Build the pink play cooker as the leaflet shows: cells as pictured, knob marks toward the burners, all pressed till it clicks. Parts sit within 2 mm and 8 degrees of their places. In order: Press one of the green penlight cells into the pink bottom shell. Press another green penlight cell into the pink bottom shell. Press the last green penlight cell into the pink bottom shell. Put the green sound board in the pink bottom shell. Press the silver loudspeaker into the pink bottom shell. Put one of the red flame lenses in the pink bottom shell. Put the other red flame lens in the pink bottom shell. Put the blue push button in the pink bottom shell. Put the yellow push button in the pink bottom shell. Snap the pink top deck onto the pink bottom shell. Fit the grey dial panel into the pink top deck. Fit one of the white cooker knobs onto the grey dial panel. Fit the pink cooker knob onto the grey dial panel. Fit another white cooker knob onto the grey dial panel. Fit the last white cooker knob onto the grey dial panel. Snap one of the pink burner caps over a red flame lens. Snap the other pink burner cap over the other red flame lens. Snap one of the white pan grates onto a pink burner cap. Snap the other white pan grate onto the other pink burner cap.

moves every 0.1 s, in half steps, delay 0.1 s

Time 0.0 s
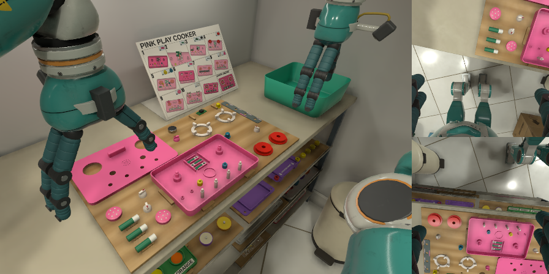C538 R555554360500600499439500420126t500425646i512574647m488574647e619523331 L468561309500600501561499579126t500575645i512426647m488426647e436530247

hold
B501498499
B502495497
B505489495
B508483492
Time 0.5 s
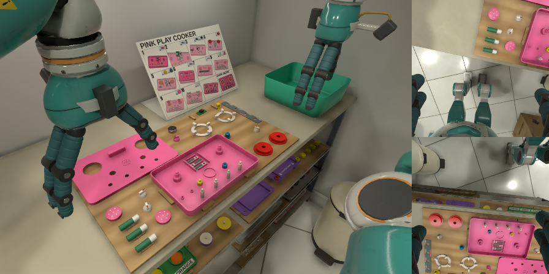C538 R556554361500600500439500421126t500425646i512574647m488574647e619523331 L469561310500600501561499579126t500575645i512426647m488426647e436530248

B510478490
B511474487
B513470486
B515467484
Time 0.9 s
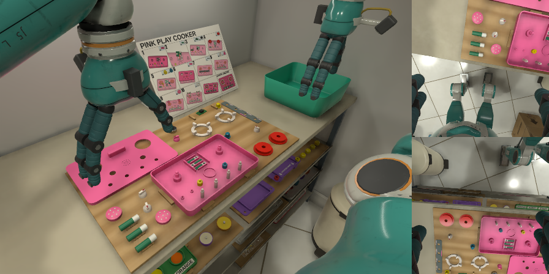C538 R563554372500600500436500423126t500425646i512574647m488574647e624523339 L474561324500600501564499577126t500575645i512426647m488426647e439530261

B516465483
B516464483
B516464483
B515464482
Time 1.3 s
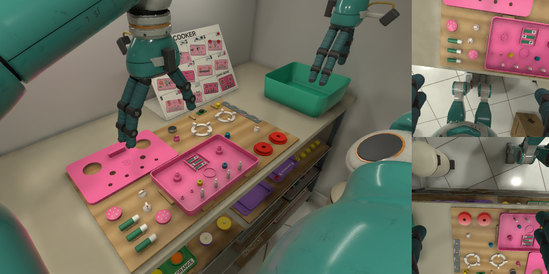C538 R574554387500600500433500426126t500425646i512574647m488574647e633523351 L483561344500600501568499574126t500575645i512426647m488426647e444530282

B515465483
B514467484
B513471486
B512475487
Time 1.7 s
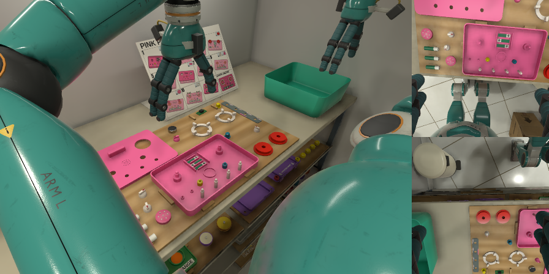C538 R586555402500600499429500430126t500425646i512574647m488574647e644523362 L493561363500600501571500570126t500575645i512426647m488426647e451530304

B510479490
B507483492
B505488495
B502494497
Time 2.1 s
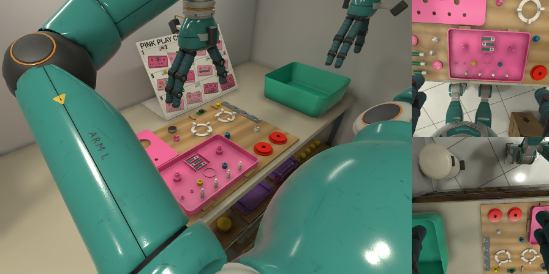C538 R593555410500600499427500432126t500425646i512574647m488574647e650523369 L499561374500600500573500568126t500575645i512426647m488426647e456530317

hold
hold
hold
hold
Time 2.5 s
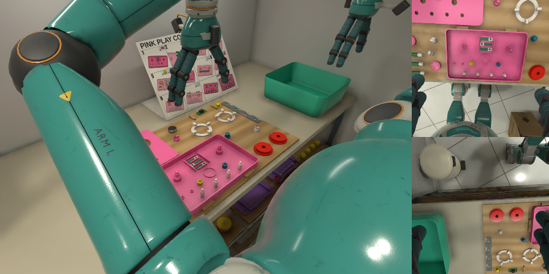C538 R594554410500600500427500432126t500425646i512574647m488574647e651523370 L499561374500600501573499568126t500575645i512426647m488426647e457530319

hold
hold
R498502506499498502500
R496506515499492504500
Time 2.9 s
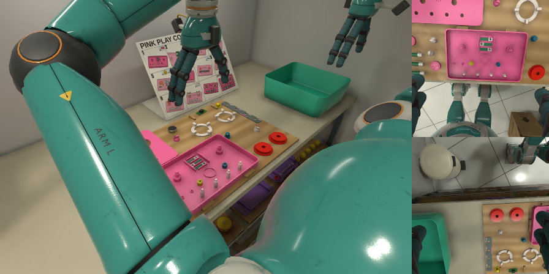C538 R594554410500600499427500432126t500425646i512574647m488574647e651523370 L499561374500600501573499568126t500575645i512426647m488426647e457530319

R491512524498488506500
R487516533497484508500e498524542
R481520541498480509500e495532552
R474526549497474510500e490534558
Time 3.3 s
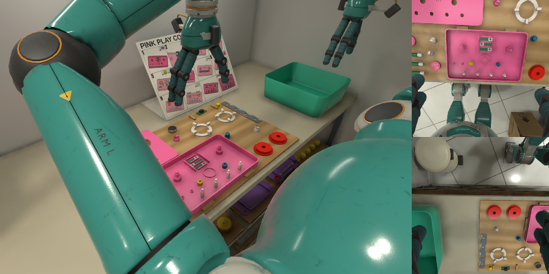C538 R592557416495600497434495425126t500425646i512574647m488574647e651526375 L499561374500600501573499568126t500575645i512426647m488426647e457530319

R468532554497470510500e483536563
R457538558499468512500e477540568
R447544560499464512500e467544574
R439548559500460510500e458546576
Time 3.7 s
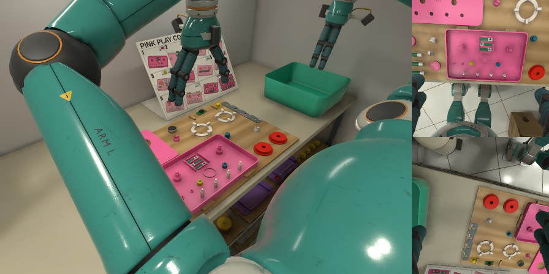C538 R583565428488599493454488412126t500425646i512574647m488574647e648534389 L499561374500600501573499568126t500575645i512426647m488426647e457530319

R427552557501458508500e448548576
R418554553502456507500e437544573
R409556548502454507500e427542570
R401556539503452505500e419540564
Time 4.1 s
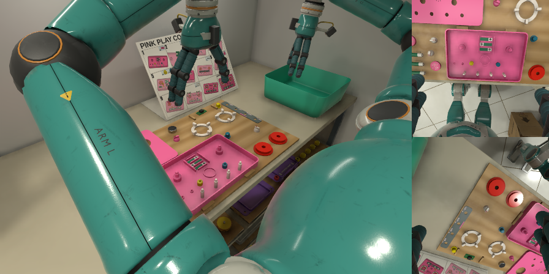C538 R567576439485598488485486402126t500425646i512574647m488574647e636544406 L499561374500600501573499568126t500575645i512426647m488426647e457530319

R397554531506452502500e414534554
R394552521510452500500e410528546
R393546513510452500500e406522538
R397542505510454497500e407514528
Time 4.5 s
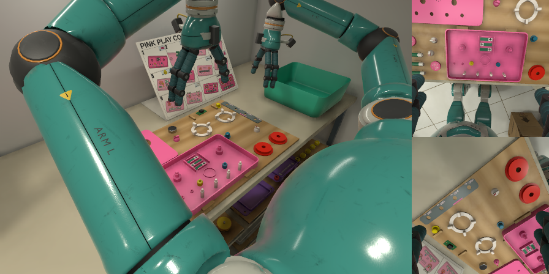C538 R545588446489599487522490403126t500425646i512574647m488574647e617552419 L499561374500600501573500568126t500575645i512426647m488426647e457530319

R400538500512456497500e410512521
R407532495512458497500e416508513
R418528491511462496500
R427522489511466496500
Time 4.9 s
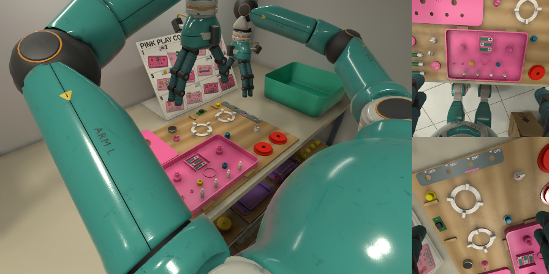C538 R524596446495600492552496415126t500425646i512574647m488574647e597555424 L499561374500600501573499568126t500575645i512426647m488426647e457530319

R437518489511470496500
R452512490510476497500e454494497
R463508492507482498500
R477504494504490498500
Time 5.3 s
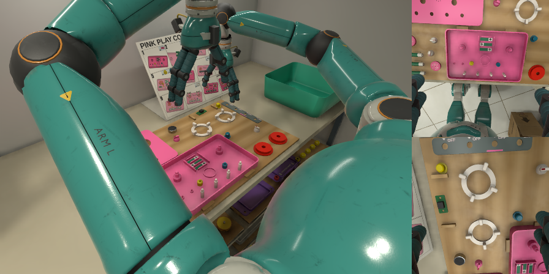C538 R512600443499600498569499428126t500425646i512574647m488574647e584555424 L499561374500600501573499568126t500575645i512426647m488426647e457530319

R488506496503496500500
R496502499502498501500
hold
hold
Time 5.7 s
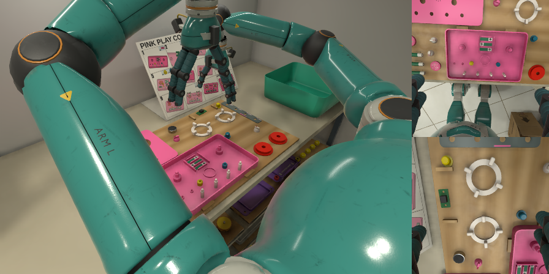C538 R509600443500600500572500430126t500425646i512574647m488574647e581555424 L499561374500600501573499568126t500575645i512426647m488426647e457530319

hold
R495508506t500507500i500494500m500494500 L493512487t500493500i500507500m500507500e487494484
R490516513t500512500i500488500m500488500 L485528470500498500500t500488500i500512500m500512500e472488465
R485524516t500511500i500489500m500489500 L475544455500496500500t500489500i500511500m500511500e458488447
R480530522t500509499i500490499m500490499 L467558441500496500500t500491500i500511500m500511500e446504440
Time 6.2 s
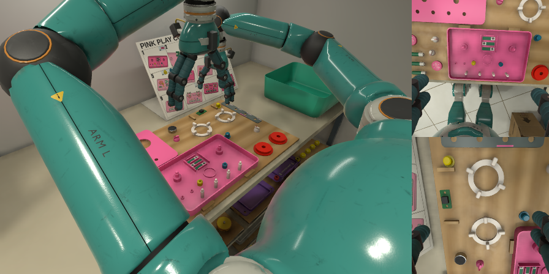C538 R508602444500600500572500430118t500432646i512567647m488567647e579556424 L498564371500600501573500568118t500568646i512433647m488433647e454529315

R475540529t500507500i500489500m500489500 L461570426500494500500t500493500i500511500m500511500e437524435
R473544535t500506500i500491500m500491500 L457578418498492499500t500494500i500509500m500509500e433536427
R473548535t500506500i500495500m500495500 L456582414498490499500t500494500i500504500m500504500e438538421
R475544531t500501500i500499500m500499500 L454580416500490500500t500497500i500499500m500499500e446536417
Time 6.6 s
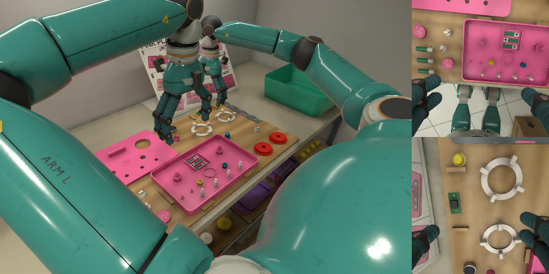C538 R504610450500600500572500430094t500442646i512554647m488554647e573560423 L490579356500600501570499572094t500558646i512447647m488447647e441533301

R480540525t500504501i500493500m500493500 L456582414500492500500t500497501i500507500m500507500
R484532518t500499500i500499500m500499500 L457582415498492499500t500501500i500502500m500502500
R489524511t500504500i500497500m500497500 L456582417498490499500t500495500i500504500m500504500
R494516508t500502499i500502500m500502500 L457578418500492500500t500482499i500512500m500512500
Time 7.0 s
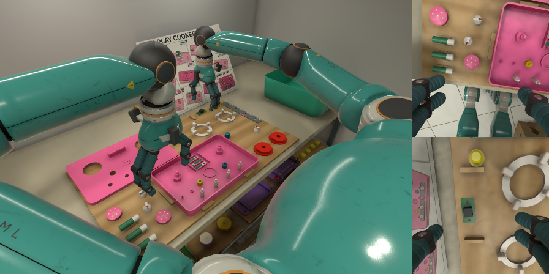C538 R499619456500600500572500430086t500446646i512549647m488549647e565564421 L480597338500600501565499576087t500554647i512451647m488451647e430542282

R498510503 L463572428500494500500t500497500i500501500m500501500
L469562442497496500500t500504499i500495499m500495499
R502500501 L480548464497496500500
L490536480
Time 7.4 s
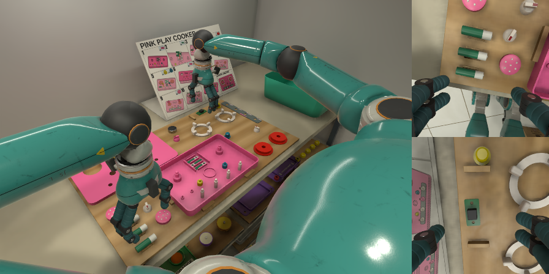C538 R498621457500600500572500430085t500448645i512550647m488550647e564565421 L471612323500600501561499580078t500548646i512453647m488453647e426549263

L496518492i500498500m500498500
hold
hold
L500500500
Rt500505500i500496500m500496500 Lt500495500i500505500m500505500
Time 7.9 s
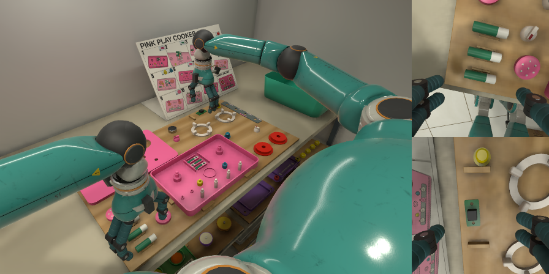C538 R498621457500600500572500430086t500448645i512550647m488550647e564565421 L470617320500600500560500580086t500552645i512449646m488449646e425551260

Rt500512500i500489500m500489500 L501502498t500487500i500513500m500513500
Rt500512500i500489500m500489500 L503506500500498500500
Ri500488500m500488500 L503508500i500505500m500505500
Rt500504500i500488500m500488500 L501508498i500505500m500505500
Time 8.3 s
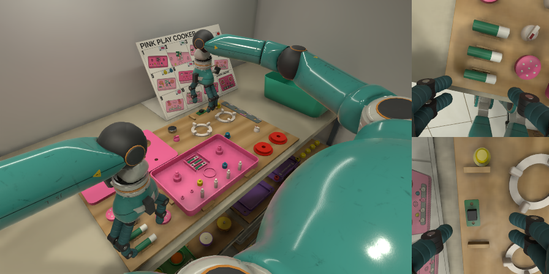C538 R498621457500600500572500430065t500459645i512541647m488541647e564565421 L470618320500600500559500581064t500541645i512460646m488460646e425552260

Rt500507500i500488500m500488500 L500516500t500501500i500501500m500501500
Rt500511500i500488500m500488500 L500526500t500497500i500504500m500504500
Rt500512500i500487500m500487500 L500532500t500498500i500502500m500502500
Rt500512500i500494500m500494500 L500530500t500497500i500503500m500503500
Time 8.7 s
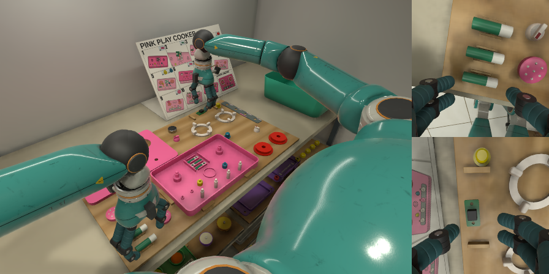C538 R498621457500600500572500430042t500468646i512527647m488527647e564565421 L470622320500600500559500581059t500539645i512462646m488462646e425554261

Rt500510500i500494500m500494500 L500522500t500499500i500500501m500500501
Rt500503499i500496499m500496499 L500514500t500496500i500504500m500504500
Rt500503500i500497500m500497500 Lt500495500i500505500m500505500
Rt500503499i500498499m500498499 L500502500t500495500i500505500m500505500
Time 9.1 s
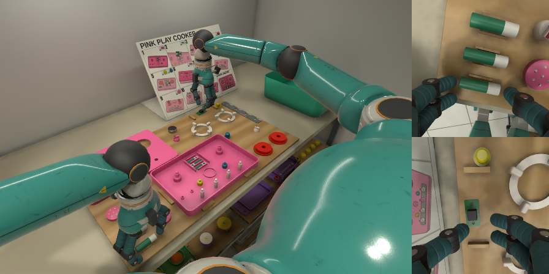C538 R498621457500600500572500430024t500478645i512519647m488519647e564565421 L471626320500600500559500581054t500536645i512465647m488465647e424556262

Rt500506499i500496499m500496499 Lt500499500i500501500m500501500
Rt500501500i500499500m500499500 Lt500496499i500503499m500503499
Rt500502500i500497500m500497500 Lt500493499i500506499m500505499
Rt500498501i500502501m500502501 Lt500491498i500508499m500507499
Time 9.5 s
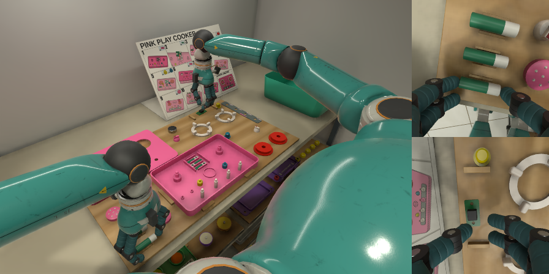C538 R498621457500600500572500430018t500482645i512517646m488517646e564565421 L471626320500600500559500581046t500532645i512468646m488469646e424556262

hold
Lt500492498i500510498m500505499
Ri500501500m500501500 L500496500t500493499m500503500
L500488503t500495499i500508499m500501500
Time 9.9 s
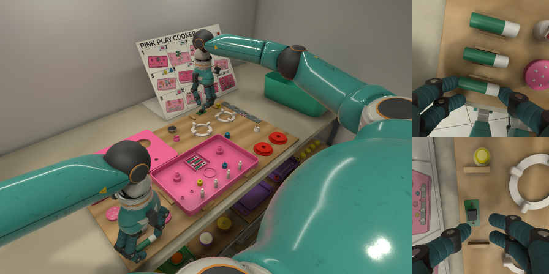C538 R498621457500600500572500430021t500480645i512518647m488518647e564565421 L471626320500600500559500581041t500529645i512467647m488475645e424556262

L504462514t500496500i500507499m500498501
L509438530t500497500i500506500m500497501
L521444567t500498500i500505499
L532464599t500499499m500497500e510488610
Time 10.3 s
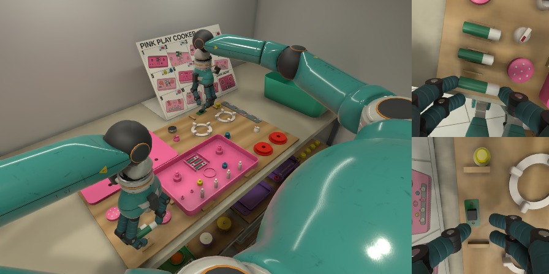C538 R498621457500600500572500430021t500480645i512518647m488518647e564565421 L472617325500600501559499581042t500530645i512467647m488474646e425553265

L537484615t500499500i500504499e521496626
L538496619m500498500e530500623
L540500621t500496499i500505499m500501500
L540500621t500493499i500507499m500503500
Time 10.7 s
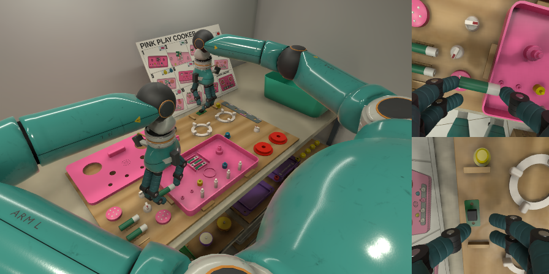C538 R498621457500600500572500430021t500480645i512518647m488518647e564565421 L480614349500600500559500581044t500531646i512468647m488472646e429552290

L538502619
L537502621
L533508610t500496499i500506499m500499500
L530514595t500498499i500505499m500498500
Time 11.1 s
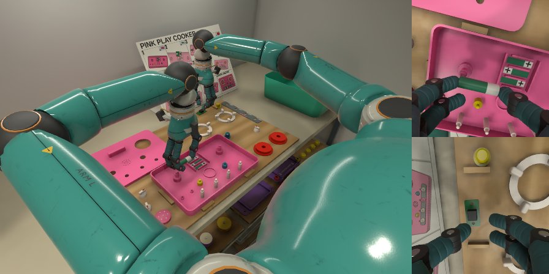C538 R498621457500600500572500430021t500480645i512518647m488518647e564565421 L489614375501600499559500581042t500530646i512468647m488475646e441555314

L521524567504502501500
L512532540t500498499i500504499m500498500
L502530517t500498500
L499522504t500496499i500506499m500501500
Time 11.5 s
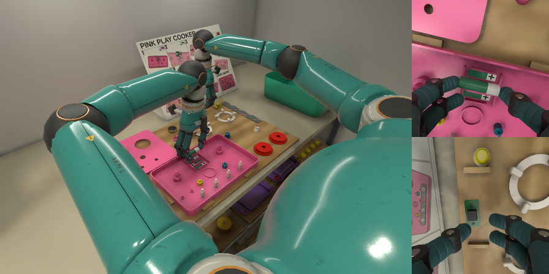C538 R498621457500600500572500430021t500480645i512518647m488518647e564565421 L493620388500600500560500580044t500531645i512468647m488472646e452558325

L500512500t500493499i500508499m500503500
Lt500492499
Lt500493499
Lt500496499i500507499m500500499
Lt500498499i500506499m500498500
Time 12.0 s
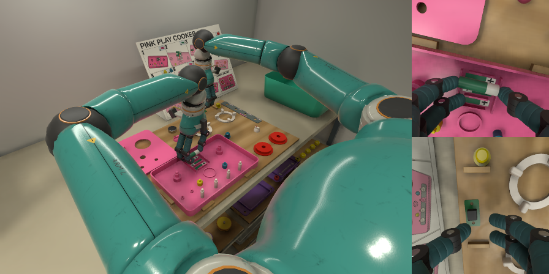C538 R498621457500600500572500430021t500480645i512518647m488518647e564565421 L493622388500600501560499580041t500530645i512467647m488475646e452560325

Li500505499
L502502501500498500500t500499500m500497501
L500504503t500498500
L500504503500498500500t500496500i500506499m500501500
L502502501t500495499
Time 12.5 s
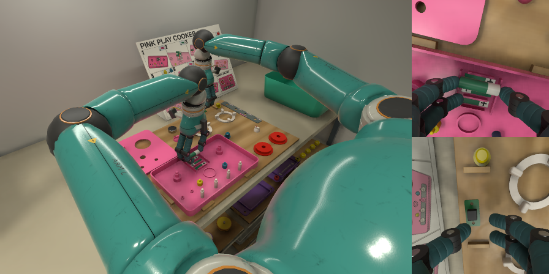C538 R498621457500600500572500430021t500480645i512518647m488518647e564565421 L493622388500600501559499581044t500531646i512468647m488472647e452560326

L502504501
L500510500t500497500i500505500m500499500
L500512500i500504500
L500508500t500498500
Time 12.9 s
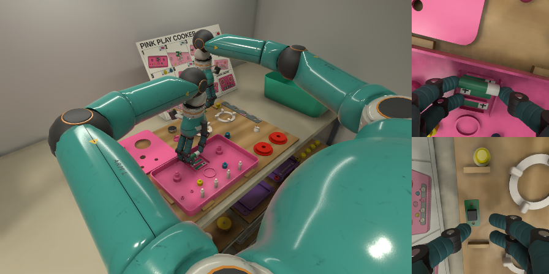C538 R498621457500600500572500430021t500480645i512518647m488518647e564565421 L493624388500600501559499581043t500531646i512468647m488473646e452561326

Lt500499499i500503499m500498500
hold
L500504500i500503500
Lt500496499i500506500m500501500
Lt500493498i500508499m500504499
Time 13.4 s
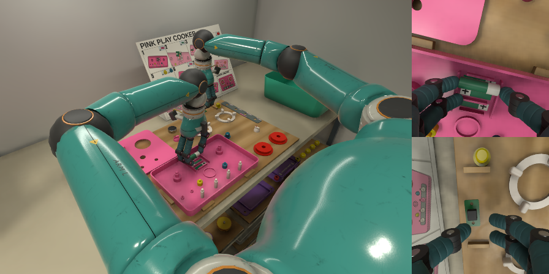C538 R498621457500600500572500430021t500480645i512518647m488518647e564565421 L493624388500600501559499581045t500531645i512468646m488472646e452561326

Lt500496500i500504500m500502500
L500502500t500501500i500499500m500499500
L500500500t500503500i500498500m500496500
Lt500504500i500497500m500495500
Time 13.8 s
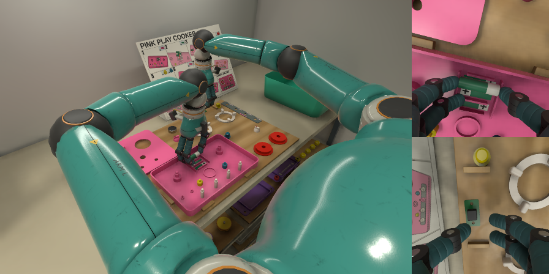C538 R498621457500600500572500430021t500480645i512518647m488518647e564565421 L493624388500600501559499581043t500531645i512467646m488474646e452561326

L500496500t500504500i500496500m500495500
L500492500
L491476488500502500500t500503500m500495500
L478452467500506500500i500499500m500495500
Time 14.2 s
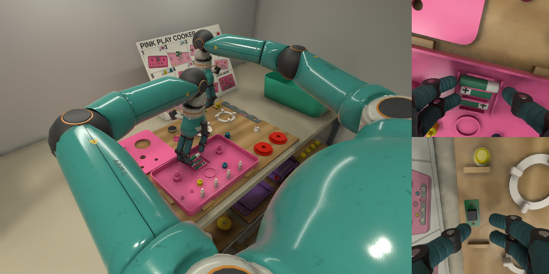C538 R498621457500600500572500430021t500480645i512518647m488518647e564565421 L493623388500600501559499581052t500535645i512464646m488469646e452561326

L455450437500512500500i500501500m500496501
Re500498500 L438472408498518499500i500501500e430476414
L424490389498522499500
L422498383498524499500
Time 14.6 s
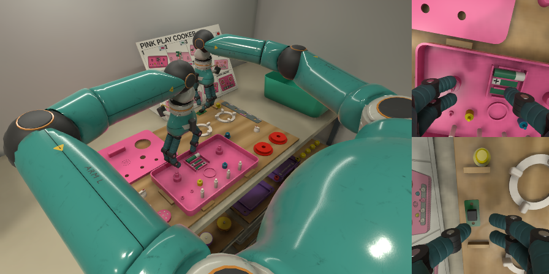C538 R498621457500600500572500430021t500480645i512518647m488518647e564565421 L484615376500600501565499576056t500537645i512464646m488464647e441556314

L420502381497526500500
L420502381497526500500
L426506391500522500500i500499500e466496369
L435516405500518500500e479498381
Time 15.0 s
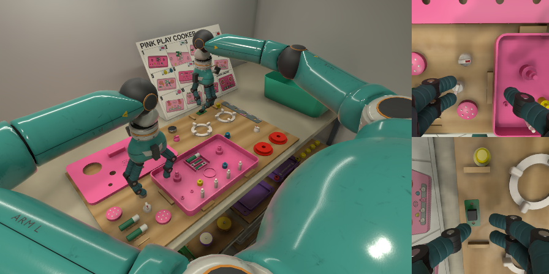C538 R498621457500600500572500430021t500480645i512518647m488518647e564564421 L467615350500600501578499562056t500537645i512464646m488463647e427555286

L452526429497512500500e490502416
L473532461497508500500
L488528483
L497514495
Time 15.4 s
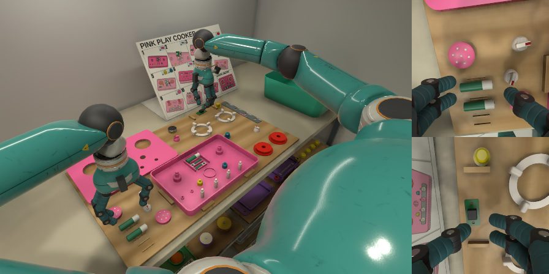C538 R498621457500600500572500430021t500480645i512518647m488518647e564565421 L457620335500600501584499554057t500537645i512463646m488463647e424555267

hold
hold
hold
L502512501
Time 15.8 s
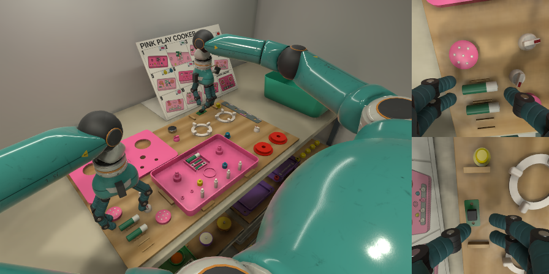C538 R498621457500600500572500430021t500480645i512518647m488518647e564565421 L456621334500600501584500554057t500537645i512463646m488463647e424556267

L502522501
L500524500
L500518500t500496500i500504500m500504500
Lt500495500i500505500m500505500
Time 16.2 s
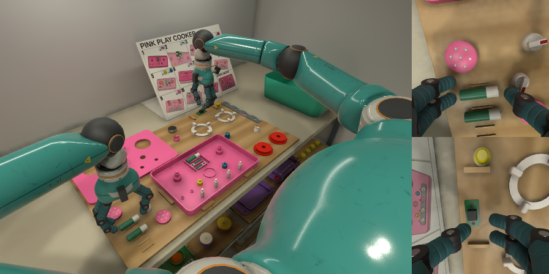C538 R498621457500600500572500430021t500480645i512518647m488518647e564565421 L456626334500600500584500554056t500537645i512463646m488464647e424558267

Lt500495500i500505500m500505500
L500500500t500496500i500505500m500504500
Li500502500
Lt500494499i500504499m500505499
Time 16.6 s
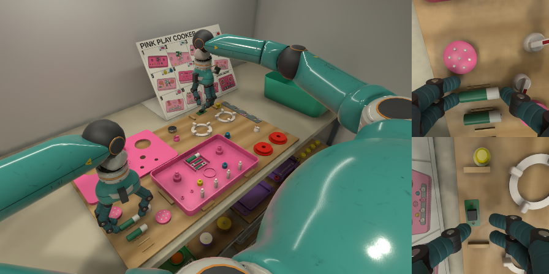C538 R498621457500600500572500430021t500480645i512518647m488518647e564565421 L456626334500600500584500554047t500532645i512469646m488468647e424559268

Lt500492498i500505499m500507498
hold
Lt500492498i500504499m500510498
L500494500t500493499i500503500
L502484501500496500500
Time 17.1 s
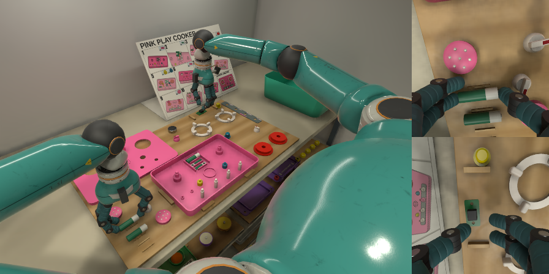C538 R498621457500600500572500430021t500480645i512518647m488518647e564565421 L456626334500600500584500554042t500530645i512474645m488468647e424559267

L510458513500466500500t500495499i500500501m500508499
L520438526500432500500t500496499i500498500m500507499
L533448542500412500500t500498499i500497500m500506499e509474553
L541468555500402500500t500499500i500497500m500505499e512476568
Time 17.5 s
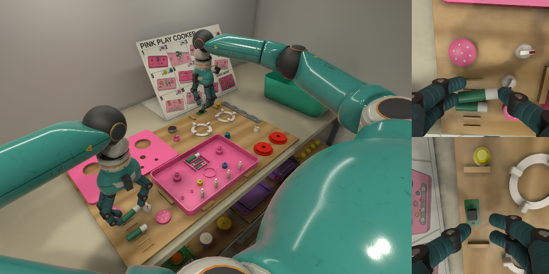C538 R498621457500600500572500430021t500480645i512518647m488518647e564565421 L458618337500600501568499573041t500530645i512475646m488467647e425555270

L545486559500400500500
L545496559500398500500t500495499i500501500m500508499
L542500556500398500500t500492499i500503500m500509499
L542500553500398500500
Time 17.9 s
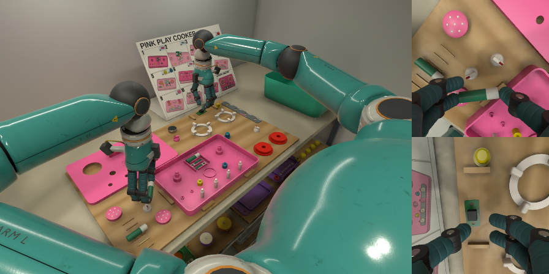C538 R498621457500600500572500430021t500480645i512518647m488518647e564565421 L468614349500600500501500600043t500531645i512473646m488468646e428552286

L540500552500400500500e527486562
L540500552503398500500t500495499i500499500m500507499
L540498552503398500500t500497499i500498500m500506499
L542500553500400500500t500498499i500497500
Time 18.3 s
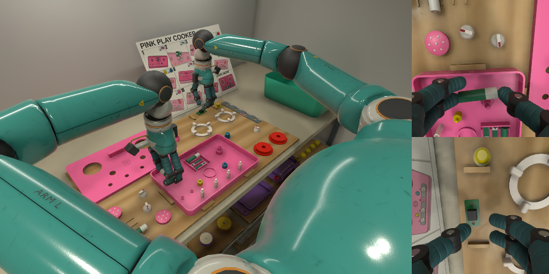C538 R498621457500600500572500430021t500480645i512518647m488518647e564565421 L477614361500600501432500573041t500530645i512475646m488467647e434550300

L542500556500400500500t500499499m500505499
L544500557500400500500t500499500i500498501
L549502561500398500500t500497499m500506499e550488560
L550508562502404501500t500493499i500503500m500508499
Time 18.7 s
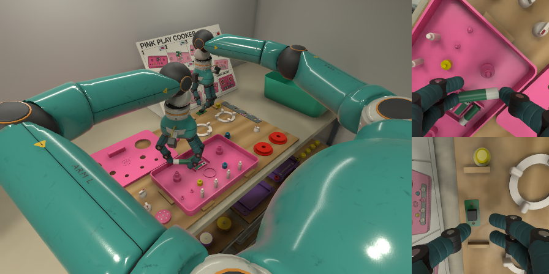C538 R498621457500600500572500430021t500480645i512518647m488518647e564565421 L486614373500600500400500507044t500531645i512472646m488468647e442549313

L542518553503422500500t500491499i500504499m500509499
L529528538503442500500t500492499
L514528518500470500500t500495499i500500499m500507499
L503522505500490500500t500498499i500498500m500507499
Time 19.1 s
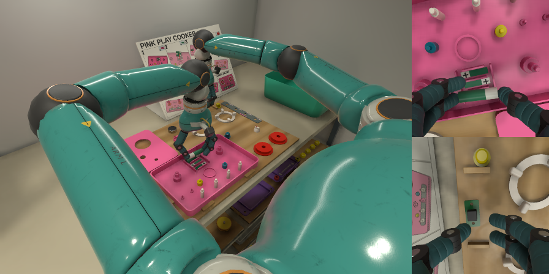C538 R498621457500600500572500430021t500480645i512518647m488518647e564565421 L495617384500600500413500450041t500529645i512475646m488467647e452550324

L500512500i500497501m500506499
Lt500499500m500505499
Li500498501
Li500499500
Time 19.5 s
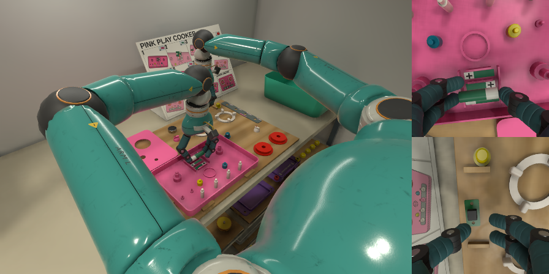C538 R498621457500600500572500430021t500480645i512518647m488518647e564565421 L496620385500600500416500446043t500531645i512473646m488468647e453551325

L498502499
L498506499
L496510499t500496499
L497510500m500505499
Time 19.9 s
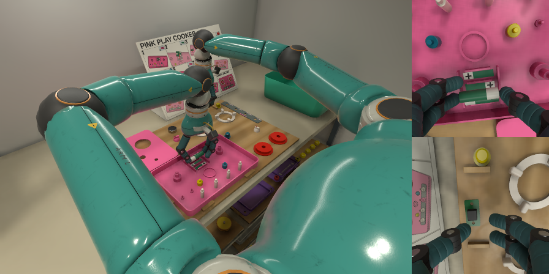C538 R498621457500600500572500430021t500480645i512518647m488518647e564565421 L496621384500600500416500446044t500531646i512472646m488468647e452551324

L500508500i500501500
L500510500t500496499m500506499
L500512500
L500510500m500505499
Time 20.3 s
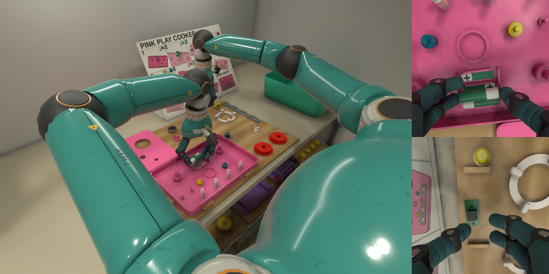C538 R498621457500600500572500430021t500480645i512518647m488518647e564565421 L495623384500600500416500446044t500531645i512472646m488468647e452553325

L500506500
Li500499500
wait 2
L500502500t500498500i500499500m500502500
L500500500t500501500i500500501m500501500
Lt500502500i500498500m500499500
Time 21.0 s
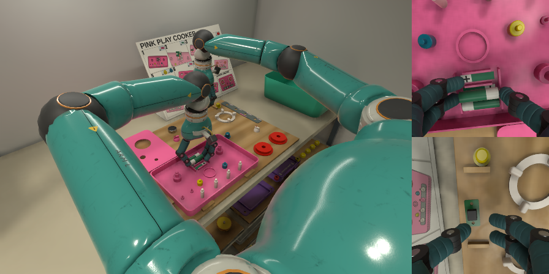C538 R498621457500600500572500430021t500480645i512518647m488518647e564565421 L495624385500600501416501446044t500531645i512473646m488468647e452553325

L500500500t500503500i500497500m500497500
L500494500t500503500i500495500m500496500
L498486496500506500500t500499500i500499500m500499500
L490466480500530500500t500503500i500493500m500497500
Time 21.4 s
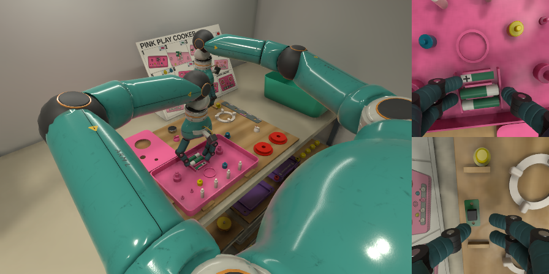C538 R498621457500600500572500430021t500480645i512518647m488518647e564565421 L495623384500600500415500447050t500534646i512470646m488465647e452553325

L480450461500558500500t500503500m500498500
L469458442500578500500
L462478429500588500500t500502500
L461494426500592500500
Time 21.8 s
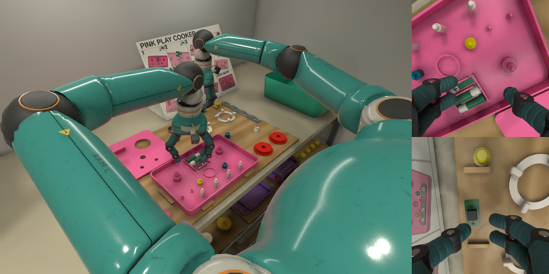C538 R498621457500600500572500430021t500480645i512518647m488518647e564565421 L490615375500600501401500490055t500537645i512465646m488464647e446549317

L463500430499594502500
L465502434497594500500e463500440
L467500436497596500500
L468500437498594499500
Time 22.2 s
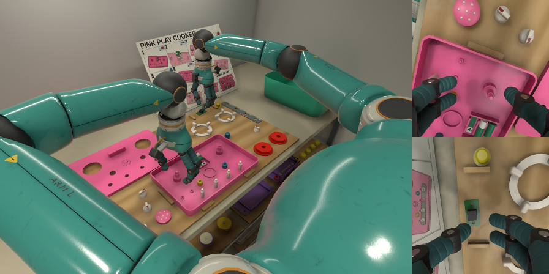C538 R498621457500600500572500430021t500480645i512518647m488518647e564565421 L482615360500600501417499556056t500537645i512464646m488463647e436550303

R500502500 L467502436500594500500
L465500434500594500500
L465500434499596502500
L465502432499594502500e479502420
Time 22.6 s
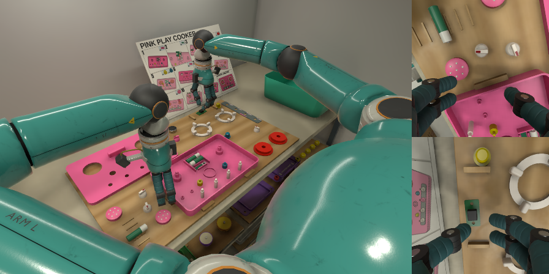C538 R498621457500600500572500430021t500480645i512518647m488518647e564565421 L475615346500600501474499597056t500537645i512464646m488463647e429551289

L463504428498594499500e486498415
L463512428498588499500
L464520433500578500500
L475528455499556502500
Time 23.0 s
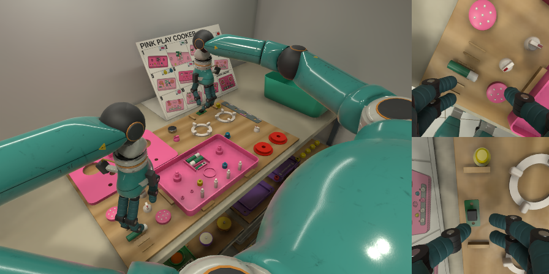C538 R498621457500600500572500430021t500480645i512518647m488518647e564565421 L467617330500600501540499592056t500537645i512464646m488463647e425552270

L489530479499534502500
L498520493500518500500
hold
hold
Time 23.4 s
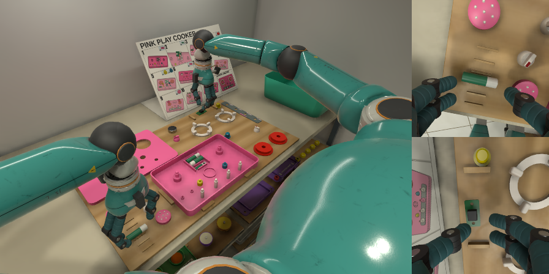C538 R498621457500600500572500430021t500480645i512518647m488518647e564565421 L464621326500600501560499580056t500537645i512464646m488463647e425555262

hold
L500512500
L500524500
L500526500
L499518502500498500500t500496500i500504501m500504500
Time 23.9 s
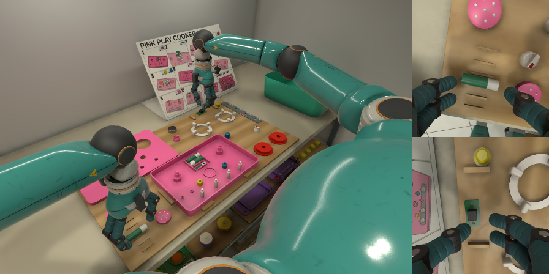C538 R498621457500600500572500430021t500480645i512518647m488518647e564565421 L464624326500600501560499580056t500537645i512464646m488463647e424556263

Lt500495500i500505501m500505500
Lt500495500m500505500
Lt500499500i500501500m500501500
Lt500496499i500503499m500503499
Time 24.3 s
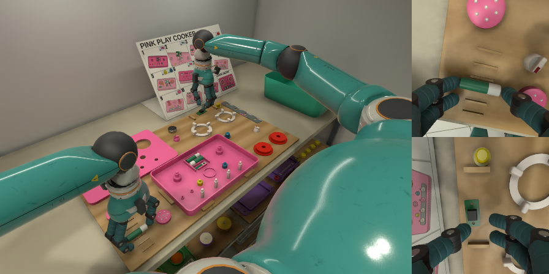C538 R498621457500600500572500430021t500480645i512518647m488518647e564565421 L464626326500600501559499581049t500533646i512468647m488467647e424557263

Lt500493498i500506498m500505499
Lt500491498i500507498m500506499
Li500507499
Lt500492499i500509499m500504500
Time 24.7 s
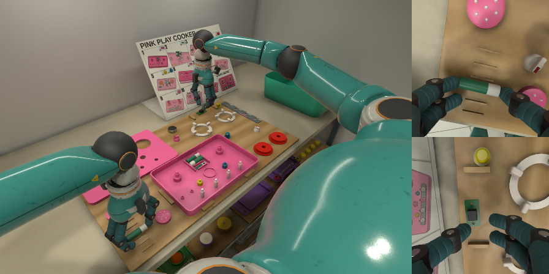C538 R498621457500600500572500430021t500480645i512518647m488518647e564565421 L464626326500600501559499581044t500531645i512468646m488472646e424557263

L500498500i500510499
L503488502i500511498
L509460515t500495499i500509499
L521436535t500497500i500507499m500498500e506468541
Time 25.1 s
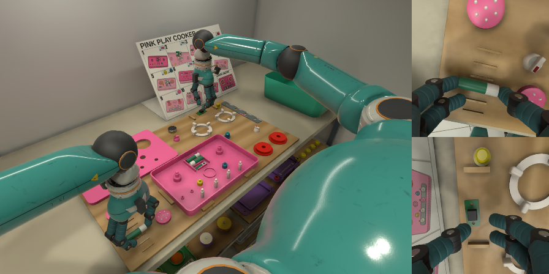C538 R498621457500600500572500430021t500480645i512518647m488518647e564565421 L464625326500600501559499581041t500529645i512468647m488475646e424557263

L542444569t500498500i500506499m500497500
L560466598t500499500m500497501
L571486614i500505500m500497501
L574496617t500499500e545500640
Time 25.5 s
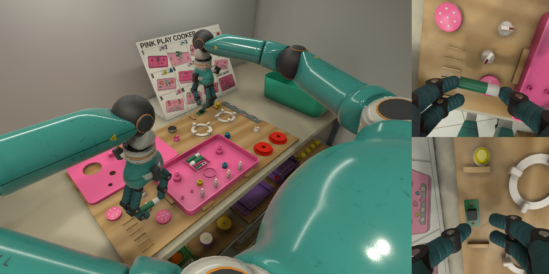C538 R498621457500600500572500430021t500480645i512518647m488518647e564565421 L473614340500600501559499581043t500531646i512468647m488473646e426553281

L572500615e555500627
L571500614i500504499e565500618
L567504609502502501500m500499500
L560508598i500503499
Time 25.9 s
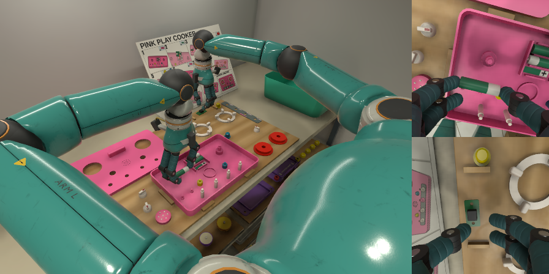C538 R498621457500600500572500430021t500480645i512518647m488518647e564565421 L489614364500600500559500581045t500532646i512468647m488471647e438553309

L543520572
L525528545i500504499
L511530521t500497499i500505499m500501500
L502522507t500496499
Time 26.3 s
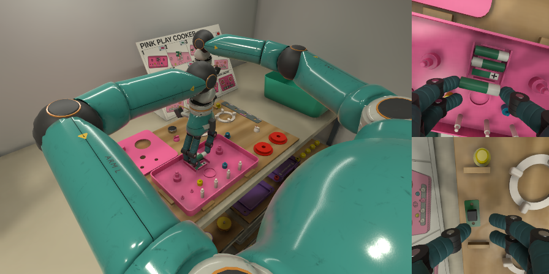C538 R498621457500600500572500430021t500480645i512518647m488518647e564565421 L499617381500600500559500580045t500532646i512468647m488471647e451556324

L500512500i500505499
Lt500495499i500506499m500502499
hold
Lt500496499i500505499m500501500
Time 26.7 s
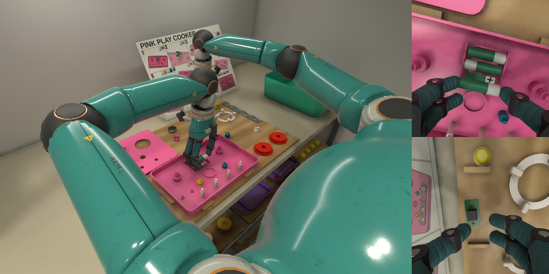C538 R498621457500600500572500430021t500480645i512518647m488518647e564565421 L499620382500600501560500580044t500531646i512469647m488472646e451558325

hold
L500506500500496500500m500499500
L502512501500492500500
L502512501t500497499
L500508500i500506499
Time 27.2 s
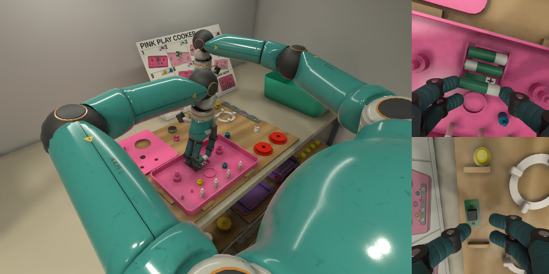C538 R498621457500600500572500430021t500480645i512518647m488518647e564565421 L499622382500600501557500582044t500531645i512468647m488472646e451558325

L500510500t500495499i500507499m500501500
L500512500t500493499i500508499m500503500
L500510500t500492499i500509499
L500506500t500493499i500508499
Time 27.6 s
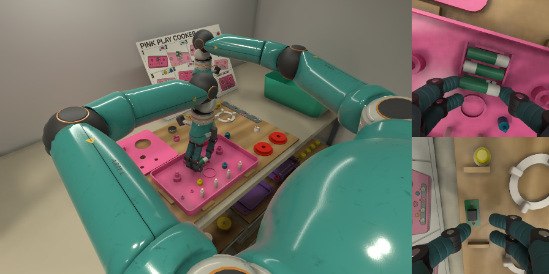C538 R498621457500600500572500430021t500480645i512518647m488518647e564565421 L499624382500600501557500582043t500531645i512468647m488473646e451560325

Lt500495499i500507499m500500499
Lt500497499i500506499m500498500
Lt500498500i500505500
Lt500498500m500497501
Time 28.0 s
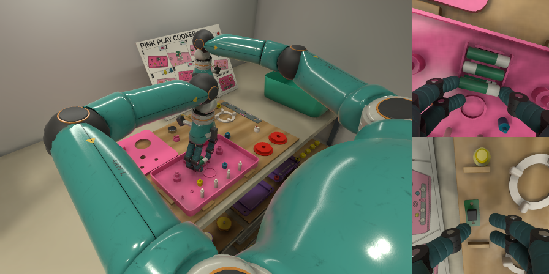C538 R498621457500600500572500430021t500480645i512518647m488518647e564565421 L499624382499600501557500582042t500531645i512468647m488474645e451560325

R499500502 Lt500498500i500503500m500499501
R494504513 L500502500t500499500i500501500m500501500
R490506523 L500500500t500500499i500499500m500501499
R492508517 Lt500502500i500498500m500499499
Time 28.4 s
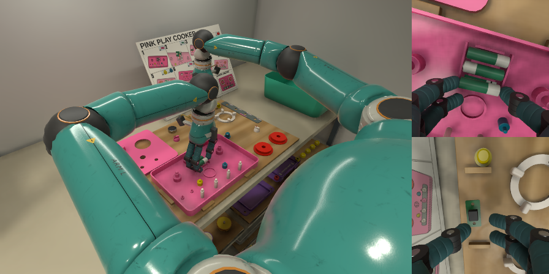C538 R498621458500600500572500430021t500480645i512518647m488518647e563565420 L499624382499600501557500582044t500532646i512468647m488472646e451560325

R496508505 Lt500503500i500496500m500496500
R500518500 L500494500t500504500i500496500m500495500
R500530500 L494486501500498500500t500495500i500505500m500503501
R500530500 L469468506500482500500t500488500i500512500m500510501
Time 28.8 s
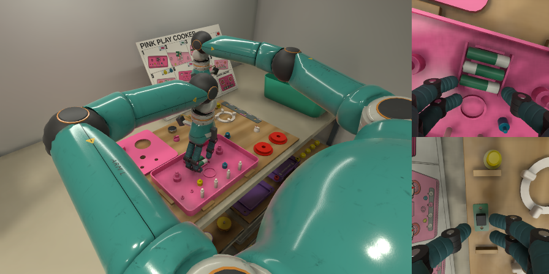C538 R497624460500600500572500430021t500480645i512518647m488518647e560566419 L499624382500600501557500582050t500535646i512465647m488470646e451560325

R500522500t500504500i500495500m500495500 L437454512501464498500t500488500i500512500
R500510500t500505500 L401466516501444498500t500495500i500507500m500505500
R500504500t500505500i500495500m500495500 L374486521498428499500t500496500i500505500m500503500
Rt500501500i500499500m500499500 L362498524498418499500t500497499i500502499
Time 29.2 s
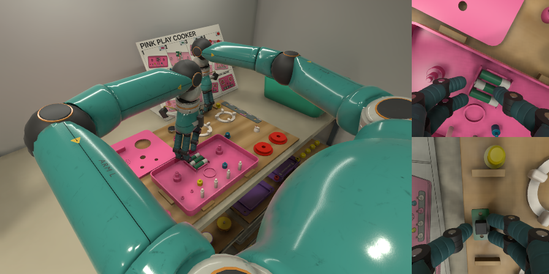C538 R497628460500600500572500430015t500483645i512515647m488515647e560568419 L487616384500600501534499594029t500524646i512476647m488479647e447556320

Rt500504499i500496499m500496499 L362500524500414500500t500494498i500504499m500505499
Rt500505498i500495498m500495498 L363500522500414503500t500498500i500501500m500501500
R500500500t500506498 L366502522499418502500t500497499i500503500m500503499
L379504522499430502500t500502501i500500501m500498500
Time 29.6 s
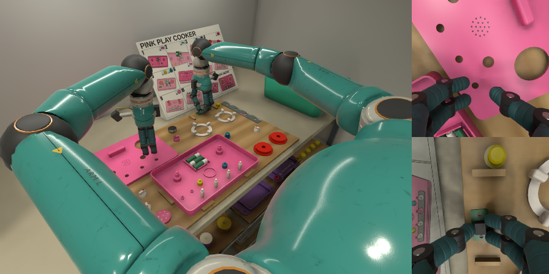C538 R497628460500600500572500430010t500486645i512513647m488513647e560569419 L457616389501600501472500596021t500519644i512480646m488482646e443557316

L396508520500446503500
R500496500 L428514514500464503500
R500488497500496500500 L458520508502480501500
R500460484500478500500 L482514504502492501500
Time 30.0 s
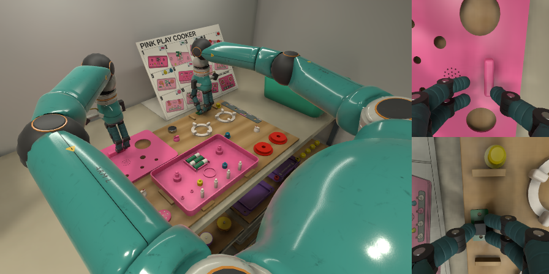C538 R497628460500600500572500430010t500486645i512513646m488513646e560568419 L434617393501600500435500576024t500521645i512479647m488480646e446560320

R498436463500456500500
R497442429500436500500
R495464399500420500500
R493484385500410500500 L499500502
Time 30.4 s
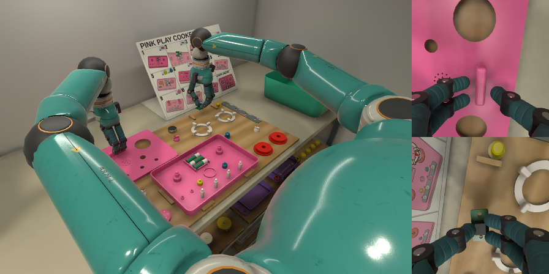C538 R496618452500600500589500455010t500486645i512513646m488513646e565563421 L432619394500600501432500573024t500521645i512479647m488480646e446561320

R493494383500406500500
R492500387501404498500
R491500391500402497500
R493500393498402499500
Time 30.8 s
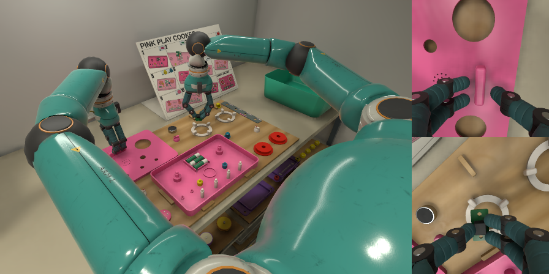C538 R495616427500600501598500522010t500486645i512513646m488513646e569563422 L432619394500600501432500573024t500521645i512479647m488480646e446561320

R493500395498402499500
R493500395498404499500
R492500394500402500500
R493500393500402500500
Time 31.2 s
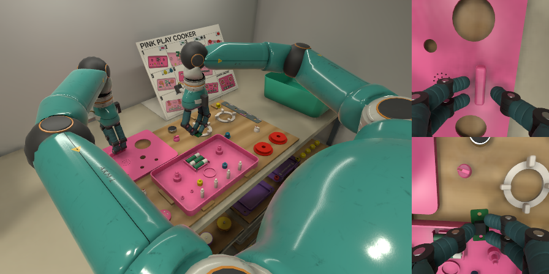C538 R493616404500600500558499582010t500486645i512513646m488513646e565564421 L432619394500600501432500573024t500521645i512479647m488480646e446561320

R493500393498404499500e454498481
R492500384498404499500
R493500380500404500500
R492504384500414500500
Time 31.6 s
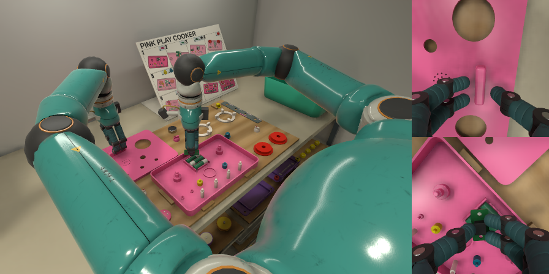C538 R491616380500600500488500599010t500486645i512513646m488513646e555564417 L432619394500600501432500573024t500521645i512479647m488480646e446561320

R493510393498428499500
R495522422498446499500
R496530453500464500500
R499530479499482502500
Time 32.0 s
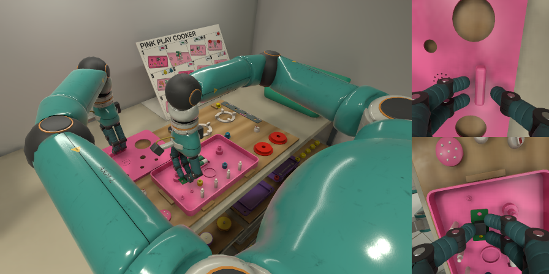C538 R490618358500600500438500578010t500486645i512513646m488513646e543566410 L432619394500600501432500573024t500521645i512479647m488480646e446561320

R501524493
R500514500
hold
hold
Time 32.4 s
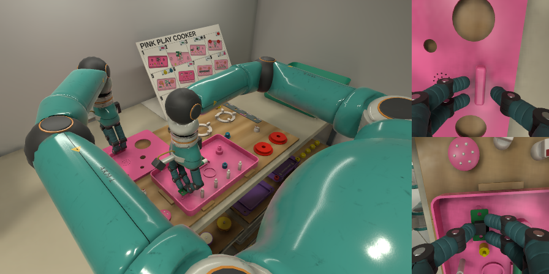C538 R490623355500600500432500573010t500486645i512513646m488513646e541569409 L432619394500600501432500573024t500521645i512479647m488480646e446561320

hold
R500502500
R501506498
R500508497
R500508497
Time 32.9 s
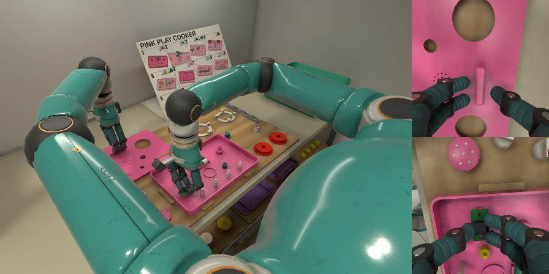C538 R490624355500600500432500573010t500486645i512513646m488513646e541569409 L432619394500600501432500573024t500521645i512479647m488480646e446561320

R500510500
R500512500
R500512500
R500508500
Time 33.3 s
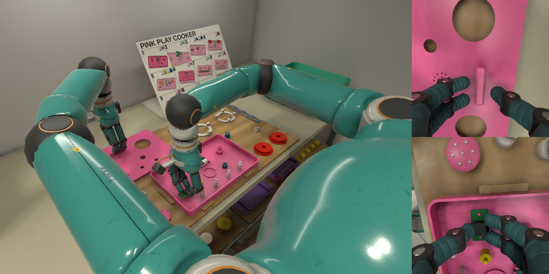C538 R489626354500600500432500573010t500486645i512513646m488513646e541571409 L432619394500600501432500573024t500521645i512479647m488480646e446561320

hold
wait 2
Rt500502499i500498499m500498499
Rt500500499i500499500m500499500
Rt500498500i500502500m500502500
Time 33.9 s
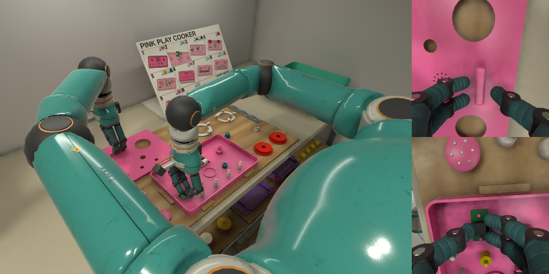C538 R489627354500600500432500573010t500486645i512513646m488513646e541571409 L432619394500600501432500573024t500521645i512479647m488480646e446561320

R500498500t500497500i500503500m500503500
R500492500t500497500i500504500m500504500
R499480504500504500500
R495460522500520500500m500503500
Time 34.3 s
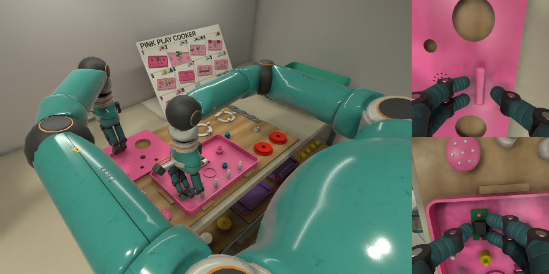C538 R489626354500600500432500573016t500483645i512515646m488515646e541571409 L432619394500600501432500573024t500521645i512479647m488480646e446561320

R489444547500538500500t500496500i500505500m500505500
R480456584500560500500t500490500i500511500m500510500
R471478615498578499500m500509500e537480524
R465492628498590499500
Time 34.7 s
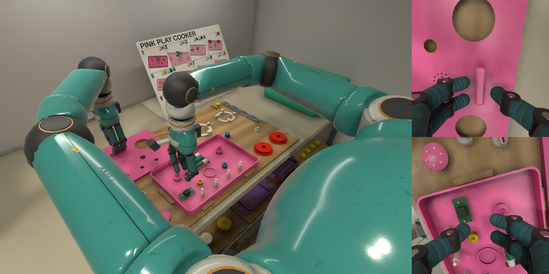C538 R487617365500600500454500589026t500478645i512521647m488521647e545566412 L432619394500600501432500573024t500521645i512479647m488480646e446561320

R465498628500594500500
R468502625500596500500
R467502626500598500500
R467502626502596501500
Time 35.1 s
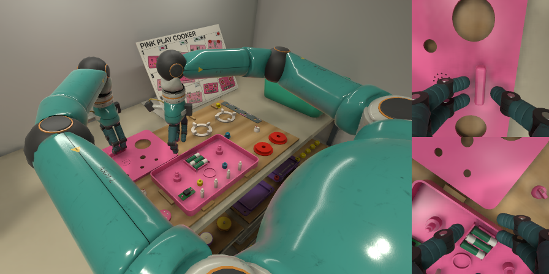C538 R480616393501600499522501597038t500472645i512528647m488527647e551564415 L432619394500600501432500573024t500521645i512479647m488480646e446561320

R467502626502590501500
R469512611502574501500
R474524589502556501500
R484532556502536501500
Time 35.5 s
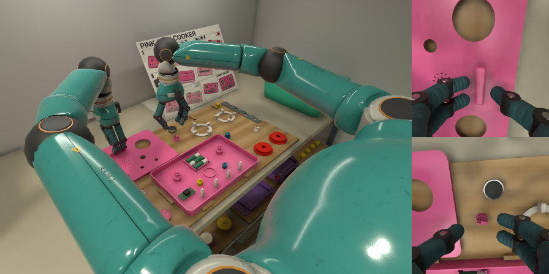C538 R473617419500600499577500563039t500472645i512528647m488527647e548564413 L432619394500600501432500573024t500521645i512479647m488480646e446561320

R492532527503520500500
R495522509503510500500
hold
hold
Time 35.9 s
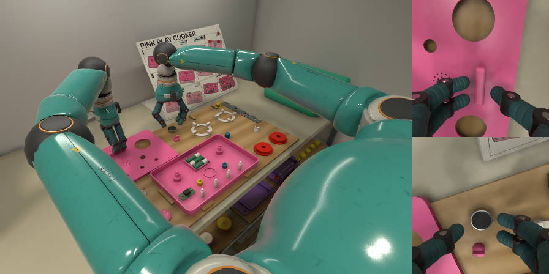C538 R471623428500600500588500547039t500472645i512528647m488527647e544567411 L432619394500600501432500573024t500521645i512479647m488480646e446561320

hold
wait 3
R500500497
hold
hold
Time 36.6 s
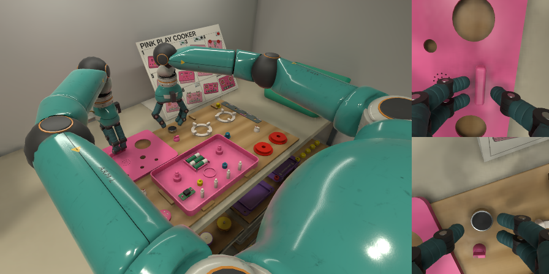C538 R471623427500600500588500547039t500472645i512528647m488527647e544567411 L432619394500600501432500573024t500521645i512479647m488480646e446561320

hold
R499514502
R500528503500498500500
R502528501
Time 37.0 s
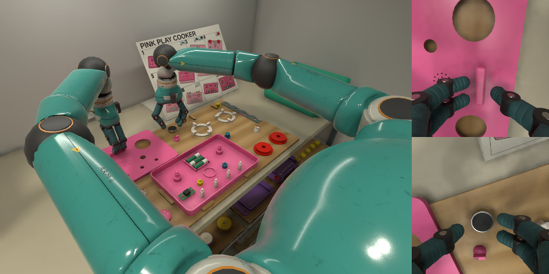C538 R471625427500600500588500547039t500472645i512528647m488527647e544567411 L432619394500600501432500573024t500521645i512479647m488480646e446561320

R500518500t500503500i500496500m500496500
R500510500t500504500i500495500m500495500
Rt500504500i500495500m500495500
Rt500504500i500495500m500495500
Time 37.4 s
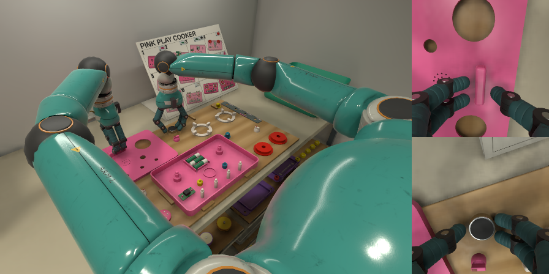C538 R471629427500600500588500548032t500475645i512524647m488524647e544570411 L432619394500600501432500573024t500521645i512479647m488480646e446561320

Rt500504500i500495500m500495500
Rt500504500i500495500m500495500
Rt500499500i500499500m500498500
Rt500502499i500498499m500498499
Rt500506498i500496498m500496498
R500496500t500507498
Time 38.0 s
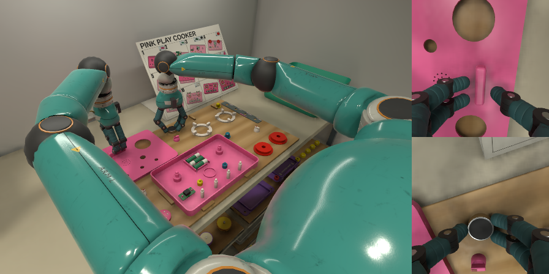C538 R471629427500600500588500548026t500477645i512520647m488519647e544570411 L432619394500600501432500573024t500521645i512479647m488480646e446561320

R502490497i500496499
R512466481m500496499
R525448461
R544456435
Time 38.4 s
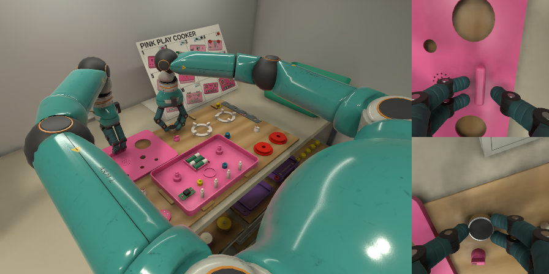C538 R472625426500600500588500548024t500478645i512520646m488519646e546568412 L432619394500600501432500573024t500521645i512479647m488480646e446561320

R558476411
R565492398
R568498394
R570500392498502499500e539492515
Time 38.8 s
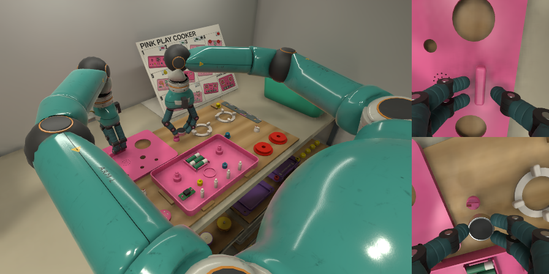C538 R483619408499600501588500548024t500478645i512520646m488519646e557566418 L432619394500600501432500573024t500521645i512479647m488480646e446561320

R568500394
R564504400
R556510412
R541518435
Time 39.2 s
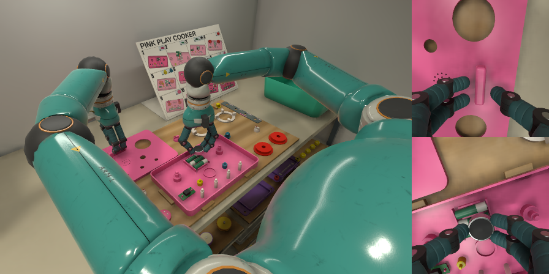C538 R498619385499600501588500547024t500478645i512520646m488519646e564565421 L432619394500600501432500573024t500521645i512479647m488480646e446561320

R526524457
R513526477
R503522492
R500514500
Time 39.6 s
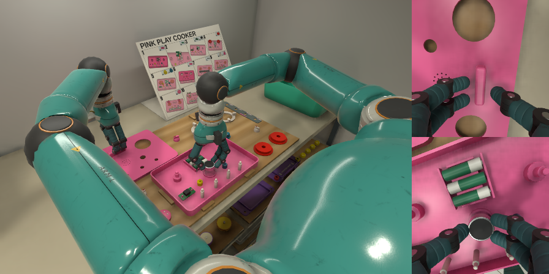C538 R504623375500600500588500547024t500478645i512520646m488519646e564567421 L432619394500600501432500573024t500521645i512479647m488480646e446561320

hold
hold
hold
R500502497
R500504497
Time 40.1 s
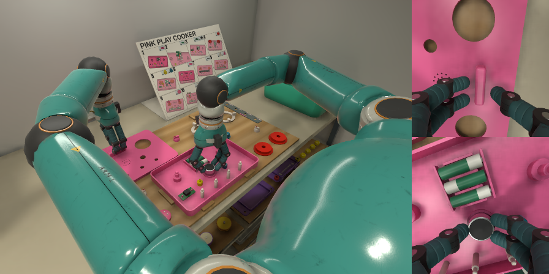C538 R504625375500600500588500547024t500478645i512520646m488519646e564568421 L432619394500600501432500573024t500521645i512479647m488480646e446561320

R501506498
R500506500
R500508500
R500510500
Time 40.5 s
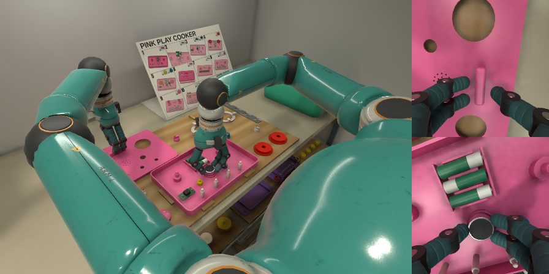C538 R504626374500600500588500547024t500478645i512520646m488519646e564569421 L432619394500600501432500573024t500521645i512479647m488480646e446561320

hold
R500506500
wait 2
R500502500
R500498500
R502496501
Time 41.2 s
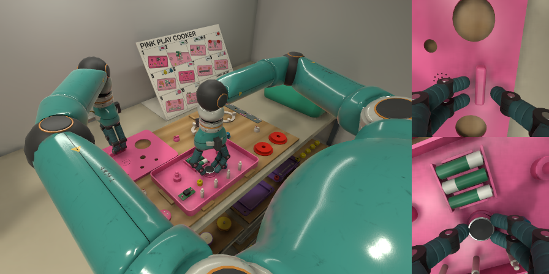C538 R504627374500600500588500547024t500479645i512520646m488519646e563569421 L432619394500600501432500573024t500521645i512479647m488480646e446561320

hold
R502502501
R500506500
R500506500
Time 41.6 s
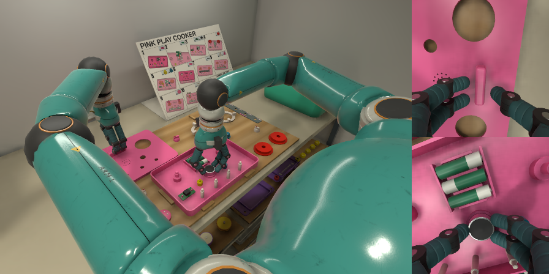C538 R505627375500600500588500547024t500479645i512520646m488519646e564569421 L432619394500600501432500573024t500521645i512479647m488480646e446561320

R500506500
hold
hold
R500502500t500504499i500496499m500497500
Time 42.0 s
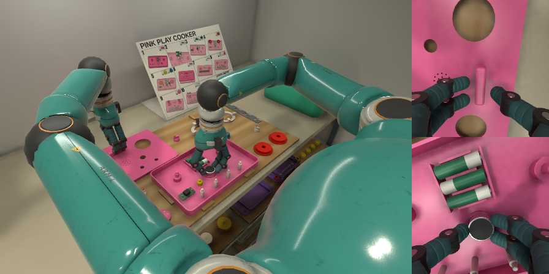C538 R505627375500600500588500547024t500478645i512520646m488519646e564570421 L432619394500600501432500573024t500521645i512479647m488480646e446561320

Rt500501500i500499500m500499500
R500500500t500499500i500501500m500501500
Rt500498500i500502500m500502500
R500492500t500497500i500504500m500504500
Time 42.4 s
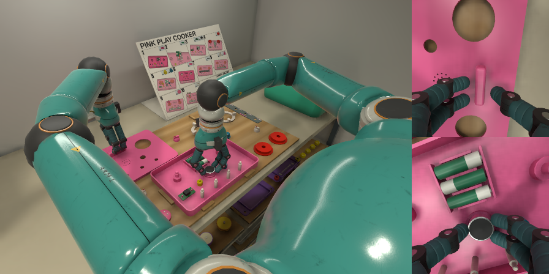C538 R505627375500600500588500547026t500477645i512520647m488519646e564569421 L432619394500600501432500573024t500521645i512479647m488480646e446561320

R503482500
R515462510i500503500m500503500
R534448522t500497500i500504500m500505500
R563454539t500488500i500512500m500513500
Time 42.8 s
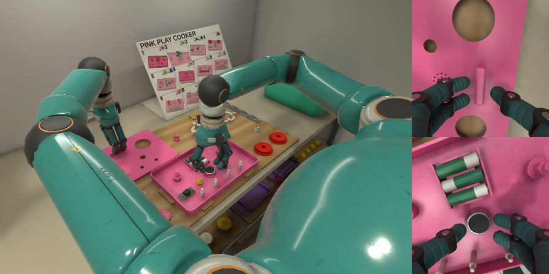C538 R506623375500600500588500547032t500474645i512524647m488523646e565567421 L432619394500600501432500573024t500521645i512479647m488480646e446561320

R586476555501500498500i500512500m500513500e606472520
R597492564e627472513
R600498566t500496500
R599500565
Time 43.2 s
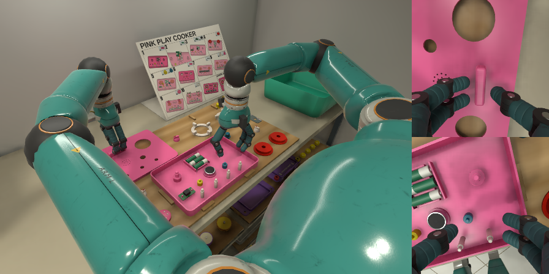C538 R523616386500600500588500547055t500464645i512535647m488535646e587561425 L432619394500600501432500573024t500521645i512479647m488480646e446561320

R595504560
R582514552
R563524542
R540528527
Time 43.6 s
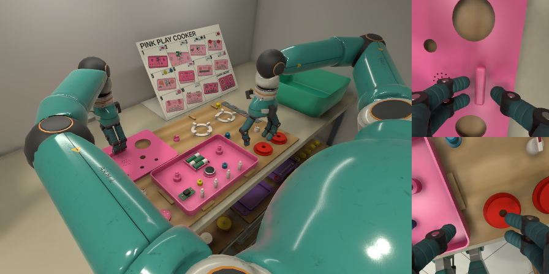C538 R543617399500600500588500547058t500462645i512537647m488537646e615556420 L432619394500600501432500573024t500521645i512479647m488480646e446561320

R519528512
R505518504
hold
hold
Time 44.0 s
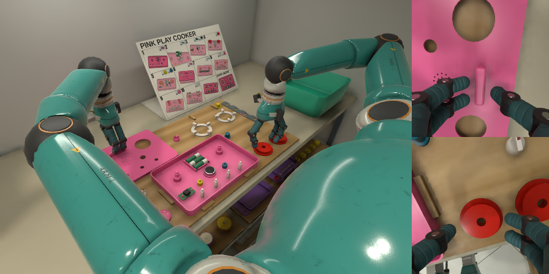C538 R549623402500600500588500547058t500462645i512537647m488537646e621556418 L432619394500600501432500573024t500521645i512479647m488480646e446561320

hold
R501514498
R501526498500498500500
R503526500
R502518501t500504500i500496500m500496501
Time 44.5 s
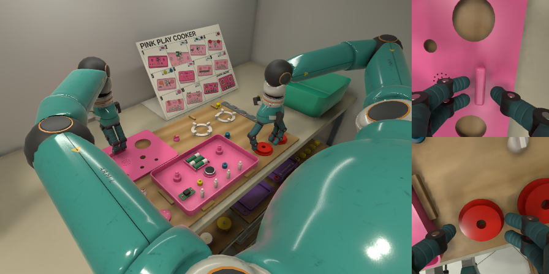C538 R549626402500600500588500547058t500462645i512537647m488537646e621557418 L432619394500600501432500573024t500521645i512479647m488480646e446561320

R500510500t500505500i500495500m500495501
Rt500505500i500495500
Rt500505500i500495500m500495500
Rt500505500i500495500m500494500
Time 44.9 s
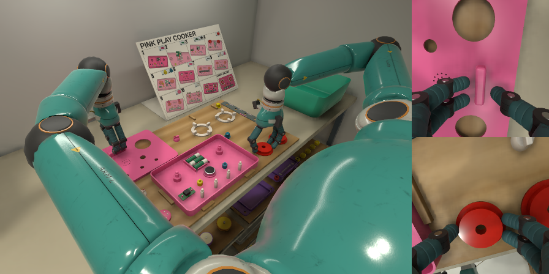C538 R549628402500600500588500548050t500466645i512533647m488533647e621558418 L432619394500600501432500573024t500521645i512479647m488480646e446561320

Rt500500501i500495500
Rt500501500i500499500m500499500
Rt500505499i500497499m500497499
Rt500509498i500496499m500495499
R500496500i500495499
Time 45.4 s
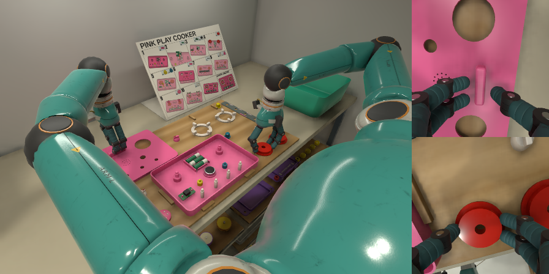C538 R549628402500600500588500548047t500467646i512531647m488531647e621558418 L432619394500600501432500573024t500521645i512479647m488480646e446561320

R497488500i500494499m500494499
R482460496
R461436495e464490513
R422444489e415502527
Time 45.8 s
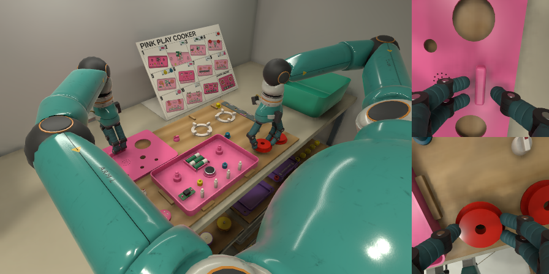C538 R546622402500600500588500548046t500468646i512531647m488531647e620557419 L432619394500600501432500573024t500521645i512479647m488480646e446561320

R388466483500502500500
R378486480
R387498482 L500502500
R413508488
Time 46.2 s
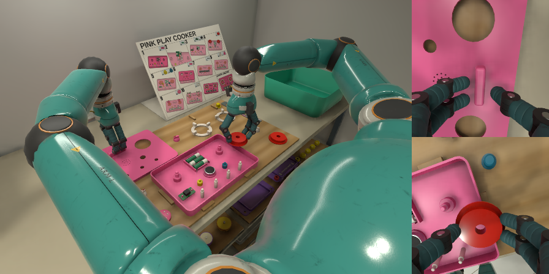C538 R523616399500600500588500547046t500468646i512531647m488531647e597560424 L432619394500600501432500573024t500521645i512479647m488480646e446561320

R441514491
R470518496
R491518498
R502512501
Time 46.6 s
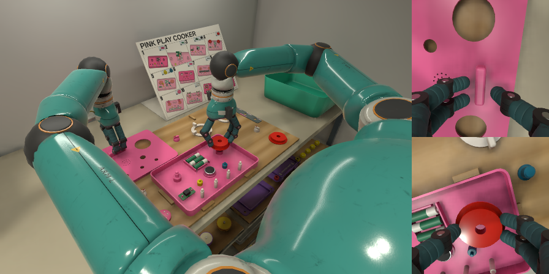C538 R512619397500600500588500547046t500468646i512531647m488531647e582564425 L432619394500600501432500573024t500521645i512479647m488480646e446561320

hold
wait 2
R500502500
R500506500
R500510500
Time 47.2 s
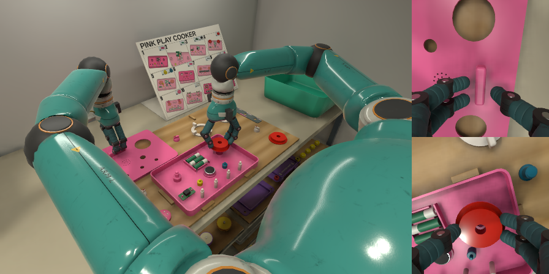C538 R512620397500600500588500547046t500468646i512531647m488531647e582565425 L432619394500600501432500573024t500521645i512479647m488480646e446561320

R500514500
R500516500
R500516500
R500512500
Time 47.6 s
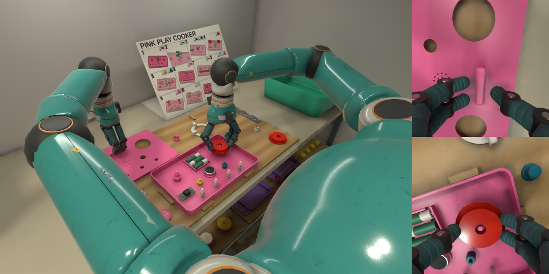C538 R513623397500600500588500547046t500468646i512531647m488531647e582566425 L432619394500600501432500573024t500521645i512479647m488480646e446561320

R500508500
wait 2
Rt500504499i500497499m500497499
Rt500499500i500499500m500499500
Rt500498500i500502500m500502500
R500498500t500497500i500503500m500503500
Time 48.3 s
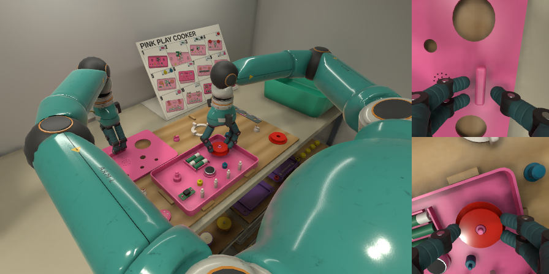C538 R512624397500600500588500547047t500468645i512531647m488531647e582567425 L432619394500600501432500573024t500521645i512479647m488480646e446561320

R500486500t500496500i500505500m500505500
R504474501t500499500i500502500m500502500
R527464508t500497500i500503500m500504500
R554464519
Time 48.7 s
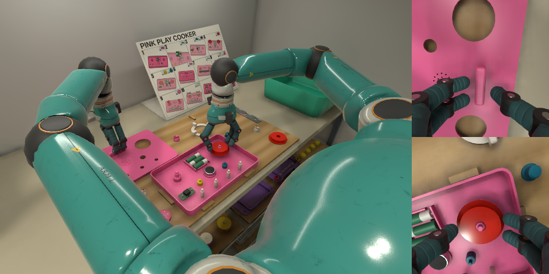C538 R513622397500600500588500547053t500464645i512535647m488535647e582566425 L432619394500600501432500573024t500521645i512479647m488480646e446561320

R582474532m500502500e595468499
R603490540e618468489
R611498544e633468477
R615500545
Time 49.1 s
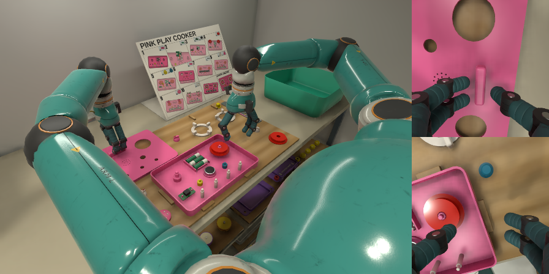C538 R529616404500600500588500547057t500462645i512536647m488537647e601559424 L432619394500600501432500573024t500521645i512479647m488480646e446561320

R612500542
R607504541
R591514536
R572524528
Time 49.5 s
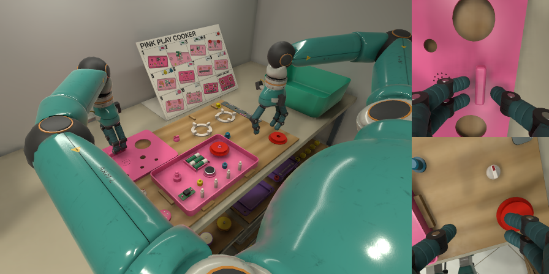C538 R553616413499600500588501547057t500462645i512536647m488537647e628551413 L432619394500600501432500573024t500521645i512479647m488480646e446561320

R542530518
R519530508
R508518503
R502506501
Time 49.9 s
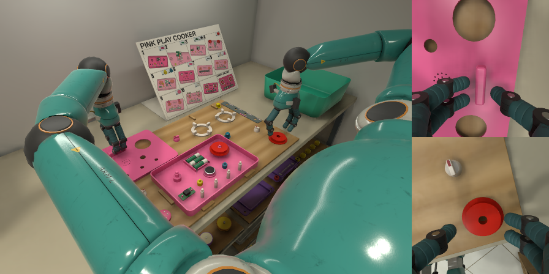C538 R564622417500600500588500547057t500462645i512537647m488537647e637547407 L432619394500600501432500573024t500521645i512479647m488480646e446561320

hold
hold
R500514500
R500526500500498500500
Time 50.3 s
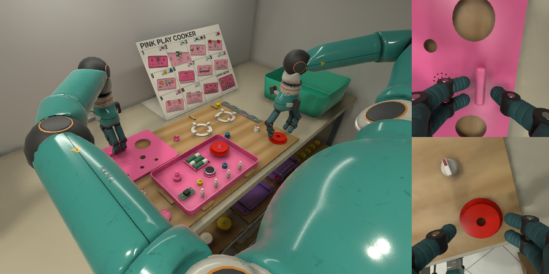C538 R564623417500600500588500547057t500462645i512537647m488537647e637547407 L432619394500600501432500573024t500521645i512479647m488480646e446561320

R500526500
R500518500t500504500i500496500m500496500
Rt500505500i500495500m500495500
Rt500505500i500495500m500495500
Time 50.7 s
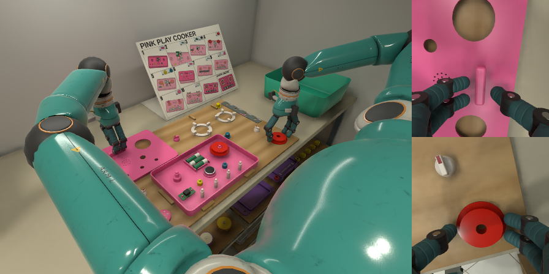C538 R564628417500600500588500548054t500464645i512535647m488535647e636549408 L432619394500600501432500573024t500521645i512479647m488480646e446561320

R500500500t500505500i500495500m500494500
Rt500505500i500495500m500494500
Rt500501500i500494500m500494500
Rt500503499i500498499m500497499
Rt500506499i500496499m500495499
Rt500509498i500495498m500495498
R500496500
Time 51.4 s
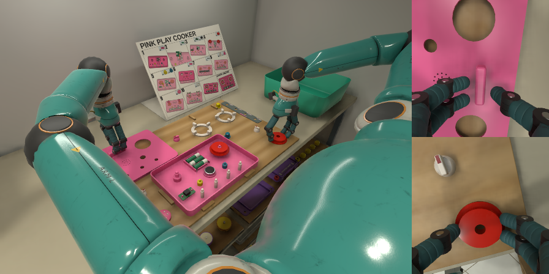C538 R564628417500600500588500548046t500468646i512531647m488531647e636549408 L432619394500600501432500573024t500521645i512479647m488480646e446561320

R498488499i500494499m500494499
R486460492
R468436480t500507499
R434442458
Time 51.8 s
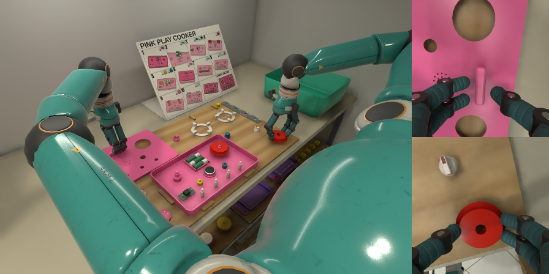C538 R563624416500600500588500548046t500469645i512531647m488531647e636548408 L432619394500600501432500573024t500521645i512479647m488480646e446561320

R402466441e405536563
R387486434
R381496432
R383500428
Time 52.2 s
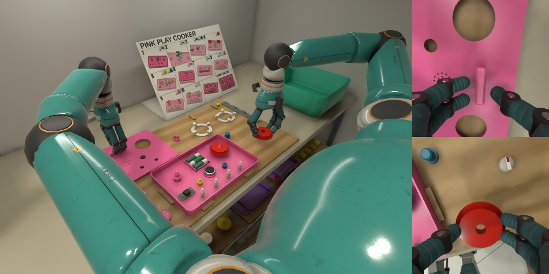C538 R544615405500600500588500548046t500469645i512531647m488531647e618555419 L432619394500600501432500573024t500521645i512479647m488480646e446561320

R382500430
R382500430e347522504
R383500428e352512488
R383498428499502502500e360508474
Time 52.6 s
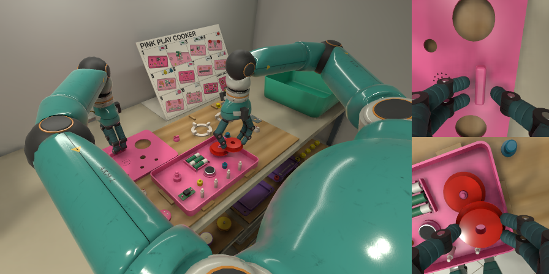C538 R518615390501600500588499548046t500469645i512531647m488531647e584562425 L432619394500600501432500573024t500521645i512479647m488480646e446561320

R385500430e366506460
R392502433
R402502441
R423510455
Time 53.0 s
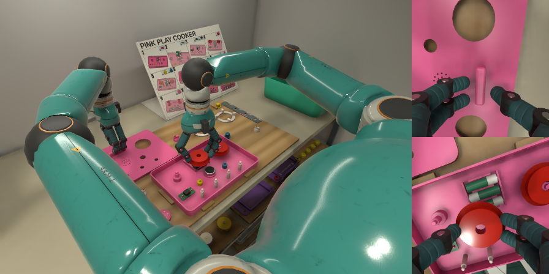C538 R494616375501600500588499547046t500469645i512531647m488531647e555564417 L432619394500600501432500573024t500521645i512479647m488480646e446561320

R448516469
R474518485
R492518497
R502512501
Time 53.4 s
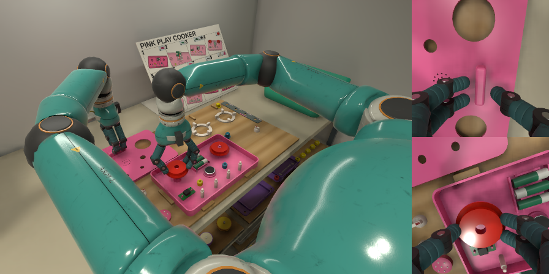C538 R481618368500600500588500547046t500469645i512531647m488531647e543565410 L432619394500600501432500573024t500521645i512479647m488480646e446561320

hold
R500500500
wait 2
R499502502
R499504502
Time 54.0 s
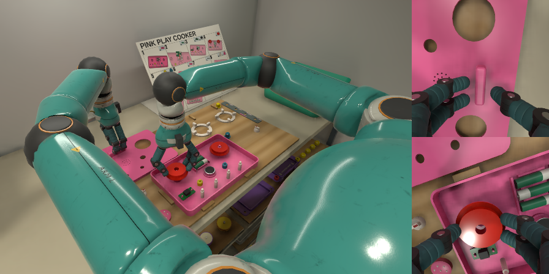C538 R482620368500600500588500547046t500469645i512531647m488531647e543566410 L432619394500600501432500573024t500521645i512479647m488480646e446561320

R499510502
R500516500
R500518500
R500516500
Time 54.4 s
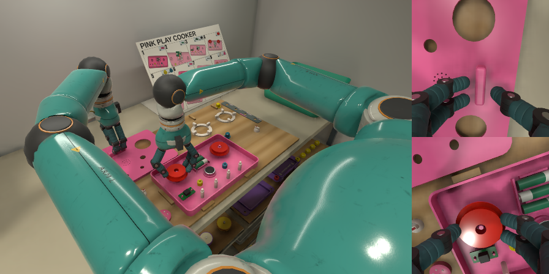C538 R481622368500600500588500547046t500469645i512531647m488531647e543568410 L432619394500600501432500573024t500521645i512479647m488480646e446561320

R500510500
R500506500
R500504500
hold
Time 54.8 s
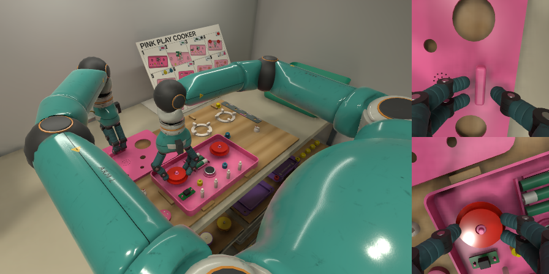C538 R481624368500600500588500547046t500469645i512531647m488531647e543569410 L432619394500600501432500573024t500521645i512479647m488480646e446561320

hold
Rt500503499i500497499m500497499
R500502500t500499500i500499500m500499500
Rt500498500i500502500m500502500
R502498501t500497500i500503500m500503500
R502488501t500496500i500505500m500505500
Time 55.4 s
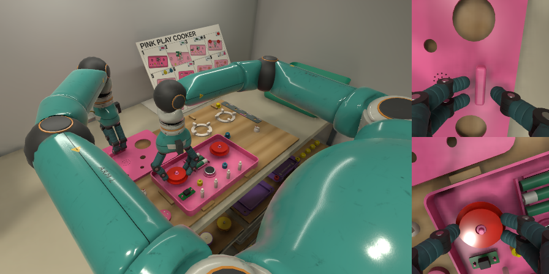C538 R481624368500600500588500547048t500467645i512532647m488532647e543569410 L432619394500600501432500573024t500521645i512479647m488480646e446561320

R503474505500502500500t500504500i500495500m500495500
R519464525500506500500t500512500i500488500m500488500
R539462551500514500500i500488500m500487500
R561474581500522500500t500505500i500496500m500496500
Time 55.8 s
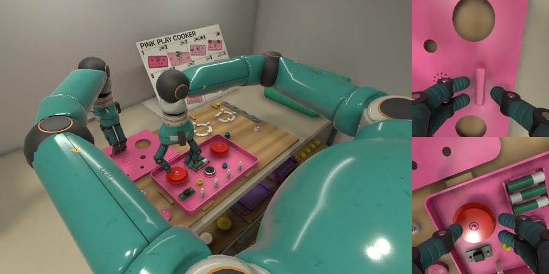C538 R484619372500600500590500544037t500473646i512527647m488527647e545566412 L432619394500600501432500573024t500521645i512479647m488480646e446561320

R575490599500528500500t500504499i500496499m500496499
R578498607500532500500t500503500i500496500m500496500
R580500606498534499500t500502499i500498499m500497499e609486533
R581500607498534499500t500505499i500496499m500496499
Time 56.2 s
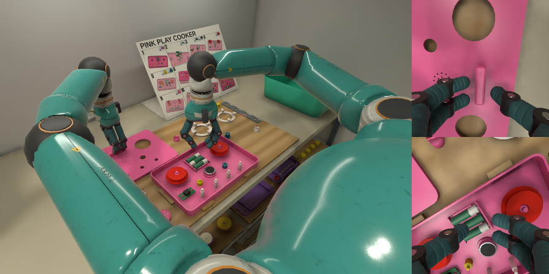C538 R500616393499600500597501523026t500478645i512521647m488521647e566565421 L432619394500600501432500573024t500521645i512479647m488480646e446561320

R580502606501532498500t500501500i500499500m500499500
R569510593501526498500t500503500i500497500m500497500
R555518576500520500500t500500501i500499501m500500501
R536526551500514500500t500501500i500499500m500499500
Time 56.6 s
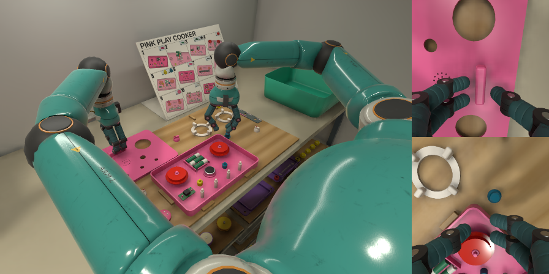C538 R516618414500600500600500502021t500481645i512519646m488518646e589562425 L432619394500600501432500573024t500521645i512479647m488480646e446561320

R517528526501508498500t500499500i500501500
R507520511i500499500m500501500
Ri500500501m500501500
hold
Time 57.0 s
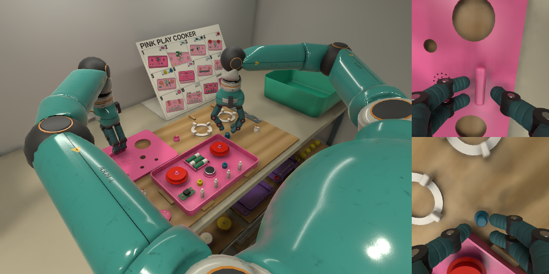C538 R520622420500600500600500496021t500480645i512519646m488518646e595564425 L432619394500600501432500573024t500521645i512479647m488480646e446561320

Rt500500501
R498502499
R500514497i500500499m500499500
R500526497
R500526497500498500500
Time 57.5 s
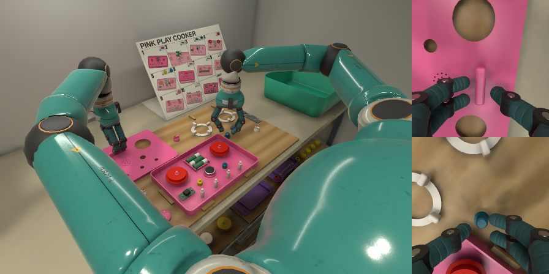C538 R520624419500600500600500496022t500480646i512518647m488519646e595564425 L432619394500600501432500573024t500521645i512479647m488480646e446561320

R500518500t500505500i500496500m500496500
R500510500t500506500m500495500
Rt500506500i500496500m500495500
Rt500506500i500495500m500495500
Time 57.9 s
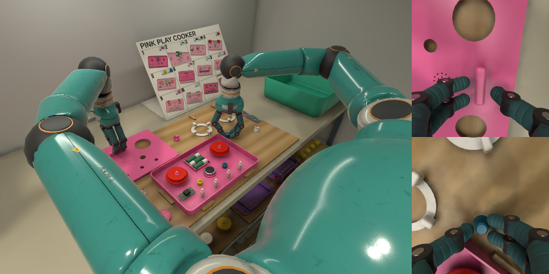C538 R520628419500600500600500497014t500485646i512516646m488515647e595566425 L432619394500600501432500573024t500521645i512479647m488480646e446561320

Rt500506500i500495500m500495500
Rt500501500i500500501m500495500
Rt500500499i500501500m500495500
Rt500505498i500497499m500498499
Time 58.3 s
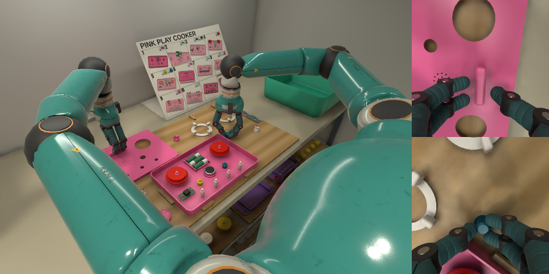C538 R520628419500600500600500497008t500487646i512514647m488511647e595566425 L432619394500600501432500573024t500521645i512479647m488480646e446561320

Rt500508497i500494498m500498498
R500496500t500507498
R500488497499498502500t500505498i500495498
R498458480500488500500m500497499
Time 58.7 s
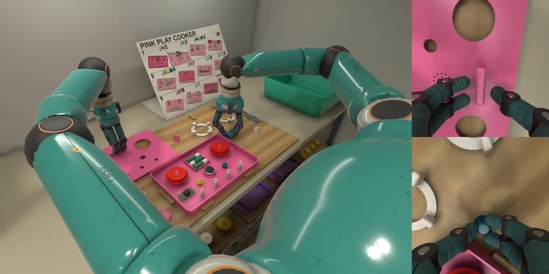C538 R520627419500600500600500498006t500489646i512514647m488511646e595566425 L432619394500600501432500573024t500521645i512479647m488480646e446561320

R496434456500476500500
R490444416500462500500e477476500
R487470380500454500500e457486499
R486490372501452498500t500505498i500494498e440498499
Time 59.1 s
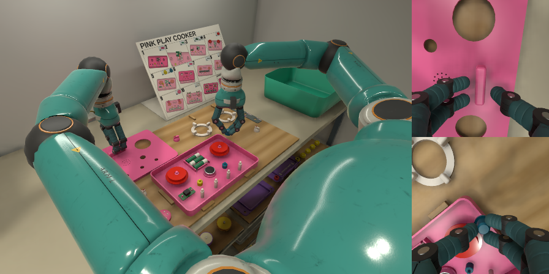C538 R518616406500600500598500519006t500489646i512514647m488511646e592562425 L432619394500600501432500573024t500521645i512479647m488480646e446561320

R486500382501458498500t500506498m500496499e430506496
R491514409498470499500e441514494
R493520438497482500500e462512496
R496524469497492500500i500493498
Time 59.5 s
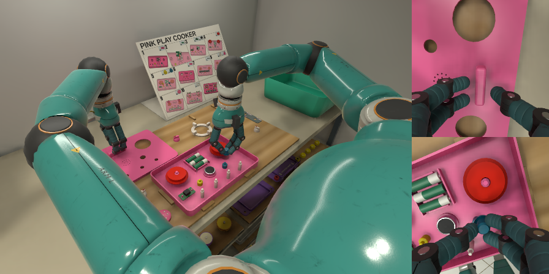C538 R516617383500600500589500545006t500489646i512514647m488510647e579563424 L432619394500600501432500573024t500521645i512479647m488480646e446561320

R499522492500496500500
R500512500
hold
hold
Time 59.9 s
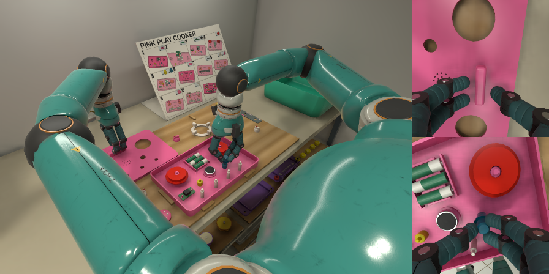C538 R516620380500600500588500547006t500489646i512513647m488510647e576565424 L432619394500600501432500573024t500521645i512479647m488480646e446561320

hold
R500502500
R500506500
R500508500
R500510500
R498510499
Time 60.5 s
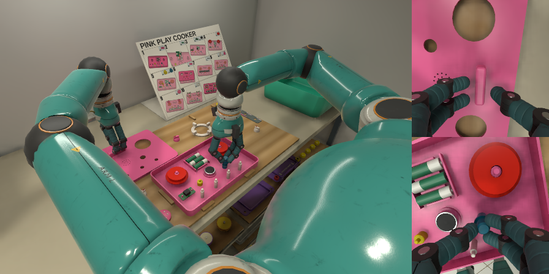C538 R516621380500600500588500547006t500489646i512513647m488510647e576565424 L432619394500600501432500573024t500521645i512479647m488480646e446561320

R498510499
R500508500
R500506500
hold
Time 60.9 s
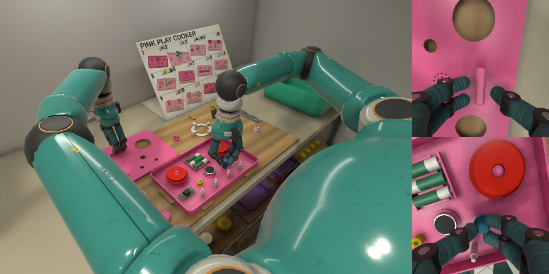C538 R515624380500600500588500547006t500489646i512513647m488510647e576567424 L432619394500600501432500573024t500521645i512479647m488480646e446561320

hold
Rt500503499i500497499m500498499
Rt500501500i500499500m500499500
Rt500498500i500502500m500502500
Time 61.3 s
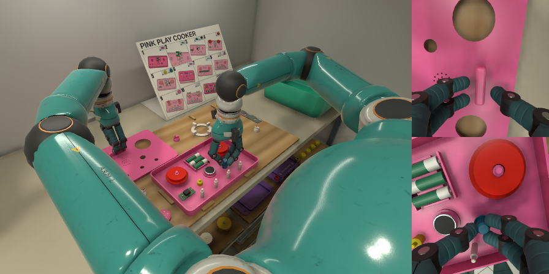C538 R515624380500600500588500547006t500489646i512514647m488510647e576567424 L432619394500600501432500573024t500521645i512479647m488480646e446561320

R502498501t500497500i500503500m500503500
R502490501t500496500i500504500m500505500
R501480506t500501500i500500499m500501500
R498468532500508500500t500494499i500505499m500506500
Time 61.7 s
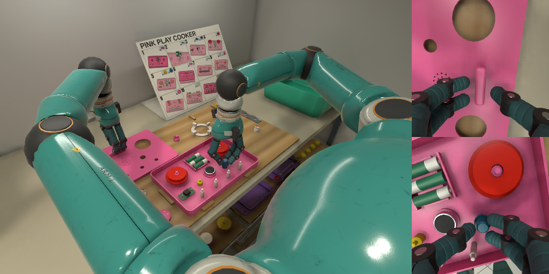C538 R516622380500600500588500547013t500485646i512517647m488514647e576566424 L432619394500600501432500573024t500521645i512479647m488480646e446561320

R498464564500518500500i500502500
R497476597500528500500i500502500m500504500
R497490620498536499500t500498500
R497498630500542500500
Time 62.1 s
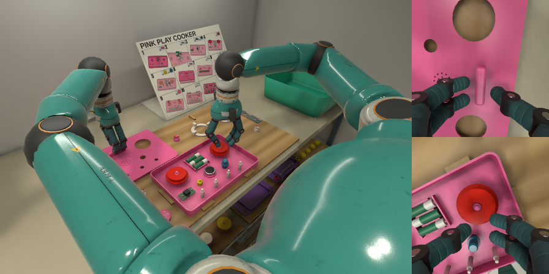C538 R515617397500600500595500533021t500480645i512519647m488518647e583563425 L432619394500600501432500573024t500521645i512479647m488480646e446561320

R497500633502546501500
R497500630500548500500
R497500630500550500500e503496500
R496500632502550501500e490498500
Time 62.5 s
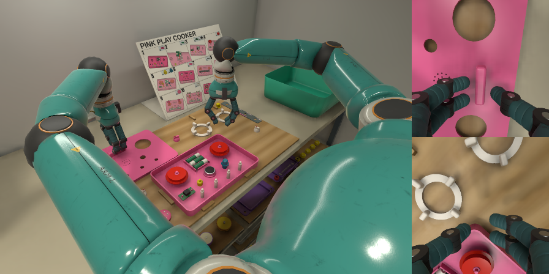C538 R515617425501600499600499498022t500480645i512519647m488518647e589563425 L432619394500600501432500573024t500521645i512479647m488480646e446561320

R494500630502548501500e478498498
R494502630502546501500e460504499
R494502627502542501500e447504496
R496514612502534501500
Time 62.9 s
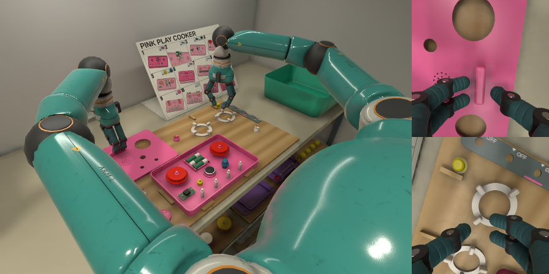C538 R514617454500600499593500463022t500480646i512519647m488518647e584563425 L432619394500600501432500573024t500521645i512479647m488480646e446561320

R495520590503526500500
R495530558503518500500
R495530526503510500500
R497520510
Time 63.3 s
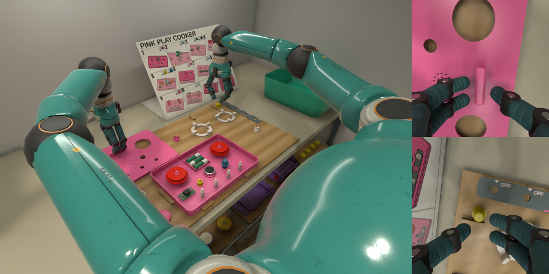C538 R514622470500600499585500448022t500480646i512519647m488518647e572565423 L432619394500600501432500573024t500521645i512479647m488480646e446561320

R498506503
hold
hold
R500512500
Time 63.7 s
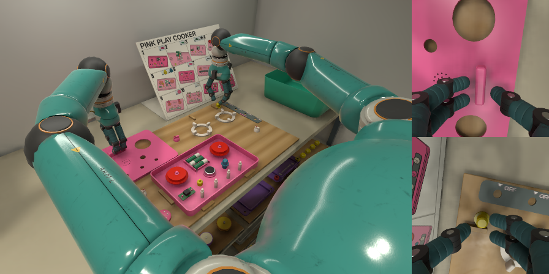C538 R514623471500600500585500447022t500480646i512519647m488518647e571566423 L432619394500600501432500573024t500521645i512479647m488480646e446561320

R501522498500498500500
R500520497
R498514499t500504500i500496500m500496500
Rt500505500i500495500m500495500
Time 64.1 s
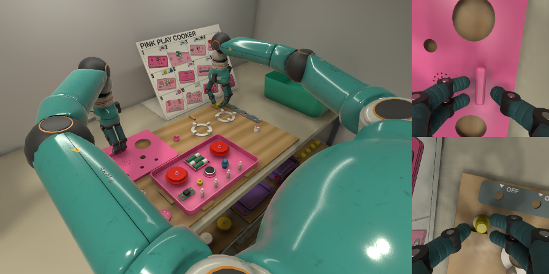C538 R514627471500600500585500448021t500480645i512519647m488518647e571568423 L432619394500600501432500573024t500521645i512479647m488480646e446561320

R500506500t500505500i500495500m500495500
Rt500505500i500495500m500495500
Rt500505500i500495500m500495500
Rt500505500i500495500m500495500
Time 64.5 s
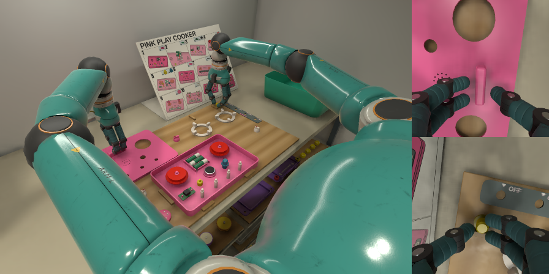C538 R514627471500600500585501448011t500485646i512513647m488513647e571568423 L432619394500600501432500573024t500521645i512479647m488480646e446561320

Rt500503500i500499500m500500499
Rt500503498i500498499m500497499
R500500500t500506497i500496498m500496498
R500486500
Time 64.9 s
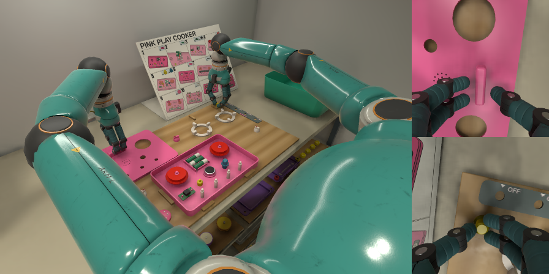C538 R514627471500600500585500448008t500487646i512511647m488511647e571568423 L432619394500600501432500573024t500521645i512479647m488480646e446561320

R498468496i500495498m500495498
R497452475500498500500m500496499
R494448447500496500500
R488462412500494500500
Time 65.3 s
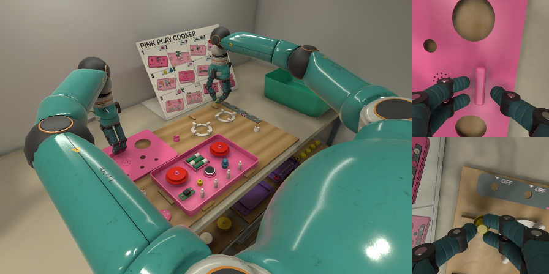C538 R513620467500600500586500449006t500487645i512511647m488510646e573566423 L432619394500600501432500573024t500521645i512479647m488480646e446561320

R483482385500494500500
R483494372500492500500
R482498371498492499500
R482502371498490499500
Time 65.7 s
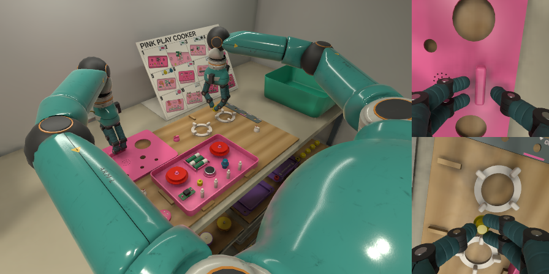C538 R509616443500600501588501453006t500487645i512511647m488510646e582563425 L432619394500600501432500573024t500521645i512479647m488480646e446561320

R480502370498490499500
R480502370497490500500
R480500370497490500500
R480500370498490499500e455498493
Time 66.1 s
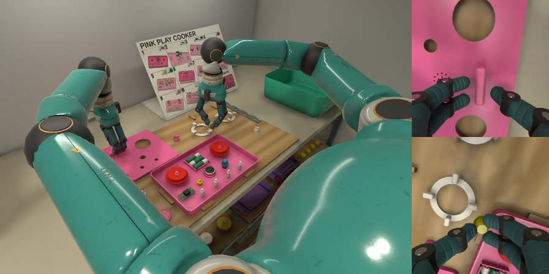C538 R505616415500600501592501460006t500487645i512511647m488510646e580563424 L432619394500600501432500573024t500521645i512479647m488480646e446561320

R480500370498490499500e443498488
R481502373498490499500e434502484
R481500373500492500500e428500479
R482502381500494500500e426500475
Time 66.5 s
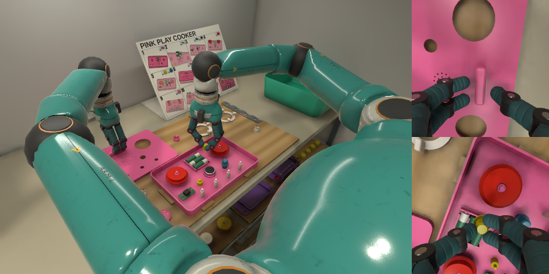C538 R501616386500600501594500467006t500487645i512511647m488510646e568563422 L432619394500600501432500573024t500521645i512479647m488480646e446561320

R483504395497494500500 Le500496500
R489512420497494500500
R492516445
R497522472
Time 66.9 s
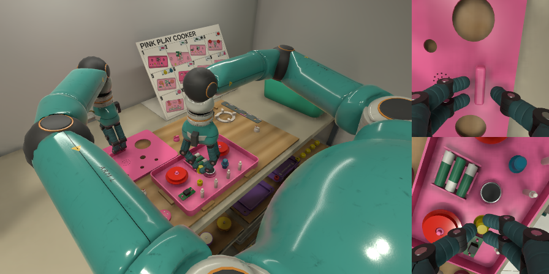C538 R498618366500600500596500471006t500487645i512511647m488510646e554564417 L432619394500600501432500573024t500521645i512479647m488480646e446561320

R498518493
R500512500
hold
hold
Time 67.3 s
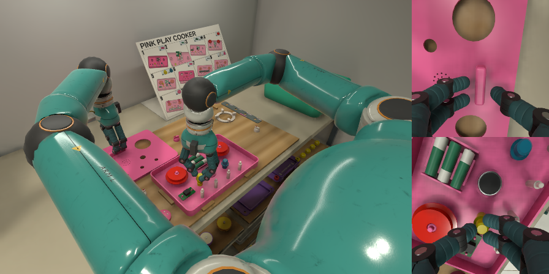C538 R497621364500600500596500471006t500487645i512511647m488510646e551566415 L432619394500600501432500573024t500521645i512479647m488480646e446561320

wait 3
R500498503
hold
R499500502
hold
hold
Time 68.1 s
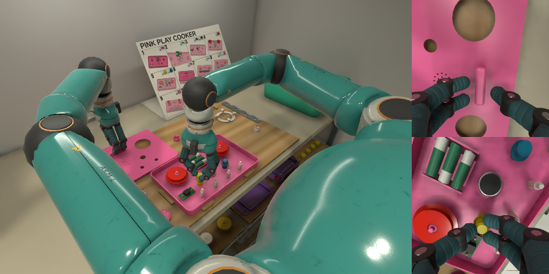C538 R497621364500600500596500471006t500487645i512511647m488510646e552566416 L432619394500600501432500573024t500521645i512479647m488480646e446561320

R501502498
R500504497
hold
R500504500
R500508500
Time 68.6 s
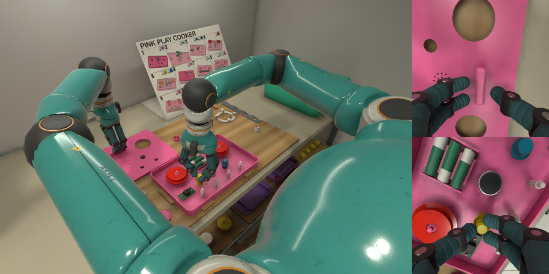C538 R497621364500600500596500471006t500487645i512511647m488510646e551566415 L432619394500600501432500573024t500521645i512479647m488480646e446561320

R500512500
R500510500
R500508500
hold
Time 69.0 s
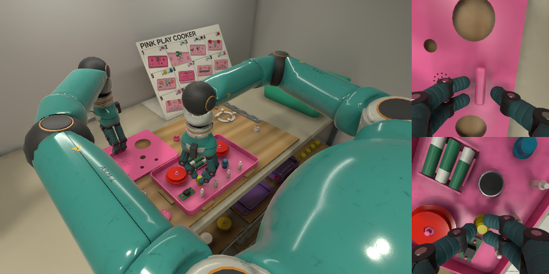C538 R497623364500600500596500471006t500487645i512511647m488510646e551567415 L432619394500600501432500573024t500521645i512479647m488480646e446561320

hold
Rt500504499m500498500 L499512502
Rt500501500i500499500m500499500 L500524503500498500500
R500500500t500499500i500501500m500501500 L500526503
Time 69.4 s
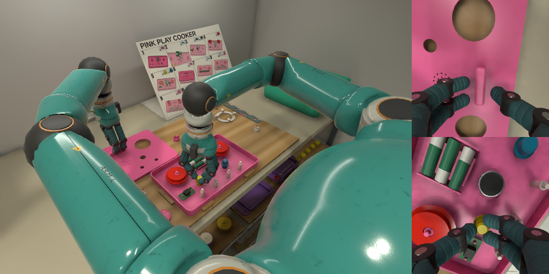C538 R497623364500600500596500471006t500487645i512511646m488510647e551567415 L432620394500600501432500573024t500521645i512479647m488480646e446561321

Rt500498500i500502500m500502500 L499518502t500496500i500505500m500503500
R500492500t500497500i500503500m500504500 Lt500495500i500506500m500504500
R502484504t500496500i500504500m500504500 Lt500495500i500506499m500504500
R512470527500492500500t500498500m500504500 Lt500495500i500506499m500504500
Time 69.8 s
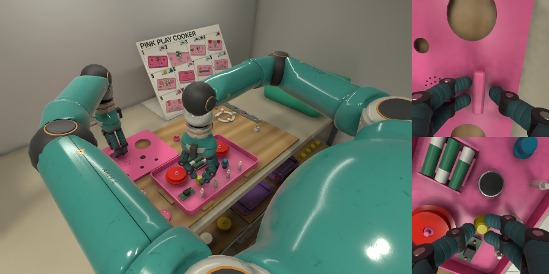C538 R497623364500600500596500471011t500485646i512513647m488512647e551567415 L432624395500600501431500573018t500518645i512483647m488482646e447563321

R525464555500484500500 Lt500495500i500501500m500504500
R540474585500476500500m500502500 Lt500495500m500504500
R550488605500470500500 Lt500499500i500502500m500501500
R555498615501466498500 Lt500489495i500511496m500508497
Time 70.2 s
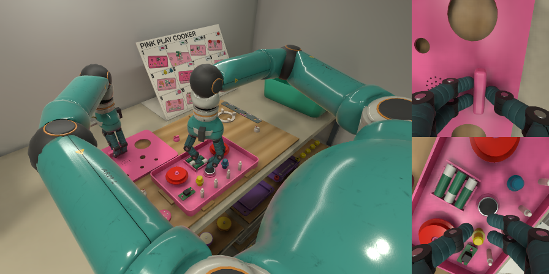C538 R502617375500600500598500481016t500483646i512516647m488516647e562564420 L432624395500600501431500573012t500513646i512485647m488485647e447563321

R554500616501462498500 Lt500479489i500519492m500517493
R554500616501460498500e601490514 Lt500473483i500523488m500522489
R554498616500458500500e595488506 L500498500i500522489
R554500616500456500500t500499500e584490500 L500486500t500473484i500523489m500522490
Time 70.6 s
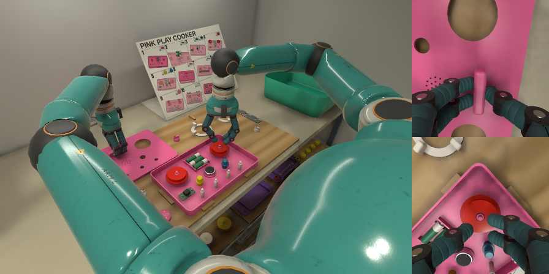C538 R514616400500600500600500508016t500483646i512516647m488516647e585563425 L432624395500600501431500573008t500512645i512487646m488487646e447563321

R552500618503456500500e569490496 L503470500
R554500616503458500500e561492494 L517448498t500474485
R552498615500460500500e551494494 L535432494498500499500
R552500615500462500500e540494491 L560442491497500498500
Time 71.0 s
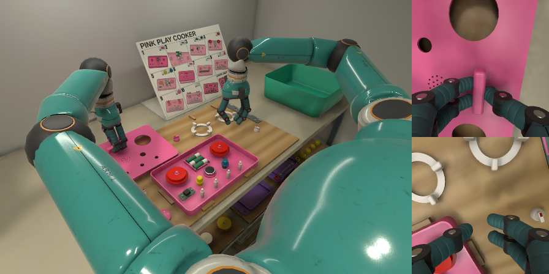C538 R526616425500600500592500539017t500482646i512516647m488516647e601561424 L433618394500600501431500573008t500511644i512487646m488486646e446560320

R552502612502464501500 L584464490
R546506600503470500500 L597486487497500498500
R537510582503478500500 L600492487497500498500
R525516555503486500500 L600498487495500496500
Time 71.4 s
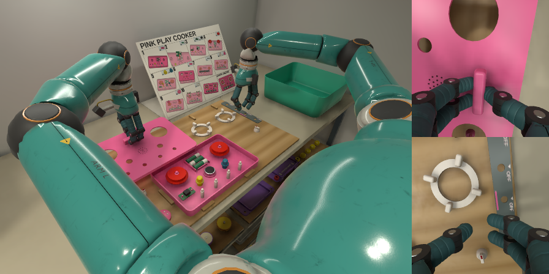C538 R537617449500600499579501561017t500482646i512516647m488516647e607561423 L450609392501600499431501573008t500511644i512487646m488486646e445554318

R514520531500490500500 L600498487497500495500
R506514512 L598498488
L598498488498500496500
L598498488495500496500
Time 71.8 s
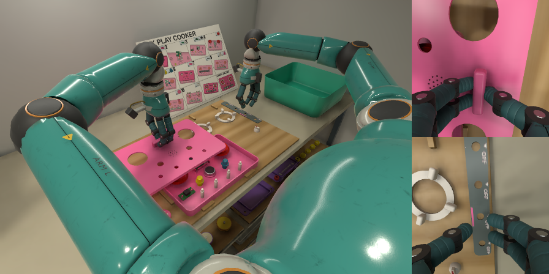C538 R541620457500600499574501567017t500482646i512516647m488516647e607562423 L472609389503600497431504573008t500511644i512487646m488486646e447552319

L595500489
L577508489
L556514490500502497500
L529518495
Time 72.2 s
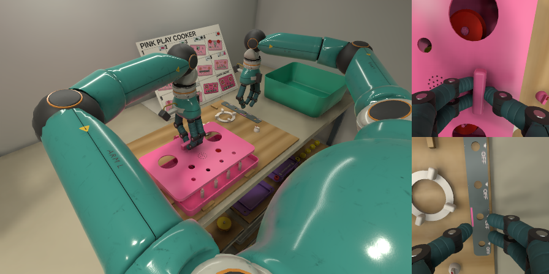C538 R541620457500600499574500567017t500482646i512516647m488516647e608562423 L491610386504600496431506573008t500511644i512487646m488486646e452552324

L511518499
L500512500
L497504500498500499500
Lt500475486m500523489
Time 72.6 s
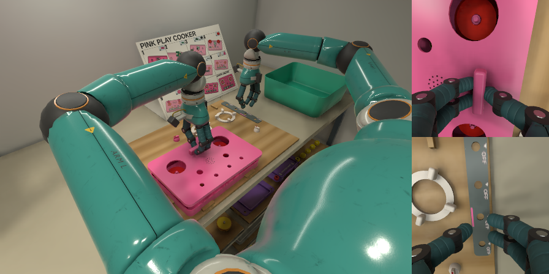C538 R541620457500600500574500567017t500482646i512516647m488516647e608562423 L495613385505600496432507573008t500511644i512487646m488486646e452554325

hold
Ri500501500
Rt500492503i500509503m500508503
Rt500474506i500527505m500527505
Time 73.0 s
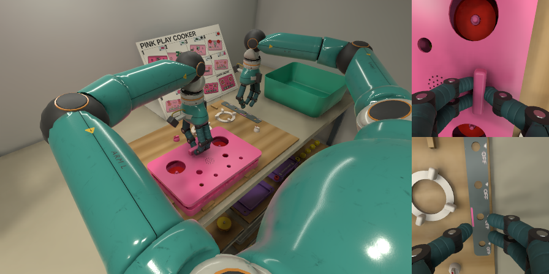C538 R541620457500600500574500567018t500482646i512517647m488517647e608562423 L495614386505600495432507573008t500511644i512487646m488486646e452554325

Rt500456503i500545502m500545502
Rt500454497i500546497m500546497
Rt500469494i500532494m500533494
Rt500484495i500516496
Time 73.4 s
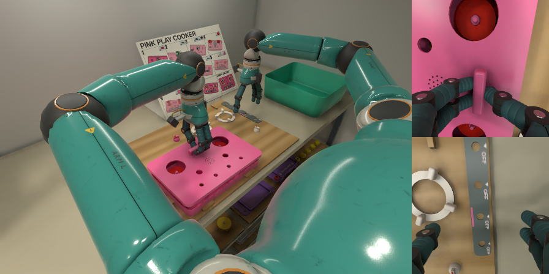C538 R541620457500600500574500567112t500435649i512564650m488563650e608562423 L495614386505600495432507573008t500511644i512487646m488486646e452554325

Rm500506498
Rt500497499
hold
Rt500505500i500496500m500496500 L500502500
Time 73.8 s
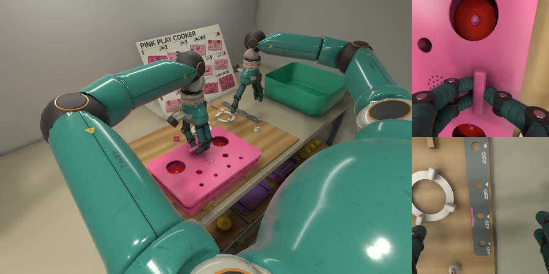C538 R541620457500600500574500567126t500425645i512574647m488574647e608562423 L495614386505600495432507573008t500511644i512487646m488486646e452554325

Rt500513500i500488500m500488500 L502512501500498500500
Rt500512500m500488500 L503522502
Rt500510499i500490499m500489499 L502520501
Rt500507500i500490500m500489500 L500512500
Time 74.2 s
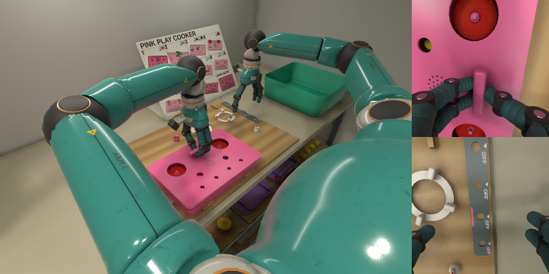C538 R541620457500600500574500567108t500437646i512562647m488561647e608562423 L495617386505600495432507573008t500511644i512487646m488486646e453555325

R500500500t500505500i500489500m500488500 L500508500
Rt500505500i500489500m500488500 L500508500
Rt500506500i500489499m500488496 L500508500
Rt500507500i500489494m500488491 L500510500
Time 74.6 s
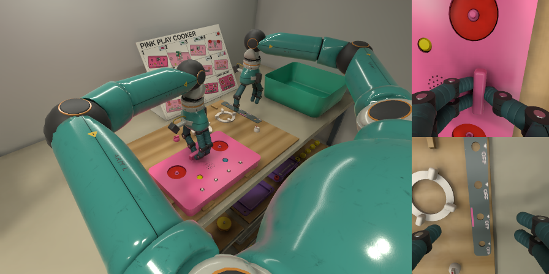C538 R541620457500600500574500567087t500445646i512549647m488547646e608562423 L495619386505600495432507573008t500511644i512487646m488486646e452556325

Rt500508500i500488489m500486485 L500512500
Rt500509497i500488485m500489488 L500512500e502498501
Rt500509494i500489490m500490493 L500510500
Rt500509491i500490495m500492498 Lt500476487i500524488m500524488
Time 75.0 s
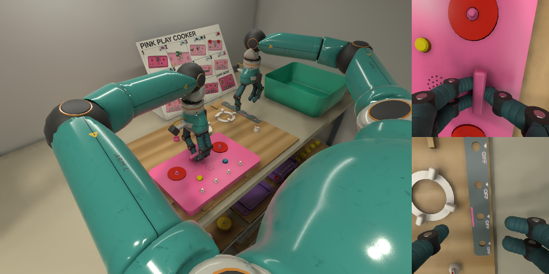C538 R541620457500600500574500567060t500455644i512533634m488530632e608562423 L495620386505600495432507573007t500511644i512486646m488486646e452557326

Rt500512487i500497498
Rt500511489i500495499
Rt500509494
Rt500506498
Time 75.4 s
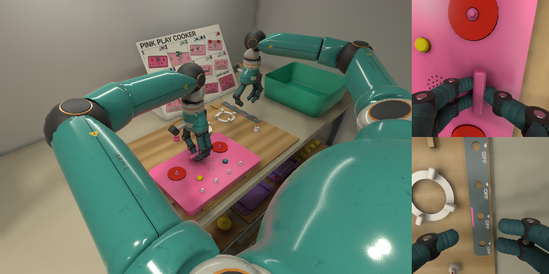C538 R541620457500600500574500567038t500469630i512526631m488524631e608562423 L495620386505600496432507573007t500511644i512487646m488486646e452556326

Rt500505500
Rt500497502
R499502502t500502500 Lt500483491i500518492m500517492
R500508503 L502504501t500495498i500505498m500505498
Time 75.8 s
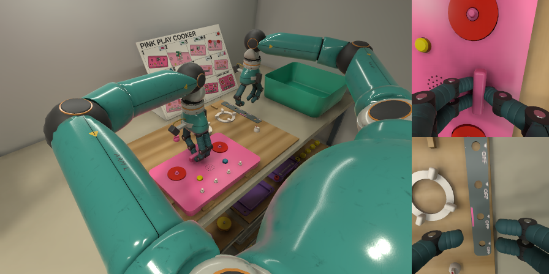C538 R541620457500600500574500567034t500472631i512524630m488523631e608562423 L495620386505600496432507573007t500511644i512487646m488486646e452556326

R500516503500498500500 L502502501497498500500t500501500i500499500m500499500
R500528500 L502500501t500502500i500498500m500498500
R500538500 L500500500500500500500t500503500i500497500m500497500
R500544500 L500496500t500504500i500497500m500497500
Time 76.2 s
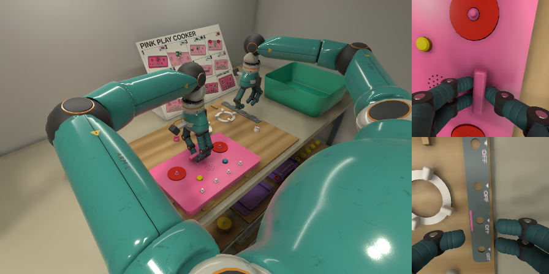C538 R541625457500600499574500568031t500475630i512524630m488523631e608563423 L495620386505600494431507572012t500513644i512484647m488484647e453556326

R500542500 L498488496500496500500t500499500i500501500m500501500
R500534500 L486470479500482500500t500500501i500501500
R500522500t500504500i500495500m500495500 L471458459502466501500t500501501
L452466432503448502500
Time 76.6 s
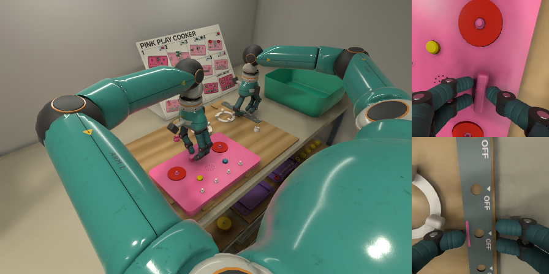C538 R541633457500600499574500568031t500476630i512524630m488523631e607566423 L493616383505600496425507566014t500515645i512484647m488484647e451554324

R500502500t500504500i500500501m500499500 L440482412502432504500
Rt500499500i500499500m500499499 L431496403500422503500t500501500
Rt500500499i500498499m500497499 L430500402500418503500
R498502499t500502498i500496498m500495498 L431504403499420504500t500501500
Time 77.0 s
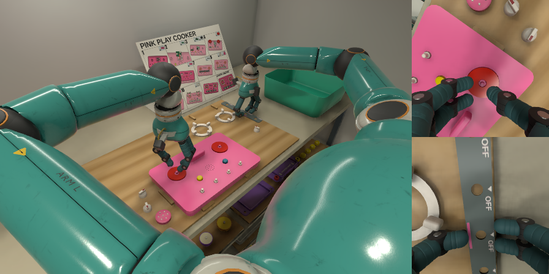C538 R541633458500600500574500568027t500479629i512522631m488522631e607567423 L480613364504600500402504520015t500516645i512484647m488484647e437549306

Ri500495498m500495498 L436508409499426504500e465484399
Rt500503499i500495498m500494498 L448524426498440503500
L464534446498456503500
R497494498500500500500 L479538468499472502500
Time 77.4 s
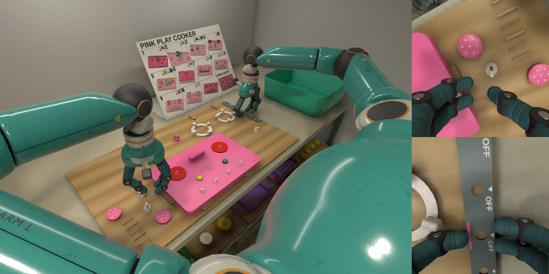C538 R541634458500600500574500568025t500479628i512521631m488522630e607567423 L467616347501600501405501470016t500517645i512484647m488484647e429546284

R497482495500498500500 L490530487497484500500
R494452485500488500500 L497516498
R494430472500476500500t500504499i500496499 L500504500500498500500
R490436449500466500500
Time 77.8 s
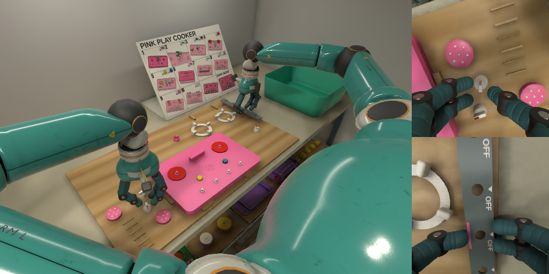C538 R540627456500600500569500572024t500479629i512520630m488520630e608565423 L465621344500600500408500460016t500517645i512484647m488484647e427549281

R481454427501460498500t500505498i500496499
R478478414501456498500m500495499
R475492409500454500500e498490499
R476498407498452499500e493494499
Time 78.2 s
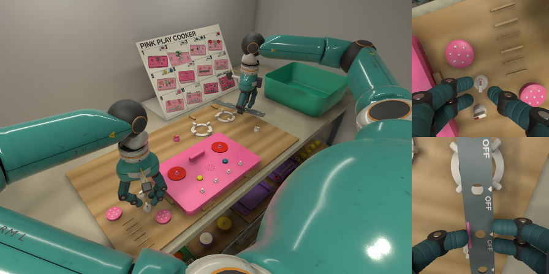C538 R536619440500600501544499590024t500479629i512520631m488520631e609561423 L465621344500600501408501460016t500517645i512484647m488484647e427549281

R475498406498450499500e485500503
R475502406498448499500e478506505
R476498407500448500500
R476500407500448500500
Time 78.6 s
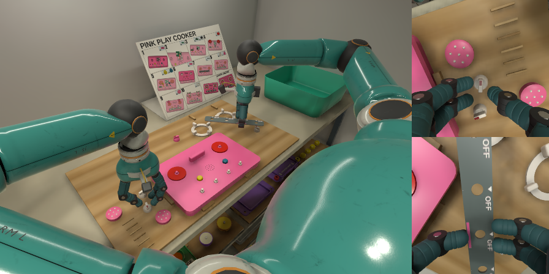C538 R531618419500600500508499600024t500479629i512520631m488520631e606561423 L465621344500600501408501460016t500517645i512484647m488484647e427549281

R475500409500448500500 L500502500
R475498409498450499500
R476498407498452499500
R476500407498452499500e435504502
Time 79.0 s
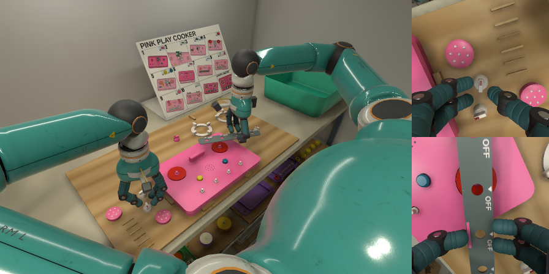C538 R525618399500600501470499595024t500479629i512520631m488520631e597563425 L465621344500600501408501460016t500517645i512484647m488484647e427549281

R476500407499456502500e428504497
R475500409499460502500
R477504413498464499500
R482510430498474499500
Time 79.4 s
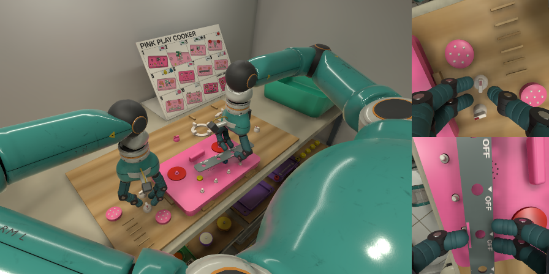C538 R520618379500600500441499580024t500479629i512520631m488520631e581565425 L465621344500600501408501460016t500517645i512484647m488484647e427549281

R487514452500482500500
R493518477t500506497
R498518493
R500512500
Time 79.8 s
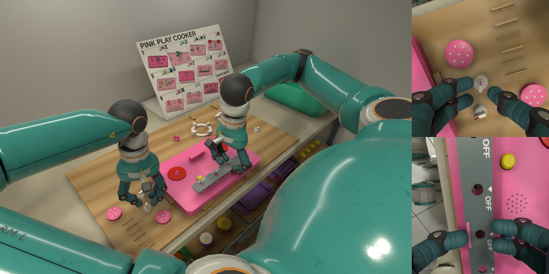C538 R517621370500600501432500573024t500479629i512520631m488520631e570568423 L465621344500600501408501460016t500517645i512484647m488484647e427549281

hold
hold
R500502500
R501508498503500502500
R502516497505500504500
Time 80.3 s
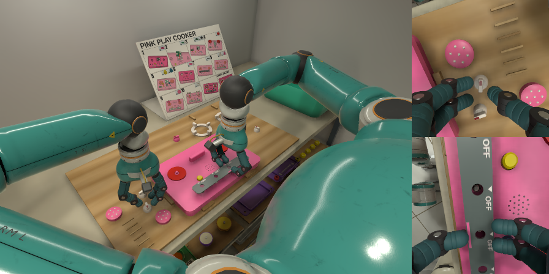C538 R517622370500600500432500573024t500479629i512520631m488520631e570569423 L465621344500600501408501460016t500517645i512484647m488484647e427549281

R502514497503500502500
R500510500
R500508500
R500508500
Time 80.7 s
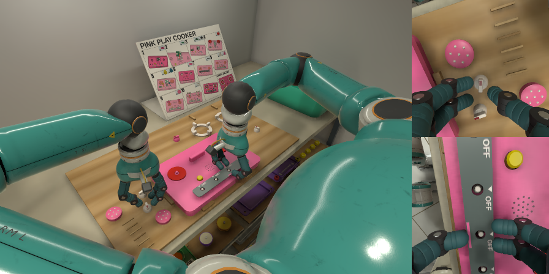C538 R518625370498600503432497573024t500479629i512520631m488520631e570570423 L465621344500600501408501460016t500517645i512484647m488484647e427549281

R500508500
R500506500
R498504499
hold
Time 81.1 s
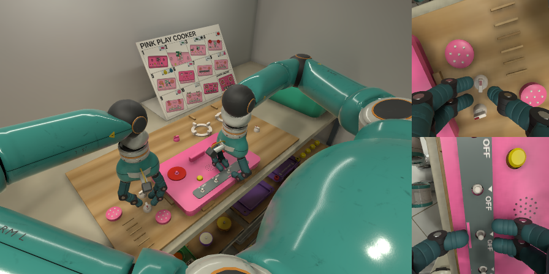C538 R518626370498600503432497573024t500479629i512520631m488520631e570571423 L465621344500600501408501460016t500517645i512484647m488484647e427549281

hold
hold
R500502500t500503498i500498499m500498499 L500510500
Rt500501500i500499500m500499500 L500520500500498500500
Rt500498500i500502500m500502500 L500522500
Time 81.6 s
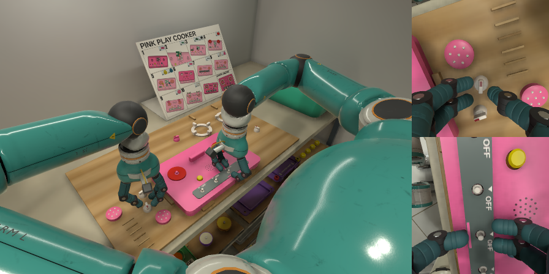C538 R518626370498600503432497573024t500479629i512520631m488520631e570571423 L465623344500600501408501460016t500517645i512484647m488484647e427549281

R500500500t500497500i500503500m500503500 L500514500t500496500i500505500m500504500
R500494500t500497500 L500506500t500495500m500505500
R499482502i500502500m500502500 Lt500495500i500506500m500505500
R487458513500504500500 Lt500495500i500506500m500505500
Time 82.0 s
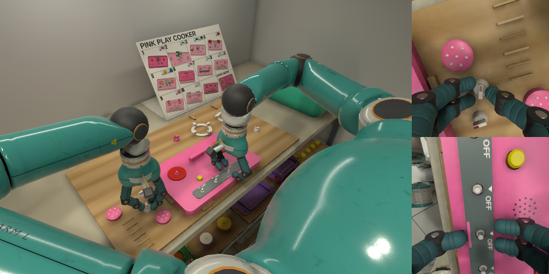C538 R518625370498600503432497573029t500476629i512522631m488522631e570571423 L465625344500600501409501459009t500513645i512488647m488488647e427551281

R474438530500508500500 Lt500495500i500506500m500505500
R447448558498510499500e500466500 Lt500501500i500501500m500505500
R423470582498514499500 L497502500t500497498i500504498m500502498
R412488596498518499500 Lt500493496i500506497m500504497
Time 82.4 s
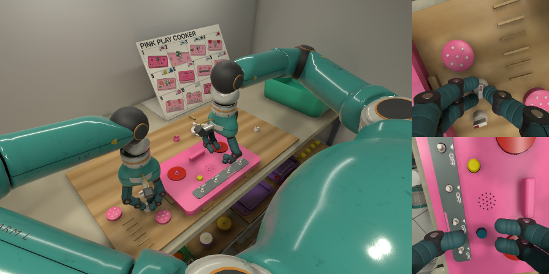C538 R509615379499600502437498577030t500476629i512523631m488523631e570565423 L466625344500600501409501459004t500512646i512490647m488491647e427551281

R409498599498518499500 Lt500489495i500507496m500506497
R408502598497518500500 L500496500t500490496i500508496
R410502595499516502500 L503488500500506500500
R420506585502514501500 L510464503500538500500t500492497m500507497
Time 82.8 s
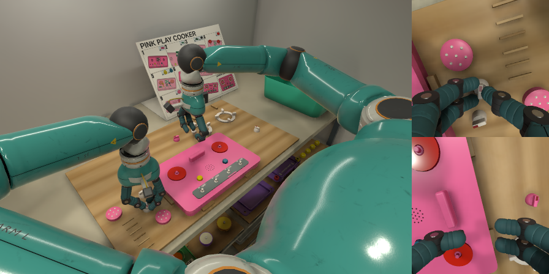C538 R490615400500600500448501585030t500476629i512523631m488523631e563565420 L465625344500600501408501460002t500510645i512491647m488491646e427551281

R434514570502510501500 L521442509500572500500
R454520548502508501500 L536444516500592500500e513474526
R473524527 L548462520500598500500e516482541
R487518513 L553476524500600500500e514496547
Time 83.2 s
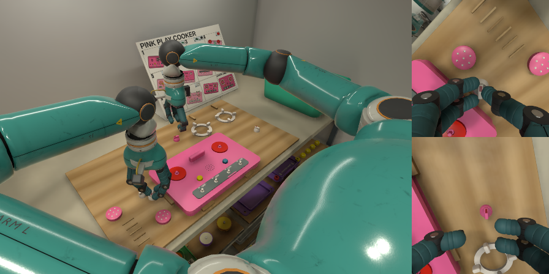C538 R478618414501600500454501589030t500476629i512523631m488523631e552566416 L471614346500600501401500513002t500510645i512491647m488491646e429547284

L553486524500600500500e516504551
L552496521500598500500e517504549
L552498521500600500500e520506552
L554496522500600500500e518506548
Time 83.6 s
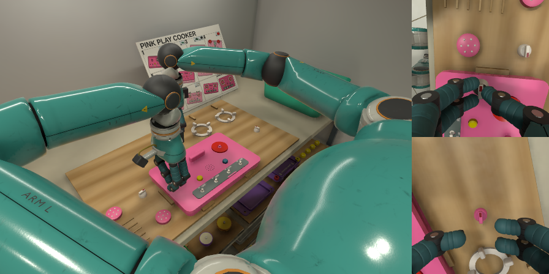C538 R477619415500600500454500589030t500476629i512523631m488523631e551568415 L482612351500600501436500577002t500510645i512491647m488491646e432547294

L554498522500600500500e522510550
L554498522500600500500e523510549
L555498523501598498500e527510549
L559498526501600498500e534512554
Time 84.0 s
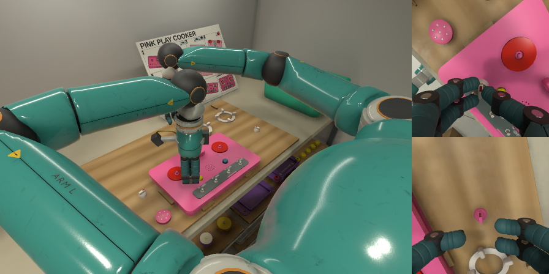C538 R477619415500600500454500589030t500476629i512523631m488523631e551567415 L494611355500600500506500600002t500510645i512491647m488491646e437548305

L560500527500596500500e536510554
L555508523502582501500
L548514517500564500500
L527514511501536498500
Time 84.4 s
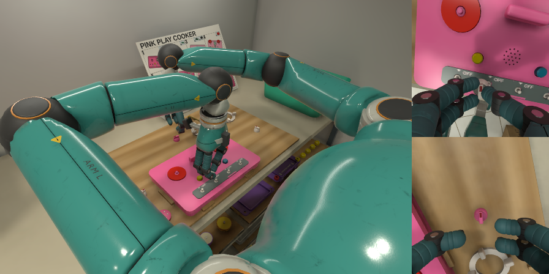C538 R477619415500600500454500589030t500476629i512523631m488523631e551568415 L507612361500600501565500576002t500510645i512491647m488491646e445551317

L509520505
hold
L498504499500500500500
hold
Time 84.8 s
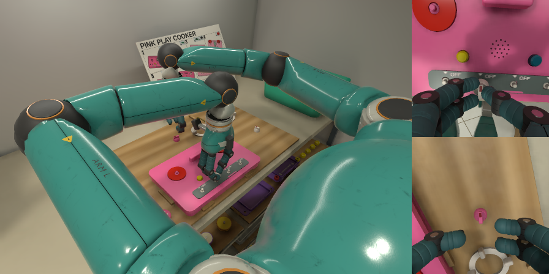C538 R477619415500600500454500589030t500476629i512523631m488523631e551567415 L509615362501600501573499568002t500510645i512491647m488491646e447553320

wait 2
Rt500500501
Rt500494506i500506505m500506505
Rt500480515i500521514m500521514
Rt500461516i500539516m500539516
Rt500462510i500542509m500542509
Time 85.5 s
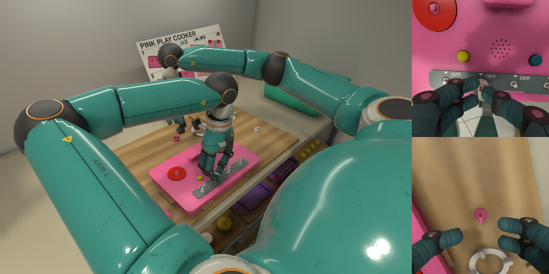C538 R477619415500600500454500589046t500468637i512531638m488531638e551567415 L509615362500600501573499568002t500510645i512491647m488491646e447553319

Rt500471501
Rt500485498i500513498m500513498
hold
hold
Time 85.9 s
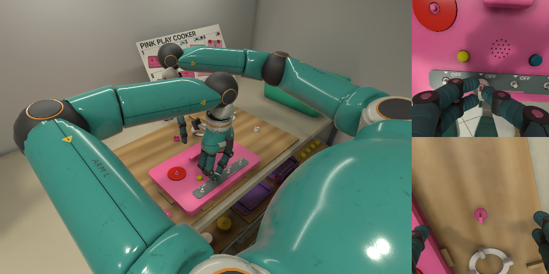C538 R477619415500600500454500589126t500428646i512572647m488572647e551567415 L509615362500600501573499568002t500510645i512491647m488491646e447553319

Rt500504500i500496500m500496500 L500504500
Rt500513500i500487500m500488500 L500506500500502500500
Ri500488500m500488500 L501508498
Rt500510500i500489500m500489500 L500510500
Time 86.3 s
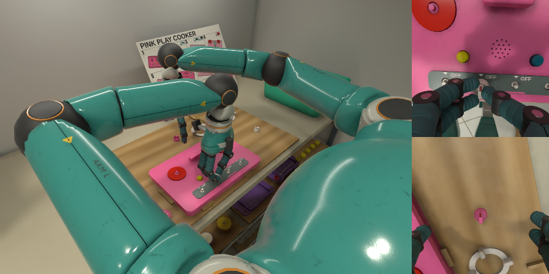C538 R477619415500600500454500589113t500434646i512564647m488565647e551567415 L509616362500600501574499568002t500510645i512491647m488491646e447554319

Rt500507500i500488500m500489500 L500512500
Rt500505500i500488500m500489500 L500510500
Rt500505500i500488500m500489500 L500510500
Rt500506500i500488500m500489500 L500510500
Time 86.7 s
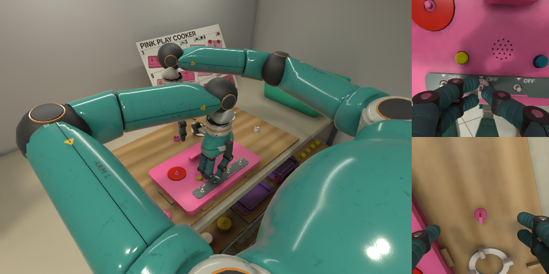C538 R477619415500600500454500589091t500443646i512550647m488551647e551567415 L509618362500600501574499568002t500510645i512491647m488491646e446555320

Rt500508500i500488500m500489500
Rt500509500i500488500m500488500
Rt500509500i500488500m500488500
Rt500509500i500488500m500488500
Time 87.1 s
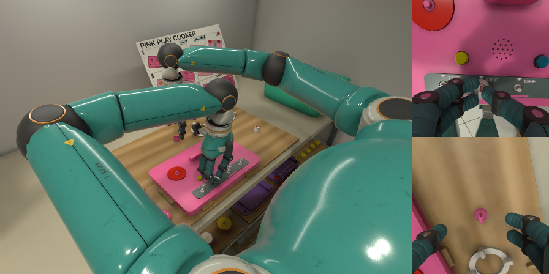C538 R477619415500600500454500589068t500452646i512536647m488538647e551567415 L509618361500600501574499568002t500510645i512491646m488491646e446555320

Rt500509500i500488500m500488500
Rt500511500i500488500m500487500
Rt500512500i500489500m500487500
Rt500513500i500494500m500494500
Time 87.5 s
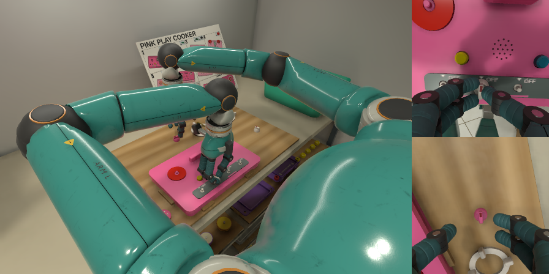C538 R477619415500600500454500589041t500464646i512522647m488523647e551567415 L509618361500600501574499568002t500510645i512491646m488491646e446555320

Rt500513500i500496500m500495500
Rt500510500i500499500m500498500
Rt500503499i500496499m500495499
Rt500505500i500499500m500499500 Lm500506497
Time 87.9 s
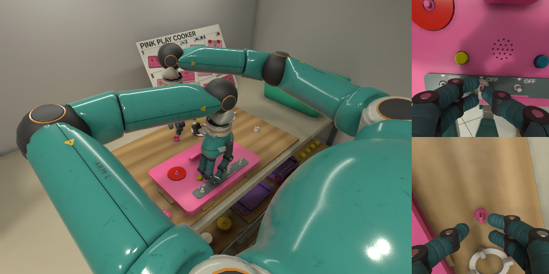C538 R477619415500600500454500589021t500479646i512517647m488517647e551567415 L509618361500600501574499568002t500510645i512491646m488491646e446555320

R499502502t500505499i500497499m500497499 L500504500t500496498i500504498m500503498
R497506500t500508497i500496498m500495498 L500502500t500502500i500499500m500498500
R497508500t500501500i500501500m500501500 Lt500505500i500495500m500495500
R500506500 L500498500t500506501i500495500m500494501
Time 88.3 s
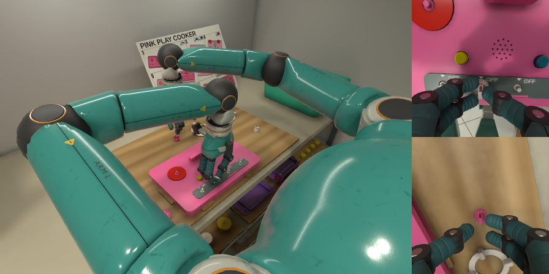C538 R477620415500600500454500589011t500485644i512513645m488513646e551568415 L509618362500600501574499568004t500511645i512490646m488490646e447555320

R500506500 L500490500t500506501
R500510500 L493480499500504500500t500506501i500497500m500497500
R500522500 L468470495500522500500t500502500m500498500
R500532500 L439468490500544500500
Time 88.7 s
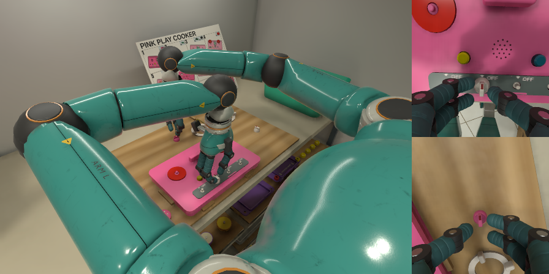C538 R477622415500600500454500589016t500483646i512516646m488516647e551569415 L508615361501600501576499565016t500518646i512485646m488485646e446554319

R500530500 L413480488500566500500t500499500
R500520500t500505500i500496500m500495500 L399492486500580500500
R500510500 L394498486499588502500e454508429
R500504500t500506500i500495500m500495500 L397500485499590502500e464504433
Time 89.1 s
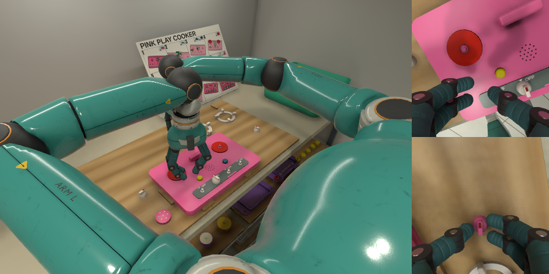C538 R477627415500600500454500589012t500485646i512514646m488514647e551571415 L488612359501600501598499520016t500517645i512484646m488484647e437555307

Rt500505500i500495500m500495500 L397504485500590500500
Rt500505500i500495500m500495500 L400514485500586500500
Rt500502499i500499499m500498499 L416528487502574501500
Rt500506497i500497498m500496498 L439540490502558501500
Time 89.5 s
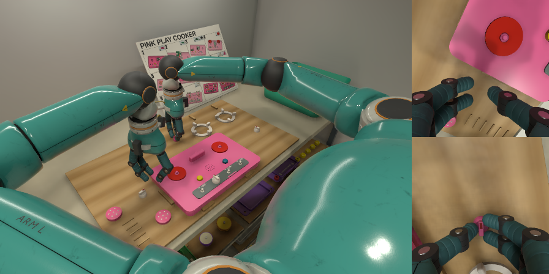C538 R477627415500600501454499589005t500489646i512511647m488510647e551571415 L467613356501600501590500457016t500517645i512484646m488484647e429557292

Ri500496498 L465540496499538502500
R500500500t500508497i500494498m500494498 L486532499499522502500
R500496500t500508497m500493497 L497518500500510500500
R501486498500502500500t500508497i500493498m500492497
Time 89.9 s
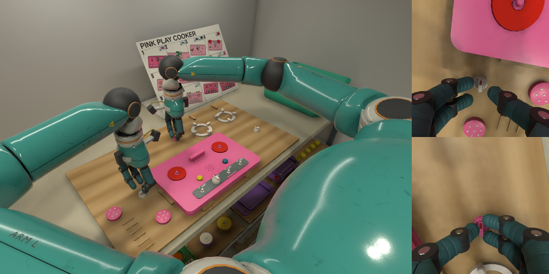C538 R477627415500600500454500589003t500491645i512511646m488510647e551571415 L460621355500600500577500436016t500517645i512484646m488484647e427562288

R507454491500516500500t500508496i500492497
R521430476500534500500m500492497
R548436449500552500500
R572458424498568499500e553476524
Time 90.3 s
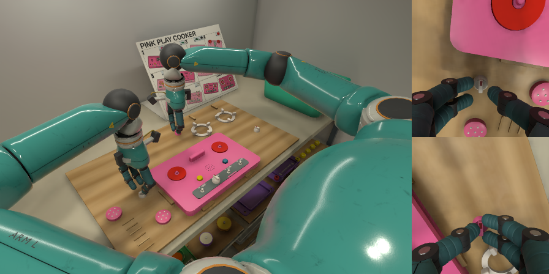C538 R480617411500600501470499595002t500491645i512510646m488509647e553567416 L460621355500600501577500436016t500517645i512484646m488484647e427563287

R585478412498578499500
R589492407500582500500
R590500405498582499500
R590502405497580500500
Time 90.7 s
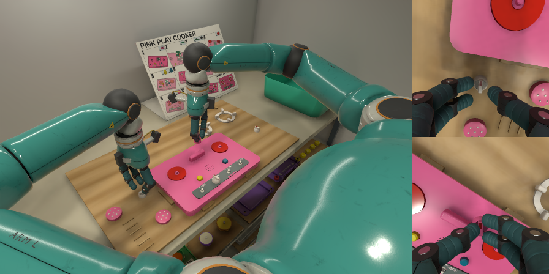C538 R498612392499600501527499596002t500491645i512510646m488509647e565564421 L460621355500600501577500436016t500517645i512484646m488484647e427563287

R582504412498568499500
R572504422498556499500
R554510441498540499500e504496501
R537516460498524499500e502500501
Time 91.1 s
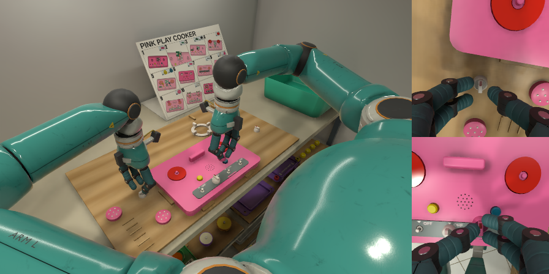C538 R514613374499600501568500574002t500491645i512510646m488509647e570563423 L460621355500600501577500436016t500517645i512484646m488484647e427563287

R516520480498512499500e499508502
R502518494e500508500 Le500494503
R500512500498500499500
hold
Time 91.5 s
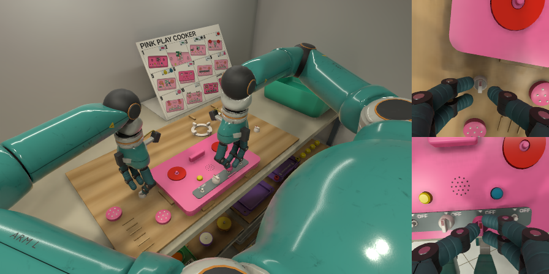C538 R518616370500600501573500568002t500491645i512510646m488509647e570564423 L460621355500600501577500436016t500517645i512484646m488484647e427563288

hold
hold
R498502499500498500500
R498504499500496500500
R500506500500496500500
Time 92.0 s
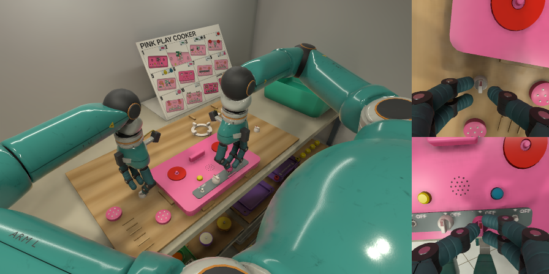C538 R518617370500600500573500568002t500491645i512510646m488509647e570564423 L460621355500600501577500436016t500517645i512484646m488484647e427562287

R500508500
R500510500
R500510500
R500510500
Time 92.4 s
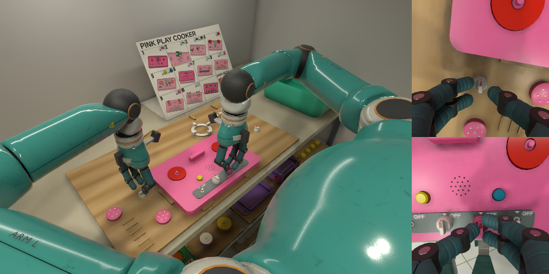C538 R518619370500600500572500570002t500491645i512510646m488509647e570565423 L460621355500600501577500436016t500517645i512484646m488484647e427562287

R500510500
hold
R498504499
hold
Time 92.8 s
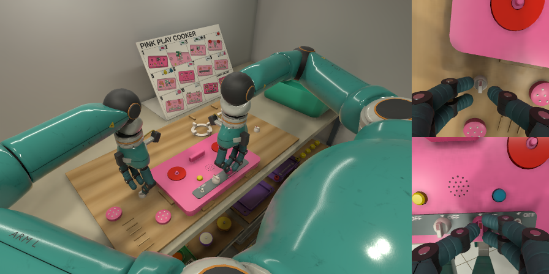C538 R518620370500600500572500570002t500491645i512510646m488509647e570566423 L460621355500600501577500436016t500517645i512484646m488484647e427562287

hold
R498502499t500504498i500496498m500496498 L500510500500504500500
R498500499t500500501i500499500m500499500 L500520500
Rt500498500i500502500m500502500 L501522498
R500498500t500497500i500503500m500503500 L501516498t500496500i500504500m500504500
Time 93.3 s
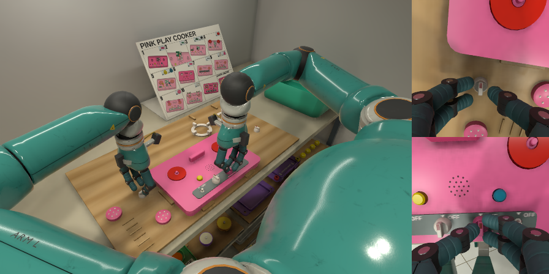C538 R518620370500600500572500570003t500490645i512510646m488510647e570566423 L460623355500600501576500435016t500517645i512484646m488484647e427563288

R500490500t500496500i500504500m500504500 Lt500495500m500505500
R503482505t500500499i500499500m500499500 Lt500495500i500504500m500505500
R517472534t500496500i500503500m500504500 Lt500495500i500505500m500505500
R532468566m500503500 Lt500497500m500505500
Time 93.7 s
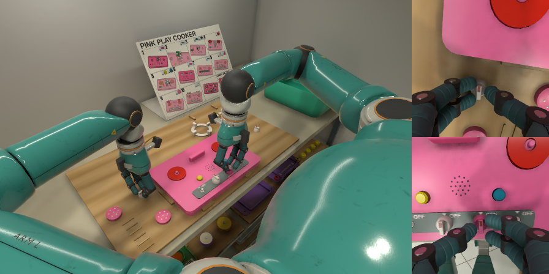C538 R518618370500600500572500570009t500488645i512513647m488513647e571565423 L460625355500600501576500435008t500513646i512488646m488488647e427564288

R550478598500502500500t500496501 Lt500499500i500501500m500501500
R559490615e636480505 Lt500495497i500503498m500503498
R565498625500502500500e634478491 Lt500491496i500505497m500506497
R563500626t500499500e622478481 Lt500491496i500506497m500507497
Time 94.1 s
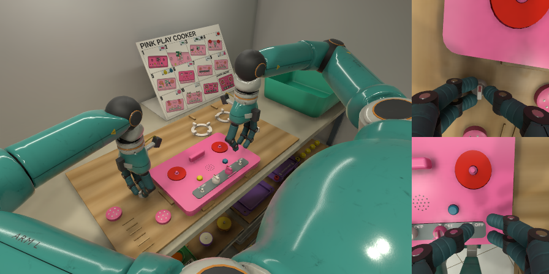C538 R528613389500600500572500569015t500484645i512516647m488516647e593561425 L460625355500600501576500435005t500512646i512489647m488489647e427564287

R563500626501502498500e603482476 L498498499
R562504622501502498500e584482474 L500488500500496500500t500493497i500507497m500508497
R554520606e560490479 L514460501500472500500t500493497
R543536585500502500500e541494484 L533436500500444500500
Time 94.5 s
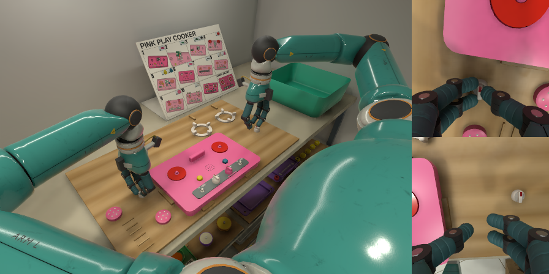C538 R541614416500600500574500568016t500483645i512516647m488516647e616556420 L460624355500600501576500435002t500509644i512490646m488490647e427564287

R526544554 L560440499500422500500
R511540524 L581460497500408500500
R501524506 L591480495498402499500e521474547
L594490497498402499500
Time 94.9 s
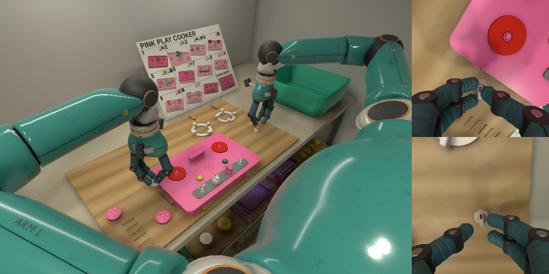C538 R548622429500600499574501567016t500483645i512516647m488516647e622557418 L472613354500600501599500483002t500509645i512490646m488490647e429557292

L596494497500404500500
L592498496500410500500
R500500500 L577506497500430500500
L555512498498454499500
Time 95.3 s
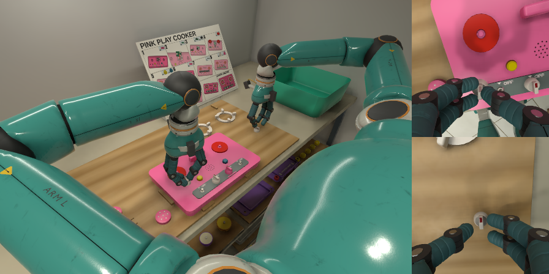C538 R548623429500600500574500567016t500483645i512516647m488516647e622557418 L492611353500600501586500551002t500509645i512490646m488490647e436553305

L528516499500476497500
L510518500e503504505
L500514500
hold
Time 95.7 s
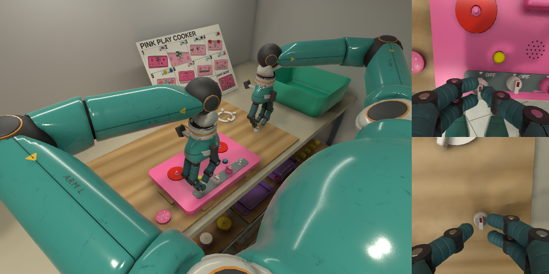C538 R548623429500600500574500567016t500483645i512516647m488516647e622557418 L500615353500600500573500568002t500509645i512490646m488490647e439554310

hold
hold
L500502500500502500500
L499504502500504500500
L499506502
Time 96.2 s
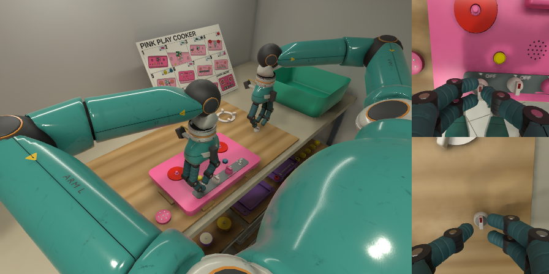C538 R548623429500600500574500567016t500483645i512516647m488516647e622557418 L500615353501600500573499568002t500509645i512490646m488490647e439554310

L500510500
L500512500
L500510500
L500510500
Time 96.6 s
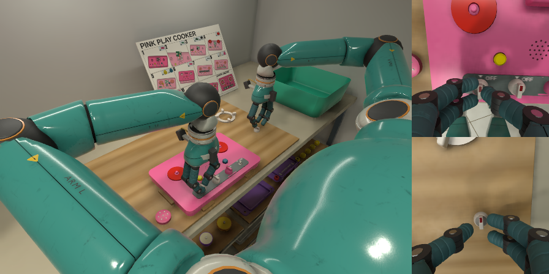C538 R548623429500600500574500567016t500483645i512516647m488516647e622557418 L500617353501600500574499567002t500509645i512490646m488490647e438555310

L500510500
hold
hold
hold
R502512501500498500500 Li500506498m500506497
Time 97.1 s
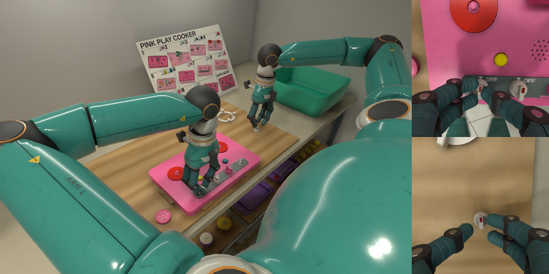C538 R548623429500600500574500567016t500483645i512516647m488516647e622557418 L500618353501600500574499567002t500509644i512490646m488490647e438556310

R502522501 L500500500t500499499i500502499m500502499
R500522500 Lt500504501i500497501m500497500
R500514500t500504500i500496500m500495500 L500498500t500506501i500496501m500495500
R500508500t500505500i500495500m500494500 L500490500t500507501i500496500m500495500
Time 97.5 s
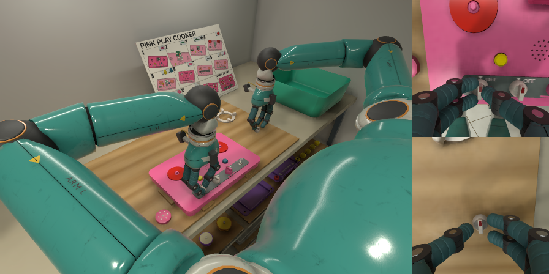C538 R548626429500600500574500568016t500483645i512516647m488516647e622558418 L500618353501600500574499567004t500510644i512489646m488490646e438556310

Rt500505500i500495500m500494500 L494480498t500506501m500497500
Rt500505500i500495500m500494500 L471470492500496500500t500502500i500499500
Rt500501500i500495500m500494499 L443468485500492500500
Rt500501500i500499500m500498499 L413478478500486500500t500499500
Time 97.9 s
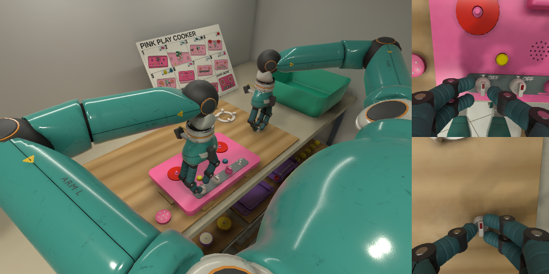C538 R548627429500600500574500568006t500488646i512511647m488510647e622558418 L497614352501600501574499568014t500517646i512486646m488485646e437554307

Rt500505497i500497498m500496497 L393492472500482500500
Rt500507497i500497498m500496498 L384498470500480500500e464494400
R500500500i500496498m500495498 L382500468499480502500
R500496500t500507498i500495498m500494498 L385500468499482502500
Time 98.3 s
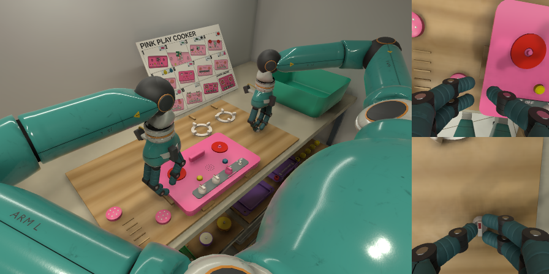C538 R548627429500600500574500568004t500489645i512510647m488509647e622558418 L476612347501600501565499576013t500516646i512485647m488485646e428553288

R500488500i500494498m500493498 L388504471499482502500
R496462489t500508497m500492497 L405516476500484500500
R491440475t500509496i500493497 L425526479500488500500
R478442444i500492497m500491496 L454532487499492502500
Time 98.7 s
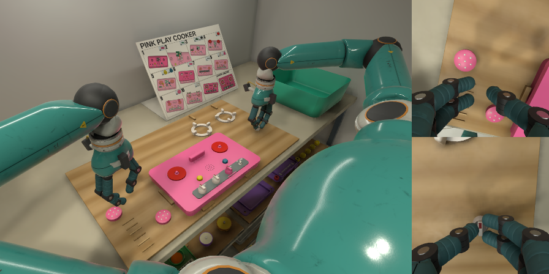C538 R548623428500600500574500568003t500490645i512510647m488509647e622557418 L452613341501600501554499584013t500516646i512486647m488485646e425554271

R466458414 L481530495
R459478397 L494518501
R456490391e433508521
R454496390 L500500500
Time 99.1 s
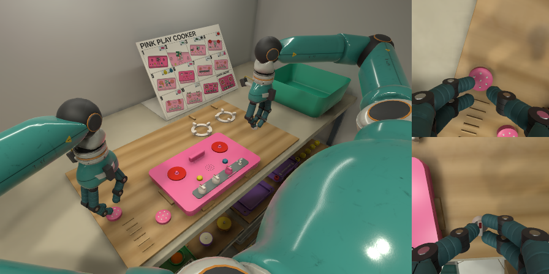C538 R541614412500600500574500568002t500490645i512510647m488508647e616557420 L446619339500600500551500586013t500516646i512486647m488485646e424556268

R456496394t500506498i500495498m500494498
R458498401
R466502414500498500500
R474508433
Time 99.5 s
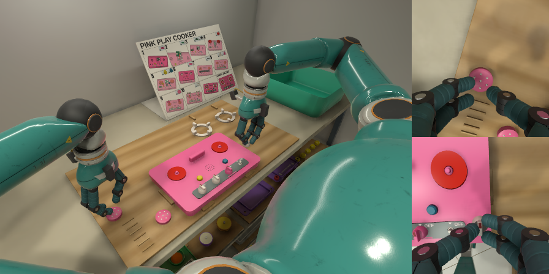C538 R531613389500600500573500568002t500490645i512510647m488508647e597560424 L446619339500600500551500586013t500516646i512486647m488485646e424556268

R481512457
R492518478
R498518493e499502502
R500512500i500494497m500493497
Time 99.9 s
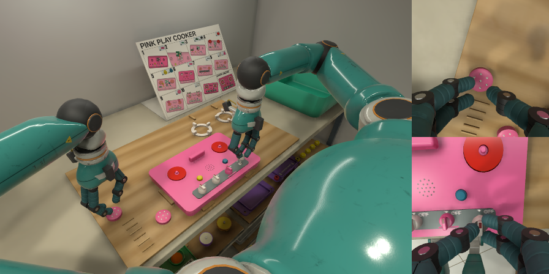C538 R527615378500600501573500568002t500490645i512510647m488508647e585563425 L446619339500600500551500586013t500516646i512486647m488485646e424556268

Rt500507497
hold
hold
Lt500503501i500497501m500497501
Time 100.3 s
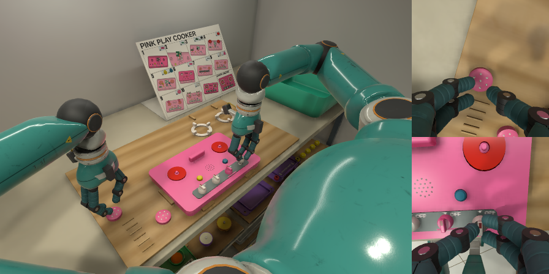C538 R527617378500600500573500568002t500490645i512510647m488508647e585563425 L446619339500600500551500586013t500516646i512486647m488485646e424556268

Lt500517505i500483505m500483505
Lt500537505i500466504m500467504
Lt500547501i500451500m500451500
Lt500540496i500461497m500461497
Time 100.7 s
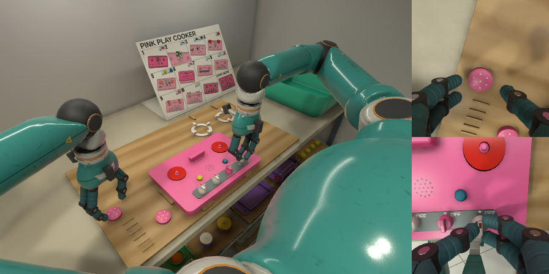C538 R527617378500600500573500568002t500490645i512510647m488508647e585563425 L446619339500600500551500586062t500542651i512462652m488462652e424556268

Li500473495m500472495
Lt500513495
Lm500494498
hold
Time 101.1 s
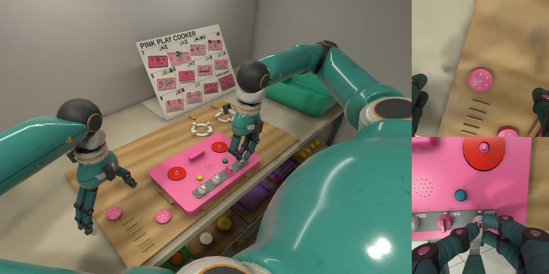C538 R527617378500600500573500568002t500490645i512510647m488508647e585563425 L446619339500600500551500586126t500574646i512428647m488427647e424556268

R500502500500498500500i500493497m500492496 Lt500492500i500507499m500508499
R501504498500494500500 Lt500486501i500511500m500512500
R501506498500492500500 Lt500487500i500510499m500511499
R498506499t500508496 Lt500491500i500510500m500511500
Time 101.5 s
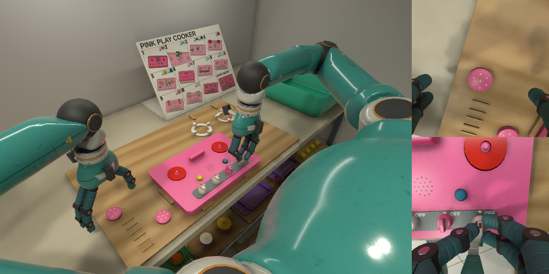C538 R527617378500600500571500570002t500490645i512510647m488508647e585563425 L446619339500600500551500586112t500565646i512436647m488436647e424556268

R500508500m500491496 Lt500494500i500511500m500511500
R500512500i500492497 Lt500495500i500511500m500512500
R500514500 Lt500495500i500511500m500511500
R500512500 Lt500494500i500511497m500512495
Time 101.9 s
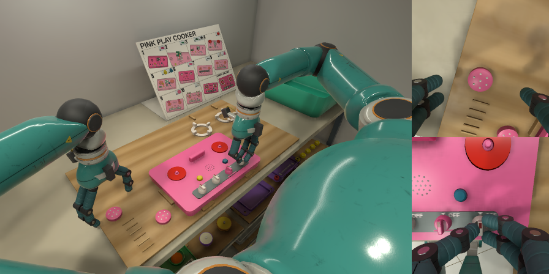C538 R527619378500600500570500571002t500491645i512510647m488508647e585564425 L446619339500600500551500586090t500556646i512449647m488450647e424556268

R500508500 Lt500492499i500511492m500512490
Lt500491499i500512486m500513485
Lt500491496i500512487m500510489
Lt500491493i500504494m500503494
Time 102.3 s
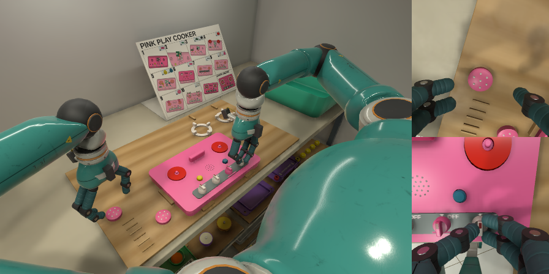C538 R527620378500600501570500571002t500490645i512510647m488508647e585565425 L446618339500600500551500586064t500547645i512465636m488467634e424556268

Lt500491490i500504497m500503498
Lt500488489i500499500
Lt500493498i500501499m500504499
Lt500503502i500502499m500501500
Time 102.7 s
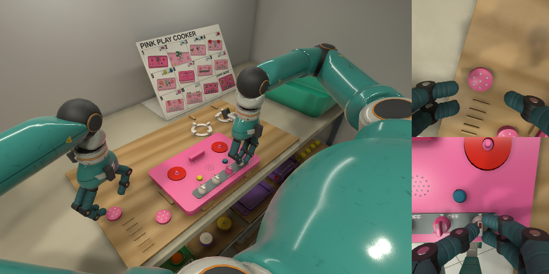C538 R527620378500600501570500571002t500490645i512510647m488508647e585565425 L446619339500600500551500586046t500533633i512469632m488471631e424556268

Lt500501498
Lt500498494m500499500
Rt500508497 Lt500496495
Rt500504499i500496499m500496499 L499504502t500500499i500501500m500501500
R500502500t500499500i500501500m500501500 L499510502500498500500t500499500i500503499m500502499
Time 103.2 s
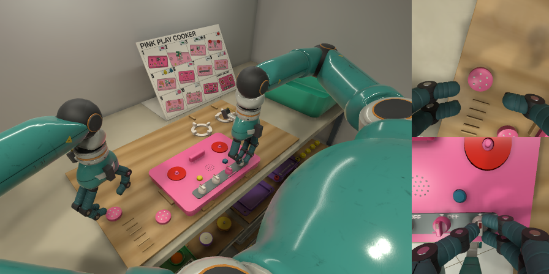C538 R527620378500600501570500571002t500490645i512510647m488508647e585565425 L446619339500600500551500586044t500532630i512471631m488471631e424556268

Rt500498500i500502500m500502500 L499522502t500501500i500501500m500501500
R500502500t500497500i500503500m500503500 L499534502t500498498i500502499m500501499
R500496500t500496500i500504500m500503500 L500542500t500498499i500499500m500498500
R500490500i500503500m500503500 L500542500t500500499i500500499m500500501
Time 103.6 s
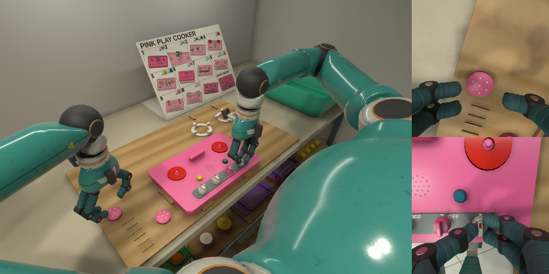C538 R527620378500600500570500571005t500489644i512512647m488510647e585565425 L446623340500600500550500586042t500532630i512473630m488473630e424558268

R498480519500502500500m500503500 L500536500t500499500i500498501m500499501
R494468549500506500500 L500526500t500498500i500500501m500501500
R493470583500510500500t500491501i500508500m500510500 L500516500t500494500i500504501m500505500
R489482611500514500500t500482501i500517500m500518500 Li500505500
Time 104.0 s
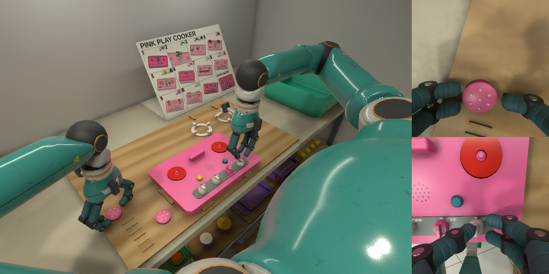C538 R526616383500600500571500570011t500486645i512514647m488514647e588562425 L446631340500600500550500586041t500530629i512472631m488472631e424562269

R488494625500518500500t500476501i500524500m500524500 Lt500496500i500505500m500505500
R486500631500520500500t500474500i500527500m500526500 Lt500497500i500505500m500505500
R486502631500520500500t500474500i500526500m500526500e511498499 Lt500502500i500505500m500501500
R486500631500522500500m500518499e500500500 Lt500502500i500501500
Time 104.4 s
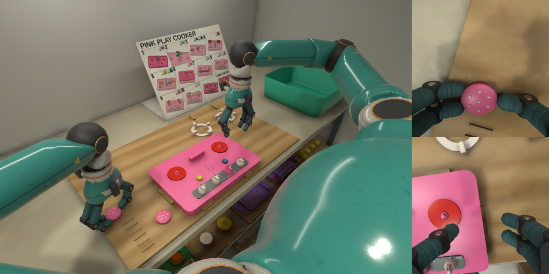C538 R524614409500600500580500560059t500461646i512537647m488537647e597562425 L446631340500600500550500587033t500526629i512476630m488476631e424562269

R486500631502520501500i500509499e489502501 Lt500499499i500501499m500502499e500494500
R485504628502518501500e479504501 Lt500497499
R487514614502516501500 L502500501i500502500m500503500
R488532593503514500500 L502494501t500497500
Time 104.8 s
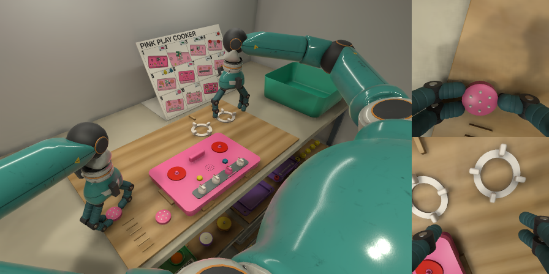C538 R522614437500600499588500548094t500444646i512554647m488555647e595562425 L446631340500600500550500586033t500526629i512476630m488476630e424561269

R492544562503510500500 L508472503500498500500i500503500
R494540531502506501500 L517440514500494500500t500497499m500503499
R497528510 L541432535500490500500
L571450558500486500500t500496499i500503499
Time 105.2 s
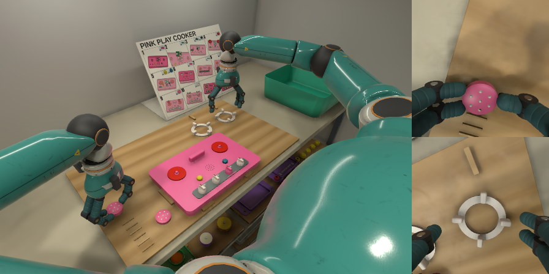C538 R520622452500600499591500541094t500444646i512555647m488555646e590566425 L447625341500600500548500587032t500526629i512477631m488477631e424558270

R500504500 L590470573500482500500
L596486578500482500500
L593494576500484500500
L587496571500486500500e540494595
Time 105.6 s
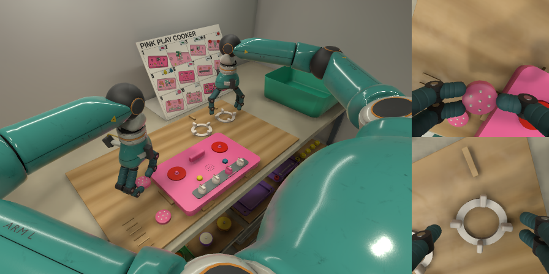C538 R520623452500600500591500540094t500444646i512555647m488555646e590566425 L465617355500600500538500593031t500525630i512477631m488477631e428557290

L569502557501488498500
L550510540
L527514524503496500500
L511520509
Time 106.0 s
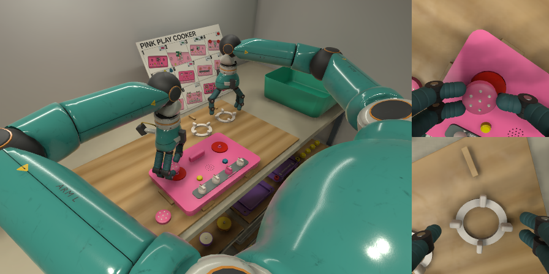C538 R520623452500600500591500540094t500444646i512555646m488555646e590567425 L481618368501600500530500595031t500525630i512477631m488477631e436557307

L502516501500500500500
L498508499
hold
hold
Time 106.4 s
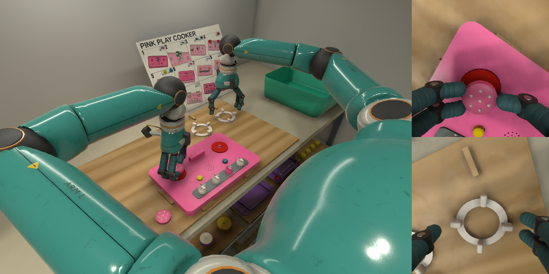C538 R520623452500600500591500541094t500444646i512555646m488555646e590567425 L482621369500600501529499596031t500525630i512477631m488477631e437558309

L500500500
L499502502500502500500t500494497i500505498m500505498
L499504502t500491496i500507497m500508497
L499506502500502500500i500508497
L500506500t500491496m500509497
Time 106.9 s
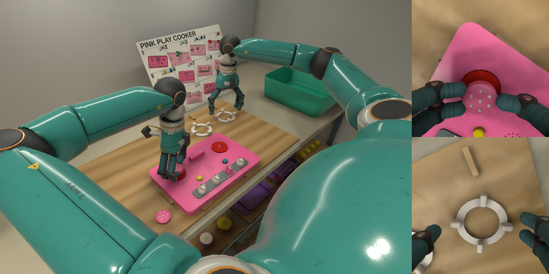C538 R520623452500600500591500541094t500444646i512555646m488555646e590567425 L482621369500600501530499595030t500525629i512478630m488477630e437559309

L500510500
L500514500
L500516500
L500516500
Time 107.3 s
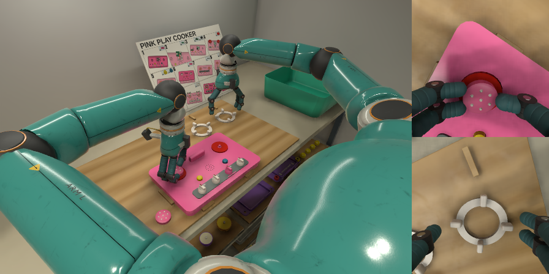C538 R520623452500600500591500541094t500444646i512555647m488555646e590567425 L482623369500600501531499595030t500524629i512478631m488478631e437560309

L500516500
hold
hold
L498506499t500494499i500507497m500507497
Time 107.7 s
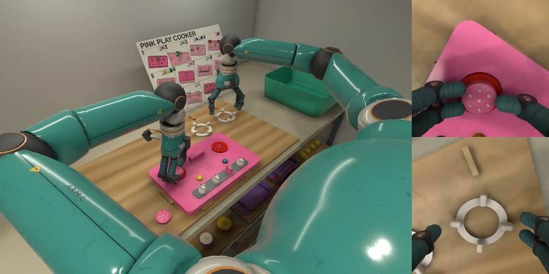C538 R520623452500600500591500541094t500444646i512555646m488555646e590567425 L482624369500600501530499595030t500524627i512477631m488477631e437560309

L498502499t500498500i500503499m500503499
L498500499t500501500i500499500m500499500
L500498500t500502500i500498500m500498500
L500488500t500504500i500496500m500496500
L498476496500498500500t500501500i500500499m500500499
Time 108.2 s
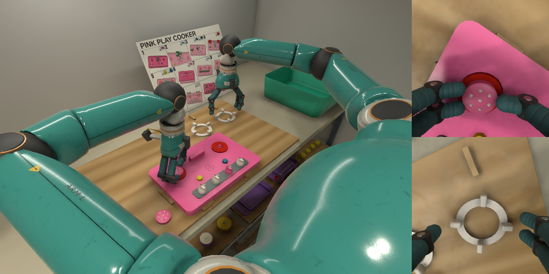C538 R520623452500600500591500541094t500444646i512555646m488555646e590567425 L482623369500600501531499595032t500525628i512476631m488476631e437560309

L495460473500484500500t500503501i500496500m500496500
L490452444500466500500t500503501
L484466411500446500500t500503501
L481488388498434499500
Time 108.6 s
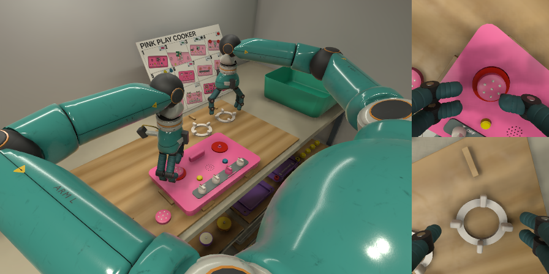C538 R520623452500600500591500541094t500444646i512555646m488555646e590567425 L481616363500600501518499598039t500528628i512473631m488473631e434555303

L483510392498438499500t500501501e468488408
L487524413498450499500e478492424
L492534445497466500500e486506456
L495534473497480500500
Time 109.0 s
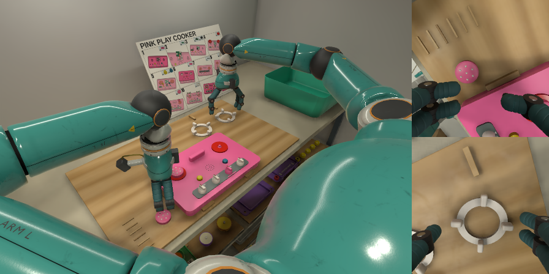C538 R520623452500600500591500541094t500444646i512555646m488555646e590567425 L477617341500600502475498597042t500530629i512471631m488471631e427552285

L499520492
L500508497500498500500
hold
hold
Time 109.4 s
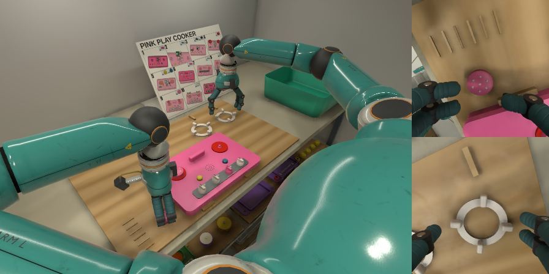C538 R520623452500600500591500541094t500444646i512555646m488555646e590567425 L476621338500600501466499594042t500530629i512471631m488471631e426555282

L500516500
L500532500
L500540500
L500538500
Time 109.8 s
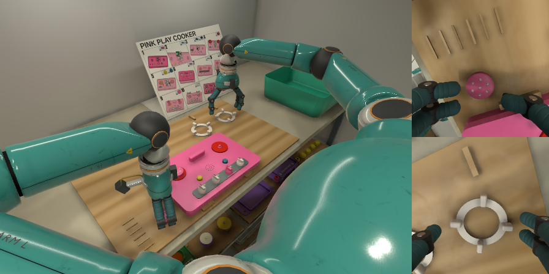C538 R520623452500600500591500541094t500444646i512555646m488555646e590567425 L476625338500600501466499594042t500530629i512471631m488471631e426557283

L500530500
L500520500t500495500i500504500m500505500
L500510500t500494500i500505500
Li500505500m500505500
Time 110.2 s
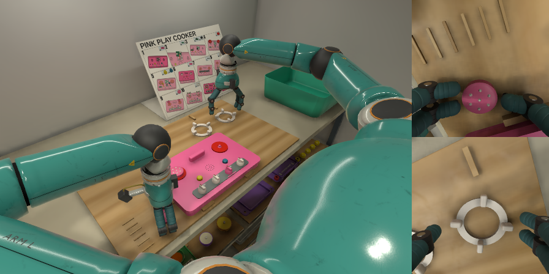C538 R520623452500600500591500541094t500444646i512555646m488555646e590567425 L476631338500600501466499594040t500529629i512472631m488472631e426560283

Lt500497500i500505500m500505500
Lt500503500i500505500m500505500
Lt500503500i500501500m500501500
Lt500500499
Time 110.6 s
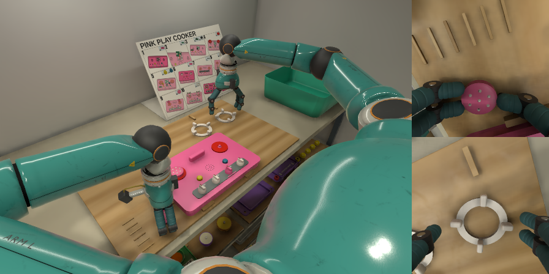C538 R520623452500600500591500541094t500444646i512555646m488555646e590567425 L476631337500600501466499594033t500527630i512476630m488476630e426561283

Lt500497499i500501500m500501500
Li500502499m500502499
L499498502t500497499i500503499m500503499
L500486503
L505456509500506500500
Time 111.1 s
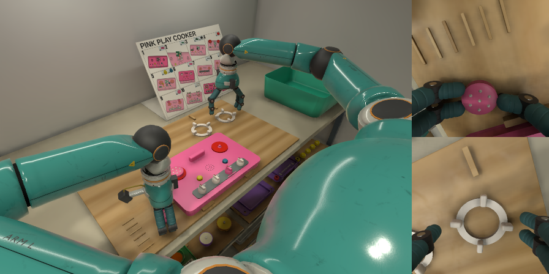C538 R520623452500600500591500541094t500444646i512555646m488555646e590567425 L476631338500600501466499594032t500526629i512476630m488477630e426561283

Re500498500 L512432520500514500500i500503500e509460517
L530434549500520500500e520462552
L548448581500526500500
L559472600500530500500t500497499m500503500
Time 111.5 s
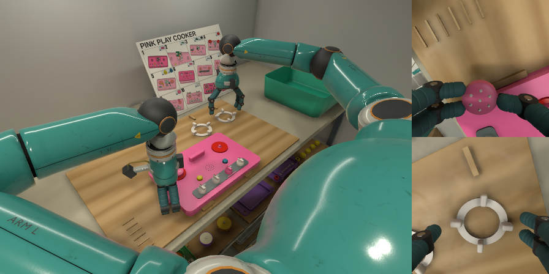C538 R520623452500600500591500541094t500444646i512555646m488555646e590567425 L481618345500600501477499597032t500526629i512477630m488477630e428554288

L564490606500532500500
L564498606500534500500
L566500608500534500500
L566500608502534501500e581502591
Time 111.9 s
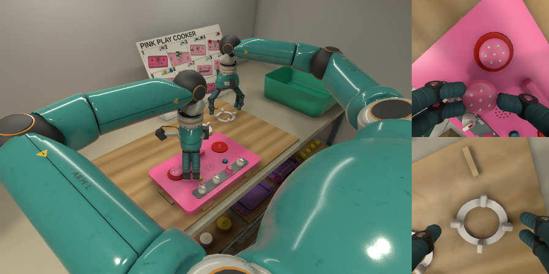C538 R520623452500600500591500541094t500444646i512555646m488555646e590567425 L495616368500600500501500600031t500526629i512477631m488477630e440555312

L564500606503532500500
L556502597503526500500
L550506585503522500500
L536512564502516501500
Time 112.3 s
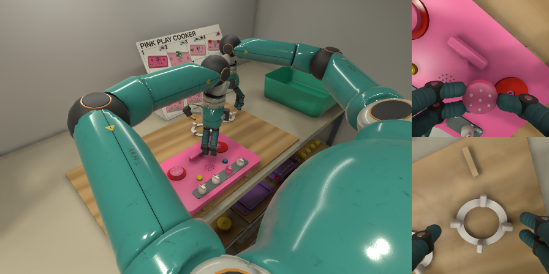C538 R520623452500600500591500541094t500444646i512555646m488555646e590567425 L508616390500600500523500597031t500526629i512477631m488477630e459556330

L524518544502508501500
L510522523503504500500
L502520507
L500512500
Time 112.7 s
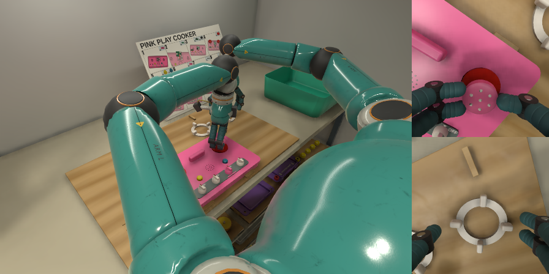C538 R520623452500600500591500541094t500444646i512555646m488555646e590567425 L513620398500600500529500596031t500526629i512477631m488477630e469559337

L500504500
hold
hold
L500502500t500494498i500505498m500504498
L500506500500498500500t500491497i500508497m500507497
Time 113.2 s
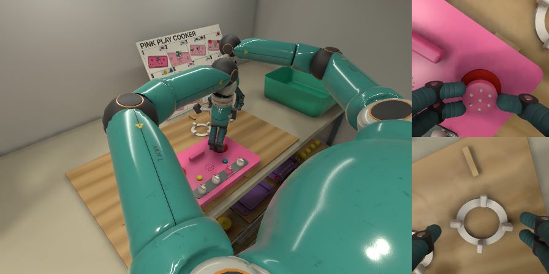C538 R520623452500600500591500541094t500444646i512555646m488555646e590567425 L513621398500600501529499596031t500526629i512477631m488477630e469560337

L500508500
L500510500t500491496i500509496m500508497
L500510500
L500512500
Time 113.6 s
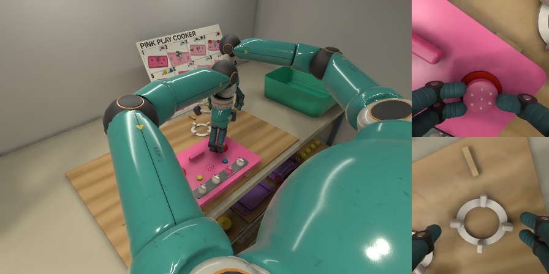C538 R520623452500600500591500541094t500444646i512555646m488555646e590567425 L513622398500600501529499596030t500525629i512477630m488478630e469561337

L499514502
L499516502
L500516500
hold
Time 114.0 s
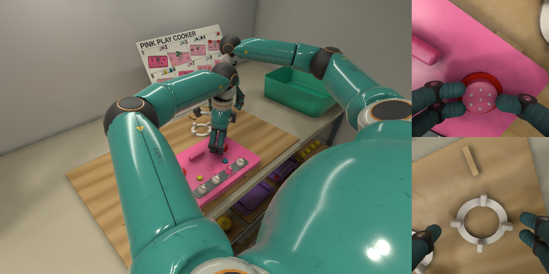C538 R520623452500600500591500541094t500444646i512555646m488555646e590567425 L513623398500600501529499596030t500524628i512477630m488478630e469562337

hold
hold
R499514502 L498506499t500496500i500505499m500504499
R497526500 L498502499t500500501i500501500m500501500
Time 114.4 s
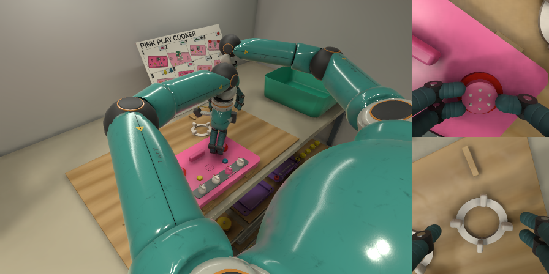C538 R520623452500600500591500541094t500444646i512555646m488555646e590567425 L513624398500600501529499596030t500524627i512477630m488478630e469562337

R499526502 L498500499t500502500i500498500m500498500
R500518500t500505499i500495500m500495500 L498498499t500503500i500497500m500497500
Rt500509499i500496500m500496500 L498492499t500503500i500497500m500497500
Rt500505500 L497480498
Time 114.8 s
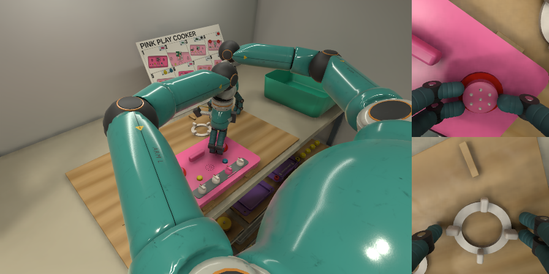C538 R520628452500600500591500541089t500447646i512552646m488553646e590569425 L513623398500600501529499596034t500526628i512475631m488475631e469562337

R499500502t500507501i500494501m500494501 L484456485t500501501m500498500
Rt500511500i500490500m500489500 L465440467i500499500m500498500
Rt500512500 L436446439
Rt500513499i500492500m500487500 L414464415t500501501
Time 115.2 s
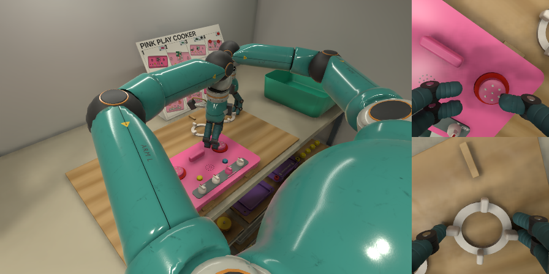C538 R520628452500600500591500541079t500452646i512544647m488552647e590569425 L508613393500600501529499596038t500528628i512473631m488473631e464557334

Rt500513499i500494500m500484500 L403478403
Ri500495500m500483500 L401484402
R500496500t500513499i500496500m500482500 L400486401e417484392
R500488497500502500500m500481500 L401488402
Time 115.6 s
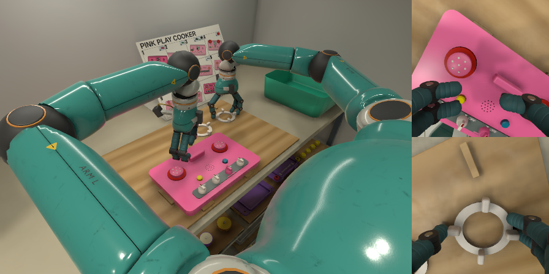C538 R520628452500600500591500541075t500453646i512539647m488552646e590569425 L487609372500600501529499596039t500529629i512473631m488473631e443553316

R499462489500506500500 L401486402
R499440476501508498500m500484500 L403488403
R493436444501512498500t500512499i500500499m500485500 L413490414
R488452412500516500500t500511500 L429496426
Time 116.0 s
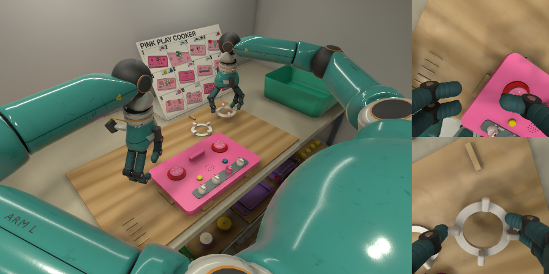C538 R519619448500600500593500536075t500453645i512537647m488552646e590566425 L465606352500600501529499596039t500529629i512473631m488473631e429551289

R486472392498520499500t500510500m500486500e501482498 L448504446
R485488386498520499500m500485500 L468512470
R483496382498520499500m500483500 L484510488
R485500384498520499500t500512499i500499501m500482500 L495506496
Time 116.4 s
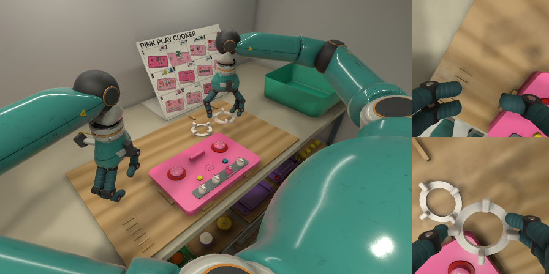C538 R516613425500600501597500522075t500453646i512537646m488552646e591562425 L455607342500600501529499596039t500529629i512473631m488473631e426551273

R485498396499518502500t500513499i500498500
R488502409499514502500t500515499i500497500m500480500
R490506431498510499500t500514499m500481500
R493512454498506499500t500513499m500483500
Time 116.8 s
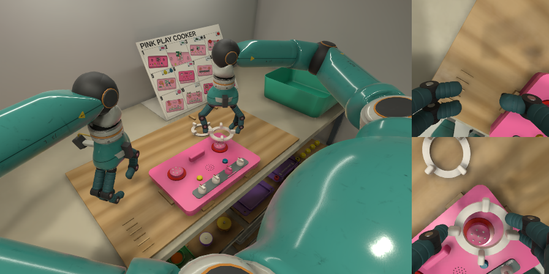C538 R513613403500600501599500511075t500453646i512537646m488552646e585563425 L455607342500600501529499596039t500529629i512473631m488473631e425552273

R496518476
R499520494t500512499i500498500e497504500
R500512500e500496500
Rm500484500e500500500
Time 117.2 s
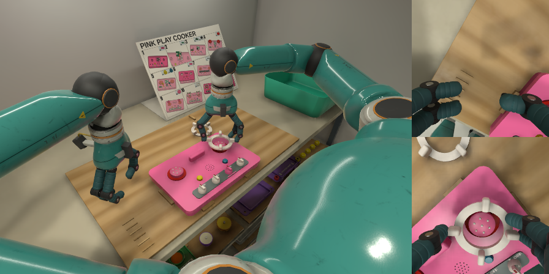C538 R512617399500600500600500509075t500453646i512537646m488552646e582564425 L455607342500600501529499596039t500529629i512473631m488473631e425552273

Rt500511499i500499500
hold
R499502502
R498512503
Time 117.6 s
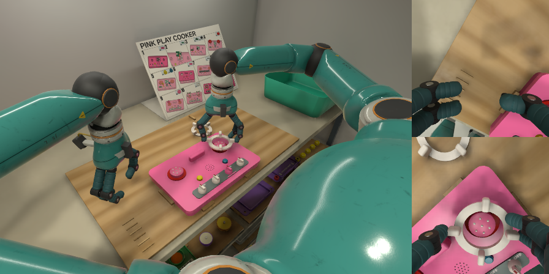C538 R512617399500600500600500509075t500453645i512537646m488552646e582564425 L455607342500600501529499596039t500529629i512473631m488473631e425552273

R498522503t500510500m500485500
R499520502
R499510502
R500506500t500511500m500482500
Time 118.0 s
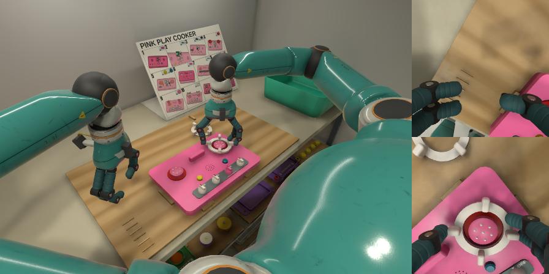C538 R512620399500600500600500509075t500453645i512537646m488552646e582566425 L455607342500600501529499596039t500529629i512473631m488473631e425552273

R500508500
R500508500t500512499
R500508500t500513499i500498500m500481500
R499508502 L500500500
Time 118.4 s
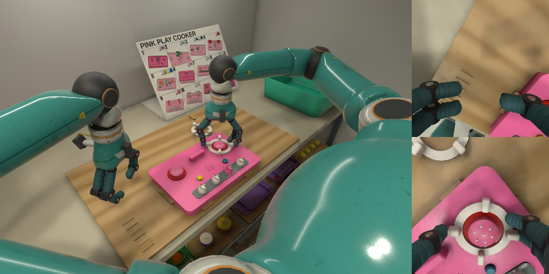C538 R512622399500600500600500509075t500453646i512537646m488552646e582567425 L455607342500600501529499596039t500529629i512473631m488473631e425552273

R499508502t500512499m500483500
Rt500511499m500484500
hold
Rt500510500i500498500
Ri500499500m500484500
Rt500507500m500488500
R500504503t500502500m500496500
R500502503t500499500i500501500m500501500
Rt500498500i500502500m500502500
R500498503t500497500i500504500m500503500
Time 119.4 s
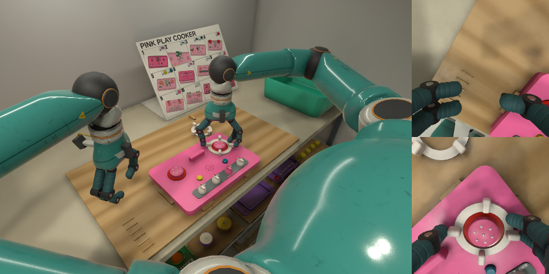C538 R511622399500600500600500509077t500452645i512538646m488555646e582567425 L455607342500600501529499596039t500529629i512473631m488473631e425552273

R500482500t500496500i500505500m500504500
R496468505500498500500i500510500
R486468530500484500500t500494500i500514500m500505500
R472476562500466500500m500501500
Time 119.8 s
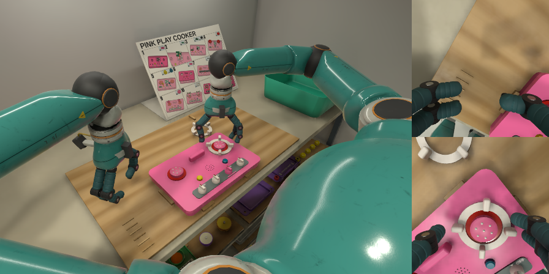C538 R511617400500600500599500511087t500448645i512546646m488558646e582565425 L455607342500600501529499596039t500529629i512473631m488473631e425552273

R459490587500448500500i500507500m500498500
R452502597500438500500m500495500
R458518589500442500500
R467530571502452501500e475506496
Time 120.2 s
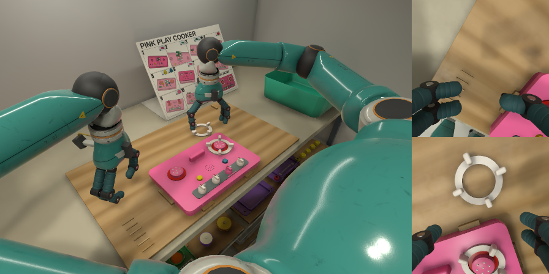C538 R502616419500600499588500548095t500444645i512555646m488557646e577565424 L455607342500600501529499596039t500529629i512473631m488473631e425552273

R479536542502468501500e487510497
R490532520502482501500
R498522506502492501500
R499506502
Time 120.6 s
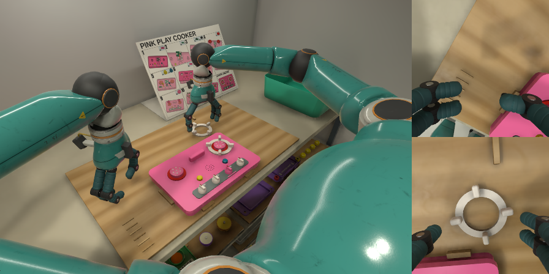C538 R499623427500600499576500565094t500444645i512555646m488556646e573568423 L455607342500600501529499596039t500529629i512473631m488473631e425552273

hold
hold
hold
R500512500
R501522498
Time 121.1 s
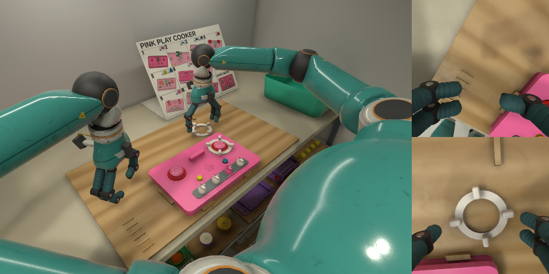C538 R499623427500600500576500565094t500444645i512555646m488555646e573568424 L455607342500600501529499596039t500529629i512473631m488473631e425552273

R501524498
R500516500t500504500i500495500m500495500
R498508499t500511500i500489500m500488500
Rt500504501i500496501m500496501
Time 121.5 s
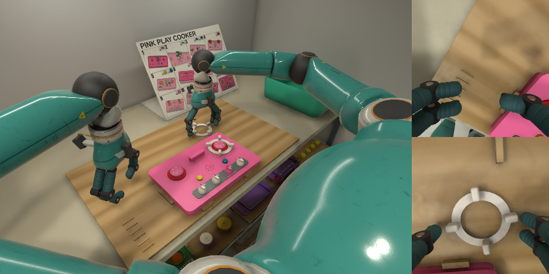C538 R499628427500600500576500565092t500445645i512554646m488554646e574570424 L455607342500600501529499596039t500529629i512473631m488473631e425552273

Rt500497500i500499500m500497500
Rt500498500i500497500m500498500
Rt500505500i500493500m500493500
Rt500513500i500488500m500489500
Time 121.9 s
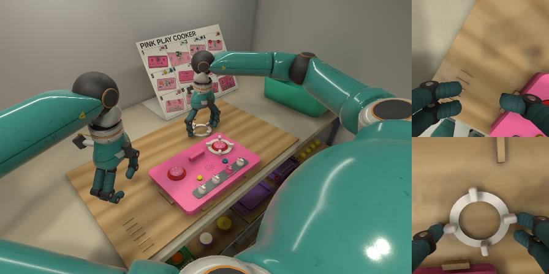C538 R499628427500600500576500565086t500446646i512550646m488548647e574570424 L455607342500600501529499596039t500529629i512473631m488473631e425552273

Rt500514500i500488500m500489500
Rt500514499i500485499m500490499
R502496501t500514499i500483499m500493499
R500488500500502500500t500515499i500481499m500495499
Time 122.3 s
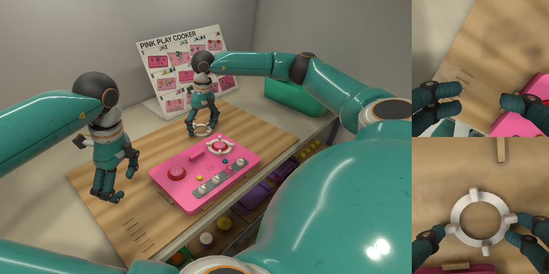C538 R499628427500600500576500565075t500451646i512550646m488536646e574570424 L455607342500600501529499596039t500529629i512473631m488473631e425552273

R496458489500510500500t500514499i500483499
R491432470500522500500t500511500i500485500m500497500
R482434432500534500500t500509500i500486500m500499500
R471454398500544500500t500508500i500487500
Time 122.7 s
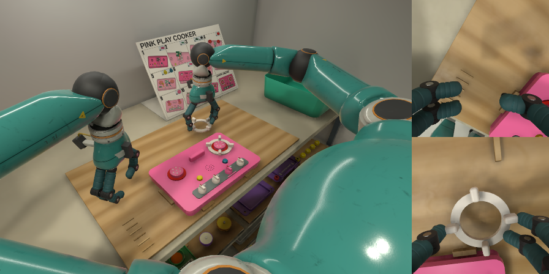C538 R498620424500600500581500559075t500451645i512550646m488535646e573567423 L455607342500600501529499596039t500529629i512473631m488473631e425552273

R466476379498550499500t500507500i500488500m500501500
R464490375498552499500
R463496372498554499500t500506500
R465498373500554500500
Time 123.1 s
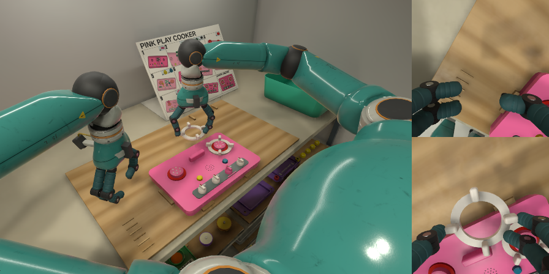C538 R491613400500600500596500527075t500450645i512550646m488535646e562565420 L455607342500600501529499596039t500529629i512473631m488473631e425552273

R467500380500548500500t500507500
R469502394498538499500t500508500i500487500
R475508419497526500500
R484514446499518502500
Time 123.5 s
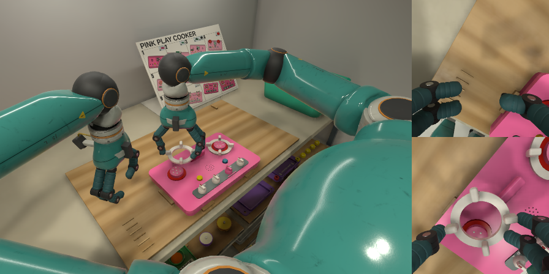C538 R483613374500600500600500493076t500450645i512550646m488536646e546564412 L455607342500600501529499596039t500529629i512473631m488473631e425552273

R494518472i500488500
R497518490e497502498
R498512499
hold
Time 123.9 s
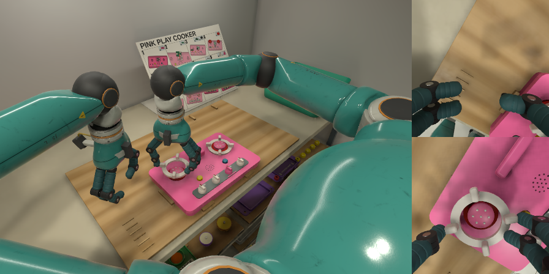C538 R481616367500600500599500485076t500450645i512550646m488536646e542566409 L455607342500600501529499596039t500529629i512473631m488473631e425552273

hold
R502500501
R502502501
R502512501500502500500
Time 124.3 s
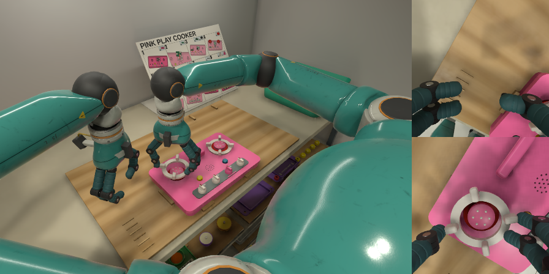C538 R481617367500600500599500485076t500450645i512550646m488536646e542566409 L455607342500600501529499596039t500529629i512473631m488473631e425552273

R502520501
R502516501
R502510501
R500508500
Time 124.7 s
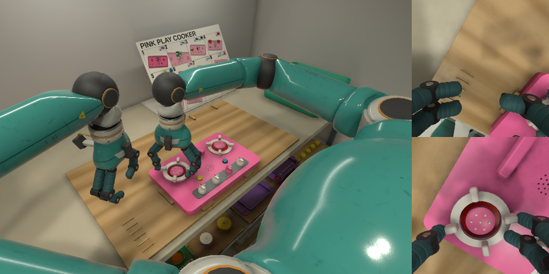C538 R481620367500600500599500484076t500450645i512550646m488536646e543567410 L455607342500600501529499596039t500529629i512473631m488473631e425552273

R499508502
R499508502
R500510500
hold
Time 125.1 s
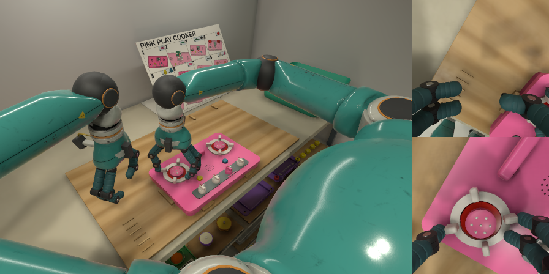C538 R481622367500600500599500484076t500450645i512550646m488536646e543568410 L455607342500600501529499596039t500529629i512473631m488473631e425552273

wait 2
Rt500504500i500494500
R502502501t500499500i500500501
Rt500499500i500501500m500502500
R500500500t500498500i500503500m500503500
R500490500t500497500i500504500m500505500
R505478504t500493500i500507500m500513500
R525462523i500504500m500516500
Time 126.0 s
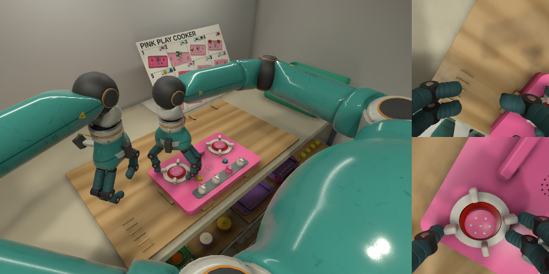C538 R481621367500600500599500484081t500447645i512553646m488538646e543568410 L455607342500600501529499596039t500529629i512473631m488473631e425552273

R550452547t500499500i500499500
R574456568i500498500m500507500
R593464586i500498500
R599470594
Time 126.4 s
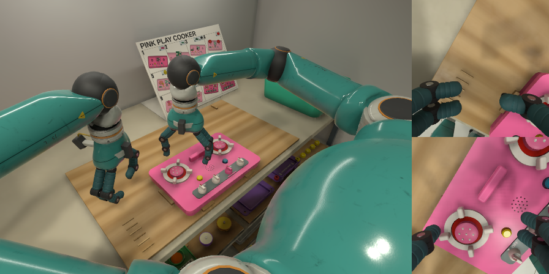C538 R491612376499600500599501484094t500444645i512555646m488553646e554563416 L455607342500600501529499596039t500529629i512473631m488473631e425552273

R599470594
R602472593
R601472592e628476512
R599472594501500498500e626470498
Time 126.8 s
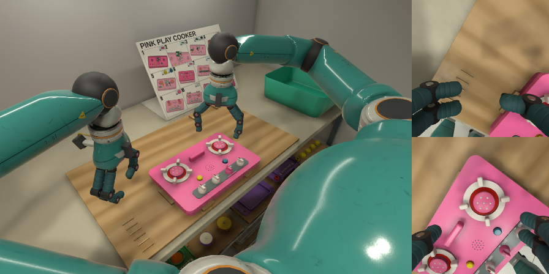C538 R513606396499600500599501484093t500444645i512555646m488554647e582560424 L455607342500600501529499596039t500529629i512473631m488473631e425552273

R598472592
R590476583
R578482572
R554496550
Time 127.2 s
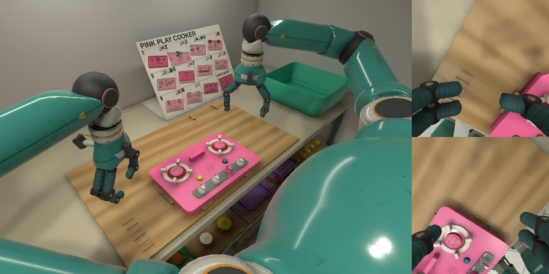C538 R534600416499600500599501484093t500444645i512555646m488554647e608555422 L455607342500600501529499596039t500529629i512473631m488473631e425552273

R534508532
R515508517
hold
hold
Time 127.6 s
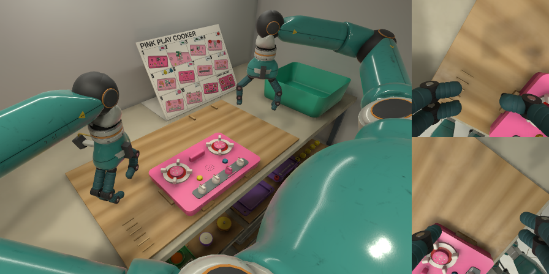C538 R543600424500600500599500484093t500444645i512555646m488554647e617553419 L455607342500600501529499596039t500529629i512473631m488473631e425552273

hold
hold
hold
hold
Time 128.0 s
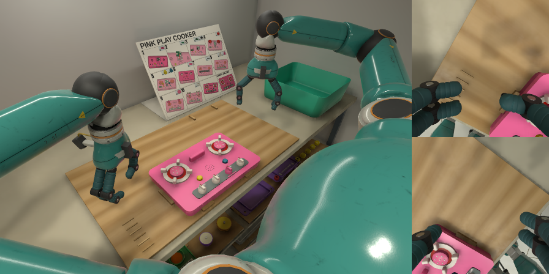C538 R543600424500600500599500484093t500444645i512555646m488554647e617553419 L455607342500600501529499596039t500529629i512473631m488473631e425552273

hold
hold
hold
hold
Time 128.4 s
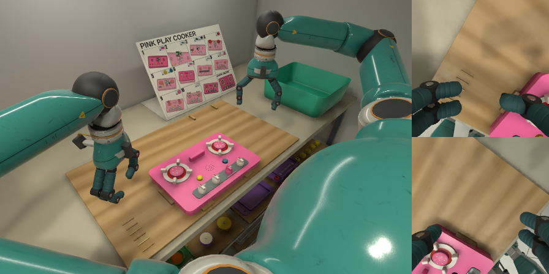C538 R543600424500600500599500484093t500444645i512555646m488554647e616553419 L455607342500600501529499596039t500529629i512473631m488473631e425552273

done
